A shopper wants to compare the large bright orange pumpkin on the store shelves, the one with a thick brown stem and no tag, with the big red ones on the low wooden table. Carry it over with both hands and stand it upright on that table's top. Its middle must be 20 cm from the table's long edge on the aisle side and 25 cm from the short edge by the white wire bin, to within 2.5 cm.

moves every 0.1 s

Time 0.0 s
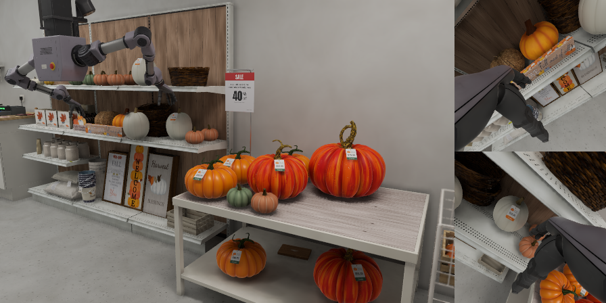C512 R394541849500600500554500584096t515488623i526605624m505606625r484606622l460602603e381443762 L204571940500600500446500416096t515512623i526395624m505394625r484394622l460398603e131496870

hold
B499502500
B495506499
B490512498
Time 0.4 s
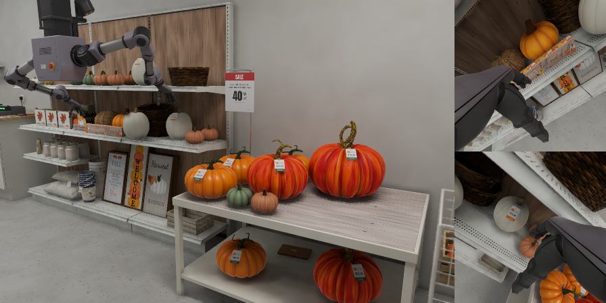C512 R392541848500600500554500584096t515488623i526605624m505606625r484606622l460602603e380443762 L203571940500600500446500416096t515512623i526395624m505394625r484394622l460398603e130496870

B485518496
B481523495
B477529495
B473534494
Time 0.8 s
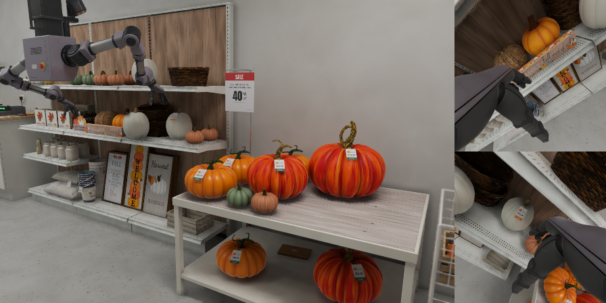C512 R379541845500600500556500583096t515488623i526605624m505606625r484606622l460602603e367443759 L191571939500600500445500417096t515512623i526395624m505394625r484394622l460398603e118496870

B469538493
B466543492
B463547491
B460550490
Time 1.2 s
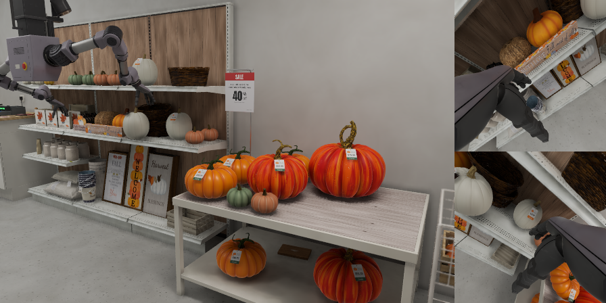C512 R359541840500600500557500582096t515488623i526605624m505606625r484606622l460602603e342443754 L173571938500600500443500418096t515512623i526395624m505394625r484394622l460398603e097496871

B458552490
B457554490
B456555490
B457554490
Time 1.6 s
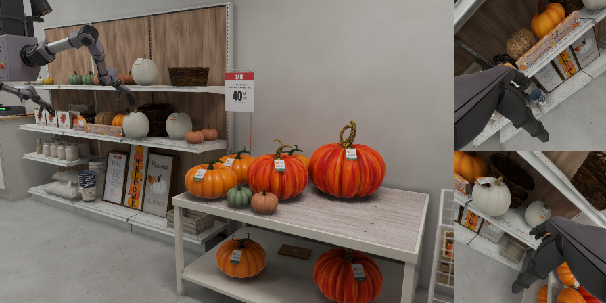C512 R330541833500600500560500580096t515488623i526605624m505606625r484606622l460602603e311443748 L146571937500600500440500420096t515512623i526395624m505394625r484394622l460398603e069496872

B456555489
B457554489
B458553490
B459552491
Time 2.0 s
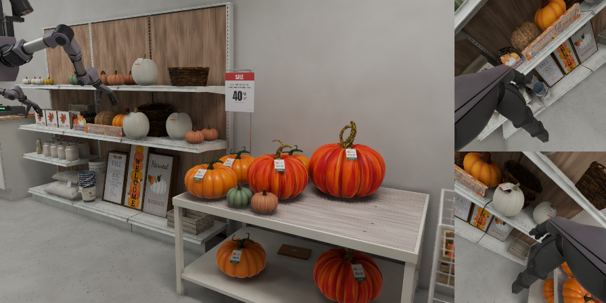C512 R297541827500600500563500578096t515488623i526605624m505606625r484606622l460602603e279443743 L118571938500600500437500422096t515512623i526395624m505394625r484394622l460398603e041496875

B461549491
B464544491
B468540492
B471537493
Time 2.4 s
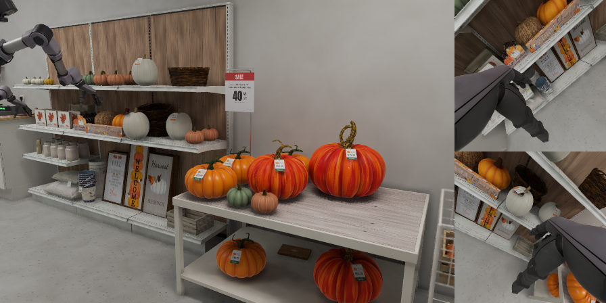C512 R273541823500600500565500576096t515488623i526605624m505606625r484606622l460602603e252443739 L097571938500600500435500424096t515512623i526395624m505394625r484394622l460398603e018496878

B474533494
B478526495
B483521496
B488516497
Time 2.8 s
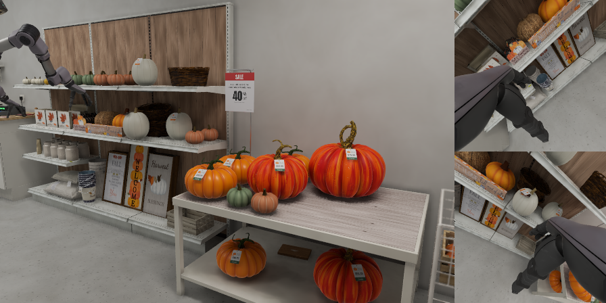C512 R260541821500600500566500575096t515488623i526605624m505606625r484606622l460602603e235443738 L085571939500600500434500424096t515512623i526395624m505394625r484394622l460398603e003496880

B492510498
hold
hold
hold
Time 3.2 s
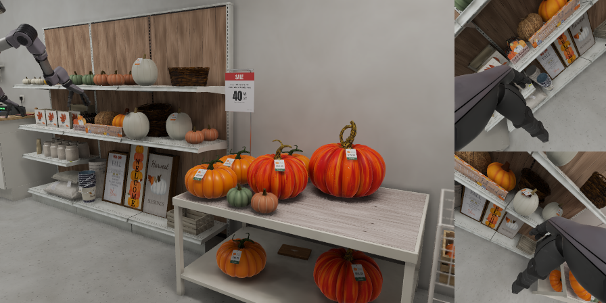C512 R258541821500600500566500575096t515488623i526605624m505606625r484606622l460602603e232443737 L083571939500600500434500425096t515512623i526395624m505394625r484394622l460398603e000496880

hold
hold
hold
hold
R500502500 L500502500e500502500
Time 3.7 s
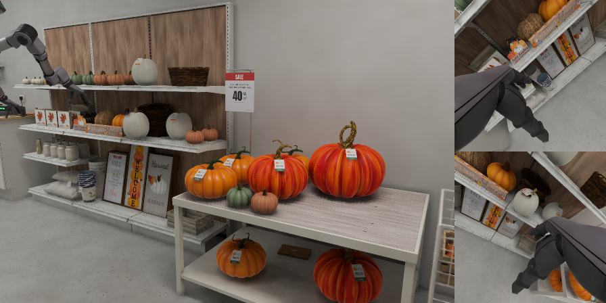C512 R257541821500600500566500575096t515488623i526605624m505606625r484606622l460602603e232443738 L083571939500600500434500425096t515512623i526395624m505394625r484394622l460398603e000496880

R500507500e500507500 L500507500e500507500
R500512500e500512500 L500512500e500512500
R500516500e500516500 L500516500e500516501
R500520500e500519501 L500520500e500524497
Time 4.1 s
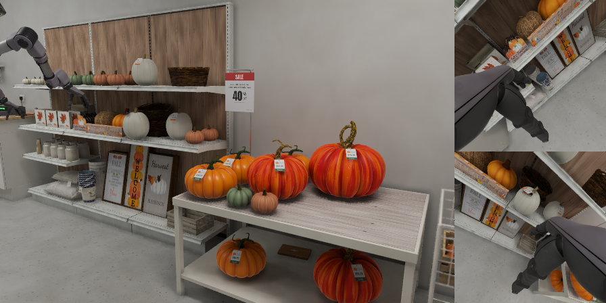C512 R257546821500600500566500575096t515488623i526605624m505606625r484606622l460602603e232448738 L083576939500600500434500425096t515512623i526395624m505394625r484394622l460398603e000501880

R500525500e501521503 L500525500e502537490
R500525500e501521503 L501525500e503539490
R500522500e500521501 L501522500e501528496
R500519500e500520500 L500520500e500520500
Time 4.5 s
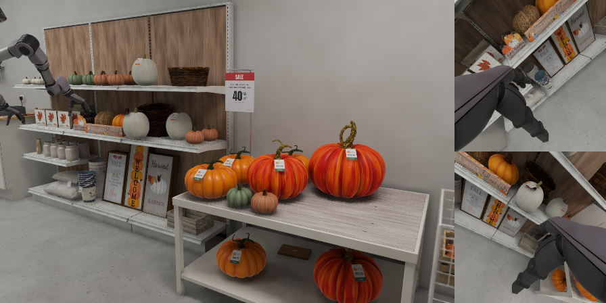C512 R257557821500600500566500575096t515488623i526605624m505606625r484606622l460602603e232457739 L083587939500600500434500425096t515512623i526395624m505394625r484394622l460398603e001516877

R500520501e500520500 L500520500e500520500
R500520500e500520500 L500520500e500520500
R500520500e500520500 L500520500e500519501
R500520500e500520500 L500520500e500520500
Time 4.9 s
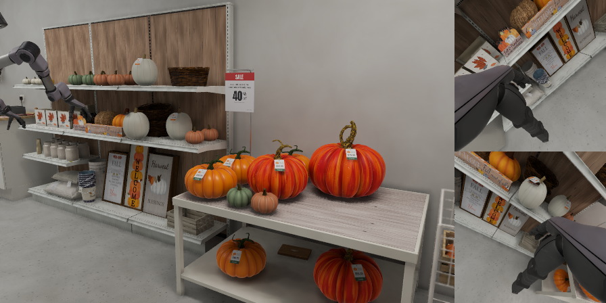C512 R257566821500600500566500575096t515488623i526605624m505606625r484606622l460602603e232466739 L083596939500600500434500425096t515512623i526395624m505394625r484394622l460398603e001524877

R500521500e500521500 L500521500e501523499
R500520500e500520500 L501520500e500521500
R500520500e500520500 L500520500e500520500
R500520500e500520500 L500519501e500518501
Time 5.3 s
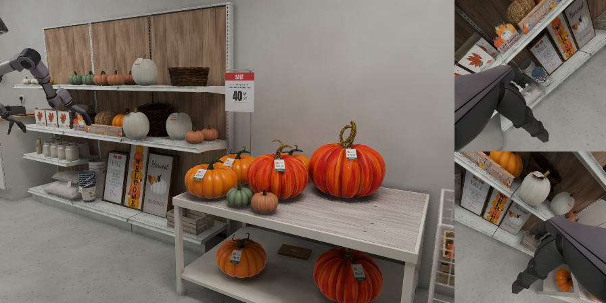C512 R257575821500600500566500575096t515488623i526605624m505606625r484606622l460602603e232475739 L083605939500600500434500425096t515512623i526395624m505394625r484394622l460398603e001534877

R500520500e500520500 L500519500e500519500
R500518500e500519499 L500518500e500517502
R500518500e500519499 L500519500e500518501
R500519500e500520499 L500519500e500518501
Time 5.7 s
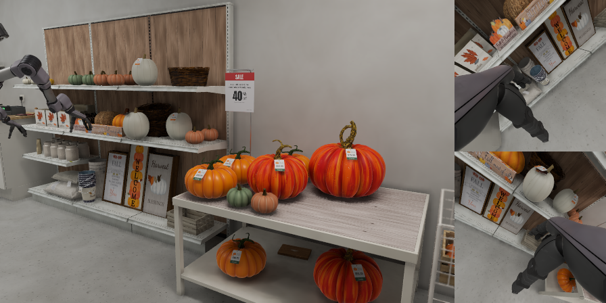C512 R257582821500600500566500575096t515488623i526605624m505606625r484606622l460602603e232484739 L083612939500600500434500425096t515512623i526395624m505394625r484394622l460398603e001542877

R500520500e500520500 L500520500e500520500
R500520500e500520500 L500520500e500519501
R500520500e500520500 L500521500e500521500
R500520500e500520500 L500520500e500520500
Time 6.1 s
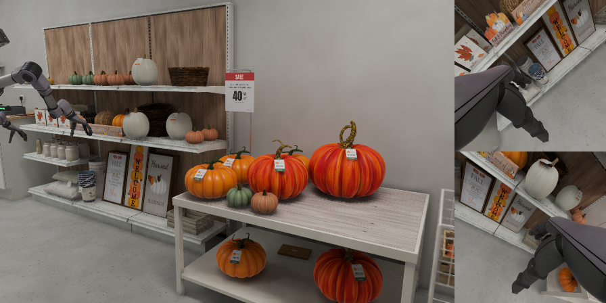C512 R257592821500600500566500575096t515488623i526605624m505606625r484606622l460602603e232493739 L083622939500600500434500425096t515512623i526395624m505394625r484394622l460398603e001551877

R500518500e499520499 L500518500e499514504
R500513500e498519496 L500513500e498498513
R500509501e499513497 L500508500e498496510
L500503500e500500503
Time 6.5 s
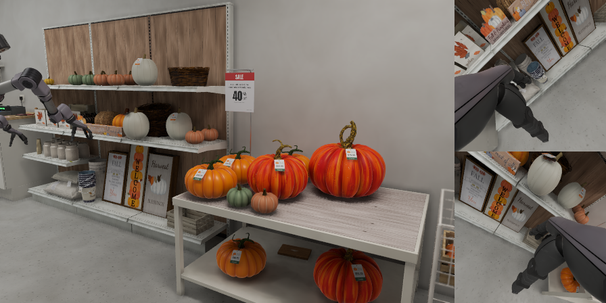C512 R257598821500600500566500575096t515488623i526605624m505606625r484606622l460602603e232500738 L083628939500600500434500425096t515512623i526395624m505394625r484394622l460398603e000553881

Le500501499
hold
hold
hold
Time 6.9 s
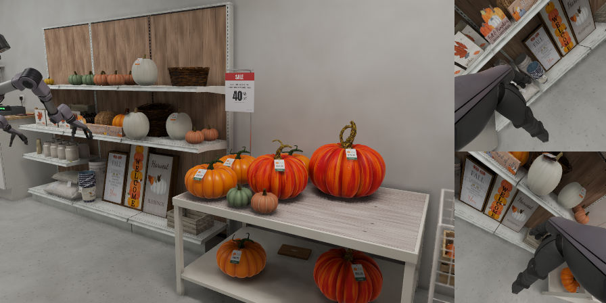C512 R257598821500600500566500575096t515488623i526605624m505606625r484606622l460602603e232500738 L083628939500600500434500425096t515512623i526395624m505394625r484394622l460398603e000553880

R508495497502503499500 L506497500498499499500
R518490493505507498500 L513493500497498497500
R526486489508511497500 L522490499495496495500
R530484486510513496500 L526487498494495494500
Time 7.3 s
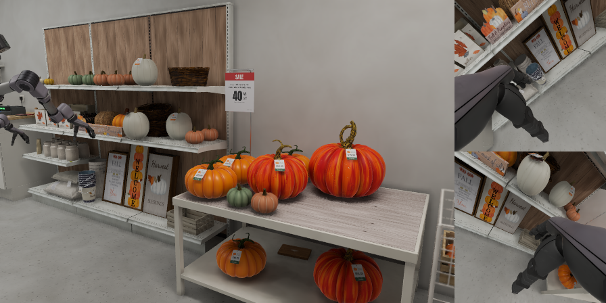C512 R264594819503600507573493568096t515488623i526605624m505606625r484606622l460602603e230504730 L088625939504600495437499422096t515512623i526395624m505394625r484394622l460398603e003561878

R530484484510514496500 L528485498493496494500
R528486483511514497500 L528485499493496494500
R526489483511514498500 L530484499493495493500
R525491483511515499500 L530484498492495493500
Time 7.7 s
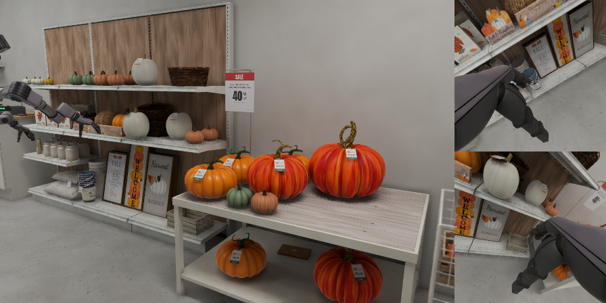C512 R277588813510597522585481549096t515488623i526605624m505606625r484606622l460602603e225519716 L101618938515598485442497418096t515512623i526395624m505394625r484394622l460398603e013577877

R522494484511515500500 L531484499492495493500
R519498485511514501500 L531484499492495493500
R516503487512514502500 L531484499492495493500
R513505489512514503500e488543495 L532484499492494493500
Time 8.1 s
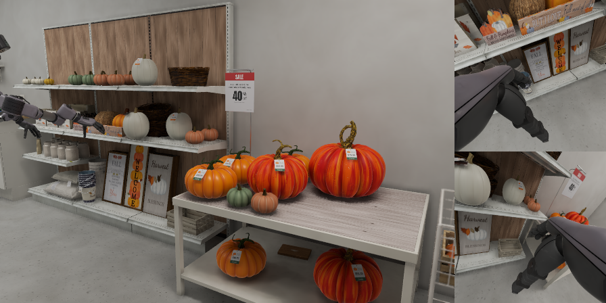C512 R286587807514592535594476525096t515488623i526605624m505606625r484606622l460602603e219536710 L115611937527593475448492415096t515512623i526395624m505394625r484394622l460398603e029589877

R511507493511513504500e483557501 L533483498492494492500
R508511498512512505500e482561507 L534482498492494492500
R503514504512511507500e484556515 L533482499492494492500
R501516509513511508500 L536482499491494492500
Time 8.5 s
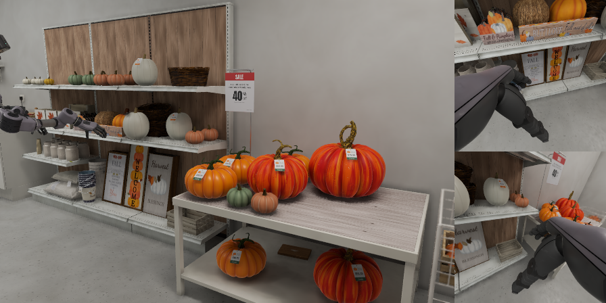C512 R289591806514586549598482504096t515488623i526605624m505606625r484606622l460602603e212560713 L131603936541585467455487412096t515512623i526395624m505394625r484394622l460398603e048597878

R498516517513509509500 L537482498491494492500
R495517524513508510500 L537481498491494491500
R491515532512506511500 L535482498491494491500
R486514538512504511500 L535482498491494492500
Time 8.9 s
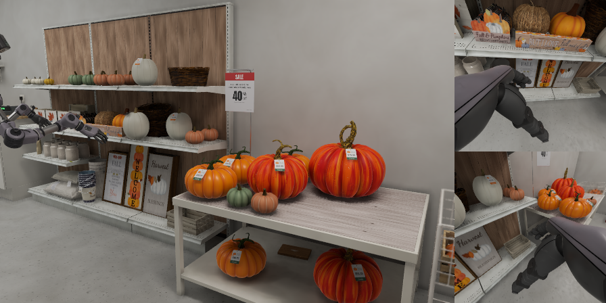C512 R287597817507577563599499490096t515488623i526605624m505606625r484606622l460602603e206582728 L147595935554574460461480410096t515512623i526395624m505394625r484394622l460398603e068600878

R484511543512502511500 L535482498491494492500
R483507545511500511500 L532484498492494493500
R481503546510499510500 L530486497493495493500
R480500545509498509500 L528487498493495493500
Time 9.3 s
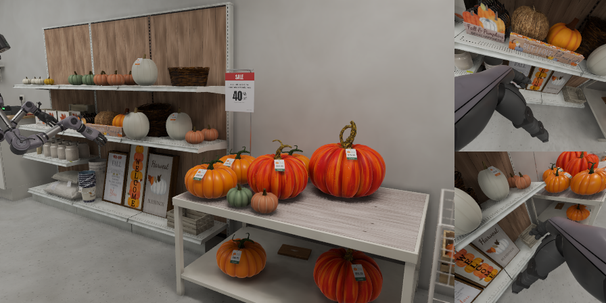C512 R279600837496565576598517490096t515488623i526605624m505606625r484606622l460602603e199595750 L162587934566562457466473410096t515512623i526395624m505394625r484394622l460398603e084599877

R479497545508497509500 L526487498493495494500
R479494544508496509500 L524488498494496495500
R479491543507496508500 L523488499495496495500
R477489543507495507500 L522489498495496494500
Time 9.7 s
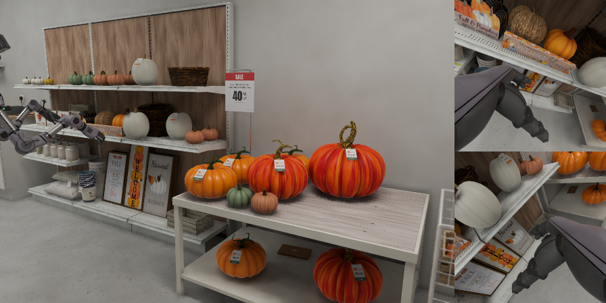C512 R269597857484555582595531498096t515488623i526605624m505606625r484606622l460602603e195599769 L174581933573552456470467411096t515512623i526395624m505394625r484394622l460398603e096597875

R475487543507495506500 L521489498495497494500
R476486540506495506500 L520491499495497496500
R474483540506494506500 L520490499495496496500
R475481539506493505500 L520491498495496495500
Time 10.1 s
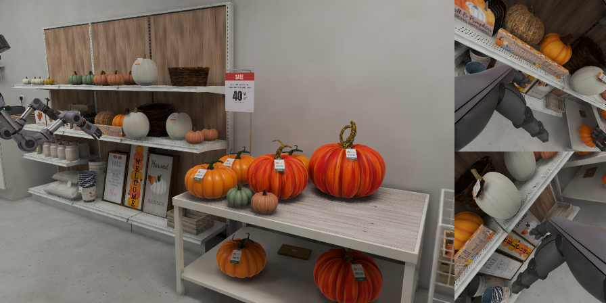C512 R258591873474546585592538508096t515488623i526605624m505606625r484606622l460602603e189599786 L182577933578544456471463412096t515512623i526395624m505394625r484394622l460398603e104594873

R473480537506493505500 L519491498495497495500
R472479535506493505500 L518491498495497496500
R471477535505493505500 L518491498496497496500
R471476534505493504500 L518491499496497496500
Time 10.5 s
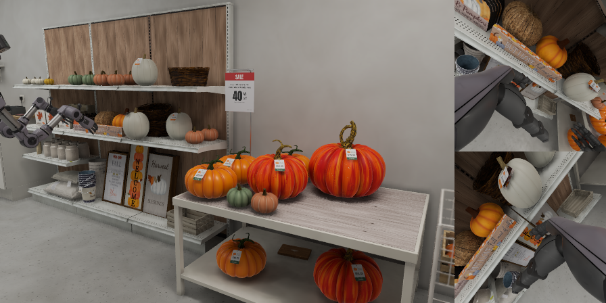C512 R246582889462535585587544521096t515488623i526605624m505606625r484606622l460602603e184595801 L191572932583535457473458413096t515512623i526395624m505394625r484394622l460398603e110592871

R471475532505493503500 L517492499495497496500
R470475530505492503500 L516492498496497496500
R475479524504493503500 L513493498497497497500
R482484517503495502500 L510495499497498498500
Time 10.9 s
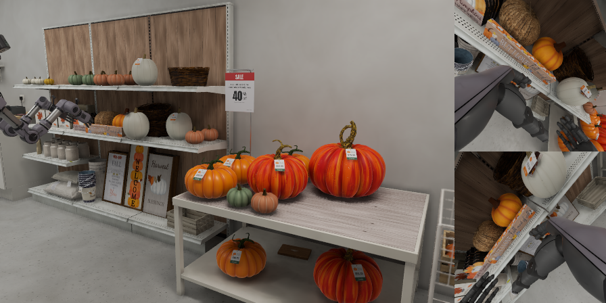C512 R231570904450527582582547534096t515488623i526605624m505606625r484606622l460602603e179590813 L199568932587527459474454415096t515512623i526395624m505394625r484394622l460398603e115589869

R490491508 L506498499
hold
R500500500
hold
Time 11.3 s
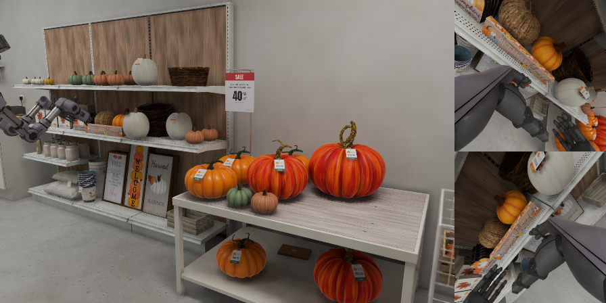C512 R228567906448525582581547537096t515488623i526605624m505606625r484606622l460602603e177589815 L200567931588525459474453416096t515512623i526395624m505394625r484394622l460398603e116589869

hold
hold
Lt504498501i500497499m500499500
Lt525483503i501487494m500491499r500497499
Lt551449493i503472483m500473492r498484494l499495497
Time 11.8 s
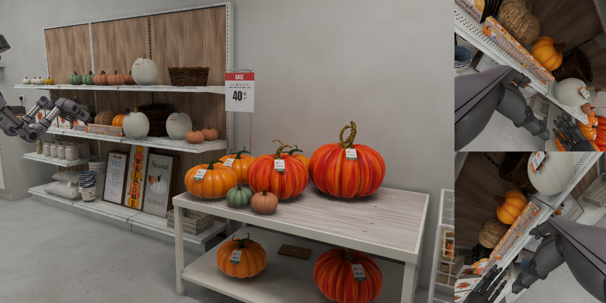C512 R229567906448525582581547537096t515488623i526605624m505606625r484606622l460602603e178589815 L200567931588525459474453416096t522509624i526391623m505392625r484393622l460398603e116589869

Lt552420473i504467475m500461483r497474488l497487491
Lt530421463i503471474m500466481r497469480l496481483
Lt504446469m500478482r497475479l496482482
Li501492490m500488487r498485485
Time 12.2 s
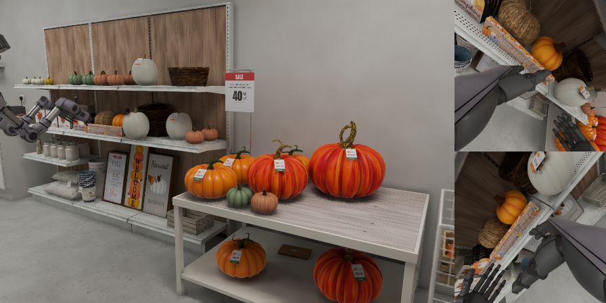C512 R229567906448525582581547537096t515488623i526605624m505606625r484606622l460602603e178589815 L200567931588525459474453416054t574423592i530357597m505350606r480360603l457381590e116589869

Lt496491495m500493492r499492491
L500500500500500499500t497496498
Rt504502501i500503499m500501500
Rt525517503i502514493m500509499r500503499
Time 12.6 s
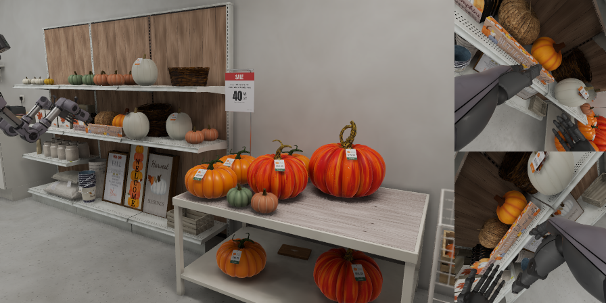C512 R229567906448525582581547537096t516488623i526606624m505606625r484606622l460602603e178589815 L200567931588525459474453416048t569413587i530356597m505343598r479352593l455375582e116589869

Rt551551493i503528483m500525493r498516494l499505497
Rt552580473i504533475m500537484r497526487l498510493
Rt530580463i504529474m500537477r497533478l496516486
Rt505554470m500526479r497526478l496516485
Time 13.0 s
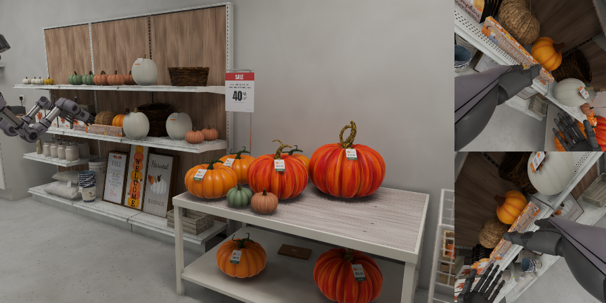C512 R229567906448525582581547537064t576561603i530638604m505644611r481632609l458611597e178589815 L200567931588525459474453416048t568413586i530357597m505343598r479352593l455375582e116589869

Rt494525485i501509489r498516484
Rt494510494m500505494
Rl499504494
B503500500
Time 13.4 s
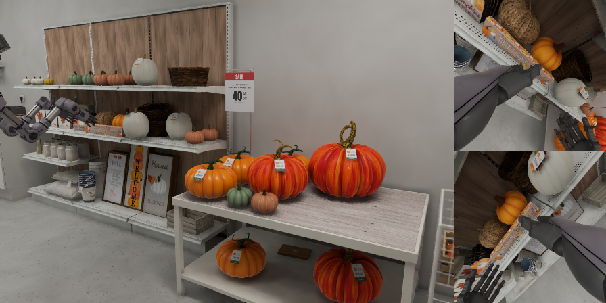C512 R229567906448525582581547537048t569587587i530644596m505657598r480648594l456623585e178589815 L200567931588525459474453416048t568413586i530357597m505343598r479352593l455375582e116589869

B512499500
B524499501
B536499501
B547499501
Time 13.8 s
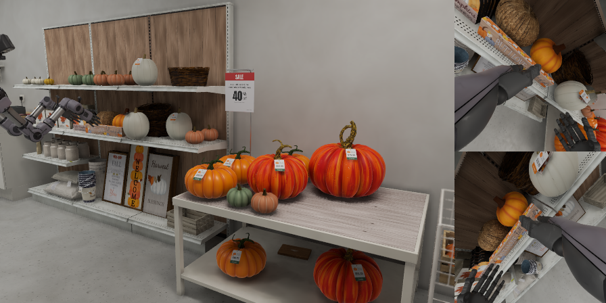C512 R233568911448525582581547537048t569588586i530644596m505657597r480648594l456622585e184589822 L204568936588525459474453416048t568413586i530356597m505343598r479352593l455375582e122589876

B556498501
B560498501
B562498501
B563498501
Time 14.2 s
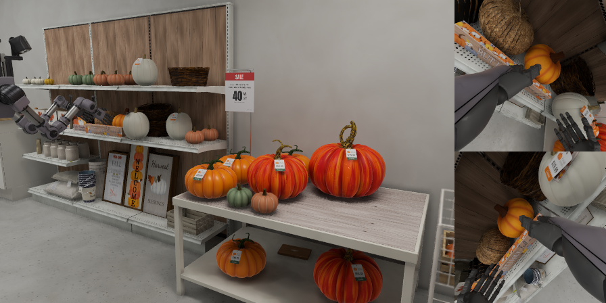C512 R252568932448525582580547537048t569588586i530644596m505657597r480648594l456622585e202589841 L224568957588525460474453415048t568413586i530356597m505343598r479352593l455375582e140589895

B559498501
B556498501
B546499501
B537499501
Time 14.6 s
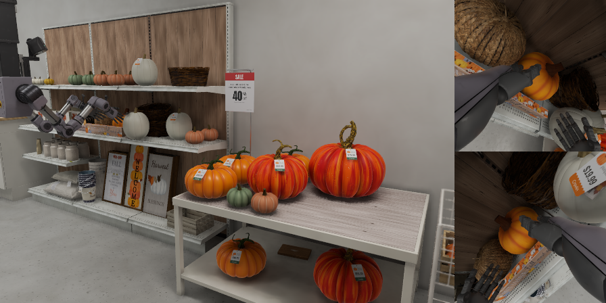C512 R267567949448525581580546537048t569588586i530644596m505657597r480648593l456622585e218589859 L239567974588525460474453415048t568413586i530356597m505343598r479352593l455375582e156589913

B526499501
B514499500
hold
hold
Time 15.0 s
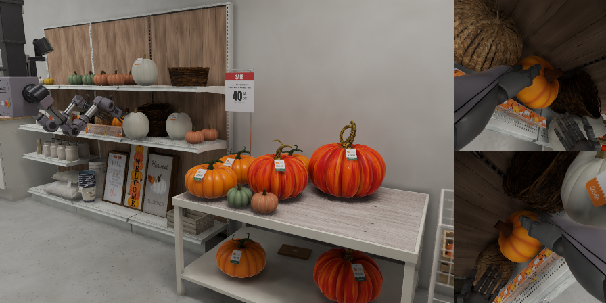C512 R274567957448525581580546537048t569588586i530644596m505657597r480648593l456622585e223589865 L245567982588525460474453415048t568413586i530356597m505343598r479352593l455375582e161589918

hold
hold
hold
hold
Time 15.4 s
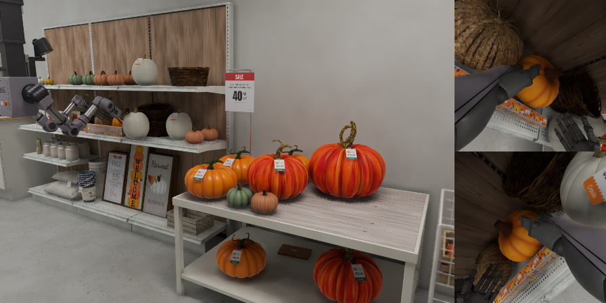C512 R273567956448525581580547537048t569588586i530644596m505657597r480648593l456622585e223589864 L244567981588525460475453415048t568413586i530356597m505343598r479352593l455375582e161589918

hold
R505500507500501501500 L503500503499499500500
R511500515501502502500 L508500508498498499500
R515500521501503502500 L512500511498498499500
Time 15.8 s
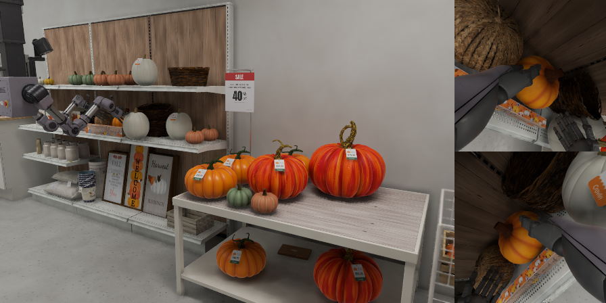C512 R275567959448524582580548537048t569588586i530644596m505657597r480648593l456622585e225587866 L246567983589524461475452416048t568413586i530356597m505343598r479352593l455375582e162588919

R516502524501504503500 L513501513498497499500
R515504524500504503500 L515504514498496500500
R515508522499504503500 L516508515497496500500
R514514520499504502500 L517514515497496501500
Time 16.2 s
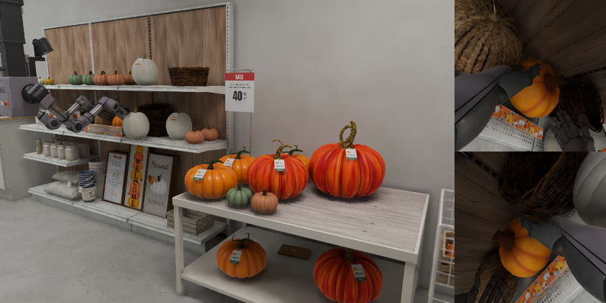C512 R282569970451522585579551533048t569588586i530644596m505657597r480648593l456622585e229581871 L253569989591522464479449417048t568413586i530356597m505343598r479352593l455375582e165584922

R511519517499504502500 L515519514498496501500
R509523515 L515522512499497501500
R509523515499502501500 L514523512499497501500
R510523516499503500500 L514524513499496500500
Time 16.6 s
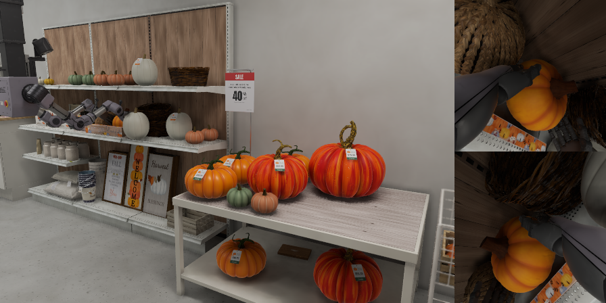C512 R287578977454521586579553529048t569588586i530644596m505657597r480648593l456622585e231577873 L259578995592522468484447417048t568413586i530356597m505343597r479352594l455375582e167580924

R510522515 L514523514500496500500i500498497
R507518511 L511518510i500498497
R505511507500501500500i500503496 L506511506i500497496
R502506504i500503495 L503506503i500497495m500499498
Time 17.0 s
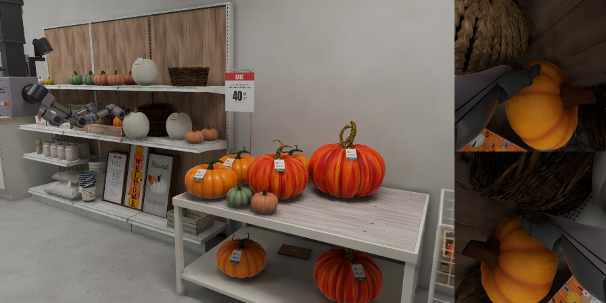C512 R291586982456522587580553528048t569588586i531645595m505657597r480648593l456622585e234573875 L264586999593522471486447416049t568413586i531355595m505344599r479352594l455375582e168578927

Ri500502497
Ri500500499 L499500501500499500500i500499498
L499499501m500498497
hold
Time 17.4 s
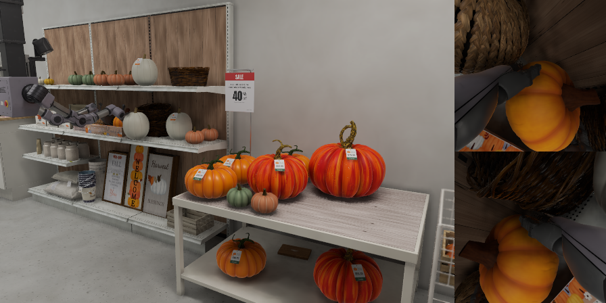C512 R291586983456522587580553527048t569588586i530645596m505657597r480648593l456622585e234573875 L264587999593522472487447416049t568413586i531354594m505344598r479352594l455375582e168577927

Ri500503496 Li500498496
Ri500503495 Li500498496
Ri500502497 Li500498495m500498498
R499500501 Li500498495
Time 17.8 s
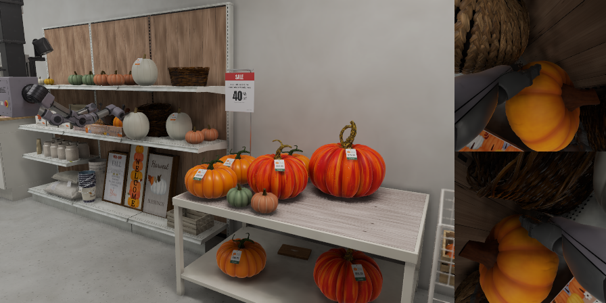C512 R291586983456522587580553527048t569588586i531645595m505657597r480648593l456622585e234573875 L264586999593522472487447416050t568413586i531354594m505342596r479352594l455375582e168577927

Ri500501499
Ri500502497 Li500499498m500501501
Li500499499m500501502
Ri500501499
R498500501500499500500m500494507r500496505l500499500 L501501499500502500500i500499499m500503504r500503504l501502503
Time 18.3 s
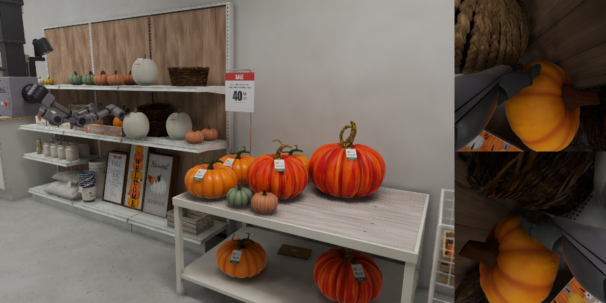C512 R291586983456522587580553527049t569588586i531646594m505657597r480648593l456623585e234573875 L264586999593522472487447416050t568413586i531354593m505342597r479352594l455375582e168577927

R495500502499497499500m500491511r501493509l501497503 L502501496501504501500m500507509r501506508l501505506
R493501503498495498500m500488513r501490511l501495505 L503500494502505502500m500511512r501510510l502508508
R491501503499494498500m500498503r501488511l501494505 L505501492502507501500m500503503r501509509l502508508
R488501505499493498500m500499501r501490509l501495504 L507501491501508501500m500498497r501509508l502508507
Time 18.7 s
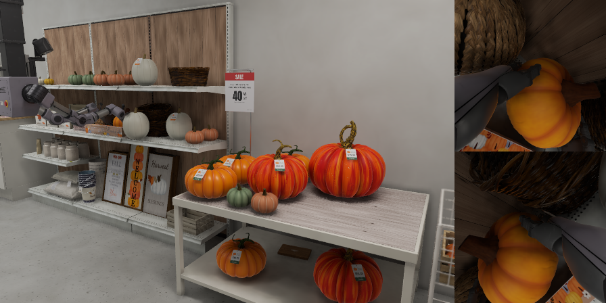C512 R289587983453525584581551530048t568588586i531648591m505654601r480640603l457615593e234572876 L264587999591526467483449415050t568413586i531351590m505345600r480360602l457383591e168577928

R485501507499492499500i500498502r500503496l501495503 L509500489501509501500r500498499
R484501508499491500500i500498503r500500501l498507492 L511500487501510501500m500501502r500501501l500500501
R483502509499491500500t499500501i500496505m500497504r500497503l498509491 L512501486500510500500t501501501i499504506m500503504r500502502l500499499
R483503509499491499500t497500502i499495507m500495506r501494505l498508492 L512502486500509500500t500501502i499506508m500505506r501505504l500501500
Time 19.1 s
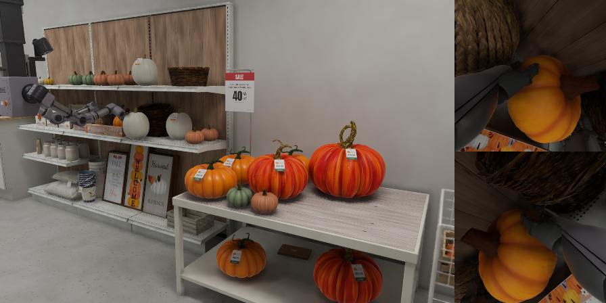C512 R287587983449529581580550533048t567590584i531649589m505657598r480642601l457615594e234571876 L265587998588529462479451415048t566409584i531350587m505343597r480359602l458386594e169575929

R483503509t495501501i499494508m500494508r501494506l499503497 L512502485500509500500t498499501i499506509m500506507r501505505l501503502
R482503509500492501500t495502501 L513502485499509500500t496499501
R482503509t495502501 L512502485t496499500i499506508
R484502509500492502500t495502501 L511501485498508499500
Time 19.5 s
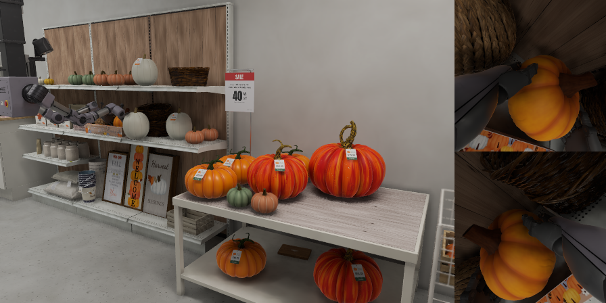C512 R286587984448530580581548534044t565592583i531648591m505655600r480640603l457617592e234571877 L266587997586531460478452415045t564408583i531351590m505344599r480360604l458389596e169574929

R485499508 L510498486499508499500t496499501
R485493506501493501500 L510492487t497499501
R486485506502494500500 L509484488500507497500
R488475507503494499500t498500501 L509474489502507496500
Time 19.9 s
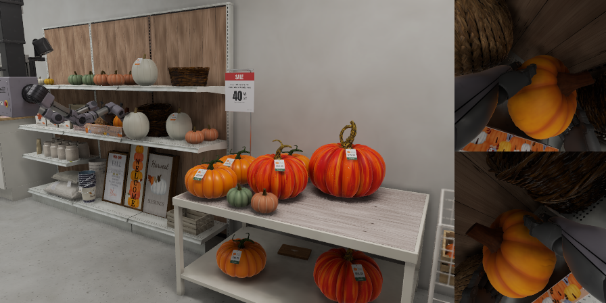C512 R284584983447530579581547536043t562593583i531647592m505655601r480640603l457617592e233571877 L266584995586531459477453415043t561406583i531352590m505345600r481361604l458389596e170574928

R489469506504494498500 L508469490503507496500
R489467505505494498500 L507467490503506495500
R488467504505494498500t499500500 L505467489503506495500
R488468503504495498500 L505468489503506495500
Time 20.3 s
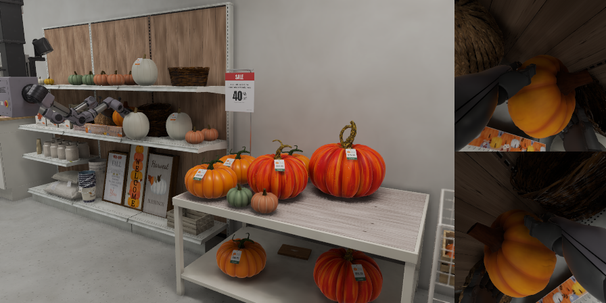C512 R284572983448529580582542538042t561594583i531647593m505655601r480640604l457617592e232571878 L265573994587529460475458413042t560406583i531352591m505345600r481361604l458389596e171574928

R489472503504495498500t499500500 L506472490502506496500
R490478504r500496503 L506478490502506497500
R491486504502495500500 L506485491501506497500
R491492505502495500500 L506491492
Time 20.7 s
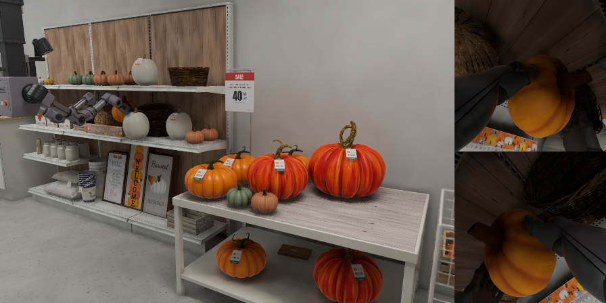C512 R282561982449528581583538540041t560594583i531646593m505654601r480640604l457617592e232570878 L265562993587528461472462412042t560406583i531352591m505345600r481361604l458389596e172573928

L507496493500505498500
R492498506
Lt500501500
hold
hold
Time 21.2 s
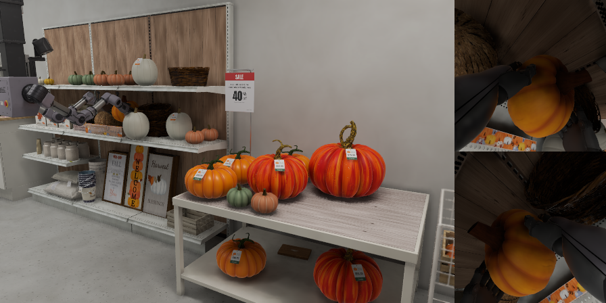C512 R282561982448528581583538540041t560594583i531646593m505654601r481639604l457617592e231570878 L264561993588528461472462412042t559406583i531352591m505345600r481361604l458389596e172573927

hold
Lt500500501
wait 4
B499500500
B498500500
B497500500
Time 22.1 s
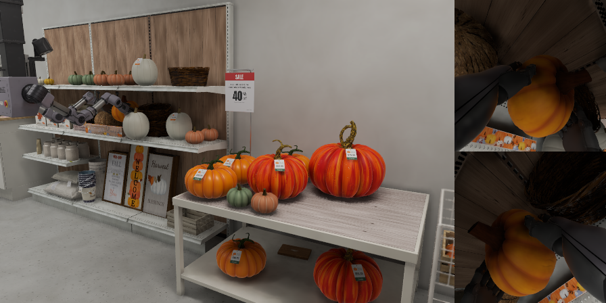C512 R282561981448527581583538540041t560594583i531646593m505654601r481639604l457617592e231570878 L264561992588528461472462412042t559406583i531352591m505345600r481361604l458389596e172573927

B495500500
B493500500
B492500500
B492500500
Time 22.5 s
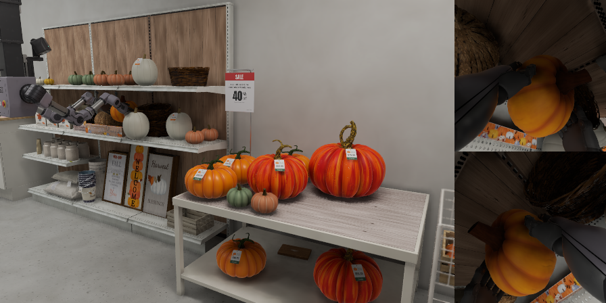C512 R280561979448527581583538540041t560594583i531646593m505654601r481639604l457617592e229570876 L262561990587528461472462412042t559406583i531352591m505345600r481361604l458389596e170573925

B491500500
L507498494 B490500500
B490500500
Lr500504503 B490500500
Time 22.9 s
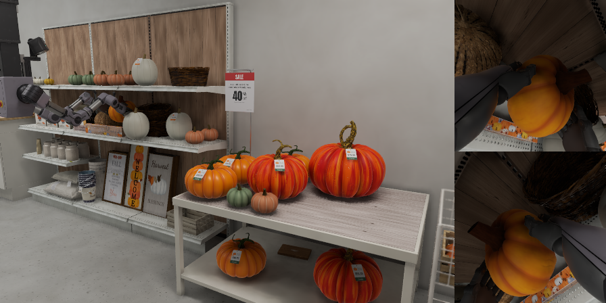C512 R277561976448527581583538541041t560594583i531646593m505654601r481639604l457617592e227570873 L259561986587528461472462412042t559406583i531352591m505345600r481361604l458389596e167573922

B490500500
B491500500
Lr500503502 B492500500
Rr500496503 Lr500503502 B492500500
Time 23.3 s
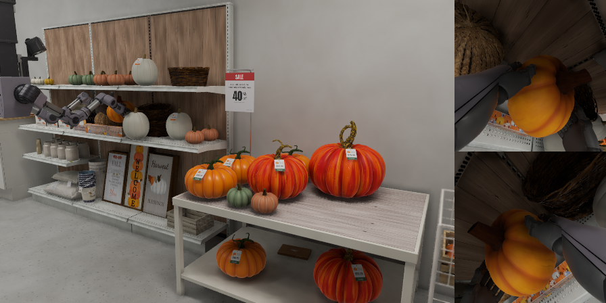C512 R274561973448528581583538540041t560594583i531646593m505654601r481639604l457617592e224570870 L257561983587528461472462412042t559406583i531352591m505345600r481361604l458389596e165573919

B493500500
B495500500
B497500500
B498500500
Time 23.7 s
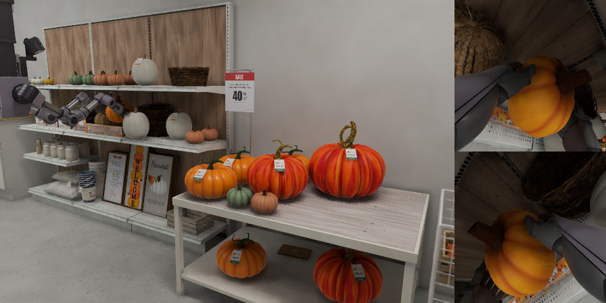C512 R273561971448528581583538540041t560594583i531646593m505654602r481639604l457617592e223570868 L255561982587528461472462412042t559406583i531352591m505345600r481361604l458389596e163573917

hold
B499500500
B497500500
B496500499
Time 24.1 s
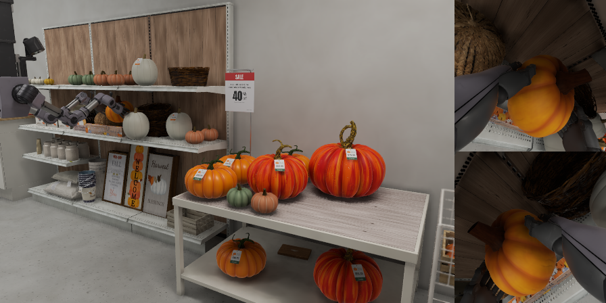C512 R273561971448528581583537541041t560594583i531646593m505654602r481639604l457617592e222570867 L255561982587528461472462412042t559406583i531352591m505345600r481361604l458389596e162573916

B494500499
R493499505 B493500500
B492500500
B491500500
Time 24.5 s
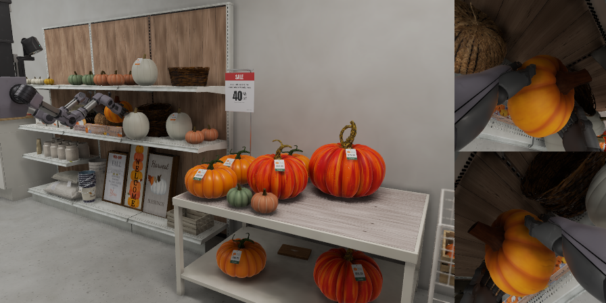C512 R270561968448528581583538540041t560594583i531646593m505654602r481639604l457617592e220570865 L253561979587528460472462412042t559406583i531352591m505345600r481361604l458389596e161573914

B490500500
B490500500
B490500500
B490500500
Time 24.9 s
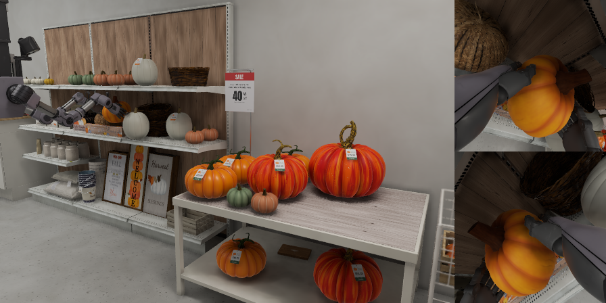C512 R268561965448528581583538540041t560594583i531646593m505654602r481639604l457617592e217570862 L250561975587528460472462412042t559406583i531352591m505345600r481361604l458389596e158573911

B490500500
B491500500
B492500500
B493500500
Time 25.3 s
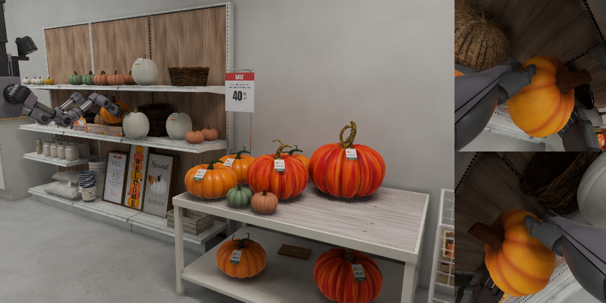C512 R265561962448528581583538540041t560594583i531646593m505654602r481639604l457617592e215570859 L247561972587528460472462412042t559406583i531352591m505345600r481361604l458389596e155573908

B495500500
B496500500
B497500500
hold
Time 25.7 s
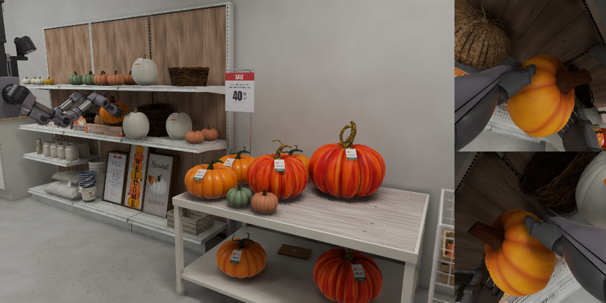C512 R264561960448528581583538540041t560594583i531646593m505654602r481639604l457617592e213570857 L246561971587528460472462412042t559406583i531352591m505345600r481361604l458389596e154573906

hold
B499500500
B497500500
Li499504505 B496500500
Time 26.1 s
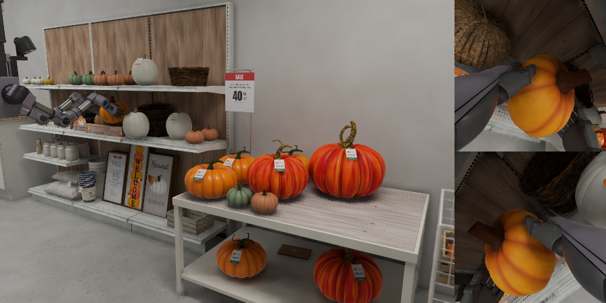C512 R264561960448528581583537540041t560594583i531646593m505654601r481639604l457617592e213570857 L246561971587528460472462412042t559406583i531352591m505345600r481361604l458389596e154573906

B495500500
B494500500
B493500500
B492500500
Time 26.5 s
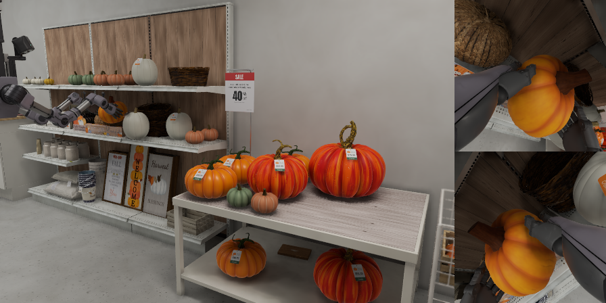C512 R262561958448528581583537540041t560594583i531646593m505654602r481639604l457617592e211570855 L244561969587528460472462412042t559406583i531352591m505345600r481361604l458389596e152573904

B491500500
B490500500
B490500500
B490500500
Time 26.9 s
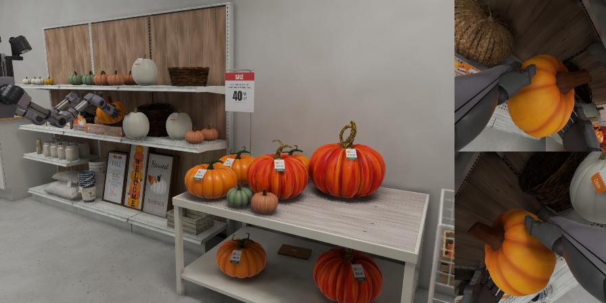C512 R259561954448528581583538540041t560594583i531646593m505654602r481639604l457617592e209570852 L241561965587528460472462412042t559406583i531352591m505345600r481361604l458389596e149573901

B490500500
B490500500
B489500500
B489500500
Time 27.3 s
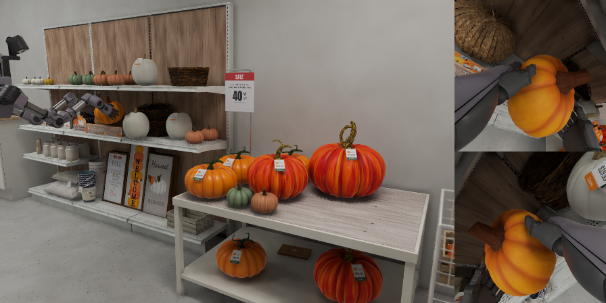C512 R256561951448528581583537540041t560594583i531646593m505654602r481639604l457617592e206570848 L238561962587528460472462412042t559406583i531352591m505345600r481361604l458389596e146573897

B490500500
B491500499
B492500499
B492500500
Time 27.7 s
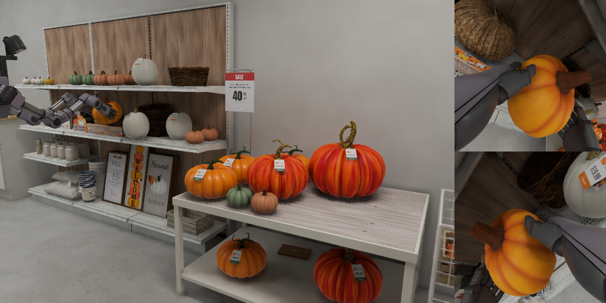C512 R254561948449528581584537540041t560594583i531646593m505654602r481639604l457617592e203570845 L236561959587528460472462412042t559406583i531352591m505345600r481361604l458389596e144573894

Li499503505 B493500500
B494500500
B495500500
B496500500
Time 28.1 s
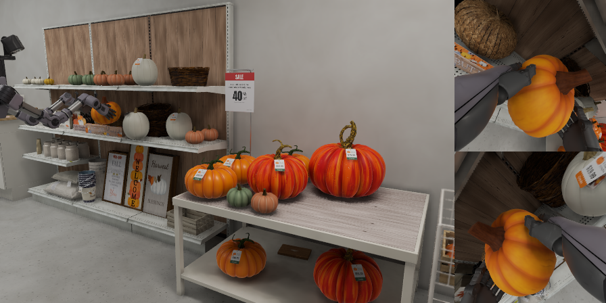C512 R252561946449528581584538540041t560594583i531646593m505654601r481639604l457617592e201570843 L234561957587528460472462412042t559406583i531352591m505345600r481361604l458389596e142573892

hold
Lr500503503 B499500500
hold
B499500500
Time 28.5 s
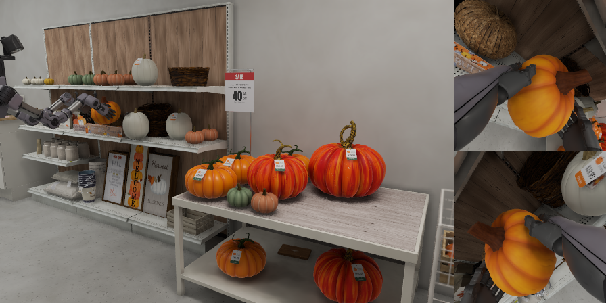C512 R252561946449528581584537540041t560594583i531646593m505654602r481639604l457617592e201570842 L234561956587528460472462412042t559406583i531352591m505345600r481361604l458389596e141573892

B497500500
Lr500504503 B496500500
B495500500
B494500500
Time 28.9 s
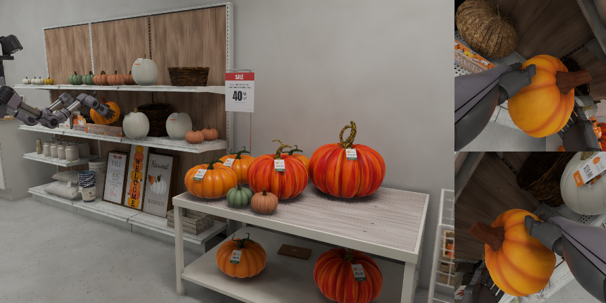C512 R250561944449528581584538540041t560594583i531646593m505654601r481639604l457617592e200570841 L233561955587528460472462412042t559406583i531352591m505345600r481361604l458389596e140573890

Rm500497504 B493500500
B492500500
B492500500
B491500500
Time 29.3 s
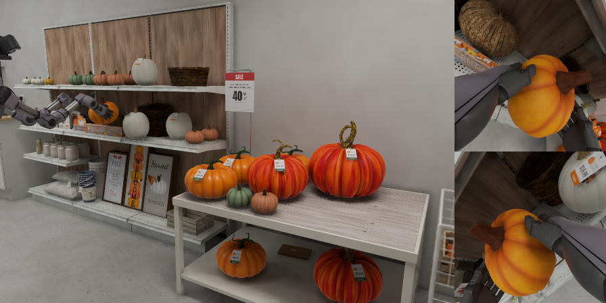C512 R248561941449528581584538540041t560594583i531646593m505654602r481639604l457617592e198570839 L230561952587528460472462412042t559406583i531352591m505345600r481361604l458389596e138573888

B490500500
B490500500
Li499503504 B490500500
B489500500
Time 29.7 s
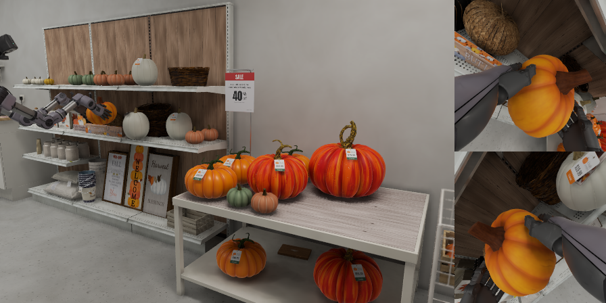C512 R245561938449528581584538540041t560594583i531646593m505654602r481639604l457617592e195570835 L228561949587528460472462412042t559406583i531352592m505345600r481361605l458389596e135573884

B490500500
Ri500498503 B490500500
Rr501496503 B491500500
B491500500
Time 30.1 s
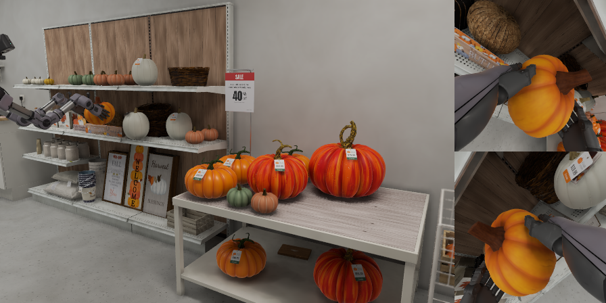C512 R242561935449528581584538540041t559594583i531646593m505654602r481639604l457617592e192570832 L225561946587528460472462412042t559406583i531353592m505345600r481361605l458389596e132573881

B492500500
B492500500
B494500500
B495500500
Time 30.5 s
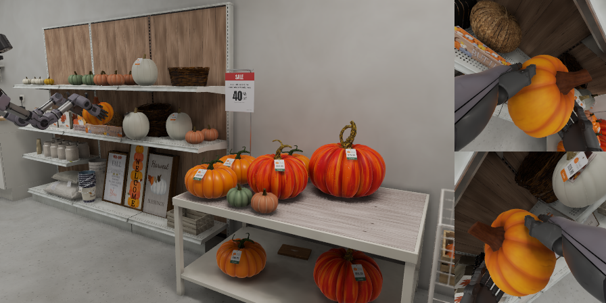C512 R240561932449528581584538540041t560594583i531646593m505654602r481639604l457617592e190570829 L223561943587528460472462412042t559406583i531353592m505345600r481361605l458389596e130573879

B496500500
Li500502503m500504505 B497500500
hold
hold
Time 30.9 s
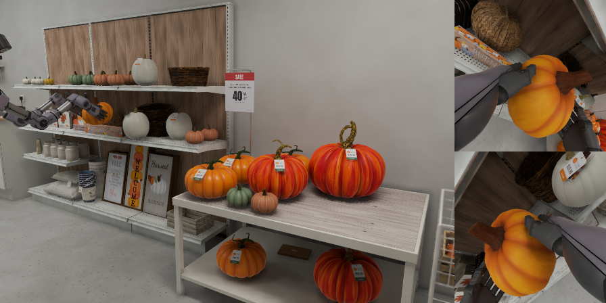C512 R239561931449528581584538540041t560594583i531646593m505654602r481639604l457617592e189570828 L222561942587528460472462412042t559406583i531352591m505345601r481361605l458389596e129573878

Lm500504504 B499500500
B497500500
B495500500
B494500500
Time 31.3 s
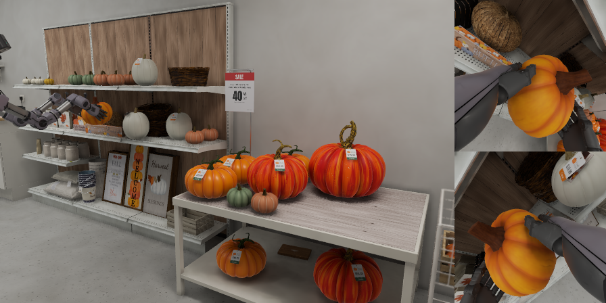C512 R239561930449528581584538540041t559594583i531646593m505654602r481639604l457617592e188570828 L221561941587528460472462412042t559406583i531352591m505345600r481361605l458389596e129573877

B493500500
B492500500
B491500499
B490500499
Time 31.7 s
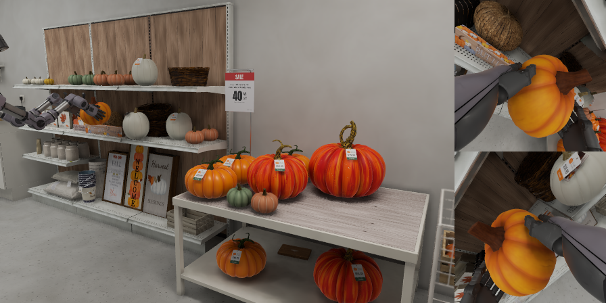C512 R236561928449528581584538540041t559594583i531646593m505654602r481639604l457617592e186570825 L219561938587528460472462412042t559406583i531352591m505345600r481361605l458389596e127573874

B490500500
Rr501496503 B490500500
B490500500
Lm500504505 B490500500
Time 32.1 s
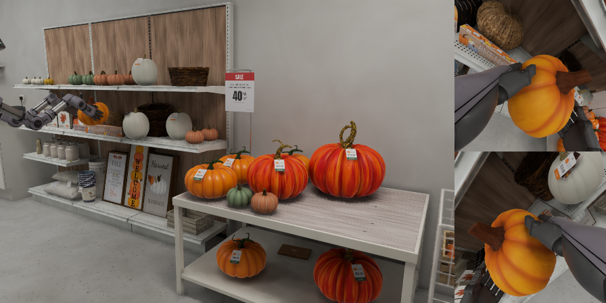C512 R233561924449528581584538540041t559594583i531646593m505654602r481639604l457617592e183570821 L216561935587528460472462412042t559406583i531352591m505345600r481361605l458389596e124573871

B491500500
Rm500497503 B492500500
B493500500
B495500500
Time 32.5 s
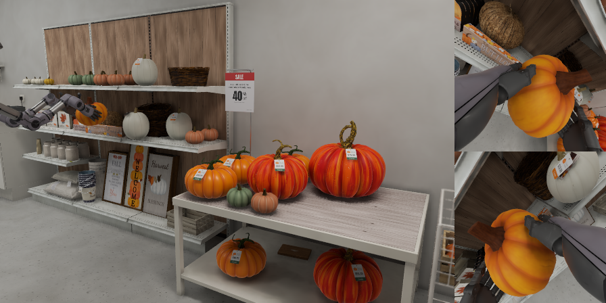C512 R231561921449528581584537540041t560594583i531646593m505654602r481639605l457617592e180570819 L214561932587528460472462412042t559406583i531352591m505345600r481361605l458389596e121573868

B496500500
hold
hold
B499500500
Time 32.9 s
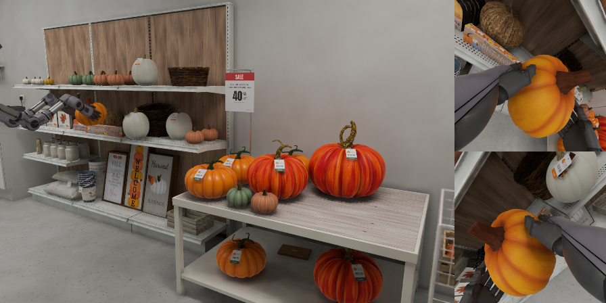C512 R231561921449528581584537540041t560594583i531646594m505654602r481639605l457617592e180570818 L213561932587529460472462412042t559406583i531352591m505345600r481361605l458389596e121573867

B497500500
B496500500
B495500500
B493500500
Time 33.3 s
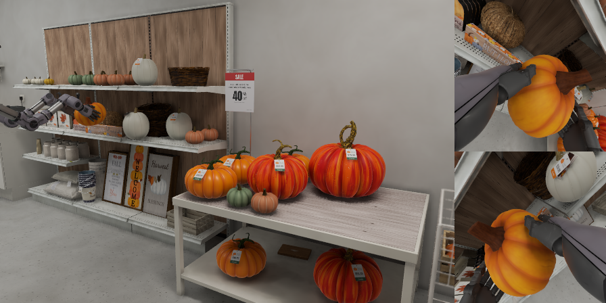C512 R230561920449528581584537540041t560594583i531646594m505654602r481639605l457617592e179570817 L212561930587529460472462412042t559406583i531352591m505345600r481361605l458389596e120573866

B492500500
B491500500
Lr500504503 B491500500
B490500500
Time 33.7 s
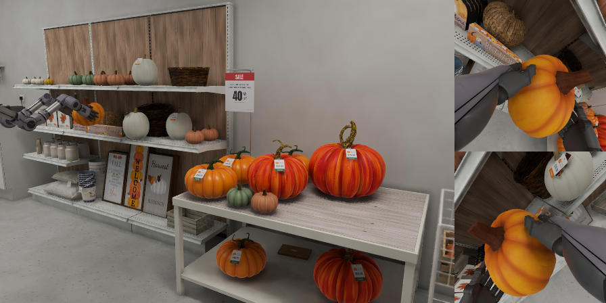C512 R227561917449528581584537540041t560594583i531646594m505654602r481639605l457617592e176570814 L210561928587529460472462412042t559406583i531352591m505345600r481361605l458389596e117573863

B490500500
B490500500
Li500502503 B490500500
B491500500
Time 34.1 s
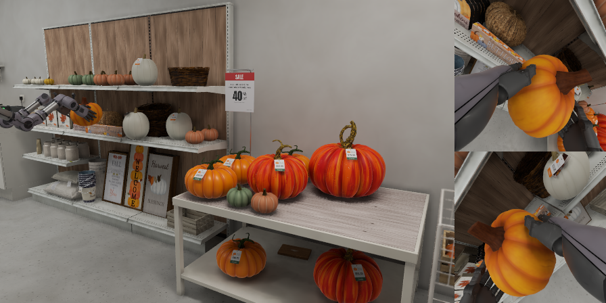C512 R224561914449528581584537540041t560594583i531646594m505654602r481639605l457617592e173570811 L207561924587529460472462412042t559406583i531352591m505345600r481361605l458389596e114573860

B492500500
B493500500
B494500500
B495500500
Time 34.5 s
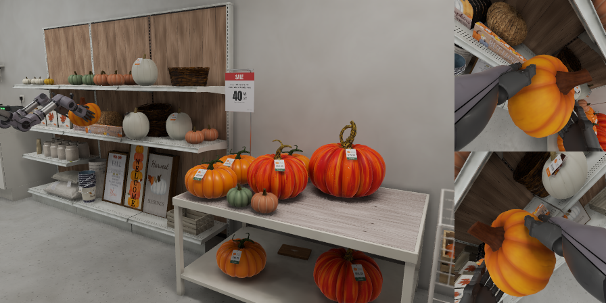C512 R222561911449528581584537540041t560594583i531646594m505654602r481639605l457617592e171570808 L204561922587529460472462412042t559406583i531352591m505345600r481361605l458389596e112573857

Rr501496503
Ri500498502r501496503 B498500500
Rr501496503
B498500500
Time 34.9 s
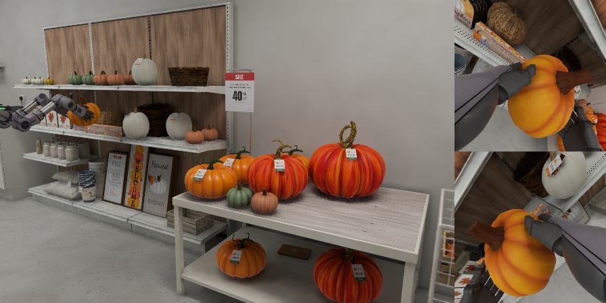C512 R222561910449528581584537540041t560594583i531646593m505654602r481638605l457617592e171570807 L204561921587529460472462412042t559406583i531352591m505345600r481361605l458389596e111573857

B497500500
B495500500
Rr501497503 B494500500
B493500499
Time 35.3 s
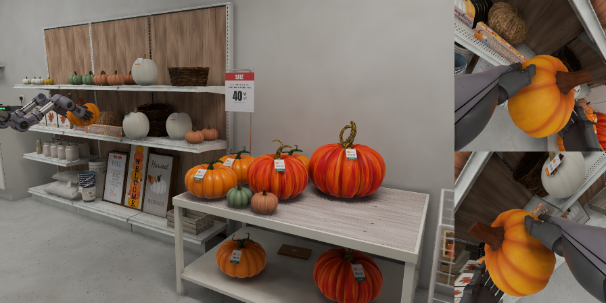C512 R220561909449528581584537540041t560594583i531646593m505654602r481638605l457617592e169570806 L203561920587529460472462412042t559406583i531352591m505345600r481361605l458389596e110573855

B492500499
Rr501496503 B491500500
Rr501496503 B490500500
Rr501496503 B490500500
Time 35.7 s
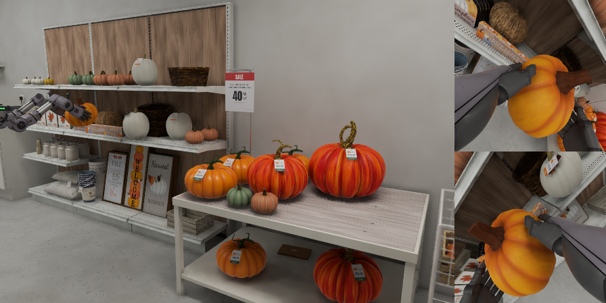C512 R218561905449528581584537540041t560594583i531646593m505654602r481638605l457617592e167570803 L200561916587529460472462412042t559406583i531352591m505345600r481361605l458389596e108573852

B490500500
B490500500
B490500500
B491500500
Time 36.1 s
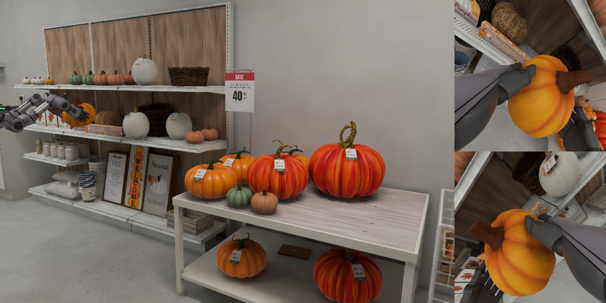C512 R215561902449528581584537540041t560594583i531646593m505654602r481638605l457617592e164570799 L197561913587529460472462412042t559406583i531352591m505345600r481361605l458389596e105573849

B493500500
B494500500
B495500500
B496500500
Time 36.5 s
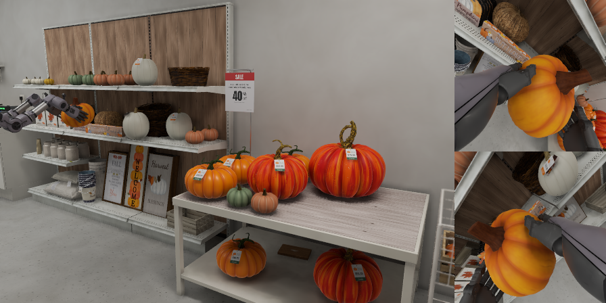C512 R213561900449528581584537540041t560594583i531646593m505654602r481638605l457617592e162570797 L196561911587529460472462412042t559406583i531352591m505345600r481361605l458389596e103573847

Li500502502
hold
B499500500
B498500500
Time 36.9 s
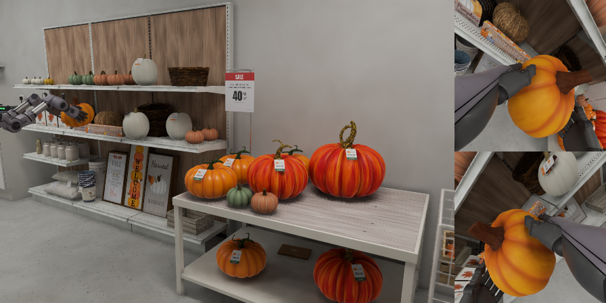C512 R213561900449528581584537540041t560594583i531646593m505654602r481638605l457617592e162570797 L195561911587529460472462412042t559406583i531353592m505345601r481361605l458389596e103573846

B496500500
B495500500
B494500500
Ri500498503 B493500500
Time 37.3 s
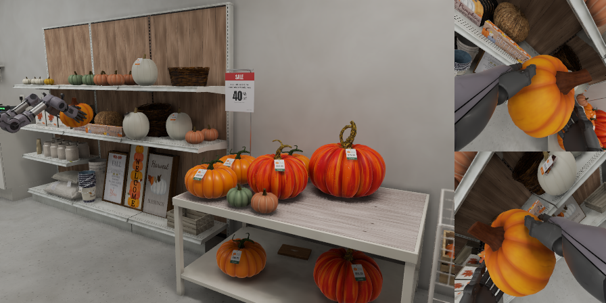C512 R211561898449528581584537540041t560594583i531646593m505654602r481638605l457617592e160570795 L194561909587529460472462412042t559406583i531353592m505345601r481361605l458389596e101573845

B492500500
Lr501504503 B491500500
B491500500
B490500500
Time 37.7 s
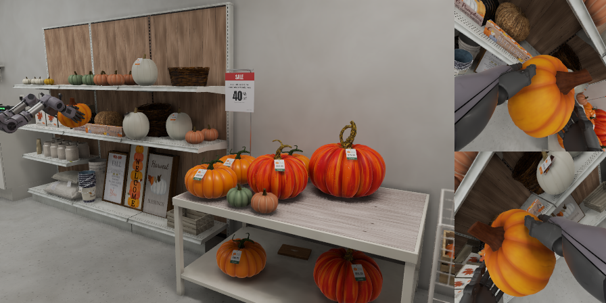C512 R209561895449528581584537540041t560594583i531646594m505654602r481638605l457617592e158570793 L191561906587529460472462412042t559406583i531353592m505345601r481361605l458389596e099573842

B490500500
B490500500
Ri500498502 B490500500
B490500500
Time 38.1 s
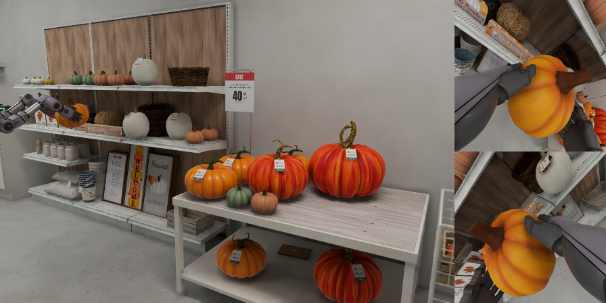C512 R206561892449528581584537540041t560594583i531646594m505654602r481638605l457617592e155570789 L188561903587529460472462412042t559406583i531353592m505345601r481361605l458389596e096573839

B490500500
Li500501501 B490500500
Rr501497503 B491500500
Rr501497503 Lr501504503 B492500500
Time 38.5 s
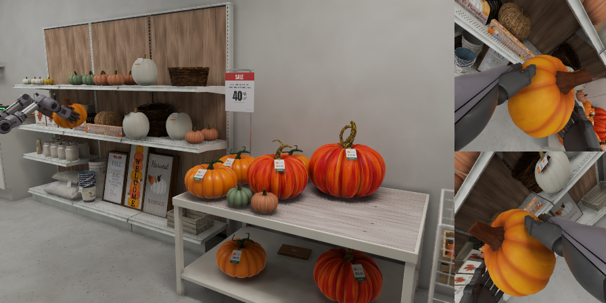C512 R203561888449528581584537540040t560594583i531646593m505654602r481638605l457617592e152570786 L185561899587529460472462412042t559406583i531353592m505345601r481361605l458389596e093573835

Rr501497502 B492500499
Rr501496503 B493500499
Rr501496503 B495500500
Rr501496503 B496500501
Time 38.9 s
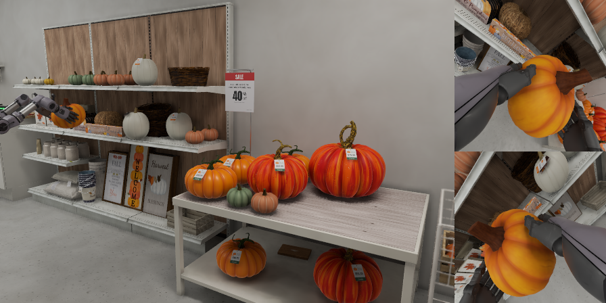C512 R201561886449528581584537540040t560594583i531646593m505654602r481638605l457617592e150570784 L184561897587529460472462412042t559406583i531353592m505345601r481362605l458389596e091573833

Ri500498503r501497503 Lr501504503 B497500500
Rr501497502 Lr501504503
Rr501497502 Lr501504503
Rr501497503 Lr501504503
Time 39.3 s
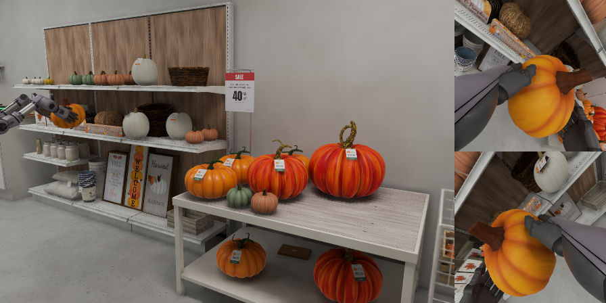C512 R201561886449528581584537540041t560594583i531646594m505654602r481639605l457617592e150570783 L184561897587529460472462412042t559406583i531353592m505345601r481362605l458389596e091573832

Rr501496503 Lr501504503 B501498500
Rr501496503 Lr501504503 B502496499
Rr501496503 Lr501504503 B503495498
Rr501497503 Lr501504503 B503495498
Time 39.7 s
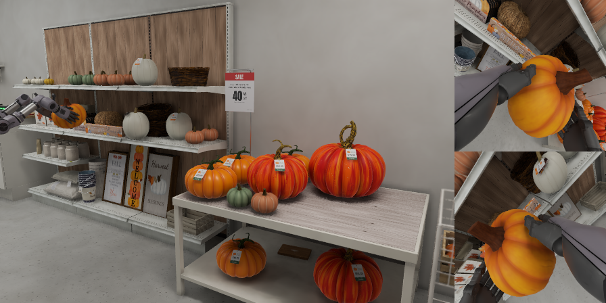C512 R204561885449528582584537539041t560594583i531646594m505654602r481638605l457617592e151570782 L186561896587529460472462412042t559406583i531353592m505345601r481362605l458389596e092573832

Rr501497503 Lr501504503 B504494498
Rr501497503 Lr501504503 B505493498
Rr501496503 Lr501504503 B505492498
Rr501496503 Lr501504503 B505491498
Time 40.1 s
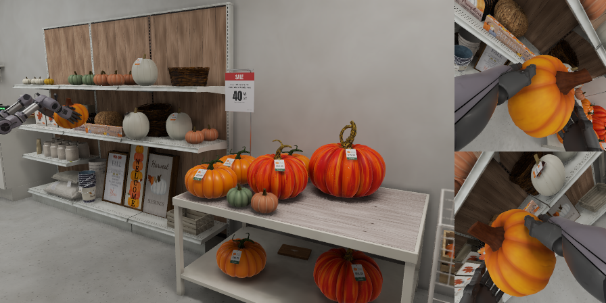C512 R208561884450528582584537539041t560594583i531646594m505654602r481639605l457617592e155570781 L191561895587529459471462412042t559406583i531353592m505345601r481362605l458389596e097573831

Rr501496503 Lr501505503 B505491497
Rr501496503 B506492497
Rr501497503 B506492497
Rr501497503 B505492498
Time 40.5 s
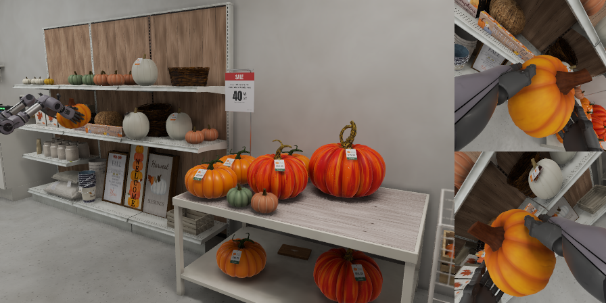C512 R214561882451528582585537538041t560594583i531646594m505654602r481638605l457617592e160570780 L196561893586529458470462412042t559406583i531353592m505345601r481362605l458389596e102573831

Ri500498502r501497503 B504493498
Rr501496503 B504494498
Rr501496503 B504494498
Rr501496503 B503495499
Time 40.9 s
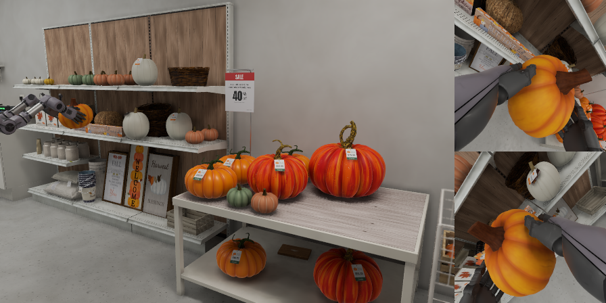C512 R218561880451528583585537538040t560594583i531646593m505654602r481638605l457617592e164570779 L200561892586529458470462412042t559406583i531353592m505345601r481362605l458389596e106573830

Rr501496503 B502497499
Rr501497503 B501498499
Rr501497503
Rm501498503r501497503 Li500500501
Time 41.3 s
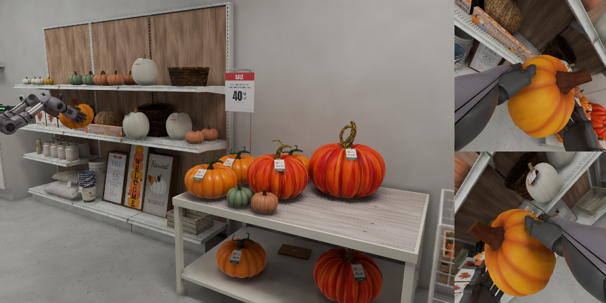C512 R219561880451528583585537537041t560594583i531646593m505654602r481639605l457617592e165570778 L201561891586529458470462412042t559406583i531353592m505345601r481362605l458389596e107573829

Rm501498503r501496503 B501498500
Ri500498503m501497503r501496503 B503497499
Ri500498503m501497503r501496503 B504496498
Ri500498503m501497503r501496503 B504494498
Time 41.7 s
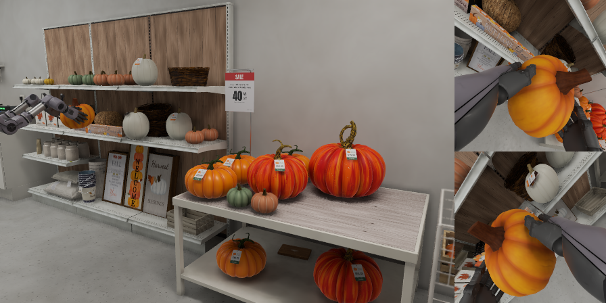C512 R221561879451528583585537537041t560594583i531646593m505654602r481639605l457617592e166570778 L204561891586529457469462413043t559406583i531352591m505345601r481362605l458389596e109573829

Rm501497503r501496503 B504493498
Rm501497503r501496503 B504492498
Rm501497503r501496503 B505492498
Rm501497503r501496503 B506492498
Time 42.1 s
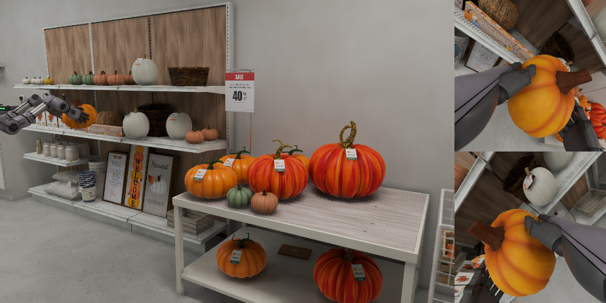C512 R226561878452528583585537537041t560594583i531646594m505654602r481638605l457617592e170570777 L209561889586529457469462413043t559406583i531352591m505345601r481362605l458389596e113573828

Rm501498503r501497503 B506492497
Rm501498503r501497503 Li500502502 B505492497
Rm501498503r501497503 B505492497
Rm501497503r501496503 B505492498
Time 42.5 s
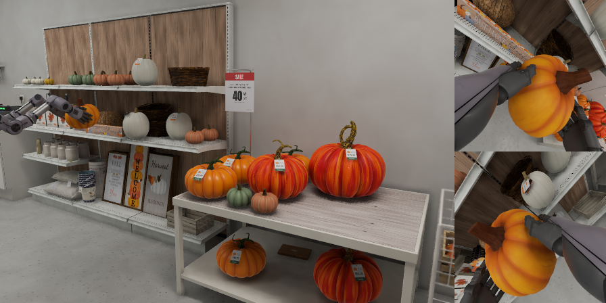C512 R231561876453528584585537536041t559594583i531646593m505654601r481639604l457617592e175570776 L214561887585529456468462413042t559406583i531352591m505345601r481362605l458389596e118573827

Rm501497504r501495504 B505493498
Rm501497504r501495504 B504494498
Rm501497503r501496503 B503495498
Rm501497503r501496503 B502496499
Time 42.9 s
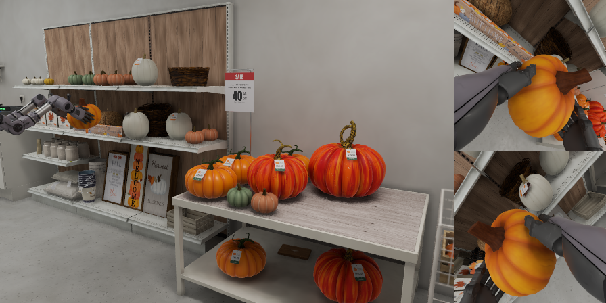C512 R235561874453528584586537536041t559594583i531646593m505654601r481639604l457617592e178570774 L218561886585529456467462413042t559406583i531352591m505345601r481362605l458389596e122573827

Rm501497503r501496503 Li500502503 B502497499
Rm501497504r501496503
Rm501497504r501496503
Rm501496504r501496503 B501499500
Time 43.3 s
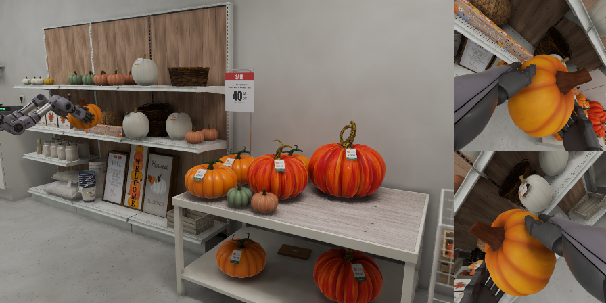C512 R236561874453528584586537536041t559594583i531646593m505654601r481639604l457617592e179570774 L219561886585528455467462413042t559406583i531352591m505345601r481362605l458389596e123573827

Rm501496504r501496503 B502497499
Rm501497504r501496503 B502496499
Rm501497504r501496503 B503495499
Rm501496504r501496503 Lm500503504r501504503 B504494498
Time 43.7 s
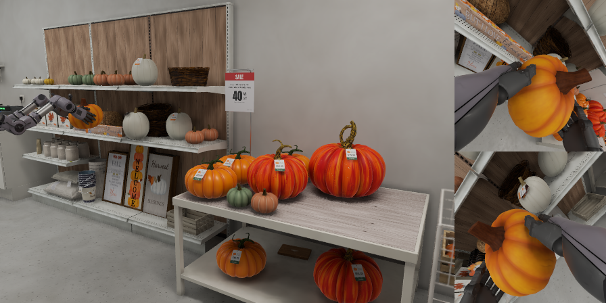C512 R238561873453528584586537535041t559594583i531646593m505654601r481639604l457617592e181570773 L221561885585529455467462414042t559406583i531352591m505345601r481362605l458389596e125573826

Rm501496504r501496503 Lr501504503 B505493498
Rm501497504r501496503 Lm500504504r501504503 B505492498
Rm501497504r501496503 Lr501504503 B505492497
Rm501496504r501496503 Lr501504503 B505491497
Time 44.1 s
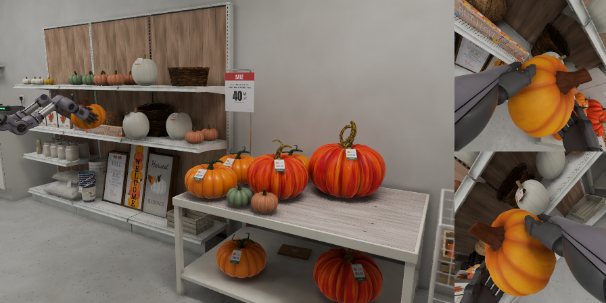C512 R244561871454528584586537535041t559594583i531646593m505654601r481639604l457617592e185570772 L227561883584528454466462414042t559406583i531352591m505345600r481362605l458389596e129573825

Rm501496504r501496503 Lr501504503 B505491497
Rm501496504r501496503 Lr501504503 B506492498
Rm501497504r501496503 Lr501504503 B506492498
Rm501497504r501496503 Lr501504503 B505493498
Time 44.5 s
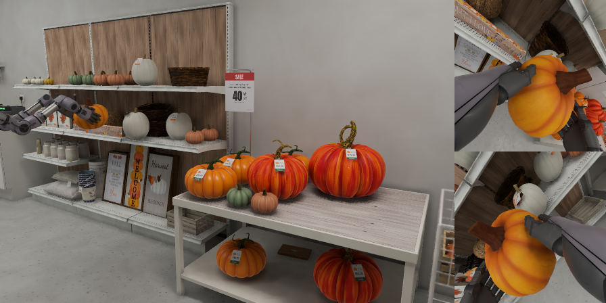C512 R248561870455528585586537534041t559594583i531646593m505654601r481639604l457617592e190570771 L232561882584528454466462414042t559406583i531352591m505345600r481362605l458389596e134573824

Rm501496504r501496503 Lr501504503 B504494498
Rm501496504r501496503 Lr501504503 B503494498
Rm501496504r501496503 Lr501504503 B503495498
Rm501497504r501496503 Lr501504503 B502497499
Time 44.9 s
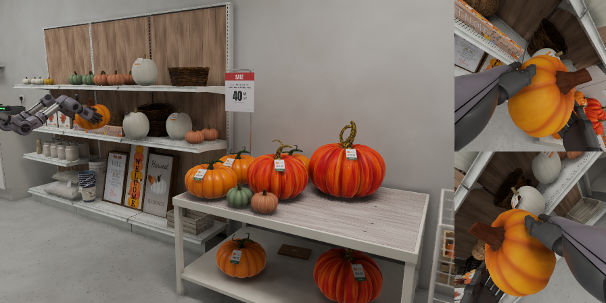C512 R252561868455528585586537533041t559594583i531646593m505654601r481639604l457617592e193570769 L235561880584528453465462414042t559406583i531352591m505345600r481362605l458389596e138573823

Rm501497504r501496503 Lr501504503 B501498499
Rm501496504r501496503 Lr501504503
Ri500498502m501496504r501496503 Lr501504503 B501499500
Rm501496504r501496503 Lr501504503 B501498500
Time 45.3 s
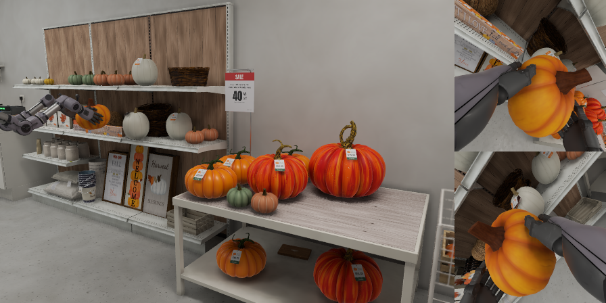C512 R253561868455528585586538533041t559594583i531646593m505654601r481639604l457617592e194570769 L236561880584528453465462414042t559406583i531352591m505345600r481362605l458389596e139573823

Rm501496504r501496503 Lr501504503 B502497499
Rm501496504r501496503 Lr501504503 B503496498
Ri500498503m501496504r501496503 Lr501504503 B504494498
Ri500498503m501496504r501496503 Lr501504503 B505493498
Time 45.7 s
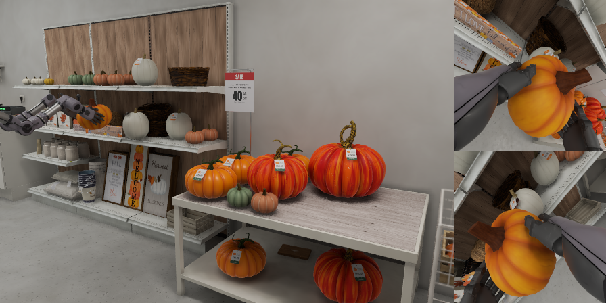C512 R256561866456528585587537533041t559594583i531646593m505654601r481639604l457617592e196570768 L239561879583528453465462414042t559406583i531352591m505345600r481362605l458389596e141573822

Ri500498503m501496505r501496503 Lr501504503 B505493498
Rm501497505r501496503 Lr501504503 B505492498
Rm501496505r501496503 Lr501504503 B505492498
Rm501496505r501496503 Lr501504503 B505491497
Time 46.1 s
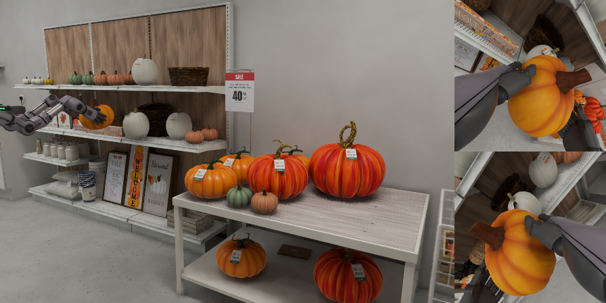C512 R261561865456528585587537532041t559594583i531646593m505654602r481639604l457617592e200570767 L244561877583529452464462415042t559406583i531352591m505345600r481362605l458389596e146573821

Rm501496504r501496503 Lr501504503 B505491497
Rm501496504r501496503 Lr501504503 B506492497
Rm501496504r501496503 Lr501504503 B506493498
Rm501496504r501496503 Lr501504503 B505493498
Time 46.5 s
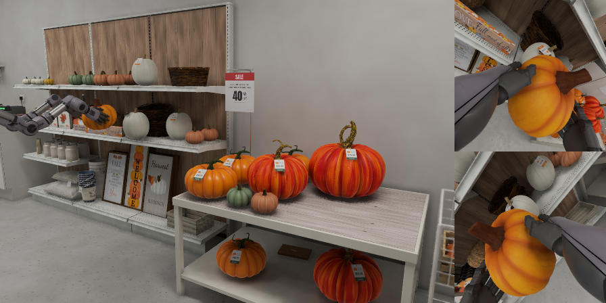C512 R266561863457528586587537532041t559594583i531646593m505654601r481639604l457617592e205570765 L250561875583528452463462415042t559406583i531352591m505345600r481362605l458389596e151573820

Rm501496505r501496503 Li500502503r501504503 B503494498
Rm501496505r501496503 Lr501504503 B503495498
Ri500498502m501496505r501496503 Lr501504503 B503496499
Ri500498502m501496504r501496503 Lr501504503 B502497499
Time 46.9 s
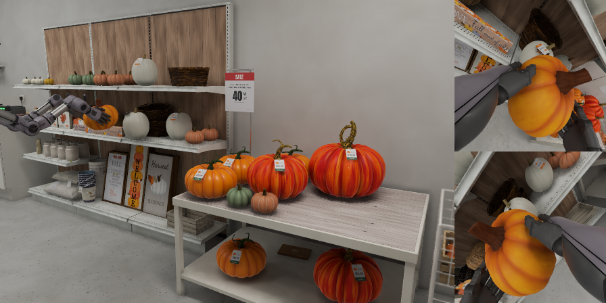C512 R269561861457528586587537531041t559594583i531646593m505654601r481639604l457617592e208570764 L253561874583528451463462415042t559406583i531352591m505345600r481362605l458389596e154573819

Ri500498502m501496504r501496503 Lr501504503
Rm501496504r501496503 Lr501504503 B500499500
Ri500498503m501496505r502496503 Lr501504503 B501499500
Ri500498503m501496505r502496503 Lr501504503 B502498499
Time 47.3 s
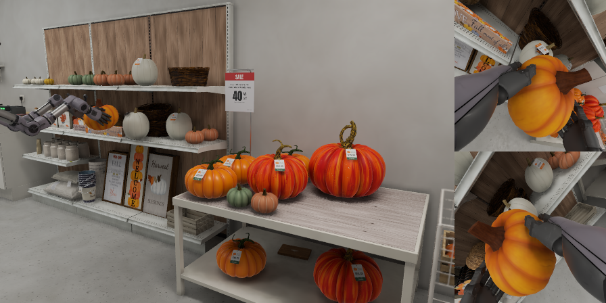C512 R269561861457528586587538531041t559594583i531646593m505654601r481639604l457617592e208570764 L253561873582529451463462415042t559406583i531352591m505345600r481362605l458389596e154573819

Ri500498503m501496505r502496503 Lr501504503 B503496499
Rm501496505r502496503 Lr501504503 B503494499
Rm501496504r502496503 Lr501504503 B504494498
Ri500498502m501496504r502496503 Lr501504503 B504493497
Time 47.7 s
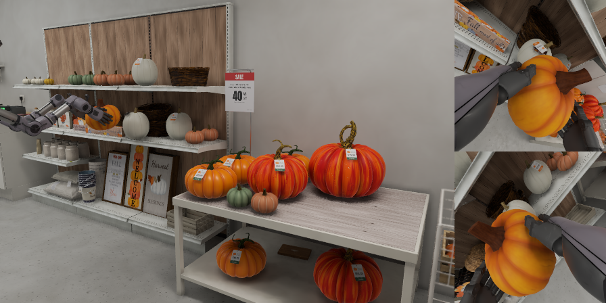C512 R273561859458528586588537531041t559594583i531646593m505654602r481639604l457617592e211570763 L257561872582529451462462415042t559406583i531352591m505345600r481362605l458389596e157573818

Rm501496504r502496503 Lr501504503 B505492498
Ri500498502m501496504r501497503 Lr501504503 B505492498
Rm501497504r501497502 Lr501504503 B506492497
Rm501497504r501497502 Lr501504503 B506492497
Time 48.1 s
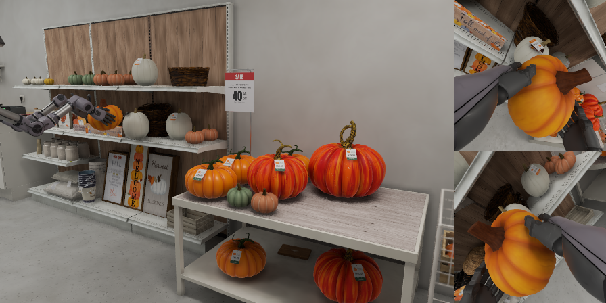C512 R278561857459528587588537530040t559594583i531646593m505654602r481639605l457617592e215570761 L262561870582529450462462416042t559406583i531352591m505345600r481362605l458389596e162573817

Rm501497503r501497502 Lr501504503 B505492498
Rm501496504r502496503 Lr501504503 B505492498
Rm501496504r502496503 Lr501504503 B505492498
Ri500498503m501496504r502496503 Lr501504503 B504493498
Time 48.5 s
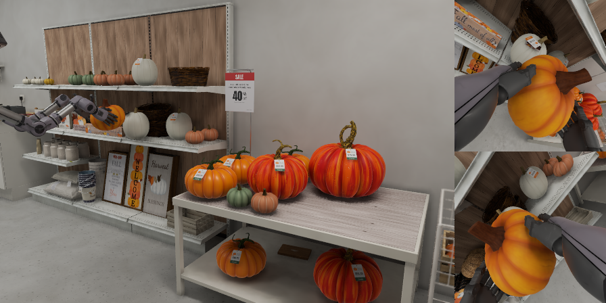C512 R283561855459528587588537529041t559594583i531646593m505654601r481639604l457617592e219570759 L267561868582528450461462416042t559406583i531352591m505345600r481362605l458389596e167573816

Ri500498503m501496504r502496503 Lr501504503 B503494498
Ri500498503m501496505r502496503 Lr501504503 B503496498
Ri500498503m501496505r502497503 Lr501504503 B503497499
Rm501496505r502497503 Lr501504503 B502498499
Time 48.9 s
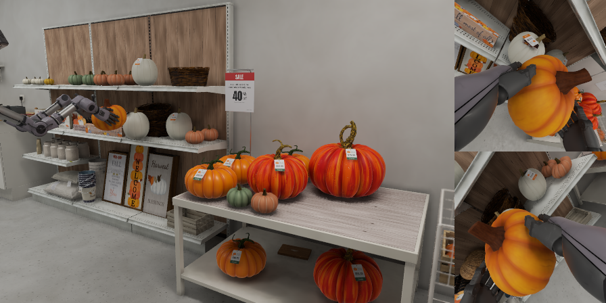C512 R286561854459528587588537529041t559594583i531646593m505654601r481639604l457617592e222570758 L270561867581528449461462416042t559406583i531352591m505345600r481362605l458389596e169573815

Rm501496505r502496503 Lr501504503
Rm501496505r502496503 Lr501504503 B500499500
Ri500498502m501496505r502496503 Lr501504503 B501498500
Rm501496505r502496503 Lr501504503 B502497499
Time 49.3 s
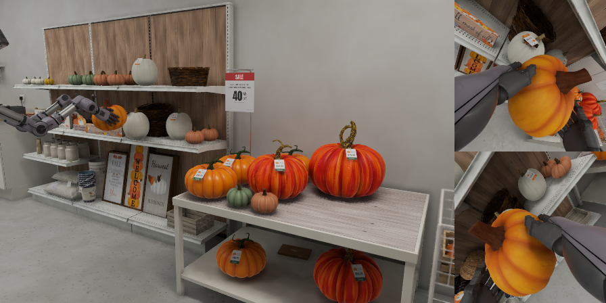C512 R286561854460528587588538529041t559594583i531646593m505654601r481639604l457617592e223570758 L270561867581529449461462416042t559406583i531352591m505345600r481362605l458389596e170573815

Ri500498502m501496504r502496503 Lr501504503 B503496498
Ri500498503m501496504r502496503 Lr501504503 B504494498
Ri500498503m501496504r502496503 Lr501504503 B504493498
Ri500498503m501496504r502496503 Lr501504503 B504493498
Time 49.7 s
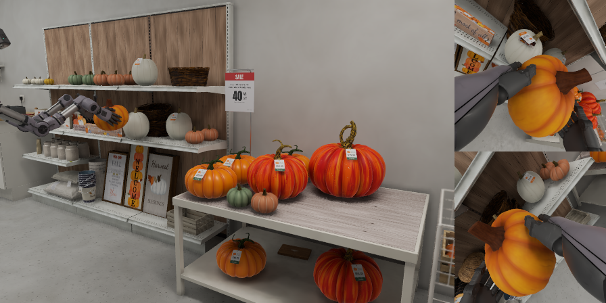C512 R290561852460528587588537528041t559594583i531646593m505654602r481639605l457617592e225570757 L274561865581529449460462416042t559406583i531352591m505345600r481361605l458389596e173573814

Ri500498502m501496504r502497503 Lr501504503 B505492498
Ri500498502m501497504r502497502 Lr501504503 B506491498
Ri500498502m501497504r502497502 Lr501504503 B506491497
Rm501497503r502497502 Lr501504503 B505492497
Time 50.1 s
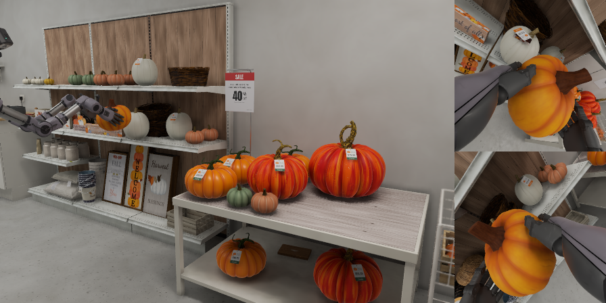C512 R295561850461528588589537528041t559594583i531646593m505654602r481639605l457617592e230570755 L279561863581529448460462417042t559406583i531352591m505345600r481362605l458389596e178573812

Rm501496504r502497503 Lr501504503 B505492497
Ri500498503m501496504r502497503 Lr501504503 B505493498
Ri500498503m501496504r502496503 Lr501504503 B505493498
Ri500498503m501496505r502496503 Lr501504503 B504494498
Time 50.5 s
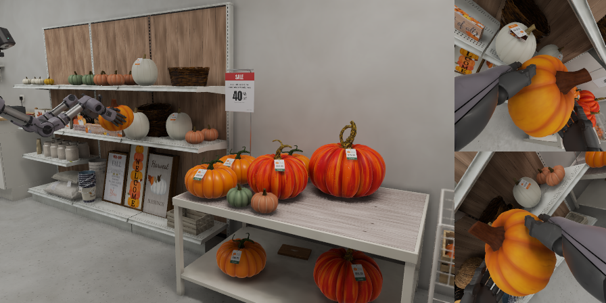C512 R300561847461528588589537527041t559594583i531646593m505654601r481639604l457617592e234570753 L284561861580528447459462417042t559406583i531352591m505345600r481362605l458389596e183573811

Ri500498503m501496505r502496503 Lr501504503 B503495498
Ri500498503m501496505r502496503 Lr501504503 B502496499
Ri500498503m501496505r502496503 Lm500504505r501504503 B502497499
Rm501496505r502496503 Lr501504503
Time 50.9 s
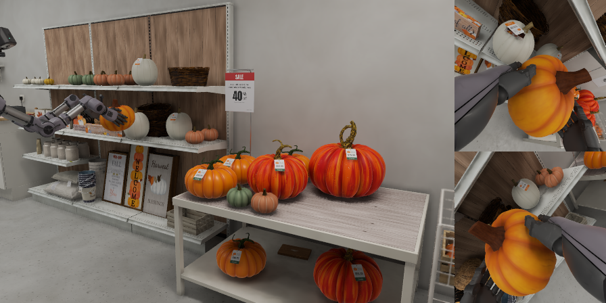C512 R302561846462528588589537527041t559594583i531647593m505654601r481639604l457617592e236570752 L287561859580528447459462417042t559406583i531352591m505345600r481362605l458389596e185573810

Ri500498502m501496505r502496503 Lr501504503 B501499500
Ri500498502m501496505r502496503 Lr501504503 B501498500
Ri500498502m501496505r502496503 Lr501504503 B501497499
Ri500499502m501496504r502496503 Lr501504503 B502496499
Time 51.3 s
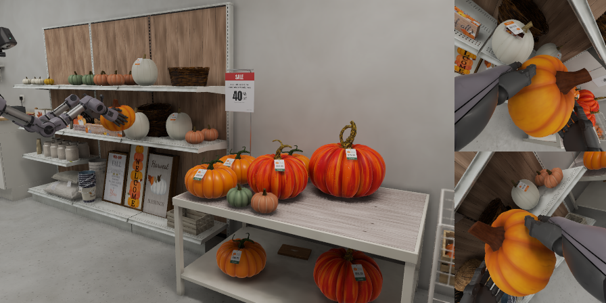C512 R303561846462528588589537527041t559594583i531646594m505654602r481639604l457617592e237570752 L287561859580529447459462417042t559406583i531352591m505345600r481362605l458389596e186573810

Ri500499502m501496504r502496503 Lr501504503 B503495499
Ri500499501m501496504r502496503 Lr501504503 B504494498
Ri500498502m501496504r502497503 Lr501504503 B505493497
Ri500499502m501497504r502497502 Lr501504503 B505493497
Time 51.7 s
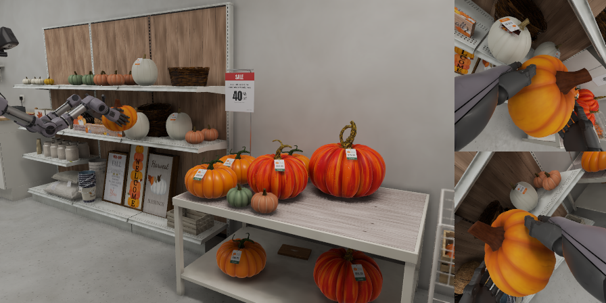C512 R307561843463528588589537526040t560594583i531646594m505653603r481638605l457617592e240570750 L292561857580529447458462417042t559406583i531352591m505345600r481361605l458389596e189573809

Rm501497503r502497502 Lr501504503 B505492498
Ri501499501m501497503r502497502 Lr501504503 B506491498
Rm501497503r502497502 Lr501504503 B506491498
Rm501497504r502497502 Lr501504503 B505492497
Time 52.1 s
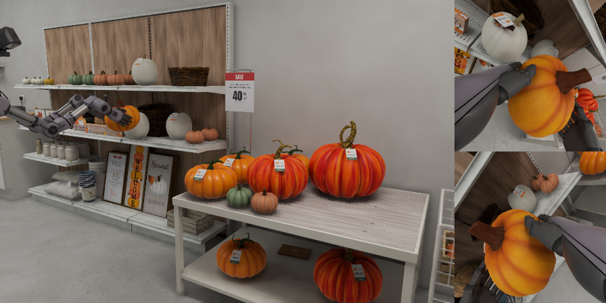C512 R313561841463528589589537525041t560594583i531646593m505654602r481638605l457617592e244570749 L297561855579529446458462418042t559406583i531352591m505345600r481361605l458389596e194573807

Rm501497504r502497502 Lr501504503 B505493497
Ri500498502m501497503r502497502 Lr501504503 B505493498
Ri500498502m501496504r502497502 Lr501504503 B504493498
Ri500498502m501496504r502497503 Lr501504503 B504494498
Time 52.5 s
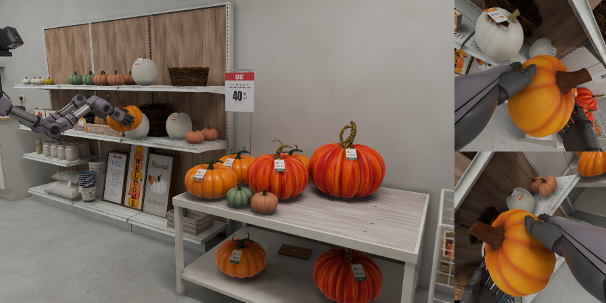C512 R317561839464528589589537525041t559594583i531646593m505654602r481639604l457617592e248570747 L302561853579529445457462418042t559406583i531352591m505345600r481362605l458389596e198573806

Ri500498502m501496504r502496503 Lr501504503 B503495498
Ri500498503m501496505r502496503 Lr501504503 B502497499
Ri500498503m501496505r502496503 Lr501504503 B501498500
Ri500498503m501496505r502496503 Lr501504503
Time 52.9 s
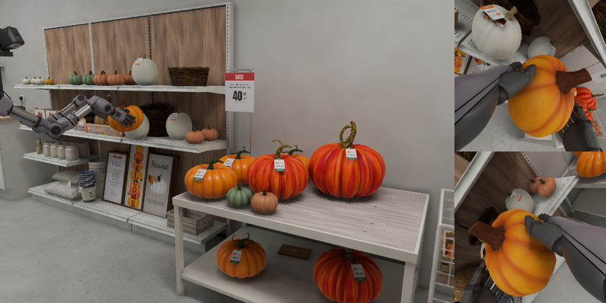C512 R318561838464528589589537525041t559594583i531646593m505654601r481639604l457617592e250570746 L303561852579528445457462418042t559406583i531352591m505345600r481362605l458389596e200573805

Ri500498503m501496505r502496503 Lr501504503
Ri500498503m501496505r502496503 Lr501504503 B501498499
Ri500498503m501496505r502496503 Lr501504503 B503497499
Ri500498502m501496505r502496503 Lr501504503 B503496498
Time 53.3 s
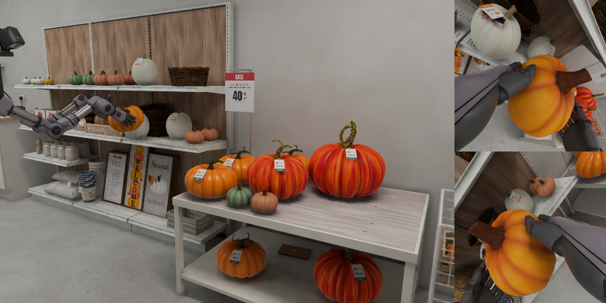C512 R320561837464528589589537524041t559594583i531647593m505654601r481639604l457617592e251570745 L305561851578529445456462418042t559406583i531352591m505345600r481362605l458389596e201573805

Ri500498502m501496505r502496503 Lm501504504r501504503 B504494498
Ri500498502m501496505r502496503 Lm501504504r501504503 B504493498
Ri500498503m501496505r502496503 Lm501504504r501504503 B505493498
Ri500498503m501496505r502496503 Lm501504505r501504503 B505492498
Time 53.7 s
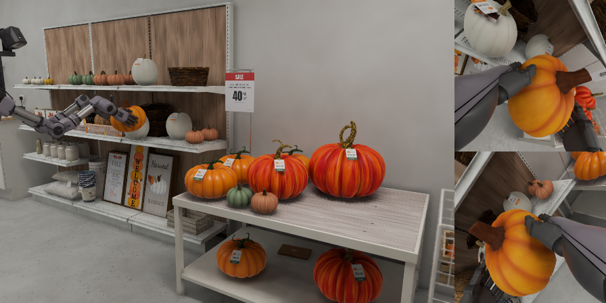C512 R324561835465528589590537524041t559594583i531647593m505654601r481639604l457617592e254570744 L309561849578528444456462419042t560406583i531352591m505345600r481362605l458389596e205573803

Ri500498503m501496504r502496503 Lm501504505r501504503 B505492498
Ri500498502m501496504r502496503 Lm501504505r501504503 B505492497
Ri500498502m501496504r502496503 Lm501504505r501504503 B506491497
Ri500498502m501496504r502497503 Lm501504505r501504503 B506491497
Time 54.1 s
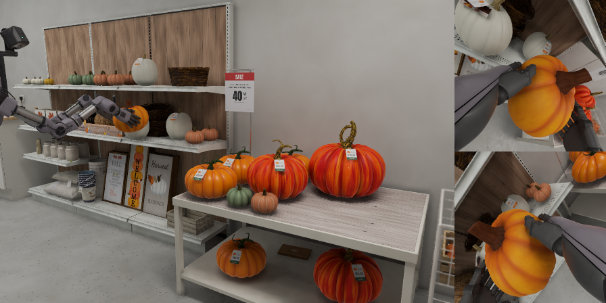C512 R328561833465528590590537523041t559594583i531646593m505654602r481639605l457617592e258570742 L313561847578529444455462419043t559406583i531352591m505345600r481361605l458389596e210573802

Ri500498502m501496504r502497503 Lm501504505r501504503 B505492498
Ri500498502m501496504r502497503 Lm501504504r501504503 B504493498
Ri500499502m501496504r502497502 Lm501504504r501504503 B504494498
Rm501497504r502497502 Lm501504504r501504503 B504495498
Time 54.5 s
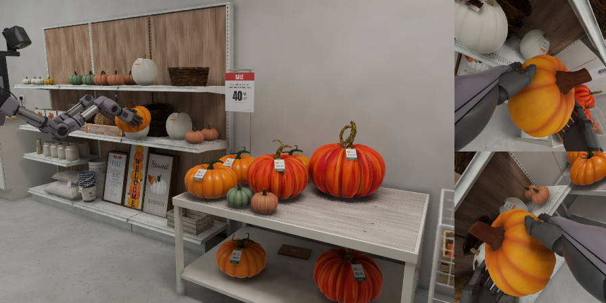C512 R333561830466528590590537522041t559594583i531646593m505654602r481639605l457617592e262570740 L318561844577529443455462419042t559406583i531352591m505345600r481361605l458389596e214573800

Ri500498503m501497504r502497502 Lm501504505r501504503 B503495498
Ri500498502m501497504r502497503 Lm501504505r501504503 B502496499
Ri500498502m501496504r502497503 Lm501504505r501504503 B502498500
Ri500498502m501496504r502496503 Lm501504505r501504503
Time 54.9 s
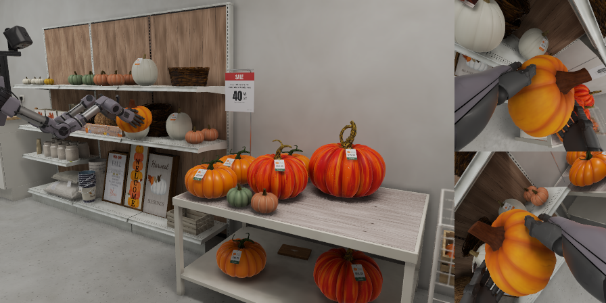C512 R335561829466528590590537522041t559594583i531646593m505654602r481639604l457617592e264570739 L320561843577529443455462419043t559406583i531352591m505345600r481361605l458389596e216573799

Ri500498503m501496504r502496503 Lm501504504r501504503
Ri500498503m501496504r502496503 Lm501504504r501504503
Ri500498503m501496504r502497503 Lm501504504r501504503 B500499499
Ri501498502m501497504r502497502 Lm501504505r501504503
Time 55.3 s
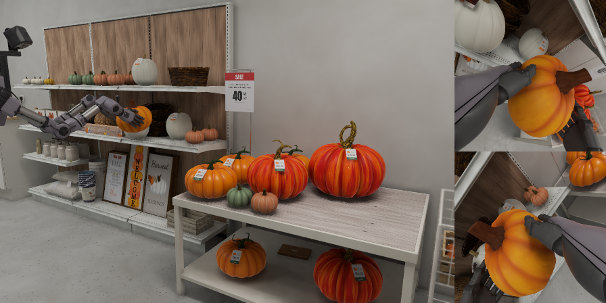C512 R335561829467528590590537522041t560594583i531646594m505654602r481638605l457617592e264570739 L320561843577529443454462419042t560406583i531352591m505345600r481361605l458389596e216573799

Ri501498502m501497504r502497502 Lm501504505r501504503 B501499500
Ri501498502m501497503r502497502 Lm501504505r501504503 B501499500
Ri501498502m501496504r502497502 Lm501504505r501504503 B501498500
Ri501498502m501496504r502497503 Lm501504505r501504503
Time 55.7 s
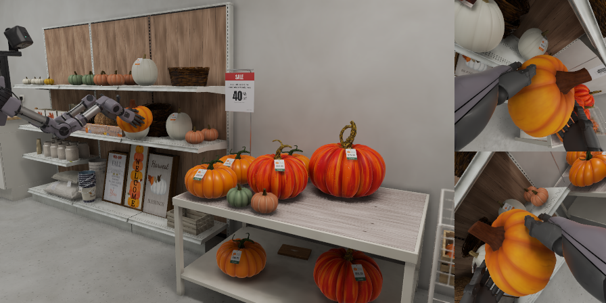C512 R336561829466528590590537522041t559594583i531646593m505654601r481639604l457617592e265570739 L321561843577529443454462419043t559406583i531352591m505345600r481361605l458389596e217573799

Ri500498503m501496504r502497503 Lm501504504r501504503 B501498499
Ri500498503m501496505r502496503 Lm501504504r501504503 B502498499
Ri500498503m501496505r502496503 Lm501504504r501504503 B502497499
Ri500498503m501496505r502496503 Lm501504504r501504503 B502497499
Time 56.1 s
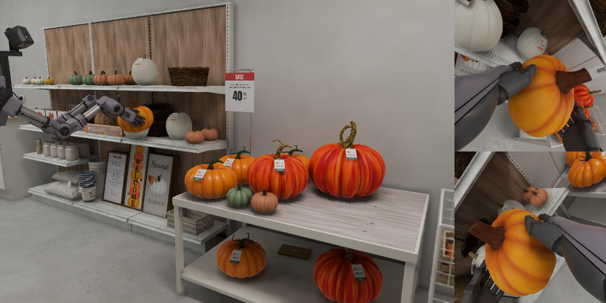C512 R337561828467528590590537522041t559594583i531646593m505654601r481639604l457617592e266570738 L323561842577528443454462420042t560406583i531352591m505345600r481361605l458389596e218573799

Ri500498503m501496505r502496503 Lm501504505r501504503 B501497499
Ri500498503m501496505r502496503 Lm501504505r501504503 B502497499
Ri500498503m501495505r502496503 Lm501504505r501504503 B502497499
Ri500498503m501496505r502496503 Lm501504505r501504503 B502497499
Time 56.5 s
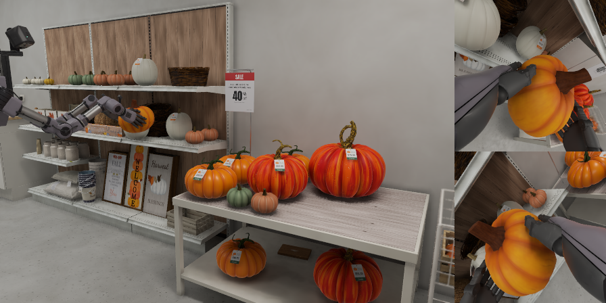C512 R339561827467528590590537522041t559594583i531647593m505654601r481639604l457617592e268570737 L324561841577528443454462420043t560406583i531352591m505345600r481361605l458389596e220573798

Ri500498502m501496505r502496503 Lm501504504r501504503 B502496499
Ri501498502m501496505r502496503 Lm501504504r501504503 B503496499
Ri501498502m501495505r502496503 Lm501504504r501504503 B503496499
Ri501499502m501496504r502496503 Lm501504505r501504503 B503496498
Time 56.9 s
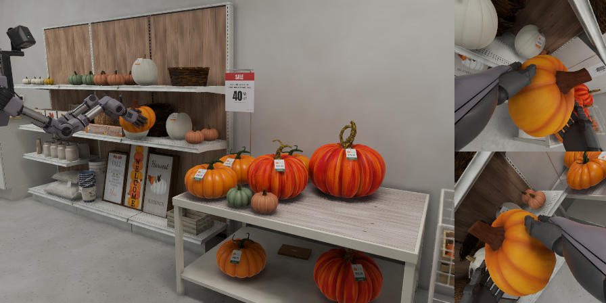C512 R342561826467528590590537521041t559594583i531646594m505654602r481639604l457617592e270570736 L327561840577529442454462420042t560406583i531352591m505345600r481361605l458389596e222573797

Ri501499502m501496504r502496503 Lm501504505r501504503 B503495498
Ri501499502m501496504r502496503 Lm501504505r501504503 B503495499
Ri501498502m501496505r502496503 Lm501504505r501504503 B503495499
Ri501498502m501496505r502496503 Lm501504505r501504503 B503495498
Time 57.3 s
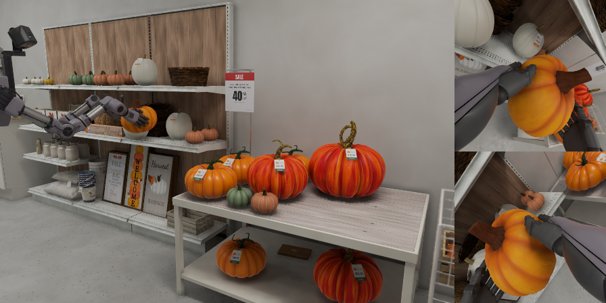C512 R344561824468528590590537521041t559594583i531646593m505654601r481639604l457617592e272570735 L330561838576529442453462420043t560406583i531352591m505345600r481361605l458389596e225573796

Ri501498502m501496505r502496503 Lm501504505r501504503 B504494498
Ri501498502m501496505r502496503 Lm501504504r501504503 B504494498
Ri501498503m501496505r502497503 Lm501504504r501504503 B504494498
Ri501498503m501496505r502497503 Lm501504504r501504503 B504494498
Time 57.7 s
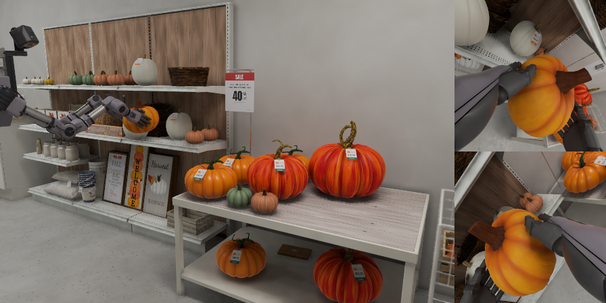C512 R348561822468528591591537520041t559594583i531647593m505654601r481639604l457617592e275570733 L334561836576529441453462420042t560406583i531352591m505345600r481361605l458389596e228573795

Ri501498503m501496505r502496503 Lm501504504r501504503 B504494498
Ri501498503m501496505r502496503 Lm501504505r501504503 B504494498
Ri501498502m501496505r502496503 Lm501504505r501504503 B504493498
Ri501498502m501496505r502496503 Lm501504505r501504503 B505493498
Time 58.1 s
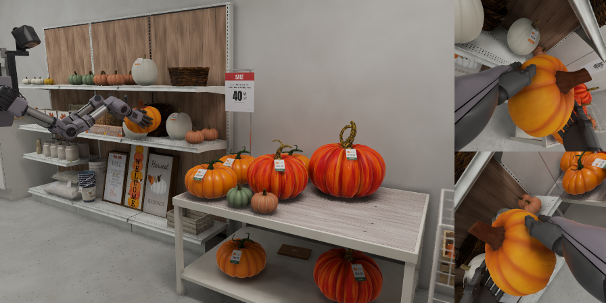C512 R352561820469528591591537520041t559594583i531646593m505654602r481639604l457617592e278570731 L337561834576529441452462421043t560406583i531352591m505345600r481361605l458389596e232573793

Ri501498502m501496505r502496503 Lm501504505r501504503 B505493498
Ri501499502m501496504r502496503 Lm501504505r501504503 B505493498
Ri501499502m501496504r502496503 Lm501504505r501504503 B505492498
Ri501499501m501496504r502497503 Lm501504504r501504503 B505492498
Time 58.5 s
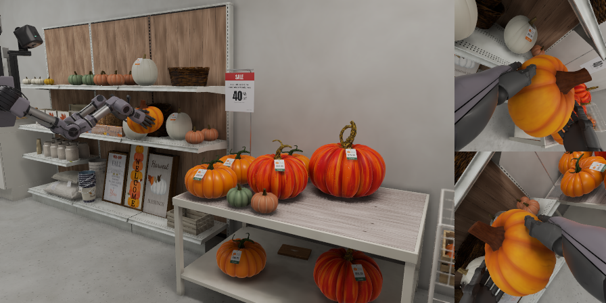C512 R356561818469528591591537519041t559594583i531646593m505654602r481639605l457617592e282570730 L341561832575529441452462421043t560406583i531352591m505345600r481361605l458389596e236573791

Ri501498502m501496504r502497503 Lm501504504r501504503 B505492497
Ri501499502m501496504r502497502 Li500503504m501504504r501504503 B505492497
Ri501499501m501497504r502497502 Li500503504m501504505r501504503 B505492497
Ri501499501m501497504r502497502 Lm501504505r501504503 B505492498
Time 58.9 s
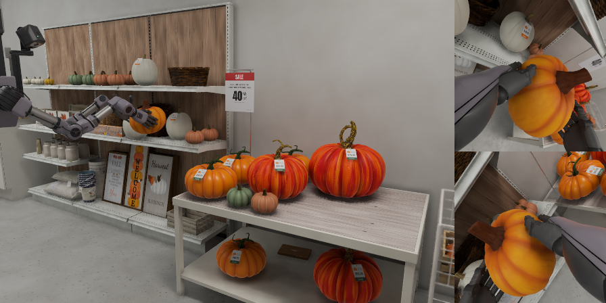C512 R361561814470528591591537518041t560594583i531646593m505654602r481639605l457617592e286570727 L347561829575529440451462421043t560406583i531352591m505345600r481361605l458389596e241573789

Ri501499502m501497503r502497502 Lm501504505r501504503 B506491498
Ri501498502m501496504r502497503 Lm501504505r501504503 B506491497
Ri501498502m501496504r502497503 Lm501504504r501504503 B506491497
Ri501498502m501496505r502496503 Lm501504504r501504503 B506491497
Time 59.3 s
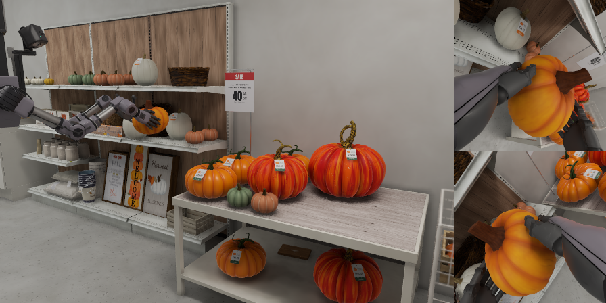C512 R366561811471528592591537518041t559594583i531646593m505654601r481639604l457617592e290570725 L352561826574529439450462422042t560406583i531352591m505345600r481362605l458389596e246573787

Ri501499502m501496505r502496503 Lm501504504r501504503 B506490497
Ri501499501m501496505r502496503 Lm501504505r501504503 B506490497
Ri501499501m501496505r502496503 Lm501504505r501504503 B506490497
Ri501498502m501496505r502496503 Li500502503m501504505r501504503 B507490497
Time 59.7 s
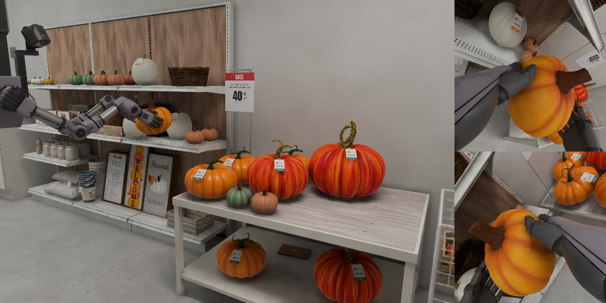C512 R372561807472528592591537517041t559594583i531647593m505654602r481639604l457617592e295570722 L358561823574529439450462422043t560406583i531352591m505345600r481361605l458389596e251573785

Ri501498502m501496505r502496503 Lm501504505r501504503 B507490497
Ri501498502m501496505r502496503 Lm501504504r501504503 B507490497
Ri501498502m501496505r502496503 Lm501504504r501504503 B506490497
Ri501498503m501496505r502496503 Lm501504504r501504503 B507489497
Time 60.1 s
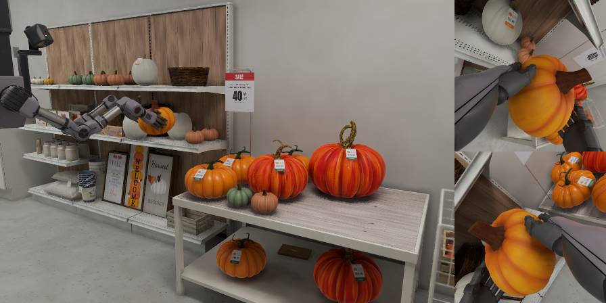C512 R378561804473528592591537516041t559594583i531646593m505654602r481639604l457617592e300570719 L364561819573529438449462423043t560406583i531352591m505345600r481361605l458389596e257573783

Ri501498503m501496505r502496503 Lm501504505r501504503 B507489496
Ri501498503m501496505r502496503 Lm501504505r501504503 B507489496
Ri501498502m501496504r502496503 Lm501504505r501504503 B507489497
Ri501498502m501496505r502496503 Lm501504505r501504503 B507489497
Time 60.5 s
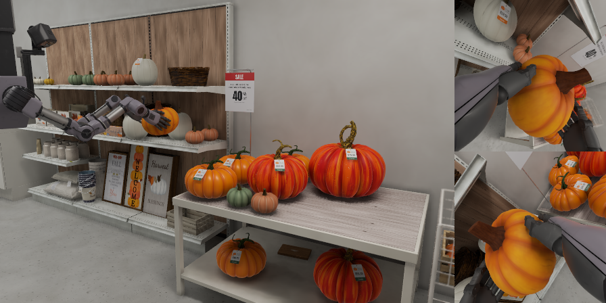C512 R384561800474528592592537515041t559594583i531646593m505654602r481639604l457617592e306570716 L370561815572529437448462423043t560406583i531352591m505345600r481361605l458389596e263573780

Ri501498502m501496504r502496503 Lm501504505r501504503 B508488496
Ri501498502m501496504r502497503 Lm501504505r501504503 B508488496
Ri501498503m501496504r502497503 Lm501504504r501504503 B507488496
Ri501498502m501496504r502497503 Lm501504504r501504503 B507488496
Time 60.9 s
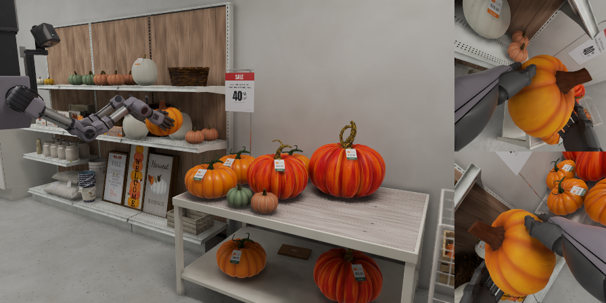C512 R391561795475528593592537514041t559594583i531646593m505654602r481639605l457617592e311570712 L378561811572529436447462424043t560406583i531352591m505345600r481361605l458389596e269573777

Ri501498503m501496504r502497503 Lm501504504r501504503 B508488497
Ri501498502m501496504r502497503 Lm501504505r501504503 B508488497
Ri501498502m501496504r502497502 Lm501504505r501504503 B508488496
Ri501498502m501496504r502497502 Lm501504505r501504503 B508488496
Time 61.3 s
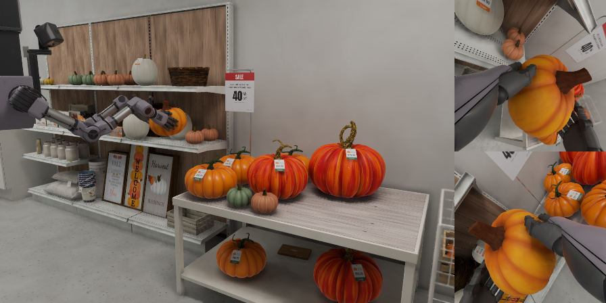C512 R397561791476528593592537513041t560594583i531646593m505654602r481639605l457617592e317570708 L384561807571529436447462424043t560406583i531352591m505345600r481361605l458389596e276573773

Ri501499502m501496504r502497503 Lm501504505r501504503 B508487496
Ri501499502m501496504r502497503 Lm501504505r501504503 B508487496
Ri501498503m501496504r502497502 Lm501504505r502504503 B509487496
Ri501498502m501496504r502497502 Lm501504504r502504503 B509487496
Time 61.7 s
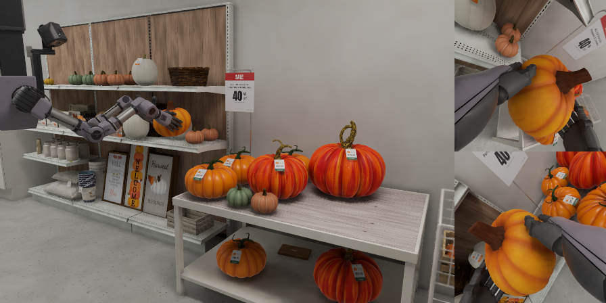C512 R405561785477528593592537511041t560594583i531646593m505654602r481639605l457617592e323570704 L392561801570529435446462425043t560406583i531352591m505345600r481361605l458389596e283573770

Ri501498502m502496504r502497503 Lm501504504r502504503 B508487496
Ri501498502m502496504r502497503 Lm501504504r502504503 B508487496
Ri501498502m502496504r502497503 Lm501504505r502504503 B508487496
Ri501498502m502497504r502497502 Lm501504505r502504503 B509487496
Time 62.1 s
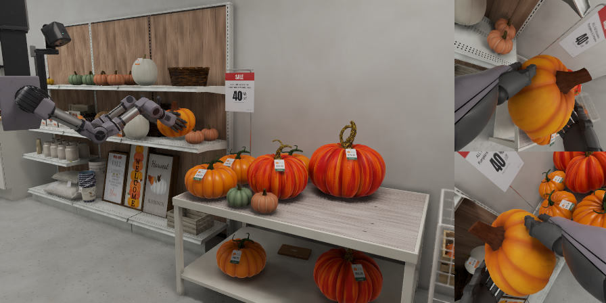C512 R411561781478528593592537510041t560594583i531646593m505654602r481639605l457617592e330570700 L398561797569529434445462426043t560406583i531352591m505345600r481361605l458389596e290573766

Ri501498502m502497504r502497502 Lm501504505r502504503 B509487496
Ri501498502m502497504r502497502 Lm501504505r502504503 B509487496
Ri501498503m502496504r502496503 Li500503504m501504505r502504503 B509486496
Ri501498503m502496504r502496503 Li500503504m501504505r502504503 B509486495
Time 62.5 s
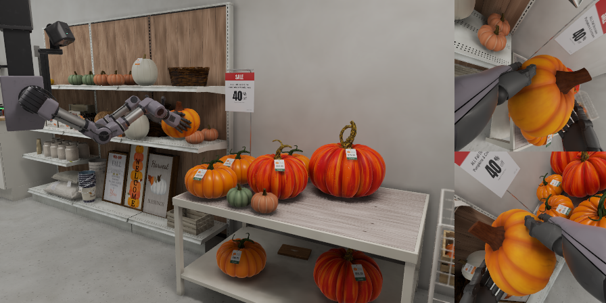C512 R419561776479528594592537509041t559594583i531646593m505654602r481639604l457617592e336570696 L406561792569529433444462426043t559406583i531352591m505345600r481361605l458389596e297573762

Ri501498503m502496504r502496503 Li500503503m501504504r502504503 B509486495
Ri501498503m502496505r502496503 Li500502503m501504504r502504503 B509486496
Ri501498503m502496505r502496503 Li500502503m501504504r502504503 B509486496
Ri501498503m502496505r502497503 Li500503504m501504504r502504503 B509486496
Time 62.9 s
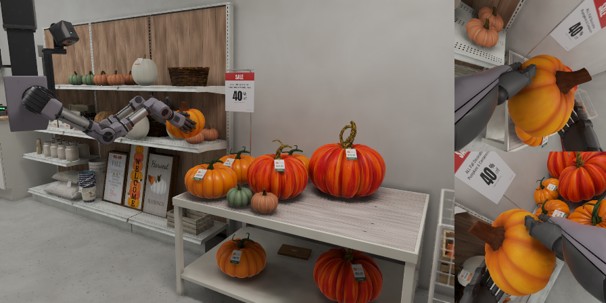C512 R427561769480528594592537508041t559594583i531647593m505654601r481639604l457617592e343570691 L415561785567529432443462427043t560406583i531352591m505345600r481361605l458389596e305573758

Ri501498503m502496505r502497503 Li500503504m501504505r502504503 B509486496
Ri501498502m502496505r502496503 Li500503503m501504505r502504503 B509486496
Ri501498502m502496505r502496503 Li500502503m501504505r502504503 B509486495
Ri501498502m502496505r502496503 Li500502503m501504505r502504503 B509485495
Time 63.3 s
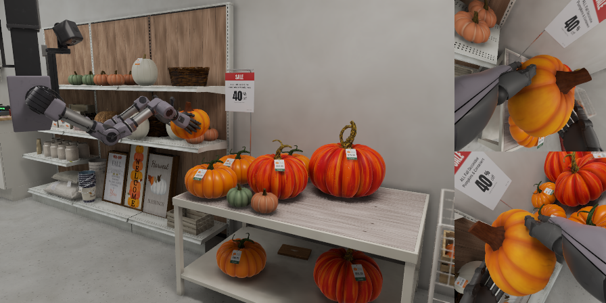C512 R435561763482528594592537507041t559594583i531646594m505654602r481639604l457617592e349570686 L423561780567529431442462428043t560406583i531352591m505345600r481361605l458389596e312573754

Ri501499502m502496504r502496503 Li500503504m501504505r502504503 B510485495
Ri501499502m502496504r502496503 Li500503504m501504505r502504503 B510485496
Ri501499502m502496504r502497503 Li500503503m501504504r502504503 B509486496
Ri501498502m502496504r502497503 Li500502503m501504504r502504503 B509486495
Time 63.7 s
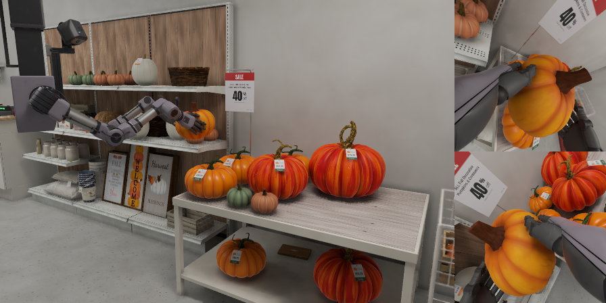C512 R442561758483528594593537506041t560594583i531646594m505654602r481639605l457617592e356570681 L430561774566529430441462429043t560406584i531352591m505345600r481361605l458389596e320573749

Ri501498502m502496504r502497502 Li500502504m501504504r502504503 B509485495
Ri501498502m502496504r502497502 Li500503504m501504505r502504503 B510485496
Ri501498502m502497504r502497502 Li500503504m501504505r502504503 B510485496
Ri501498502m502497504r502497502 Li500502503m501504505r502504503 B509485495
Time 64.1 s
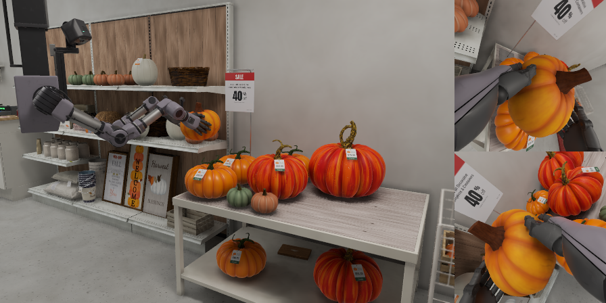C512 R451561750485528595593537504041t560594583i531646593m505654602r481639605l457617592e363570676 L439561767565529429440462430042t560406584i531353592m505345600r481362605l458389596e327573745

Ri501498502m502497504r502497502 Li500502502m501504504r502504503 B509486495
Ri501498502m502496504r502497503 Li500502502m501504504r502504503 B510485495
Ri501498503m502496504r502497503 Li500502503m501504504r502504503 B510485496
Ri501498503m502496504r502497503 Li500502502m501504505r502504503 B510485496
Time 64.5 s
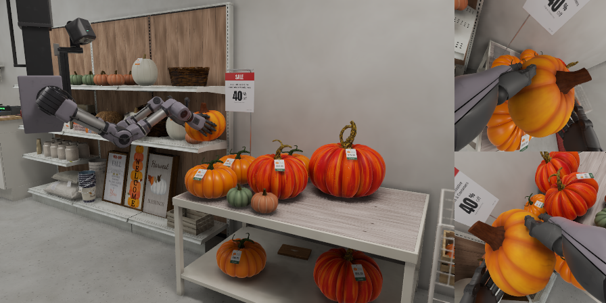C512 R459561744486528595593537503041t559594583i531646593m505654601r481639604l457617592e370570671 L447561761564529428439462430042t560406584i531352592m505346600r481362605l458389596e335573740

Ri501498503m502496505r502496503 Li500502502m501503505r502504503 B509485495
Ri501498503m502496505r502496503 Li500502503m501504505r502503503 B509485495
Ri501498503m502495505r502496503 Li501502502m501504504r502503503 B510485495
Ri501498503m502495505r502496503 Li501502502m501504504r502504503 B510485496
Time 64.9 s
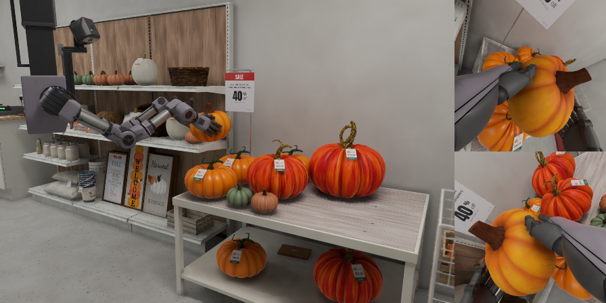C512 R466561737487528595593538501041t559594583i531647593m505654601r481639604l457617592e376570665 L455561754563528427438462431042t560406584i531352592m505345600r481361605l458389596e343573735

Ri501498503m502496505r502496503 Li500502503m501504504r502504503 B510485496
Ri501498502m502496505r502496503 Li501502502m501504505r502504503 B510485495
Ri501498502m502495505r502496503 Li501502502m501504505r502504503 B509485495
Ri501498502m502495505r502496503 Li500502503m501504505r502504503 B509485495
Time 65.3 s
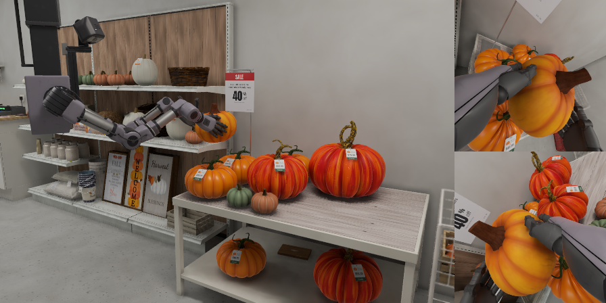C512 R474561730489528595593537500041t559594583i531647593m505654601r481639604l457617592e383570660 L463561747562528427437462432042t560406584i531353592m505345601r481362605l458389596e350573730

Ri501498503m502496505r502496503 Li501502502m501504505r502504503 B510485496
Ri501498503m502496505r502496503 Li501502502m501504504r502504503 B510485496
Ri501498503m502495505r502496503 Li500502502m501504504r502504503 B510485495
Ri501498503m502495505r502496503 Li501501502m501504504r502504503 B510485495
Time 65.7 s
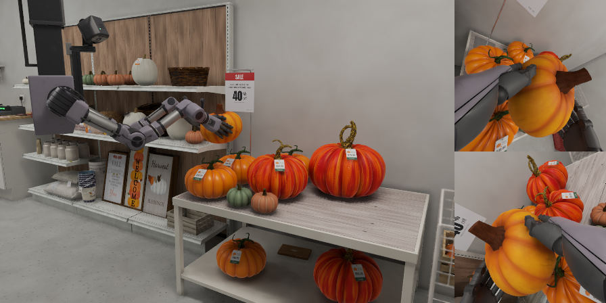C512 R480561724490528595593537499041t559594583i531647593m505654601r481639604l457617592e389570654 L470561742561529426436462433042t560406584i531353592m505346601r481362605l458389596e358573724

Ri501498502m502495505r502496503 Li501501502m501504504r502504503 B510485495
Ri501498502m502496505r502496503 Li501501502m501504505r502503503 B510485495
Ri501498502m502496505r502496503 Li500502502m501504505r502503503 B509485495
Ri501498503m502495505r502496503 Li500502503m501504505r502504503 B509485496
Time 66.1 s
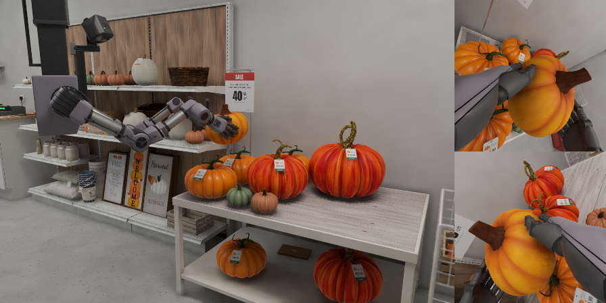C512 R489561716491528596593537498041t559594583i531647593m505654601r481639604l457617592e396570648 L478561734559528425435462434043t560406583i531352591m505345600r481361605l458389596e365573719

Ri501498503m502495505r502496503 Li500502503m501504505r502504503 B509485496
Ri501498503m502495505r502496503 Li501502502m501504505r502504503 B510485495
Ri501498503m502496505r502496503 Li500502503m501504505r502504503 B510485495
Ri501498502m502496505r502496503 Li500502503m501504505r502504503 B510485496
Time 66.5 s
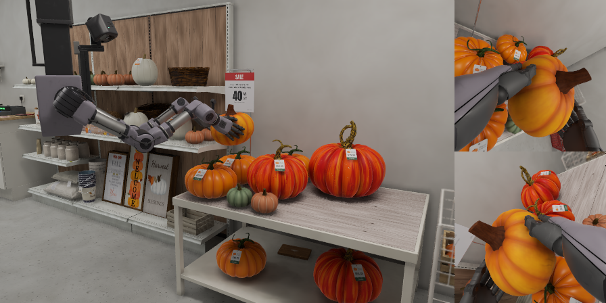C512 R495561710492528596593537496041t559594583i531647593m505654601r481639604l457617592e402570642 L485561728558528424434462435043t560406583i531352591m505345600r481361605l458389596e373573714

Ri501498502m502495506r502496503 Li501502502m501504505r502504503 B509486496
Ri501498502m502495505r502496503 Li500502502m501504505r502504503 B509486495
Ri501498503m502495505r502496503 Li500502503m501504505r502504503 B510485495
Ri501498503m502495505r502496503 Li501501502m501504504r502504503 B510485496
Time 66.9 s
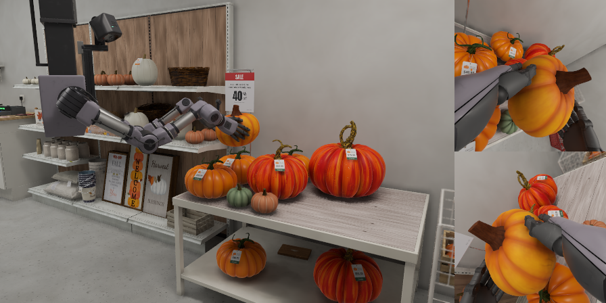C512 R503561702494528596593537495041t559594583i531647593m505654601r481639604l457617592e408570637 L493561720557529423433462436042t560406584i531352592m505345601r481362605l458389596e380573708

Ri501498503m502495505r502496503 Li501501502m501504504r502504503 B509485496
Ri501498503m502495506r502496503 Li501502502m501504504r502504503 B509486495
Ri501498502m502495506r502496503 Li500502502m501503503r502504503 B509486495
Ri501498502m502495506r502496503 Li500502503m501503503r502503503 B509486496
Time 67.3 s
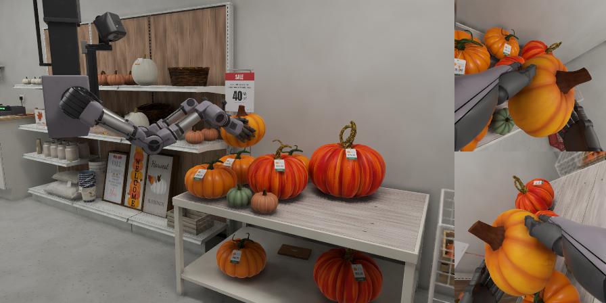C512 R510561695495528596593537494041t559594583i531647593m505654601r481639604l457617592e414570631 L500561713556529422432462437042t560406584i531352591m505346601r481362605l458389596e387573703

Ri501498502m502495506r502496503 Li500502503m501503503r502503502 B509486496
Ri501498503m502495505r502496503 Li500502503m501503503r502503503 B509486496
Ri501498503m502495506r502496503 Li500502503m501503503r502504503 B509486495
Ri501498503m502495505r502496503 Li500502503m501503503r502504503 B509486495
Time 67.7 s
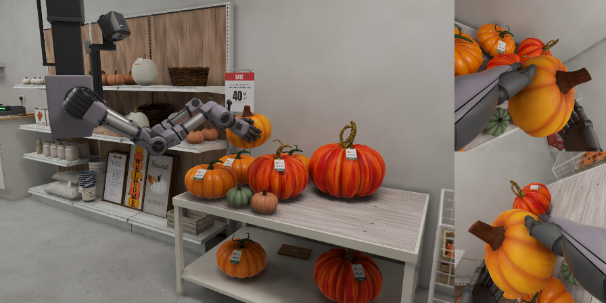C512 R516561688497528596592537492041t559594583i531647593m505654601r481639604l457617592e420570625 L507561706555529422431462438042t560406584i531352591m505346601r481362605l458389596e393573698

Ri501498502m502495506r502496503 Li500502503m501503503r502504503 B509486496
Ri501498502m502495506r502496503 Li501502503m501503503r502503503 B509486496
Ri501498502m502495506r502496503 Li501502503m501503503r502503503 B509486496
Ri501499502m502495505r502496503 Li501502503m501503503r502504503 B509487496
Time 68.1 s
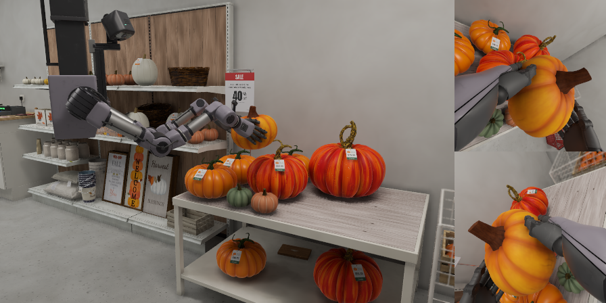C512 R523561681498528596592537491041t560594583i531646593m505654602r481639604l457617592e425570620 L513561699554529421431463439042t560406584i531352592m505346601r481362605l458389596e400573692

Ri501499501m502495505r502496503 Li501502503m501503503r502504503 B509487496
Ri501499501m502495505r502496503 Li501502503m501503503r502504503 B509486496
Ri501498502m502495505r502496503 Li501502503m501503503r502503503 B509486496
Ri501498502m502495505r502496503 Li501502503m501503503r502503503 B508487496
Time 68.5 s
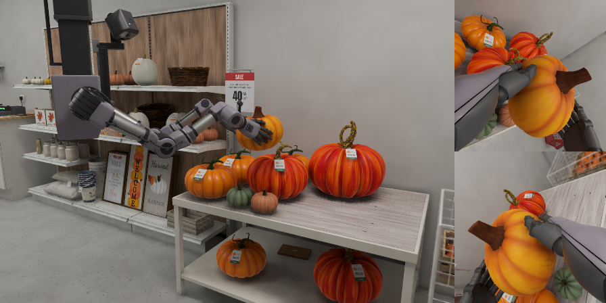C512 R529561674499528596592537490041t560594583i531647593m505654601r481639604l457617592e431570614 L520561693553529420430462440042t560406584i531352592m505346601r481362605l458389596e406573687

Ri501498502m502495505r502496503 Li501502503m501503503r502504503 B508487496
Ri501498502m502495506r502496503 Li501502503m501503503r502504503 B508487496
Ri501498503m502495506r502496503 Li501502502m501503503r502504503 B509487496
Ri501498503m502495506r502496503 Li501502502m501502503r502504503 B508488496
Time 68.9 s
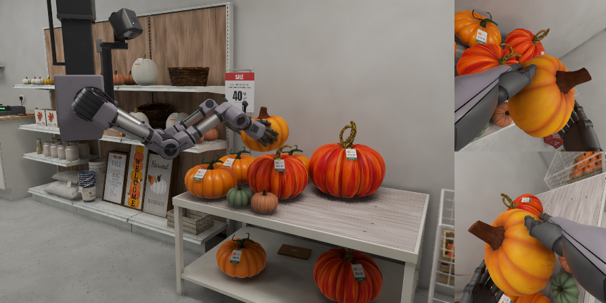C512 R535561667500528596592537489041t560594583i531647593m505654601r481639604l457617592e436570609 L526561686552529420429462440042t560406584i531353592m505346601r481362605l458389596e412573682

Ri501498503m502495506r502497503 Li501502502m501502503r502504503 B508488496
Ri501498502m502495506r502497503 Li501501502m501502503r502504503 B508488496
Ri501498502m502495506r502497503 Li501501502m501503503r502504503 B508487496
Ri501498502m502495506r503496503 Li501501502m501503503r502504503 B508487496
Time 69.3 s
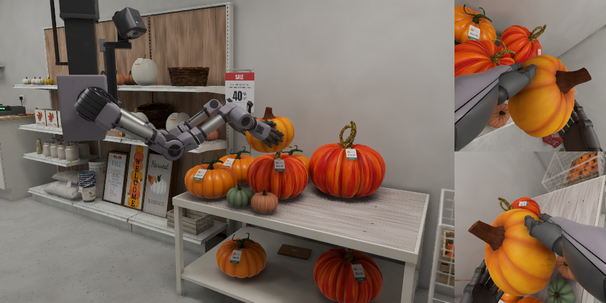C512 R540561661501528596592537488041t560594583i531647592m505655601r480640604l457617592e441570603 L531561680551529419428463441042t560406584i531352591m505346601r481362605l458389596e418573677

Ri501498503m502495506r503496503 Li501502503m501503503r502504503 B508487496
Ri501498503m502495506r503496503 Li501502503m501502503r502504503 B508488496
Ri501498503m502494506r503496503 Li501502503m501502503r502503503 B508489497
Ri501498503m502495506r503496503 Li501502503m501502503r502504503 B507489497
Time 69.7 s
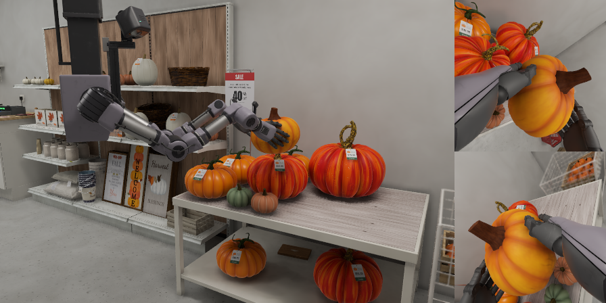C512 R545561655502528596592537487041t560594583i531647593m505654601r480640604l457617592e445570598 L537561674550529418428463442043t560406584i531352591m505345601r481362605l458389596e423573672

Ri501498503m502495506r503496503 Li501502503m501503503r502504503 B507489496
Ri501498503m502495506r503496503 Li501502503m501503504r502504503 B507489496
Ri501498502m502494506r503496503 Li501502503m501503503r502504503 B507489497
Ri501498502m502495506r503496503 Li501502503m501503503r502504503 B507489497
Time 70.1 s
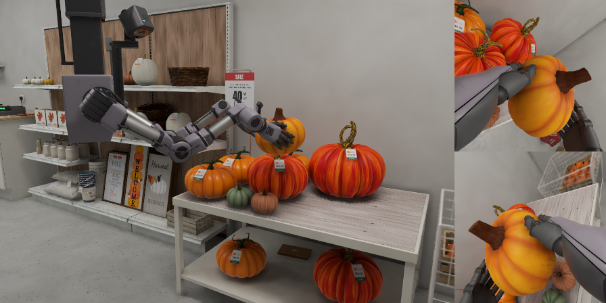C512 R550561650503528596592537486041t560594583i531647593m505654601r480640604l457617592e449570593 L541561668550529418427462443043t560406584i531352591m505345601r481362605l458389596e428573667

Ri501498502m502495506r503496503 Li501502503m501503503r502504503 B507489496
Ri501499502m502495506r503496503 Li501502503m501503503r502504503 B507489496
Ri501499502m502495505r503496503 Li501502503m501503503r502504503 B507489497
Ri501499501m502495505r503496503 Li501502503m501502503r502504503 B507490497
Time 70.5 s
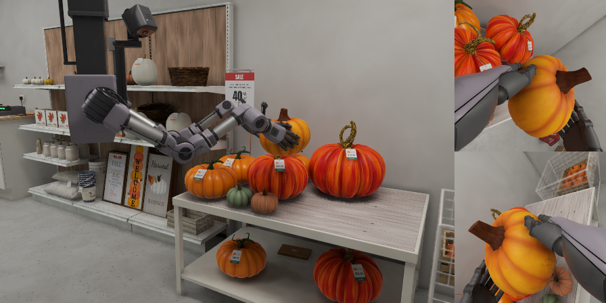C512 R555561643505528596591537485041t560594583i531647593m505654602r481639604l457617592e453570588 L547561662549529417426462444043t560406584i531352591m505346601r481362605l458389596e433573663

Ri501498502m502495505r503496503 Li501502503m501502503r502504503 B507490497
Ri501499502m502495505r502497503 Li501502503m501502503r502504503 B506490497
Ri501499501m502496504r502497502 Li501502503m501503503r502504503 B506490497
Ri501499501m502496504r502497502 Li501502503m501503503r502504503 B506490497
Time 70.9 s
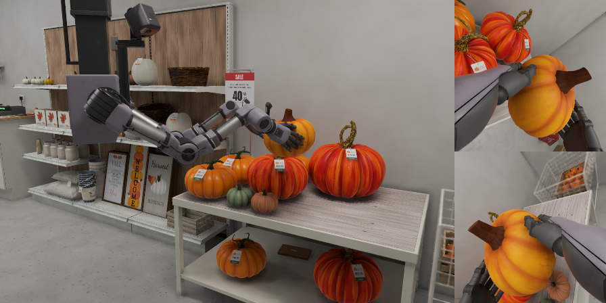C512 R559561637506528596591537484041t560594583i531646593m505653602r481638605l457617592e457570584 L551561657548529417426462444043t560406584i531352591m505345601r481362605l458389596e438573658

Ri501499501m502496504r502497502 Li501502503m501503503r502504503 B507490497
Ri501499502m502496504r502497502 Li501502503m501503503r502504503 B507491497
Ri501499502m502496504r502497502 Li501502503m501502503r502504503 B506491497
Ri501498502m502496504r502497502 Li501502503m501502503r502504503 B505491497
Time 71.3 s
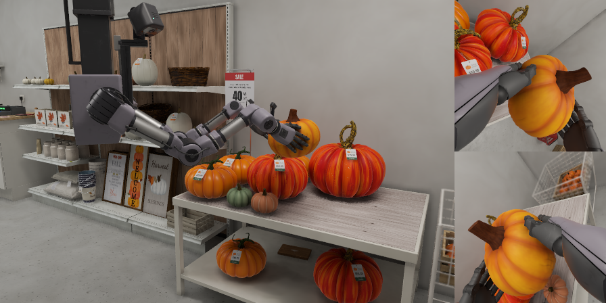C512 R563561633506528596591537483041t560594583i531646594m505653602r481638605l457617592e461570580 L555561652547529417425463445043t560406584i531352591m505345601r481362605l458389596e442573654

Ri501499502m502496504r502497502 Li501502503m501502503r502504503 B505491498
Ri501499501m502496504r502497502 Li501502503m501503503r502504503 B506492498
Ri501499502m502496504r502497502 Li501502503m501503503r502504503 B506492497
Ri501498502m502496504r503497502 Li501502503m501503503r502504503 B505492497
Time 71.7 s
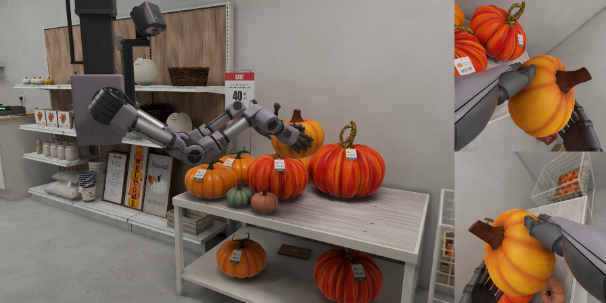C512 R566561628507528596591537482041t560594583i531646593m505653602r481638605l457617592e464570576 L559561647546529416425463445043t560406584i531352591m505345601r481362605l458389596e445573651

Ri501498502m502496504r503497502 Li501502503m501502503r502504503 B505492498
Ri501499502m502496504r503497502 Li501502503m501502503r502504503 B505492498
Ri501499502m502496504r503497502 Li501502503m501502503r502504503 B505492497
Ri501499502m502496504r503497502 Li501502503m501503503r502504503 B505492497
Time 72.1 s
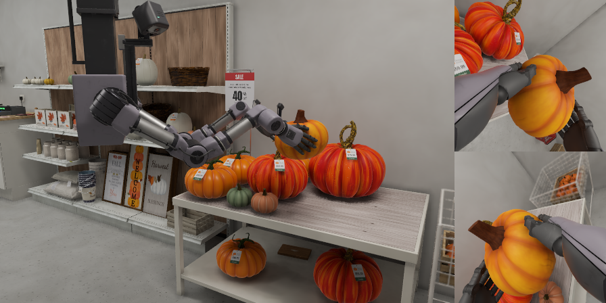C512 R569561624508528596591537481041t560594583i531646593m505653602r481638605l457617592e466570572 L562561643546529416425463446043t560406584i531352591m505345600r481362605l458389596e449573647

Ri501498502m502496504r503497502 Li501502503m501503503r502504503 B505493498
Ri501498502m502496504r503497502 Li501502503m501503503r502504503 B505493498
Ri501499502m502496504r503497502 Li501502503m501502503r502504503 B504493498
Ri501499502m502496504r503497502 Li501502503m501502503r502504503 B504493498
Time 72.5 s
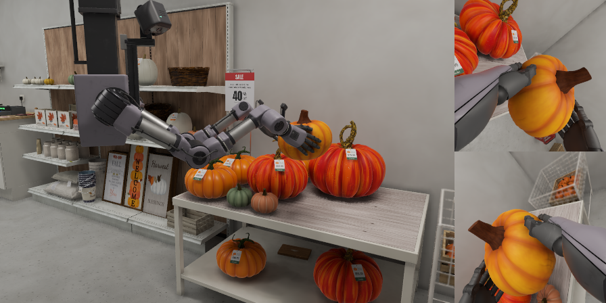C512 R572561620509528596591537481041t560594583i531646593m505653602r481638605l457617592e469570569 L565561639545529416424463447043t560406584i531352591m505345601r481362605l458389596e452573644

Ri501499502m502496504r503497502 Li501502503m501502503r502504503 B504494498
Ri501498502m502496504r503497502 Li501502503m501503503r502504503 B504494498
Ri501499502m502496504r503497502 Li501502503m502503503r502504503 B504494498
Ri501499502m502496504r503497502 Li501502503m502503503r502504503 B504494498
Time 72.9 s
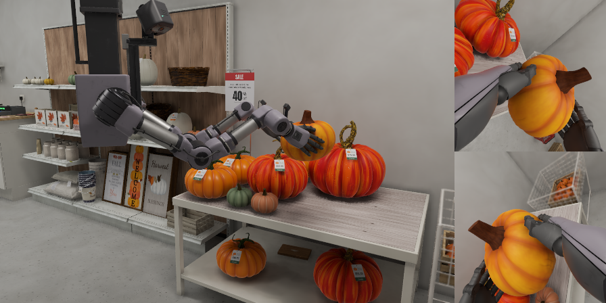C512 R575561616509528595591537480041t560594583i531646593m505653602r481638605l457617592e471570566 L568561636545529415424463447043t560406584i531352591m505345601r481362605l458389596e454573641

Ri501499502m502496504r503497502 Li501502503m502502503r502504503 B503495498
Ri501498502m502496504r503497502 Li501502503m502502503r502504503 B503495499
Ri501499501m502496504r503497502 Li501502503m502502503r502504503 B503495499
Ri501499502m502496504r503497502 Li501502503m502503503r502504503 B503495499
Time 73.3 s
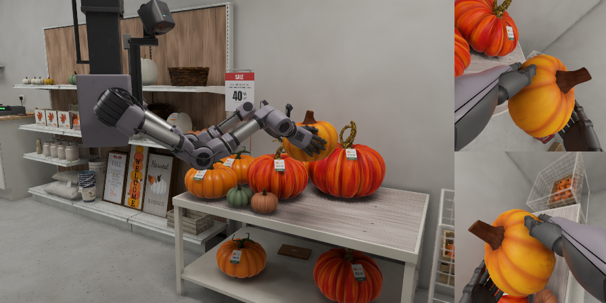C512 R577561614509528595591537480041t560594583i531646593m505653602r481638605l457617592e473570564 L569561633544529415424463447043t560406584i531352591m505345600r481362605l458389596e456573639

Ri501499502m502496504r503497502 Li501502503m502503503r502504503 B503495498
Ri501498502m502496504r503497502 Li501502503m502503503r502504503 B503495498
Ri501499502m502496504r503497502 Li501502503m502502503r502504503 B503496499
Ri501499502m502496504r503497502 Li501502503m502502503r502504503 B503496499
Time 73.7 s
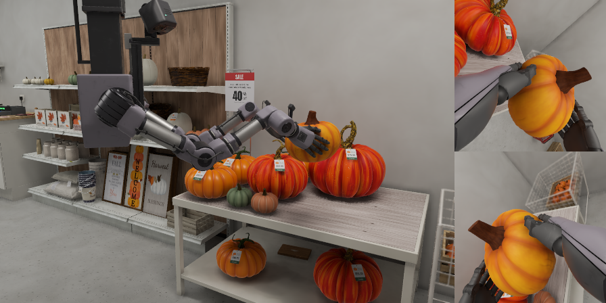C512 R578561611510528595591537479041t560594583i531646593m505653602r481638605l457617592e475570562 L571561630544529415423463448043t560406584i531352591m505345601r481362605l458389596e458573637

Ri501499502m502496504r503497502 Li501502503m502502502r502504503 B503497499
Ri501498502m502496504r503497502 Li501502503m502503503r502504503 B502497499
Ri501499502m502496504r503497502 Li501502503m502503503r502505504 B502497499
Ri501499502m502496504r503497502 Li501502503m502503504r502505504 B502497499
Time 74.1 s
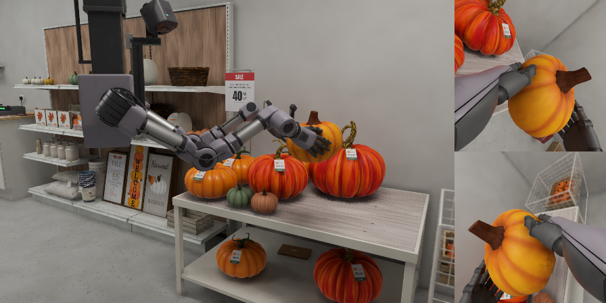C512 R580561609510528595590537479041t560594583i531646593m505653602r481638605l457617592e476570560 L573561629544529415423462448043t560406584i531352591m505345600r481361605l458389596e460573636

Ri501499502m502496504r503497502 Li501502503m502503504r502505504 B502497499
Ri501498502m502496504r503497502 Li501502503m502503504r502505504 B502497499
Ri501499501m502496504r503497502 Li501502503m502503504r502505504 B502497499
Ri501499502m502496504r503497502 Li501502503m502503504r502505504
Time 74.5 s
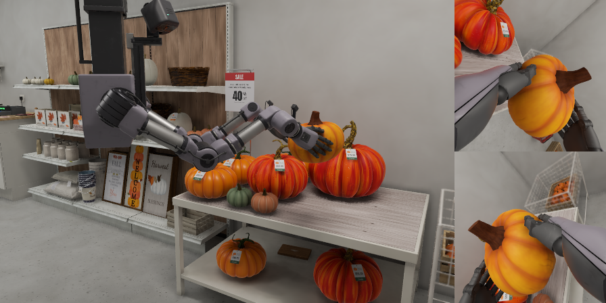C512 R581561608510528595590537479041t560594583i531646593m505653602r481638605l457617592e477570559 L574561627543529415423462448043t560406584i531352591m505345600r481361605l458389596e461573634

Ri501498502m502496504r503497502 Li501502503m502503504r502505504 B501498500
Ri501498502m502496504r503497502 Li501502503m502503503r502505504
Ri501499501m502496504r503497502 Li501502503m502503503r502505504 B501498499
Ri501499501m502496504r503498502 Li501502503m502503503r502505504
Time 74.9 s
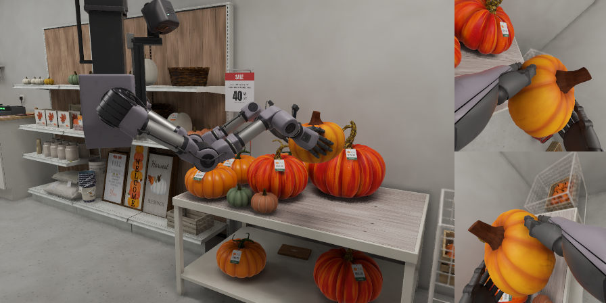C512 R581561607511528595590537479040t560594583i531646594m505653603r481638605l457617592e477570558 L574561626543529415423462448043t560406584i531352591m505345601r481362605l458389596e462573634

Ri501499501m502497504r503498502 Li501502503m502502503r502504503
Ri501499501m502496504r503498502 Li501502503m502502503r502504503 B501499500
Ri501499501m502497504r503497502 Li501502503m502502502r502504503
Ri501499501m502496504r503497502 Li501502503m502503503r502504503
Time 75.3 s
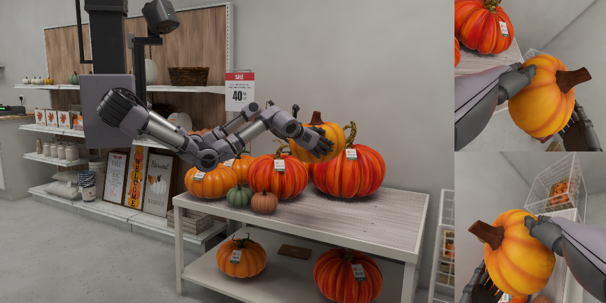C512 R582561606511528595590537479040t560594583i531646594m505653603r481638605l457617592e478570558 L575561626543529415423462448043t560406584i531352591m505345600r481362605l458389596e462573633

Ri501499501m502496504r503497502 Li501502503m502503503r502504504
Ri501499501m502496504r503497502 Li501502503m502503504r502505504
Ri501499501m502497504r503498502 Li501502503m502503504r502505504 B502500500
Ri501499501m502497503r503498502 Li501502503m502504504r502505504 B504500500
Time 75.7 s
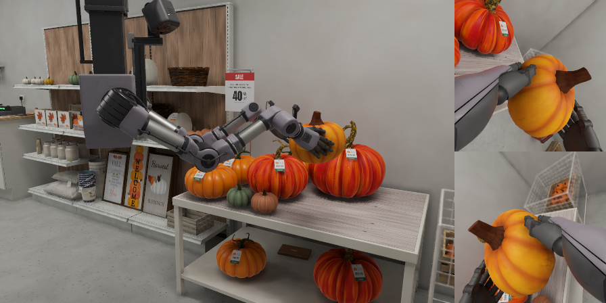C512 R582561606511528595590537479040t560594583i531646594m505653603r481638605l457617592e478570558 L575561626543529415423462448043t559406584i531352591m505344600r481361604l458389596e462573633

Ri501499501m502497503r503498502 Li501502503m502504504r502505504 B505500500
Ri501499500m502497504r503498502 Li501502503m502503504r502505504 B506500500
Ri501500500m502496504r503497502 Li501502503m502503504r502505504 B507500500
Ri501499500m502497504r503497502 Li501502503m502504504r502505504 B508500500
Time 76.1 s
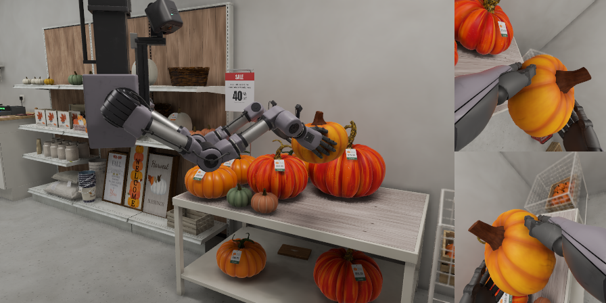C512 R585561607511528595590537479041t560594583i531646594m505654602r481638605l457617592e481570558 L578561626543529415423462448043t559406584i531352591m505345600r481361604l458389596e465573634

Ri501499501m502496504r503497502 Li501502503m502504504r502505504 B509500500
Ri501499501m502496505r503497502 Li501502503m502503503r502505504 B510500500
Ri501499501m502495505r503497502 Li501502503m502502503r502505504 B510500500
Ri501499501m502495505r503497502 Li501502503m502502503r502504503 B510500500
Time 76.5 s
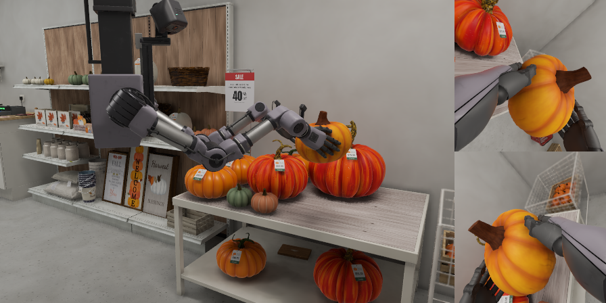C512 R589561608511528595590537479041t560594583i531646594m505654602r481639605l457617592e485570559 L582561627543529415423462448043t560406584i531352591m505345601r481362605l458389596e469573634

Ri501499501m502495505r503497503 Li501502503m502502503r502504503 B510500500
Ri501499501m502496505r503497503 Li501502503m502503503r502504503 B510500500
Ri501499501m502496505r503497503 Li501502503m502503503r502504503 B510500500
Ri501499501m502495505r503497503 Li501502503m502503503r502504503 B509500501
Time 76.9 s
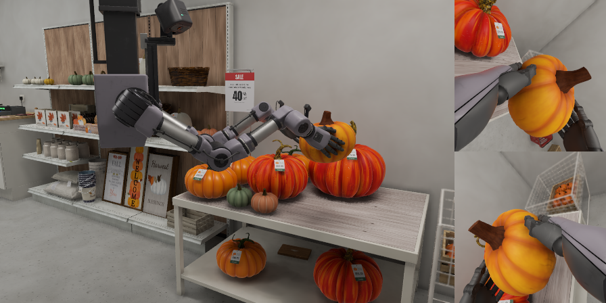C512 R594561609511528595590537479041t560594583i531646593m505654602r481639604l457617592e489570560 L587561628543529415423462448043t560406584i531352591m505345601r481362605l458389596e474573635

Ri501499501m502495505r503496503 Li501502503m502502503r502504503 B508500501
Ri501499501m502495505r503496503 Li501502503m502502502r502504503 B508500500
Ri501499501m502496505r503496503 Li501502503m502502502r502504503 B507500500
Ri501499501m502496505r503496503 Li501502503m502502503r502504503 B505500500
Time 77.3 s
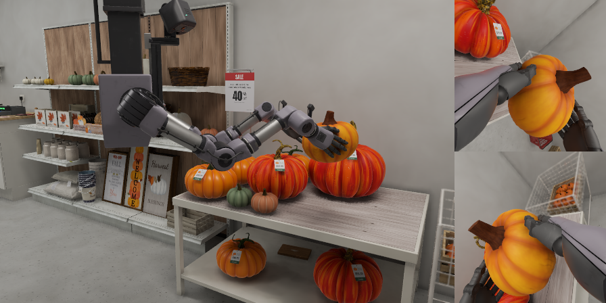C512 R597561609510528595590537479041t560594583i531646594m505654601r481639604l457617592e492570561 L590561629543529415423462448043t560406584i531352591m505345601r481362605l458389596e477573636

Ri501499501m502495505r503496503 Li501502503m502502503r502504503 B504500500
Ri501499501m502495505r503496503 Li501502503m502502502r502504503
Ri501499501m502495505r503497503 Li501502503m502503503r502505504
Ri501499501m502496505r503497503 Li501502503m502503503r502505504 B501500500
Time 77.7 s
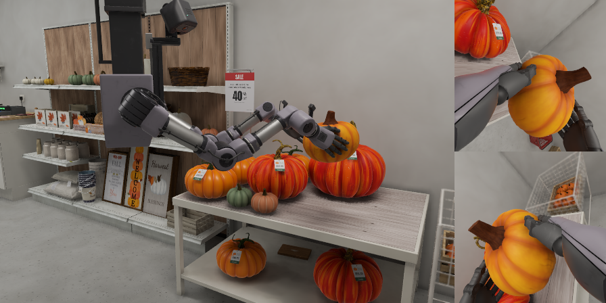C512 R598561610510528595590537479041t560594583i531646594m505654602r481639604l457617592e494570561 L591561629543529415423462448043t560406584i531352591m505345601r481362605l458389596e478573636

Ri501499501m502495505r503496503 Li501502503m502502502r502504503 B502500500
Ri501499501m502495505r503496503 Li501502503m502502502r502504503 B503500500
Ri501499501m502495505r503496503 Li501502503m502502502r502504503 B505500500
Ri501499501m502495505r503496503 Li501502503m502502502r502504503 B506500500
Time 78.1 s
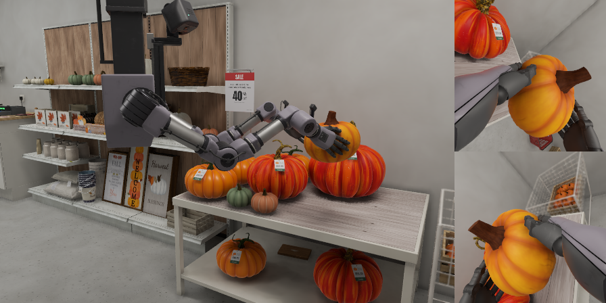C512 R599561610510528595590537479041t560594583i531646594m505654601r481639604l457617592e495570561 L592561629543529415423462448043t560406584i531352591m505346601r481362605l458389596e479573636

Ri501499501m502495505r503496503 Li501502503m502502502r502504503 B507500500
Ri501499501m502495505r503496503 Li501502503m502502502r502504503 B508500500
Ri501499501m502496506r503496503 Li501502503m502502502r502504503 B508500500
Ri501499501m502496506r503496503 Li501502503m502502502r502504503 B509500500
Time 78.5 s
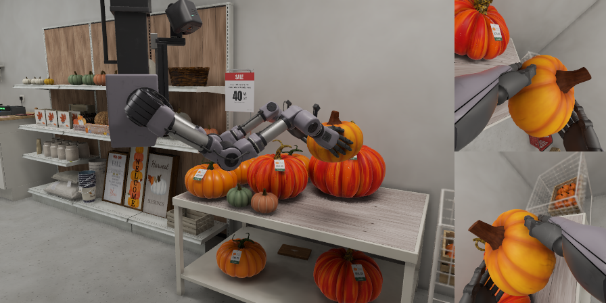C512 R603561611510528595590537479041t560594583i531646593m505654602r481639604l457617592e498570562 L596561630543529415423462448043t560406584i531352591m505346601r481362605l458389596e482573637

Ri501499501m502495506r503496503 Li501502503m502502502r502504503 B510500500
Ri501500500m502495505r503496503 Li501502503m502502502r502504503 B510500500
Ri501500500m502495505r503497503 Li501502503m502502502r502504503 B510500500
Ri501500500m502496505r503497502 Li501502503m502502502r502504503 B510500500
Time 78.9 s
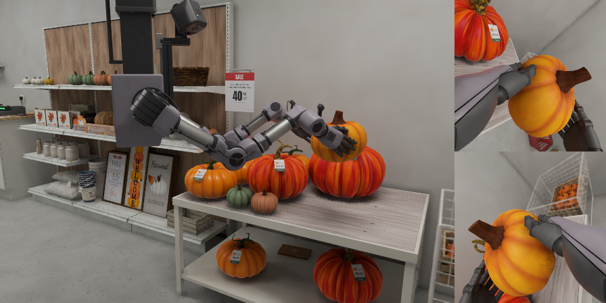C512 R607561611511528595590537479041t560594583i531646593m505653602r481638605l457617592e502570563 L600561631543529415423463448043t560406584i531352591m505345601r481362605l458389596e487573638

Ri501499501m502496505r503497502 Li501502503m502502502r503504503 B510500500
Ri501499501m502496504r503497502 Li501502503m502502502r503504503 B510500500
Ri501499501m502495505r503497502 Li501502503m502502502r503504503 B509500501
Ri501499501m502495505r503497502 Li501502503m502502502r503504503 B507500501
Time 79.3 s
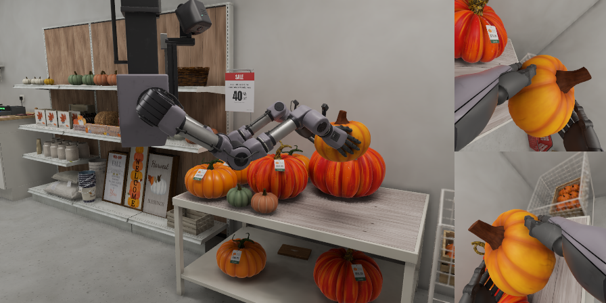C512 R611561612510528595590537479041t560594583i531646594m505653602r481638605l457617592e507570563 L604561632544529415423463448043t560406584i531352591m505345601r481362605l458389596e491573639

Ri501500500m502496505r503497502 Li501502503m502502502r503504503 B506500500
Ri501500500m502496504r503497502 Li501502503m502502502r503504503 B506500500
Ri501500500m502496504r503497502 Li501502503m502502502r503504503 B505500500
Ri501499501m502496505r503497502 Li501502503m502502502r503504503
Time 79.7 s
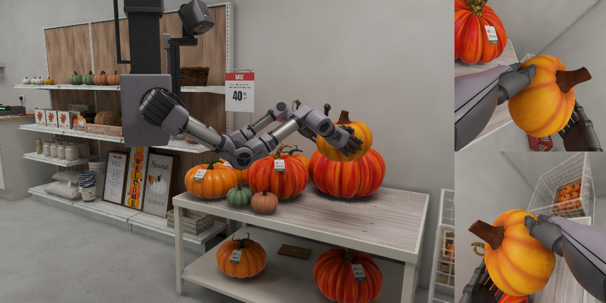C512 R613561613510528595590537479041t560594583i531646593m505654602r481639605l457617592e509570564 L606561632544529415423463448043t560406584i531352591m505345601r481362605l458389596e493573639

Ri501499501m502496505r503497502 Li501502503m502502502r503504503
Ri501499501m502496505r503497502 Li501502503m502502502r503504503 B501500500
Ri501499501m502496505r503497502 Li501502503m502502502r503504503
Ri501499500m502495505r503497502 Li501502503m502502502r503504503 B503500500
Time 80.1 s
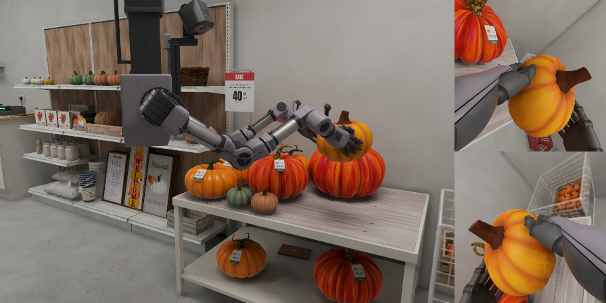C512 R614561613510528595590537479041t560594583i531646594m505654602r481639605l457617592e510570564 L607561632544529415423463448043t560406584i531352591m505346601r481362605l458389596e494573639

Ri501500500m502495505r503497502 Li501502503m502502502r503504503 B505500500
Ri501500500m502495505r503497503 Li501502503m502502502r503504503 B506500500
Ri501500500m502496504r503497502 Li501502503m502502502r503504503 B507500500
Ri501499501m502496504r503497502 Li501502503m502502502r503504503 B508500500
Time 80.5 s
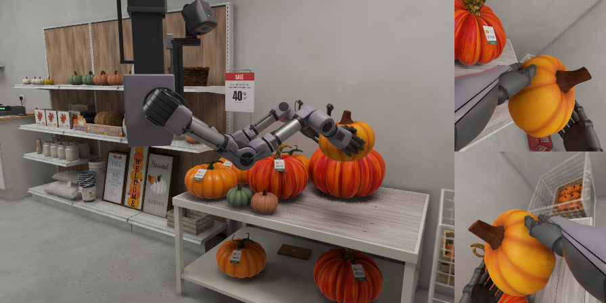C512 R616561613510528595590537479041t560594583i531646593m505653602r481638605l457617592e512570564 L609561633544529415423463448043t560406584i531352591m505345601r481362605l458389596e496573640

Ri501499501m502496504r503497502 Li501502503m502502502r503504503 B508500500
Ri501499501m502496505r503497502 Li501502503m502501502r503504503 B509500500
Ri501500500m502496505r503497502 Li501502503m502501502r503504503 B510500500
Ri501500500m502496504r503497502 Li501502503m502502502r503504503 B511500500
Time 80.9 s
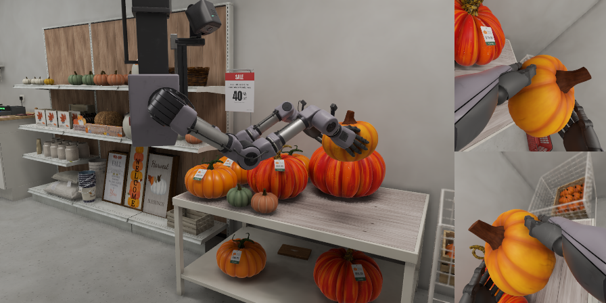C512 R620561614510528595590537479041t560594583i531646593m505654602r481639605l457617592e516570565 L613561634544529415423462448043t560406584i531352591m505345600r481362605l458389596e500573640

Ri501499500m502496504r503497502 Li501502503m502502503r503504503 B510500500
Ri501499501m502495505r503497503 Li501502503m502502502r503505504 B510500500
Ri501499501m502496505r503497503 Li501502503m502502502r503505504 B510500500
Ri501500500m502496505r503497502 Li501502503m502503503r503505504 B509500501
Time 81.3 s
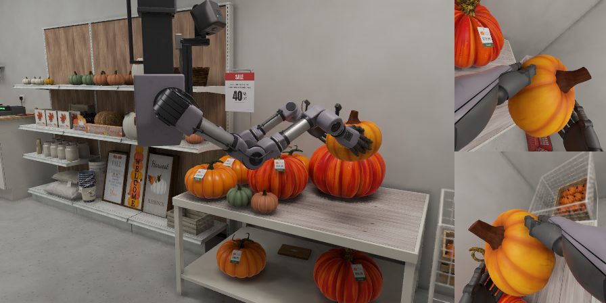C512 R625561615510528595590537479041t560594583i531646594m505653602r481638605l457617592e520570566 L618561634543529415423462448043t560406584i531352591m505345600r481362605l458389596e505573641

Ri501500500m502496504r503497502 Li501502503m502503503r503505504 B509500501
Ri501499500m502496504r503497503 Li501502503m502503503r503505504 B508500500
Ri501499501m502495505r503497503 Li501502503m502502503r503505504 B507500500
Ri501499501m502496505r503497503 Li501502503m502502503r503505504 B505500500
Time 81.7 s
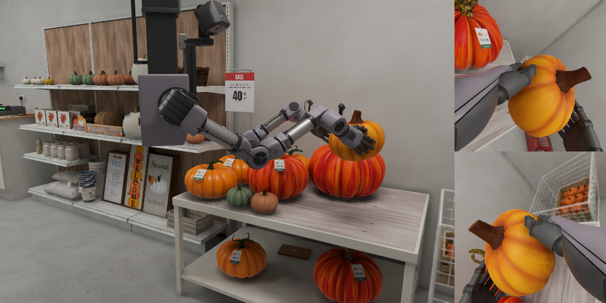C512 R628561616510528595590537479041t560594583i531646594m505653602r481638605l457617592e524570567 L621561635544529415423462448043t560406584i531352591m505345600r481362605l458389596e508573642

Ri501500500m502496504r503497502 Li501502503m502503504r503505504 B504500500
Ri501500500m502496504r503497502 Li501502503m502503503r503504503 B503500500
Ri501500500m502496504r503497502 Li501502503m502503503r503504503
Ri501499501m502496505r503497503 Li501502503m502503503r503505504
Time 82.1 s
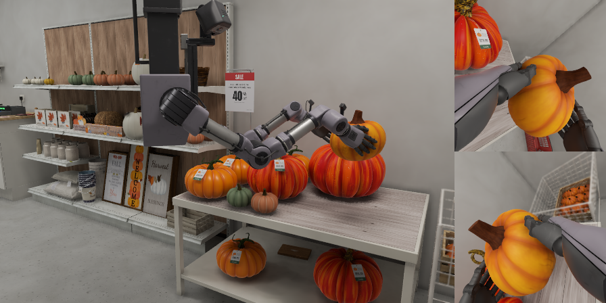C512 R629561616510528595590537479041t560594583i531646593m505654602r481639605l457617592e525570567 L622561636544529415423463448043t560406584i531352591m505345600r481362605l458389596e509573642

Ri501499501m502496505r503497503 Li501502503m502503503r503505504 B502500500
Ri501499501m502496504r503497503 Li501502503m502503504r503505504
Ri501499501m502496505r503497503 Li501502503m502503504r503505504 B504500500
Ri501499500m502495505r503497503 Li501502503m502503504r503505504 B506500500
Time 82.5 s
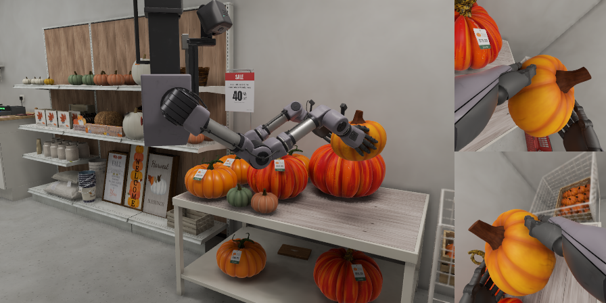C512 R630561616510528595590537479041t560594583i531646594m505654602r481639605l457617592e526570567 L623561636544529415423462448043t560406584i531352591m505345600r481362605l458389596e510573643

Ri501500500m502496505r503497503 Li501502503m502503503r503505504 B507500500
Ri501500500m502496504r503497503 Li501502503m502503503r503505504 B508500500
Ri501500500m502496504r503497503 Li501502503m502503503r503505504 B509500500
Ri501499501m502496505r503496503 Li501502503m502503504r503505504 B509500500
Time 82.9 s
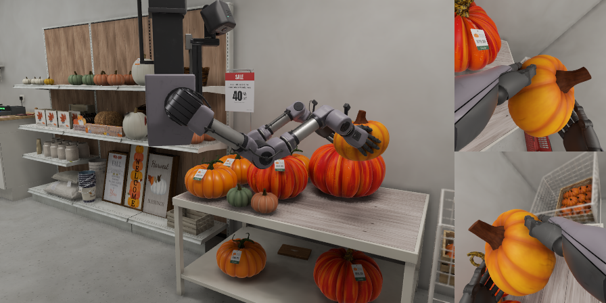C512 R634561617510528595590537479041t560594583i531646593m505654602r481639605l457617592e530570568 L627561636544529415423462448043t560406584i531352591m505345600r481362605l458389596e514573643

Ri501499501m502495505r503496503 Li501502503m502503504r503505504 B509500500
Ri501499501m502496505r503496503 Li501502503m502503504r503505504 B510500500
Ri501499501m502496505r503496503 Li501502503m502503504r503504504 B510500500
Ri501500500m502496504r503497502 Li501502503m502503504r503504504 B510500500
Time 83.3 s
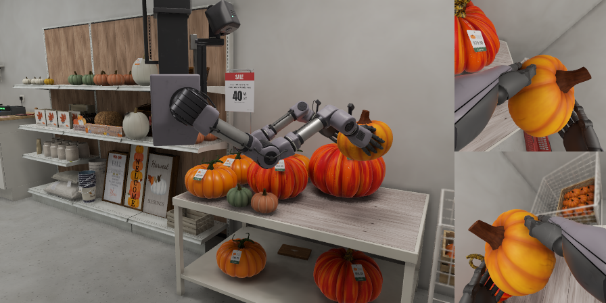C512 R638561618510528595590537479041t560594583i531646594m505654602r481638605l457617592e534570569 L631561637544529415423462448043t560406584i531352591m505345600r481361605l458389596e518573644

Ri501500500m502496504r503497502 Li501502503m502503504r503505504 B510500500
Ri501500500m502496505r503497502 Li501502503m502503504r503505504 B510500500
Ri501499501m502496505r503497502 Li501502503m502503504r503505504 B509500500
Ri501499501m502496504r503497502 Li501502503m502503504r503505504 B508500500
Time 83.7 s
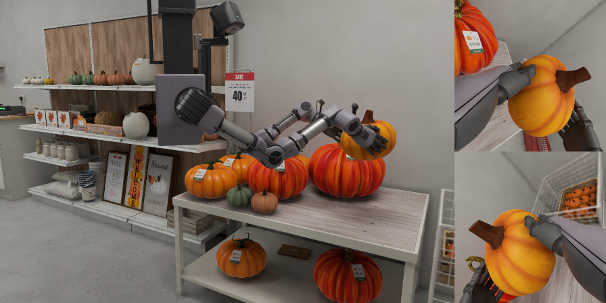C512 R642561619510528595591537479041t560594583i531646593m505654602r481639605l457617592e538570569 L635561638544529415423462448043t559406583i531352591m505345600r481361604l458389596e522573645

Ri501499501m502496505r503497503 Li501502503m502503504r503505504 B507500500
Ri501499501m502495505r503497503 Li501502503m502503504r503505504 B505500501
Ri501499500m502496505r503497502 Li501502503m502503504r503505504 B504500501
Ri501500500m502496504r503497502 Li501502503m502503504r503505504
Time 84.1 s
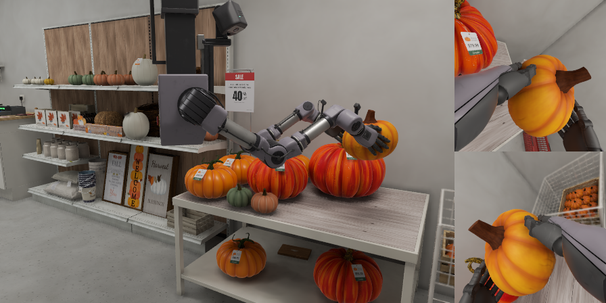C512 R644561619510528595591537479041t560594583i531646594m505653602r481638605l457617592e540570570 L637561639544529415423462448043t559406584i531352591m505345600r481361604l458389596e525573645

Ri501500500m502496504r503497502 Li501502503m502503504r503505504 B502500499
Ri501500500m502496504r503497503 Li501502503m502503503r503505504
Ri501499501m502496505r503497503 Li501502503m502503503r503505504
Ri501499501m502496505r503497503 Li501502503m502503503r503505504 B503500501
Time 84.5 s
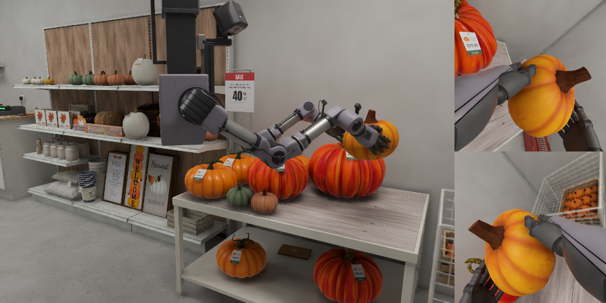C512 R645561619510528595590537479041t560594583i531646593m505654602r481639605l457617592e541570570 L638561639544529415423462448043t560406584i531352591m505345601r481361605l458389596e525573645

Ri501499501m502496504r503497503 Li501502503m502502503r503505504 B505500501
R499498509i501499501m502496505r503496503 Li501502503m502502503r503505504 B506500500
Ri501499500m502495505r503496503 Li501502503m502502502r503505504 B507500500
Ri501500500m502496505r503496503 Li501502503m502503503r503505504 B508500500
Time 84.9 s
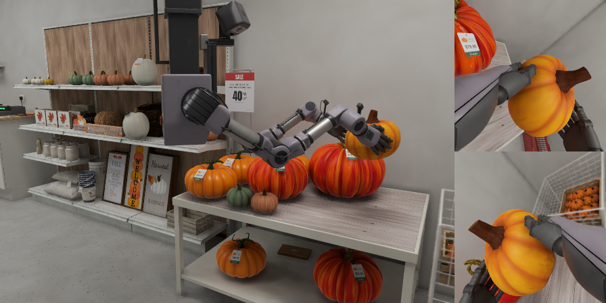C512 R648561620510528595590537479041t560594583i531646594m505654602r481638605l457617592e544570571 L641561639544529415423462448043t560406584i531352591m505345600r481362605l458389596e528573646

Ri501500500m502496504r503497503 Li501502503m502503503r503505504 B509500500
Ri501500500m502496504r503497502 Li501502503m502503504r503505504 B509500500
Ri501499501m502496504r503497502 Li501502503m502503504r503505504 B510500500
Ri501499501m502496505r503497503 Li501502503m502503504r503505504 B510500500
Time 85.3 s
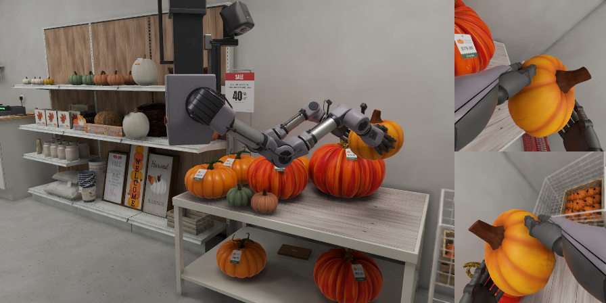C512 R651561621510528595590537479041t560594583i531646593m505654602r481639605l457617592e547570571 L644561640544529415423462448043t560406584i531352591m505345600r481362605l458389596e531573647

Ri501499501m502496505r503497503 Li501502503m502503504r503505504 B510500500
Ri501500500m502496504r503497503 Li501502503m502503503r503505504 B510500500
Ri501500500m502496504r503497503 Li501502503m502503503r503505504 B510500500
Ri501499501m502495505r503496503 Li501502503m502503503r503505504 B509500500
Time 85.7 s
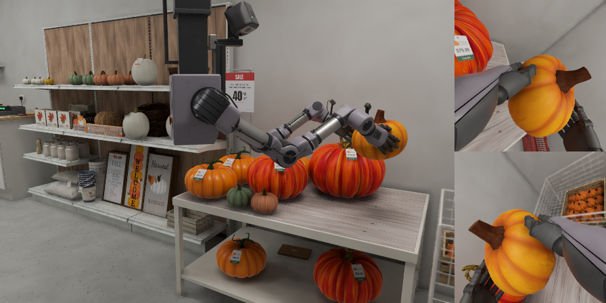C512 R656561622510528595590537479041t560594583i531647593m505654602r481639605l457617592e552570572 L649561641544529415423462448043t560406584i531352591m505345601r481362605l458389596e536573648

Ri501499501m502496505r503496503 Li501502503m502502503r503504504 B508500500
Ri501499501m502496505r503496503 Li501502503m502502502r503504503 B507500500
Ri501500500m502496504r503497503 Li501502503m502502502r503504503 B506500500
Ri501500500m502496504r503497503 Li501502503m502502503r503505504 B504500500
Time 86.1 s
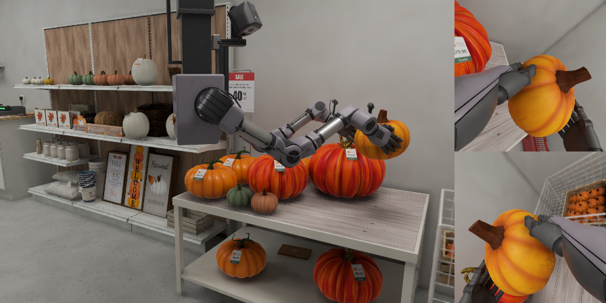C512 R659561622510528595590537479041t560594583i531646593m505654602r481639605l457617592e555570573 L652561642544529415423462448043t560406584i531352591m505345601r481362605l458389596e539573648

Ri501499500m502496505r503497503 Li501502503m502502503r503505504 B503500500
Ri501499501m502496505r503497503 Li501502503m502502503r503505504
Ri501499501m502496504r503497503 Li501502503m502503503r503505504
Ri501499500m502496504r503496503 Li501502503m502503503r503505504
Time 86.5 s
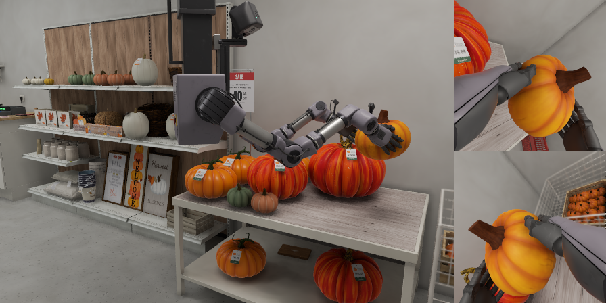C512 R660561622510528595590537479041t560594583i531646594m505654602r481639605l457617592e556570573 L653561642544529415423462448043t560406584i531352591m505345600r481362605l458389596e540573648

Ri501500500m502496505r503496503 Li501502503m502503503r503505504
Ri501500500m502496505r503496503 Li501502503m502503504r503505504
Ri501500500m502496504r503497502 Li501502503m502503504r503505504
Ri501499501m502496504r503497502 Li501502503m502503504r503505504
Ri501499501m502496504r503497502 Li501502503m502503504r503505504
Ri501499501m502496504r503497502 Li501502503m502503504r503505504
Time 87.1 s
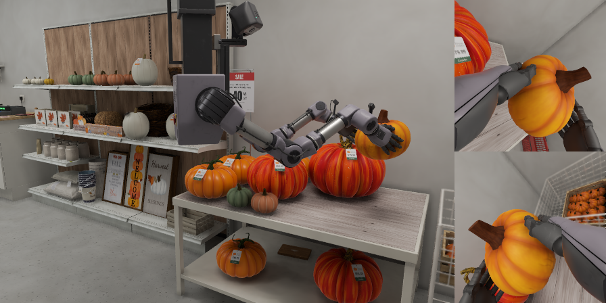C512 R659561622510528595590537479041t560594583i531646594m505653602r481638605l457617592e556570573 L652561642544529415423462448043t560406584i531352591m505345600r481361605l458389596e540573648

Ri501500500m502496504r503497502 Li501502503m502503504r503505504
Ri501500500m502496504r503497502 Li501502503m502503503r503505504
Ri501500500m502496504r503497502 Li501502503m502503503r503505504
Ri501499501m502496504r503497502 Li501502503m502503503r503505504
Ri501499501m502496504r503497502 Li501502503m502502503r503505504
R498504509i501499501m502496504r503497502 L501503490i501502503m502502502r503504503
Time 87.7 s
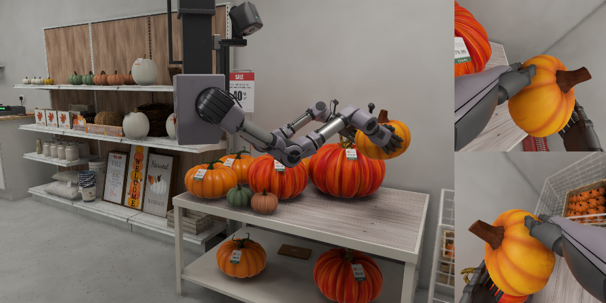C512 R659561622510528595590537479041t560594583i531646593m505653602r481638605l457617592e556570573 L652561642544529415423463448043t560406584i531352591m505345601r481362605l458389596e540573648

R497513509i501499501m502496504r503497502 L501513490i501502503m502502502r503504503
R496526508i501499501m502496504r503497502 L500525490i501502503m502502503r503504503
R494537508i501499501m502496504r503497502 L499537490i501502503m502502503r503505504
R493544508502496501500i501499502m502496504r503497502 L497543490i501502503m502502502r503505504
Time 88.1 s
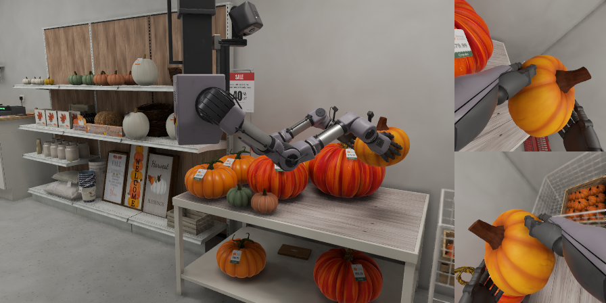C512 R659571622510528595591537479041t560594583i531646593m505654602r481638605l457617592e553574572 L652572641544529415423463448043t560406584i531352591m505345600r481362605l458389596e537577648

R491545508502496502500i501499502m502496504r503497502 L495544490497505500500i501502503m502503503r503504504
R490544508i501499502m502496504r503497502 L494544490497505501500i501502503m502503503r503504503
R489545507502496502500i501499501m502496504r503497502 L493545489i501502503m502502502r503505504
R487544506502496503500i501499501m502496504r503497502 L490543488497504501500i501502503m502502502r503505504
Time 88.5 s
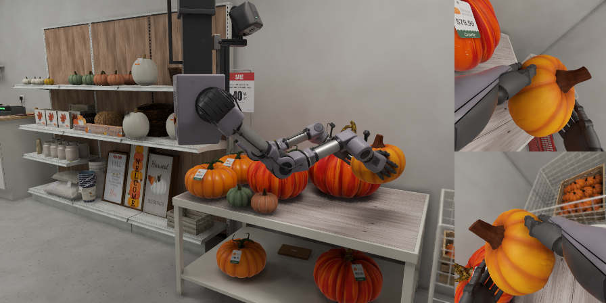C512 R656591622509529595590539479041t560594583i531646593m505654602r481638605l457617592e548581571 L649591641543529414424461449043t560406584i531352591m505345601r481362605l458389596e531583648

R483544506502496503500i501499501m502496504r503497502 L487542487497504502500i501502503m502502502r503505504
R479541505502496504500i501499502m502496504r503497502 L484539487497504502500i501502503m502502502r503504503
R476540505502496505500i501499502m502496504r503497502 L481539487497504503500i501502503m502502502r503504503
R477541505502496504500i501498502m502496504r503497502 L480540487496504503500i501502503m502502502r503504503
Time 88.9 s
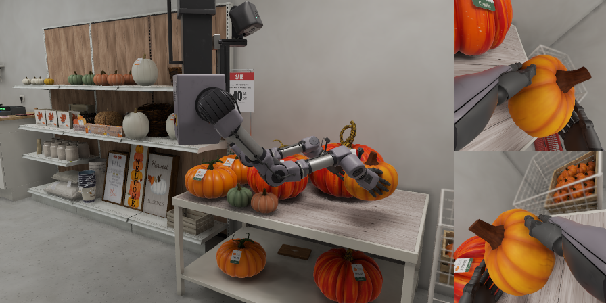C512 R648609620508531595588543479041t560594583i531646593m505654602r481638605l457617592e541588569 L641610639542531415426457448043t560406584i531352591m505346601r481362605l458389596e523590646

R480541506503496503500i501499501m502496504r503497502 L483540487i501502503m502502502r503504503
R483539506i501499501m502496504r503497502 L487539488497505500500i501502503m503502502r503504503
R487533507i501499502m502496504r503497502 L492533488497505500500i501502503m503502502r503504503
R492527508502496501500i501499502m502496504r503497502 L496526490497504500500i501502503m503502502r503504503
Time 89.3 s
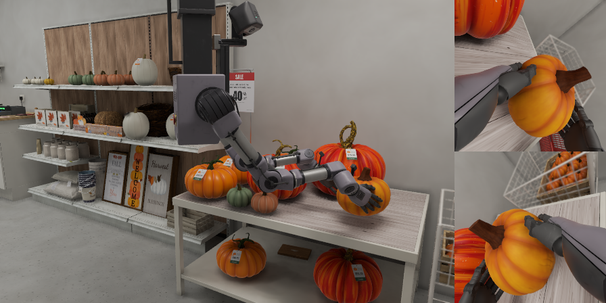C512 R642626619507531595587545479041t560594583i531647593m505654602r481638605l457617592e535593567 L635626638540531414427455449043t560406584i531352591m505345601r481362605l458389596e518595646

R496520509i501498502m502496504r503497502 L500519490i501502503m503502502r503504503
R497515509i501498502m502496504r503497502 L502514491i501502503m503502502r503504503
R497511509i501499501m502496504r503497502 L502510491i501502503m503502502r503504503
R497509509i501499501m502496504r503497502 L501508491i501502503m503502502r503504503
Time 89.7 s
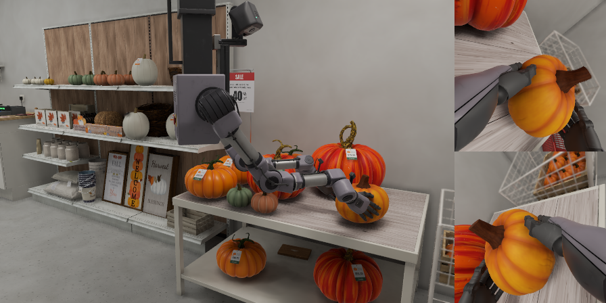C512 R641633619507531595587545479041t560594583i531646594m505653602r481638605l457617592e536592566 L634634638541531414427454449043t560406584i531352591m505346601r481362605l458389596e518595647

R498507509i501499501m502496504r503497502 L501506490i501502503m503502502r503504503
R498505509i501499500m502496504r503497502 L502504490i501502503m503502502r503504503
R498503509i501500500m502496504r503497502 L503502490i501502503m503502502r503504503
R498501509i501500500m502496504r503497502 L502501490i501502503m503502502r503504503
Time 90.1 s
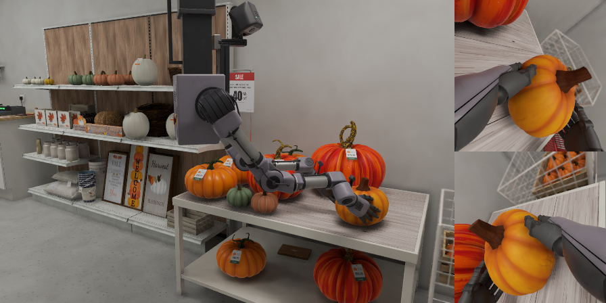C512 R641636618507531595587545479040t560594583i531646594m505653603r481638605l457617592e537592566 L634636638541531414427455449043t560406584i531352591m505346601r481362605l458389596e518594647

R497501509i501500500m502496504r503498502 Li501502503m503502502r503504503
Ri501499501m502496504r503498502 Li501502503m503502502r503504503
Ri501499501m502496504r503498502 Li501502503m503501502r503504503
Ri501499501m502496504r503497502 Li501502503m503501502r503504503
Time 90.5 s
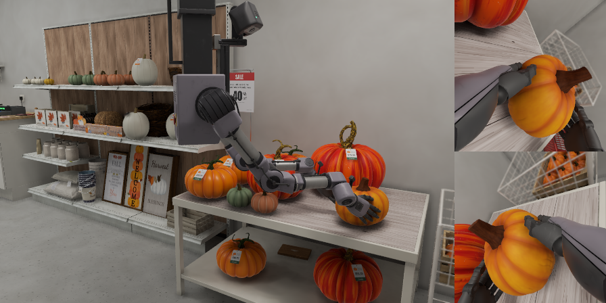C512 R642636619507531595587544479040t560594583i531646594m505653603r481638605l457617592e537592566 L634637638541532414427455449043t560406584i531352592m505345601r481362605l458389596e518594647

Ri501499501m502496504r503498502 Li501502503m503502502r503504503
Ri501499500m502496504r503498502 Li501502503m503502503r503504503
R497500507503497502500i501500500m502497503r503498501l500501498 L501499492i501502502m502502502r503503503l500499499
R499499503504498502500t502499501i501500500m502499501r502502498l499504495 L500499497496502500500t502501501i501502502m502500500r502499499l499494495
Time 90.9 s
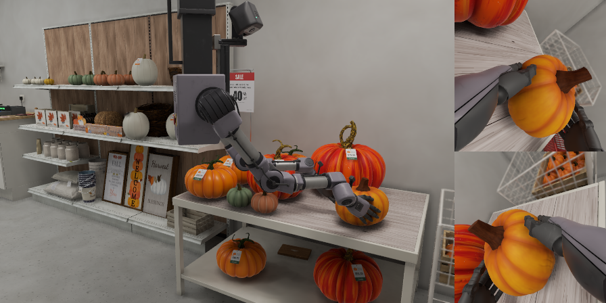C512 R642636618508531595587545478040t560594583i531646594m505653603r481638606l457617592e537592566 L634637638541531414427455449043t560406584i531353592m505345601r481362605l458388595e518594648

R502499497505500502500t506496503i500501499m501503497r500508491l499505494 L499499504495499499500t505503502i500501501m501499498r500493492l497489489
R504499491504502501500t509494503m500504495r499509489l499506493 L499499510495497499500t508505502i500499499m500498497r499492491l497488487
R505499486503503501500m500506492l499505494 L498499516496496500500t507505502i500498497r499491490
R507499482503505501500m500504495r499507492l499505494 L497499520497494500500i500498498r499493491
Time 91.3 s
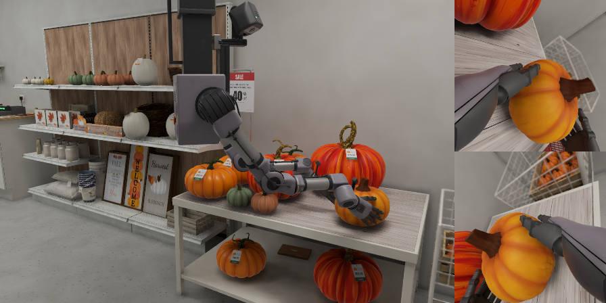C512 R644636614512526596585548477048t568588586i531646593m505656600r480644599l456621587e537593563 L634636644547526416430453446048t568411586i531354594m505344598r480355598l455376582e516596650

R504496482503505501500l499505494 L495496518498494500500m500499499
R494491485502502500500 L488491510498497499500
R485484486 L480483505499500499500
R477475485500498499500 L472475503500502499500
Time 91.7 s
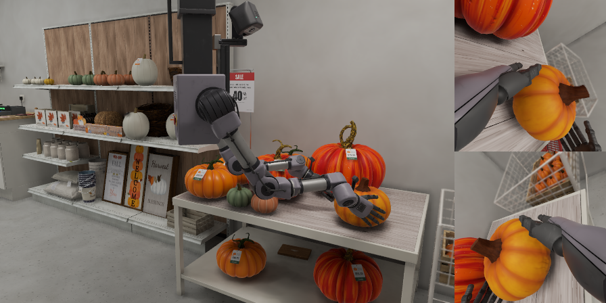C512 R640630607515524596584548475049t569588586i531646593m505657597r479648593l455625582e532597560 L628630648550524417432452445049t569412587i531354593m505343597r480355597l455375582e509600650

R474469483501497498500 L469468502500502498500
R474465484501497498500 L470465500500503498500
R475463487501497498500 L472463498500503498500
R476461490500497498500 L474461498500503498500
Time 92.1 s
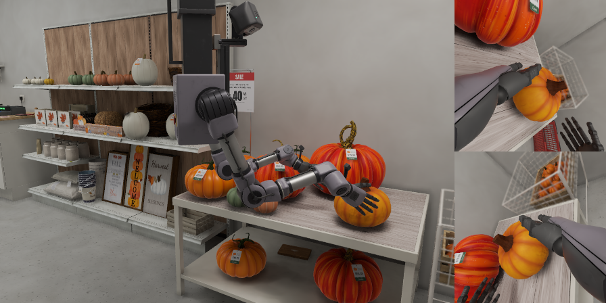C512 R629614600512524596586546478049t569588586i531646593m505657597r479648593l455625582e520603556 L614614648548524416429454446049t569412587i531354593m505343597r480355597l455375582e497605648

R478464492500496498500 L477464497501503498500
R484471495 L484471497
R490479497500498499500 L490479497
R496491499 L496491499
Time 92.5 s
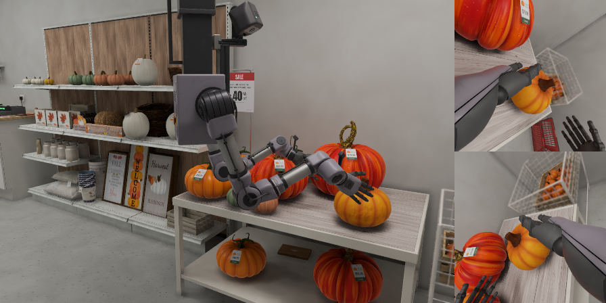C512 R622604598510524597588544480049t569588586i531646593m505657597r479648593l455625582e516605555 L608604647547524415428456447049t569412587i531354593m505343597r480355597l455375582e493606646

L499498500
R500500500501499500500
hold
hold
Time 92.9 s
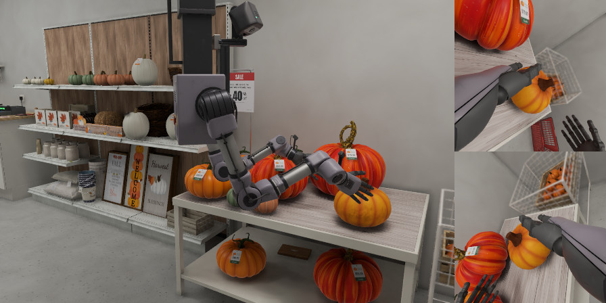C512 R622603598509523597588544481049t569588586i531646593m505657597r479648593l455625582e516605554 L608604647547524415427456448049t569412587i531354593m505343597r480355597l455375582e493606646

hold
hold
hold
hold
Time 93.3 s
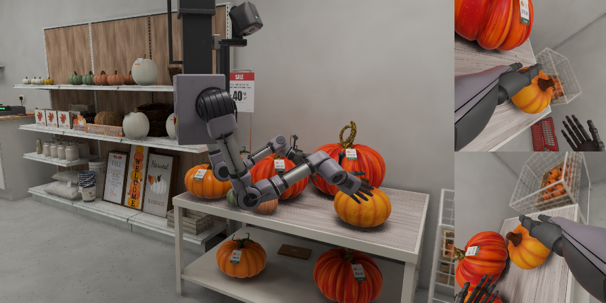C512 R622603598509523597588544481049t569588586i531646593m505657597r479648593l455625582e516605554 L608603647547524415427456448049t569412587i531354593m505343597r480355597l455375582e493606646

hold
hold
hold
hold
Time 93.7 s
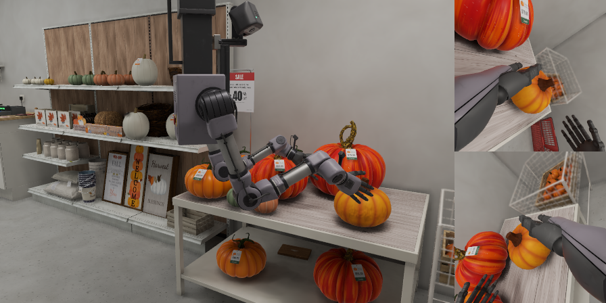C512 R622603598509523597588544481049t569588586i531646593m505657597r479648593l455625582e516605554 L608603647547524415427456448049t569412587i531354593m505343597r480355597l455375582e493606646

done
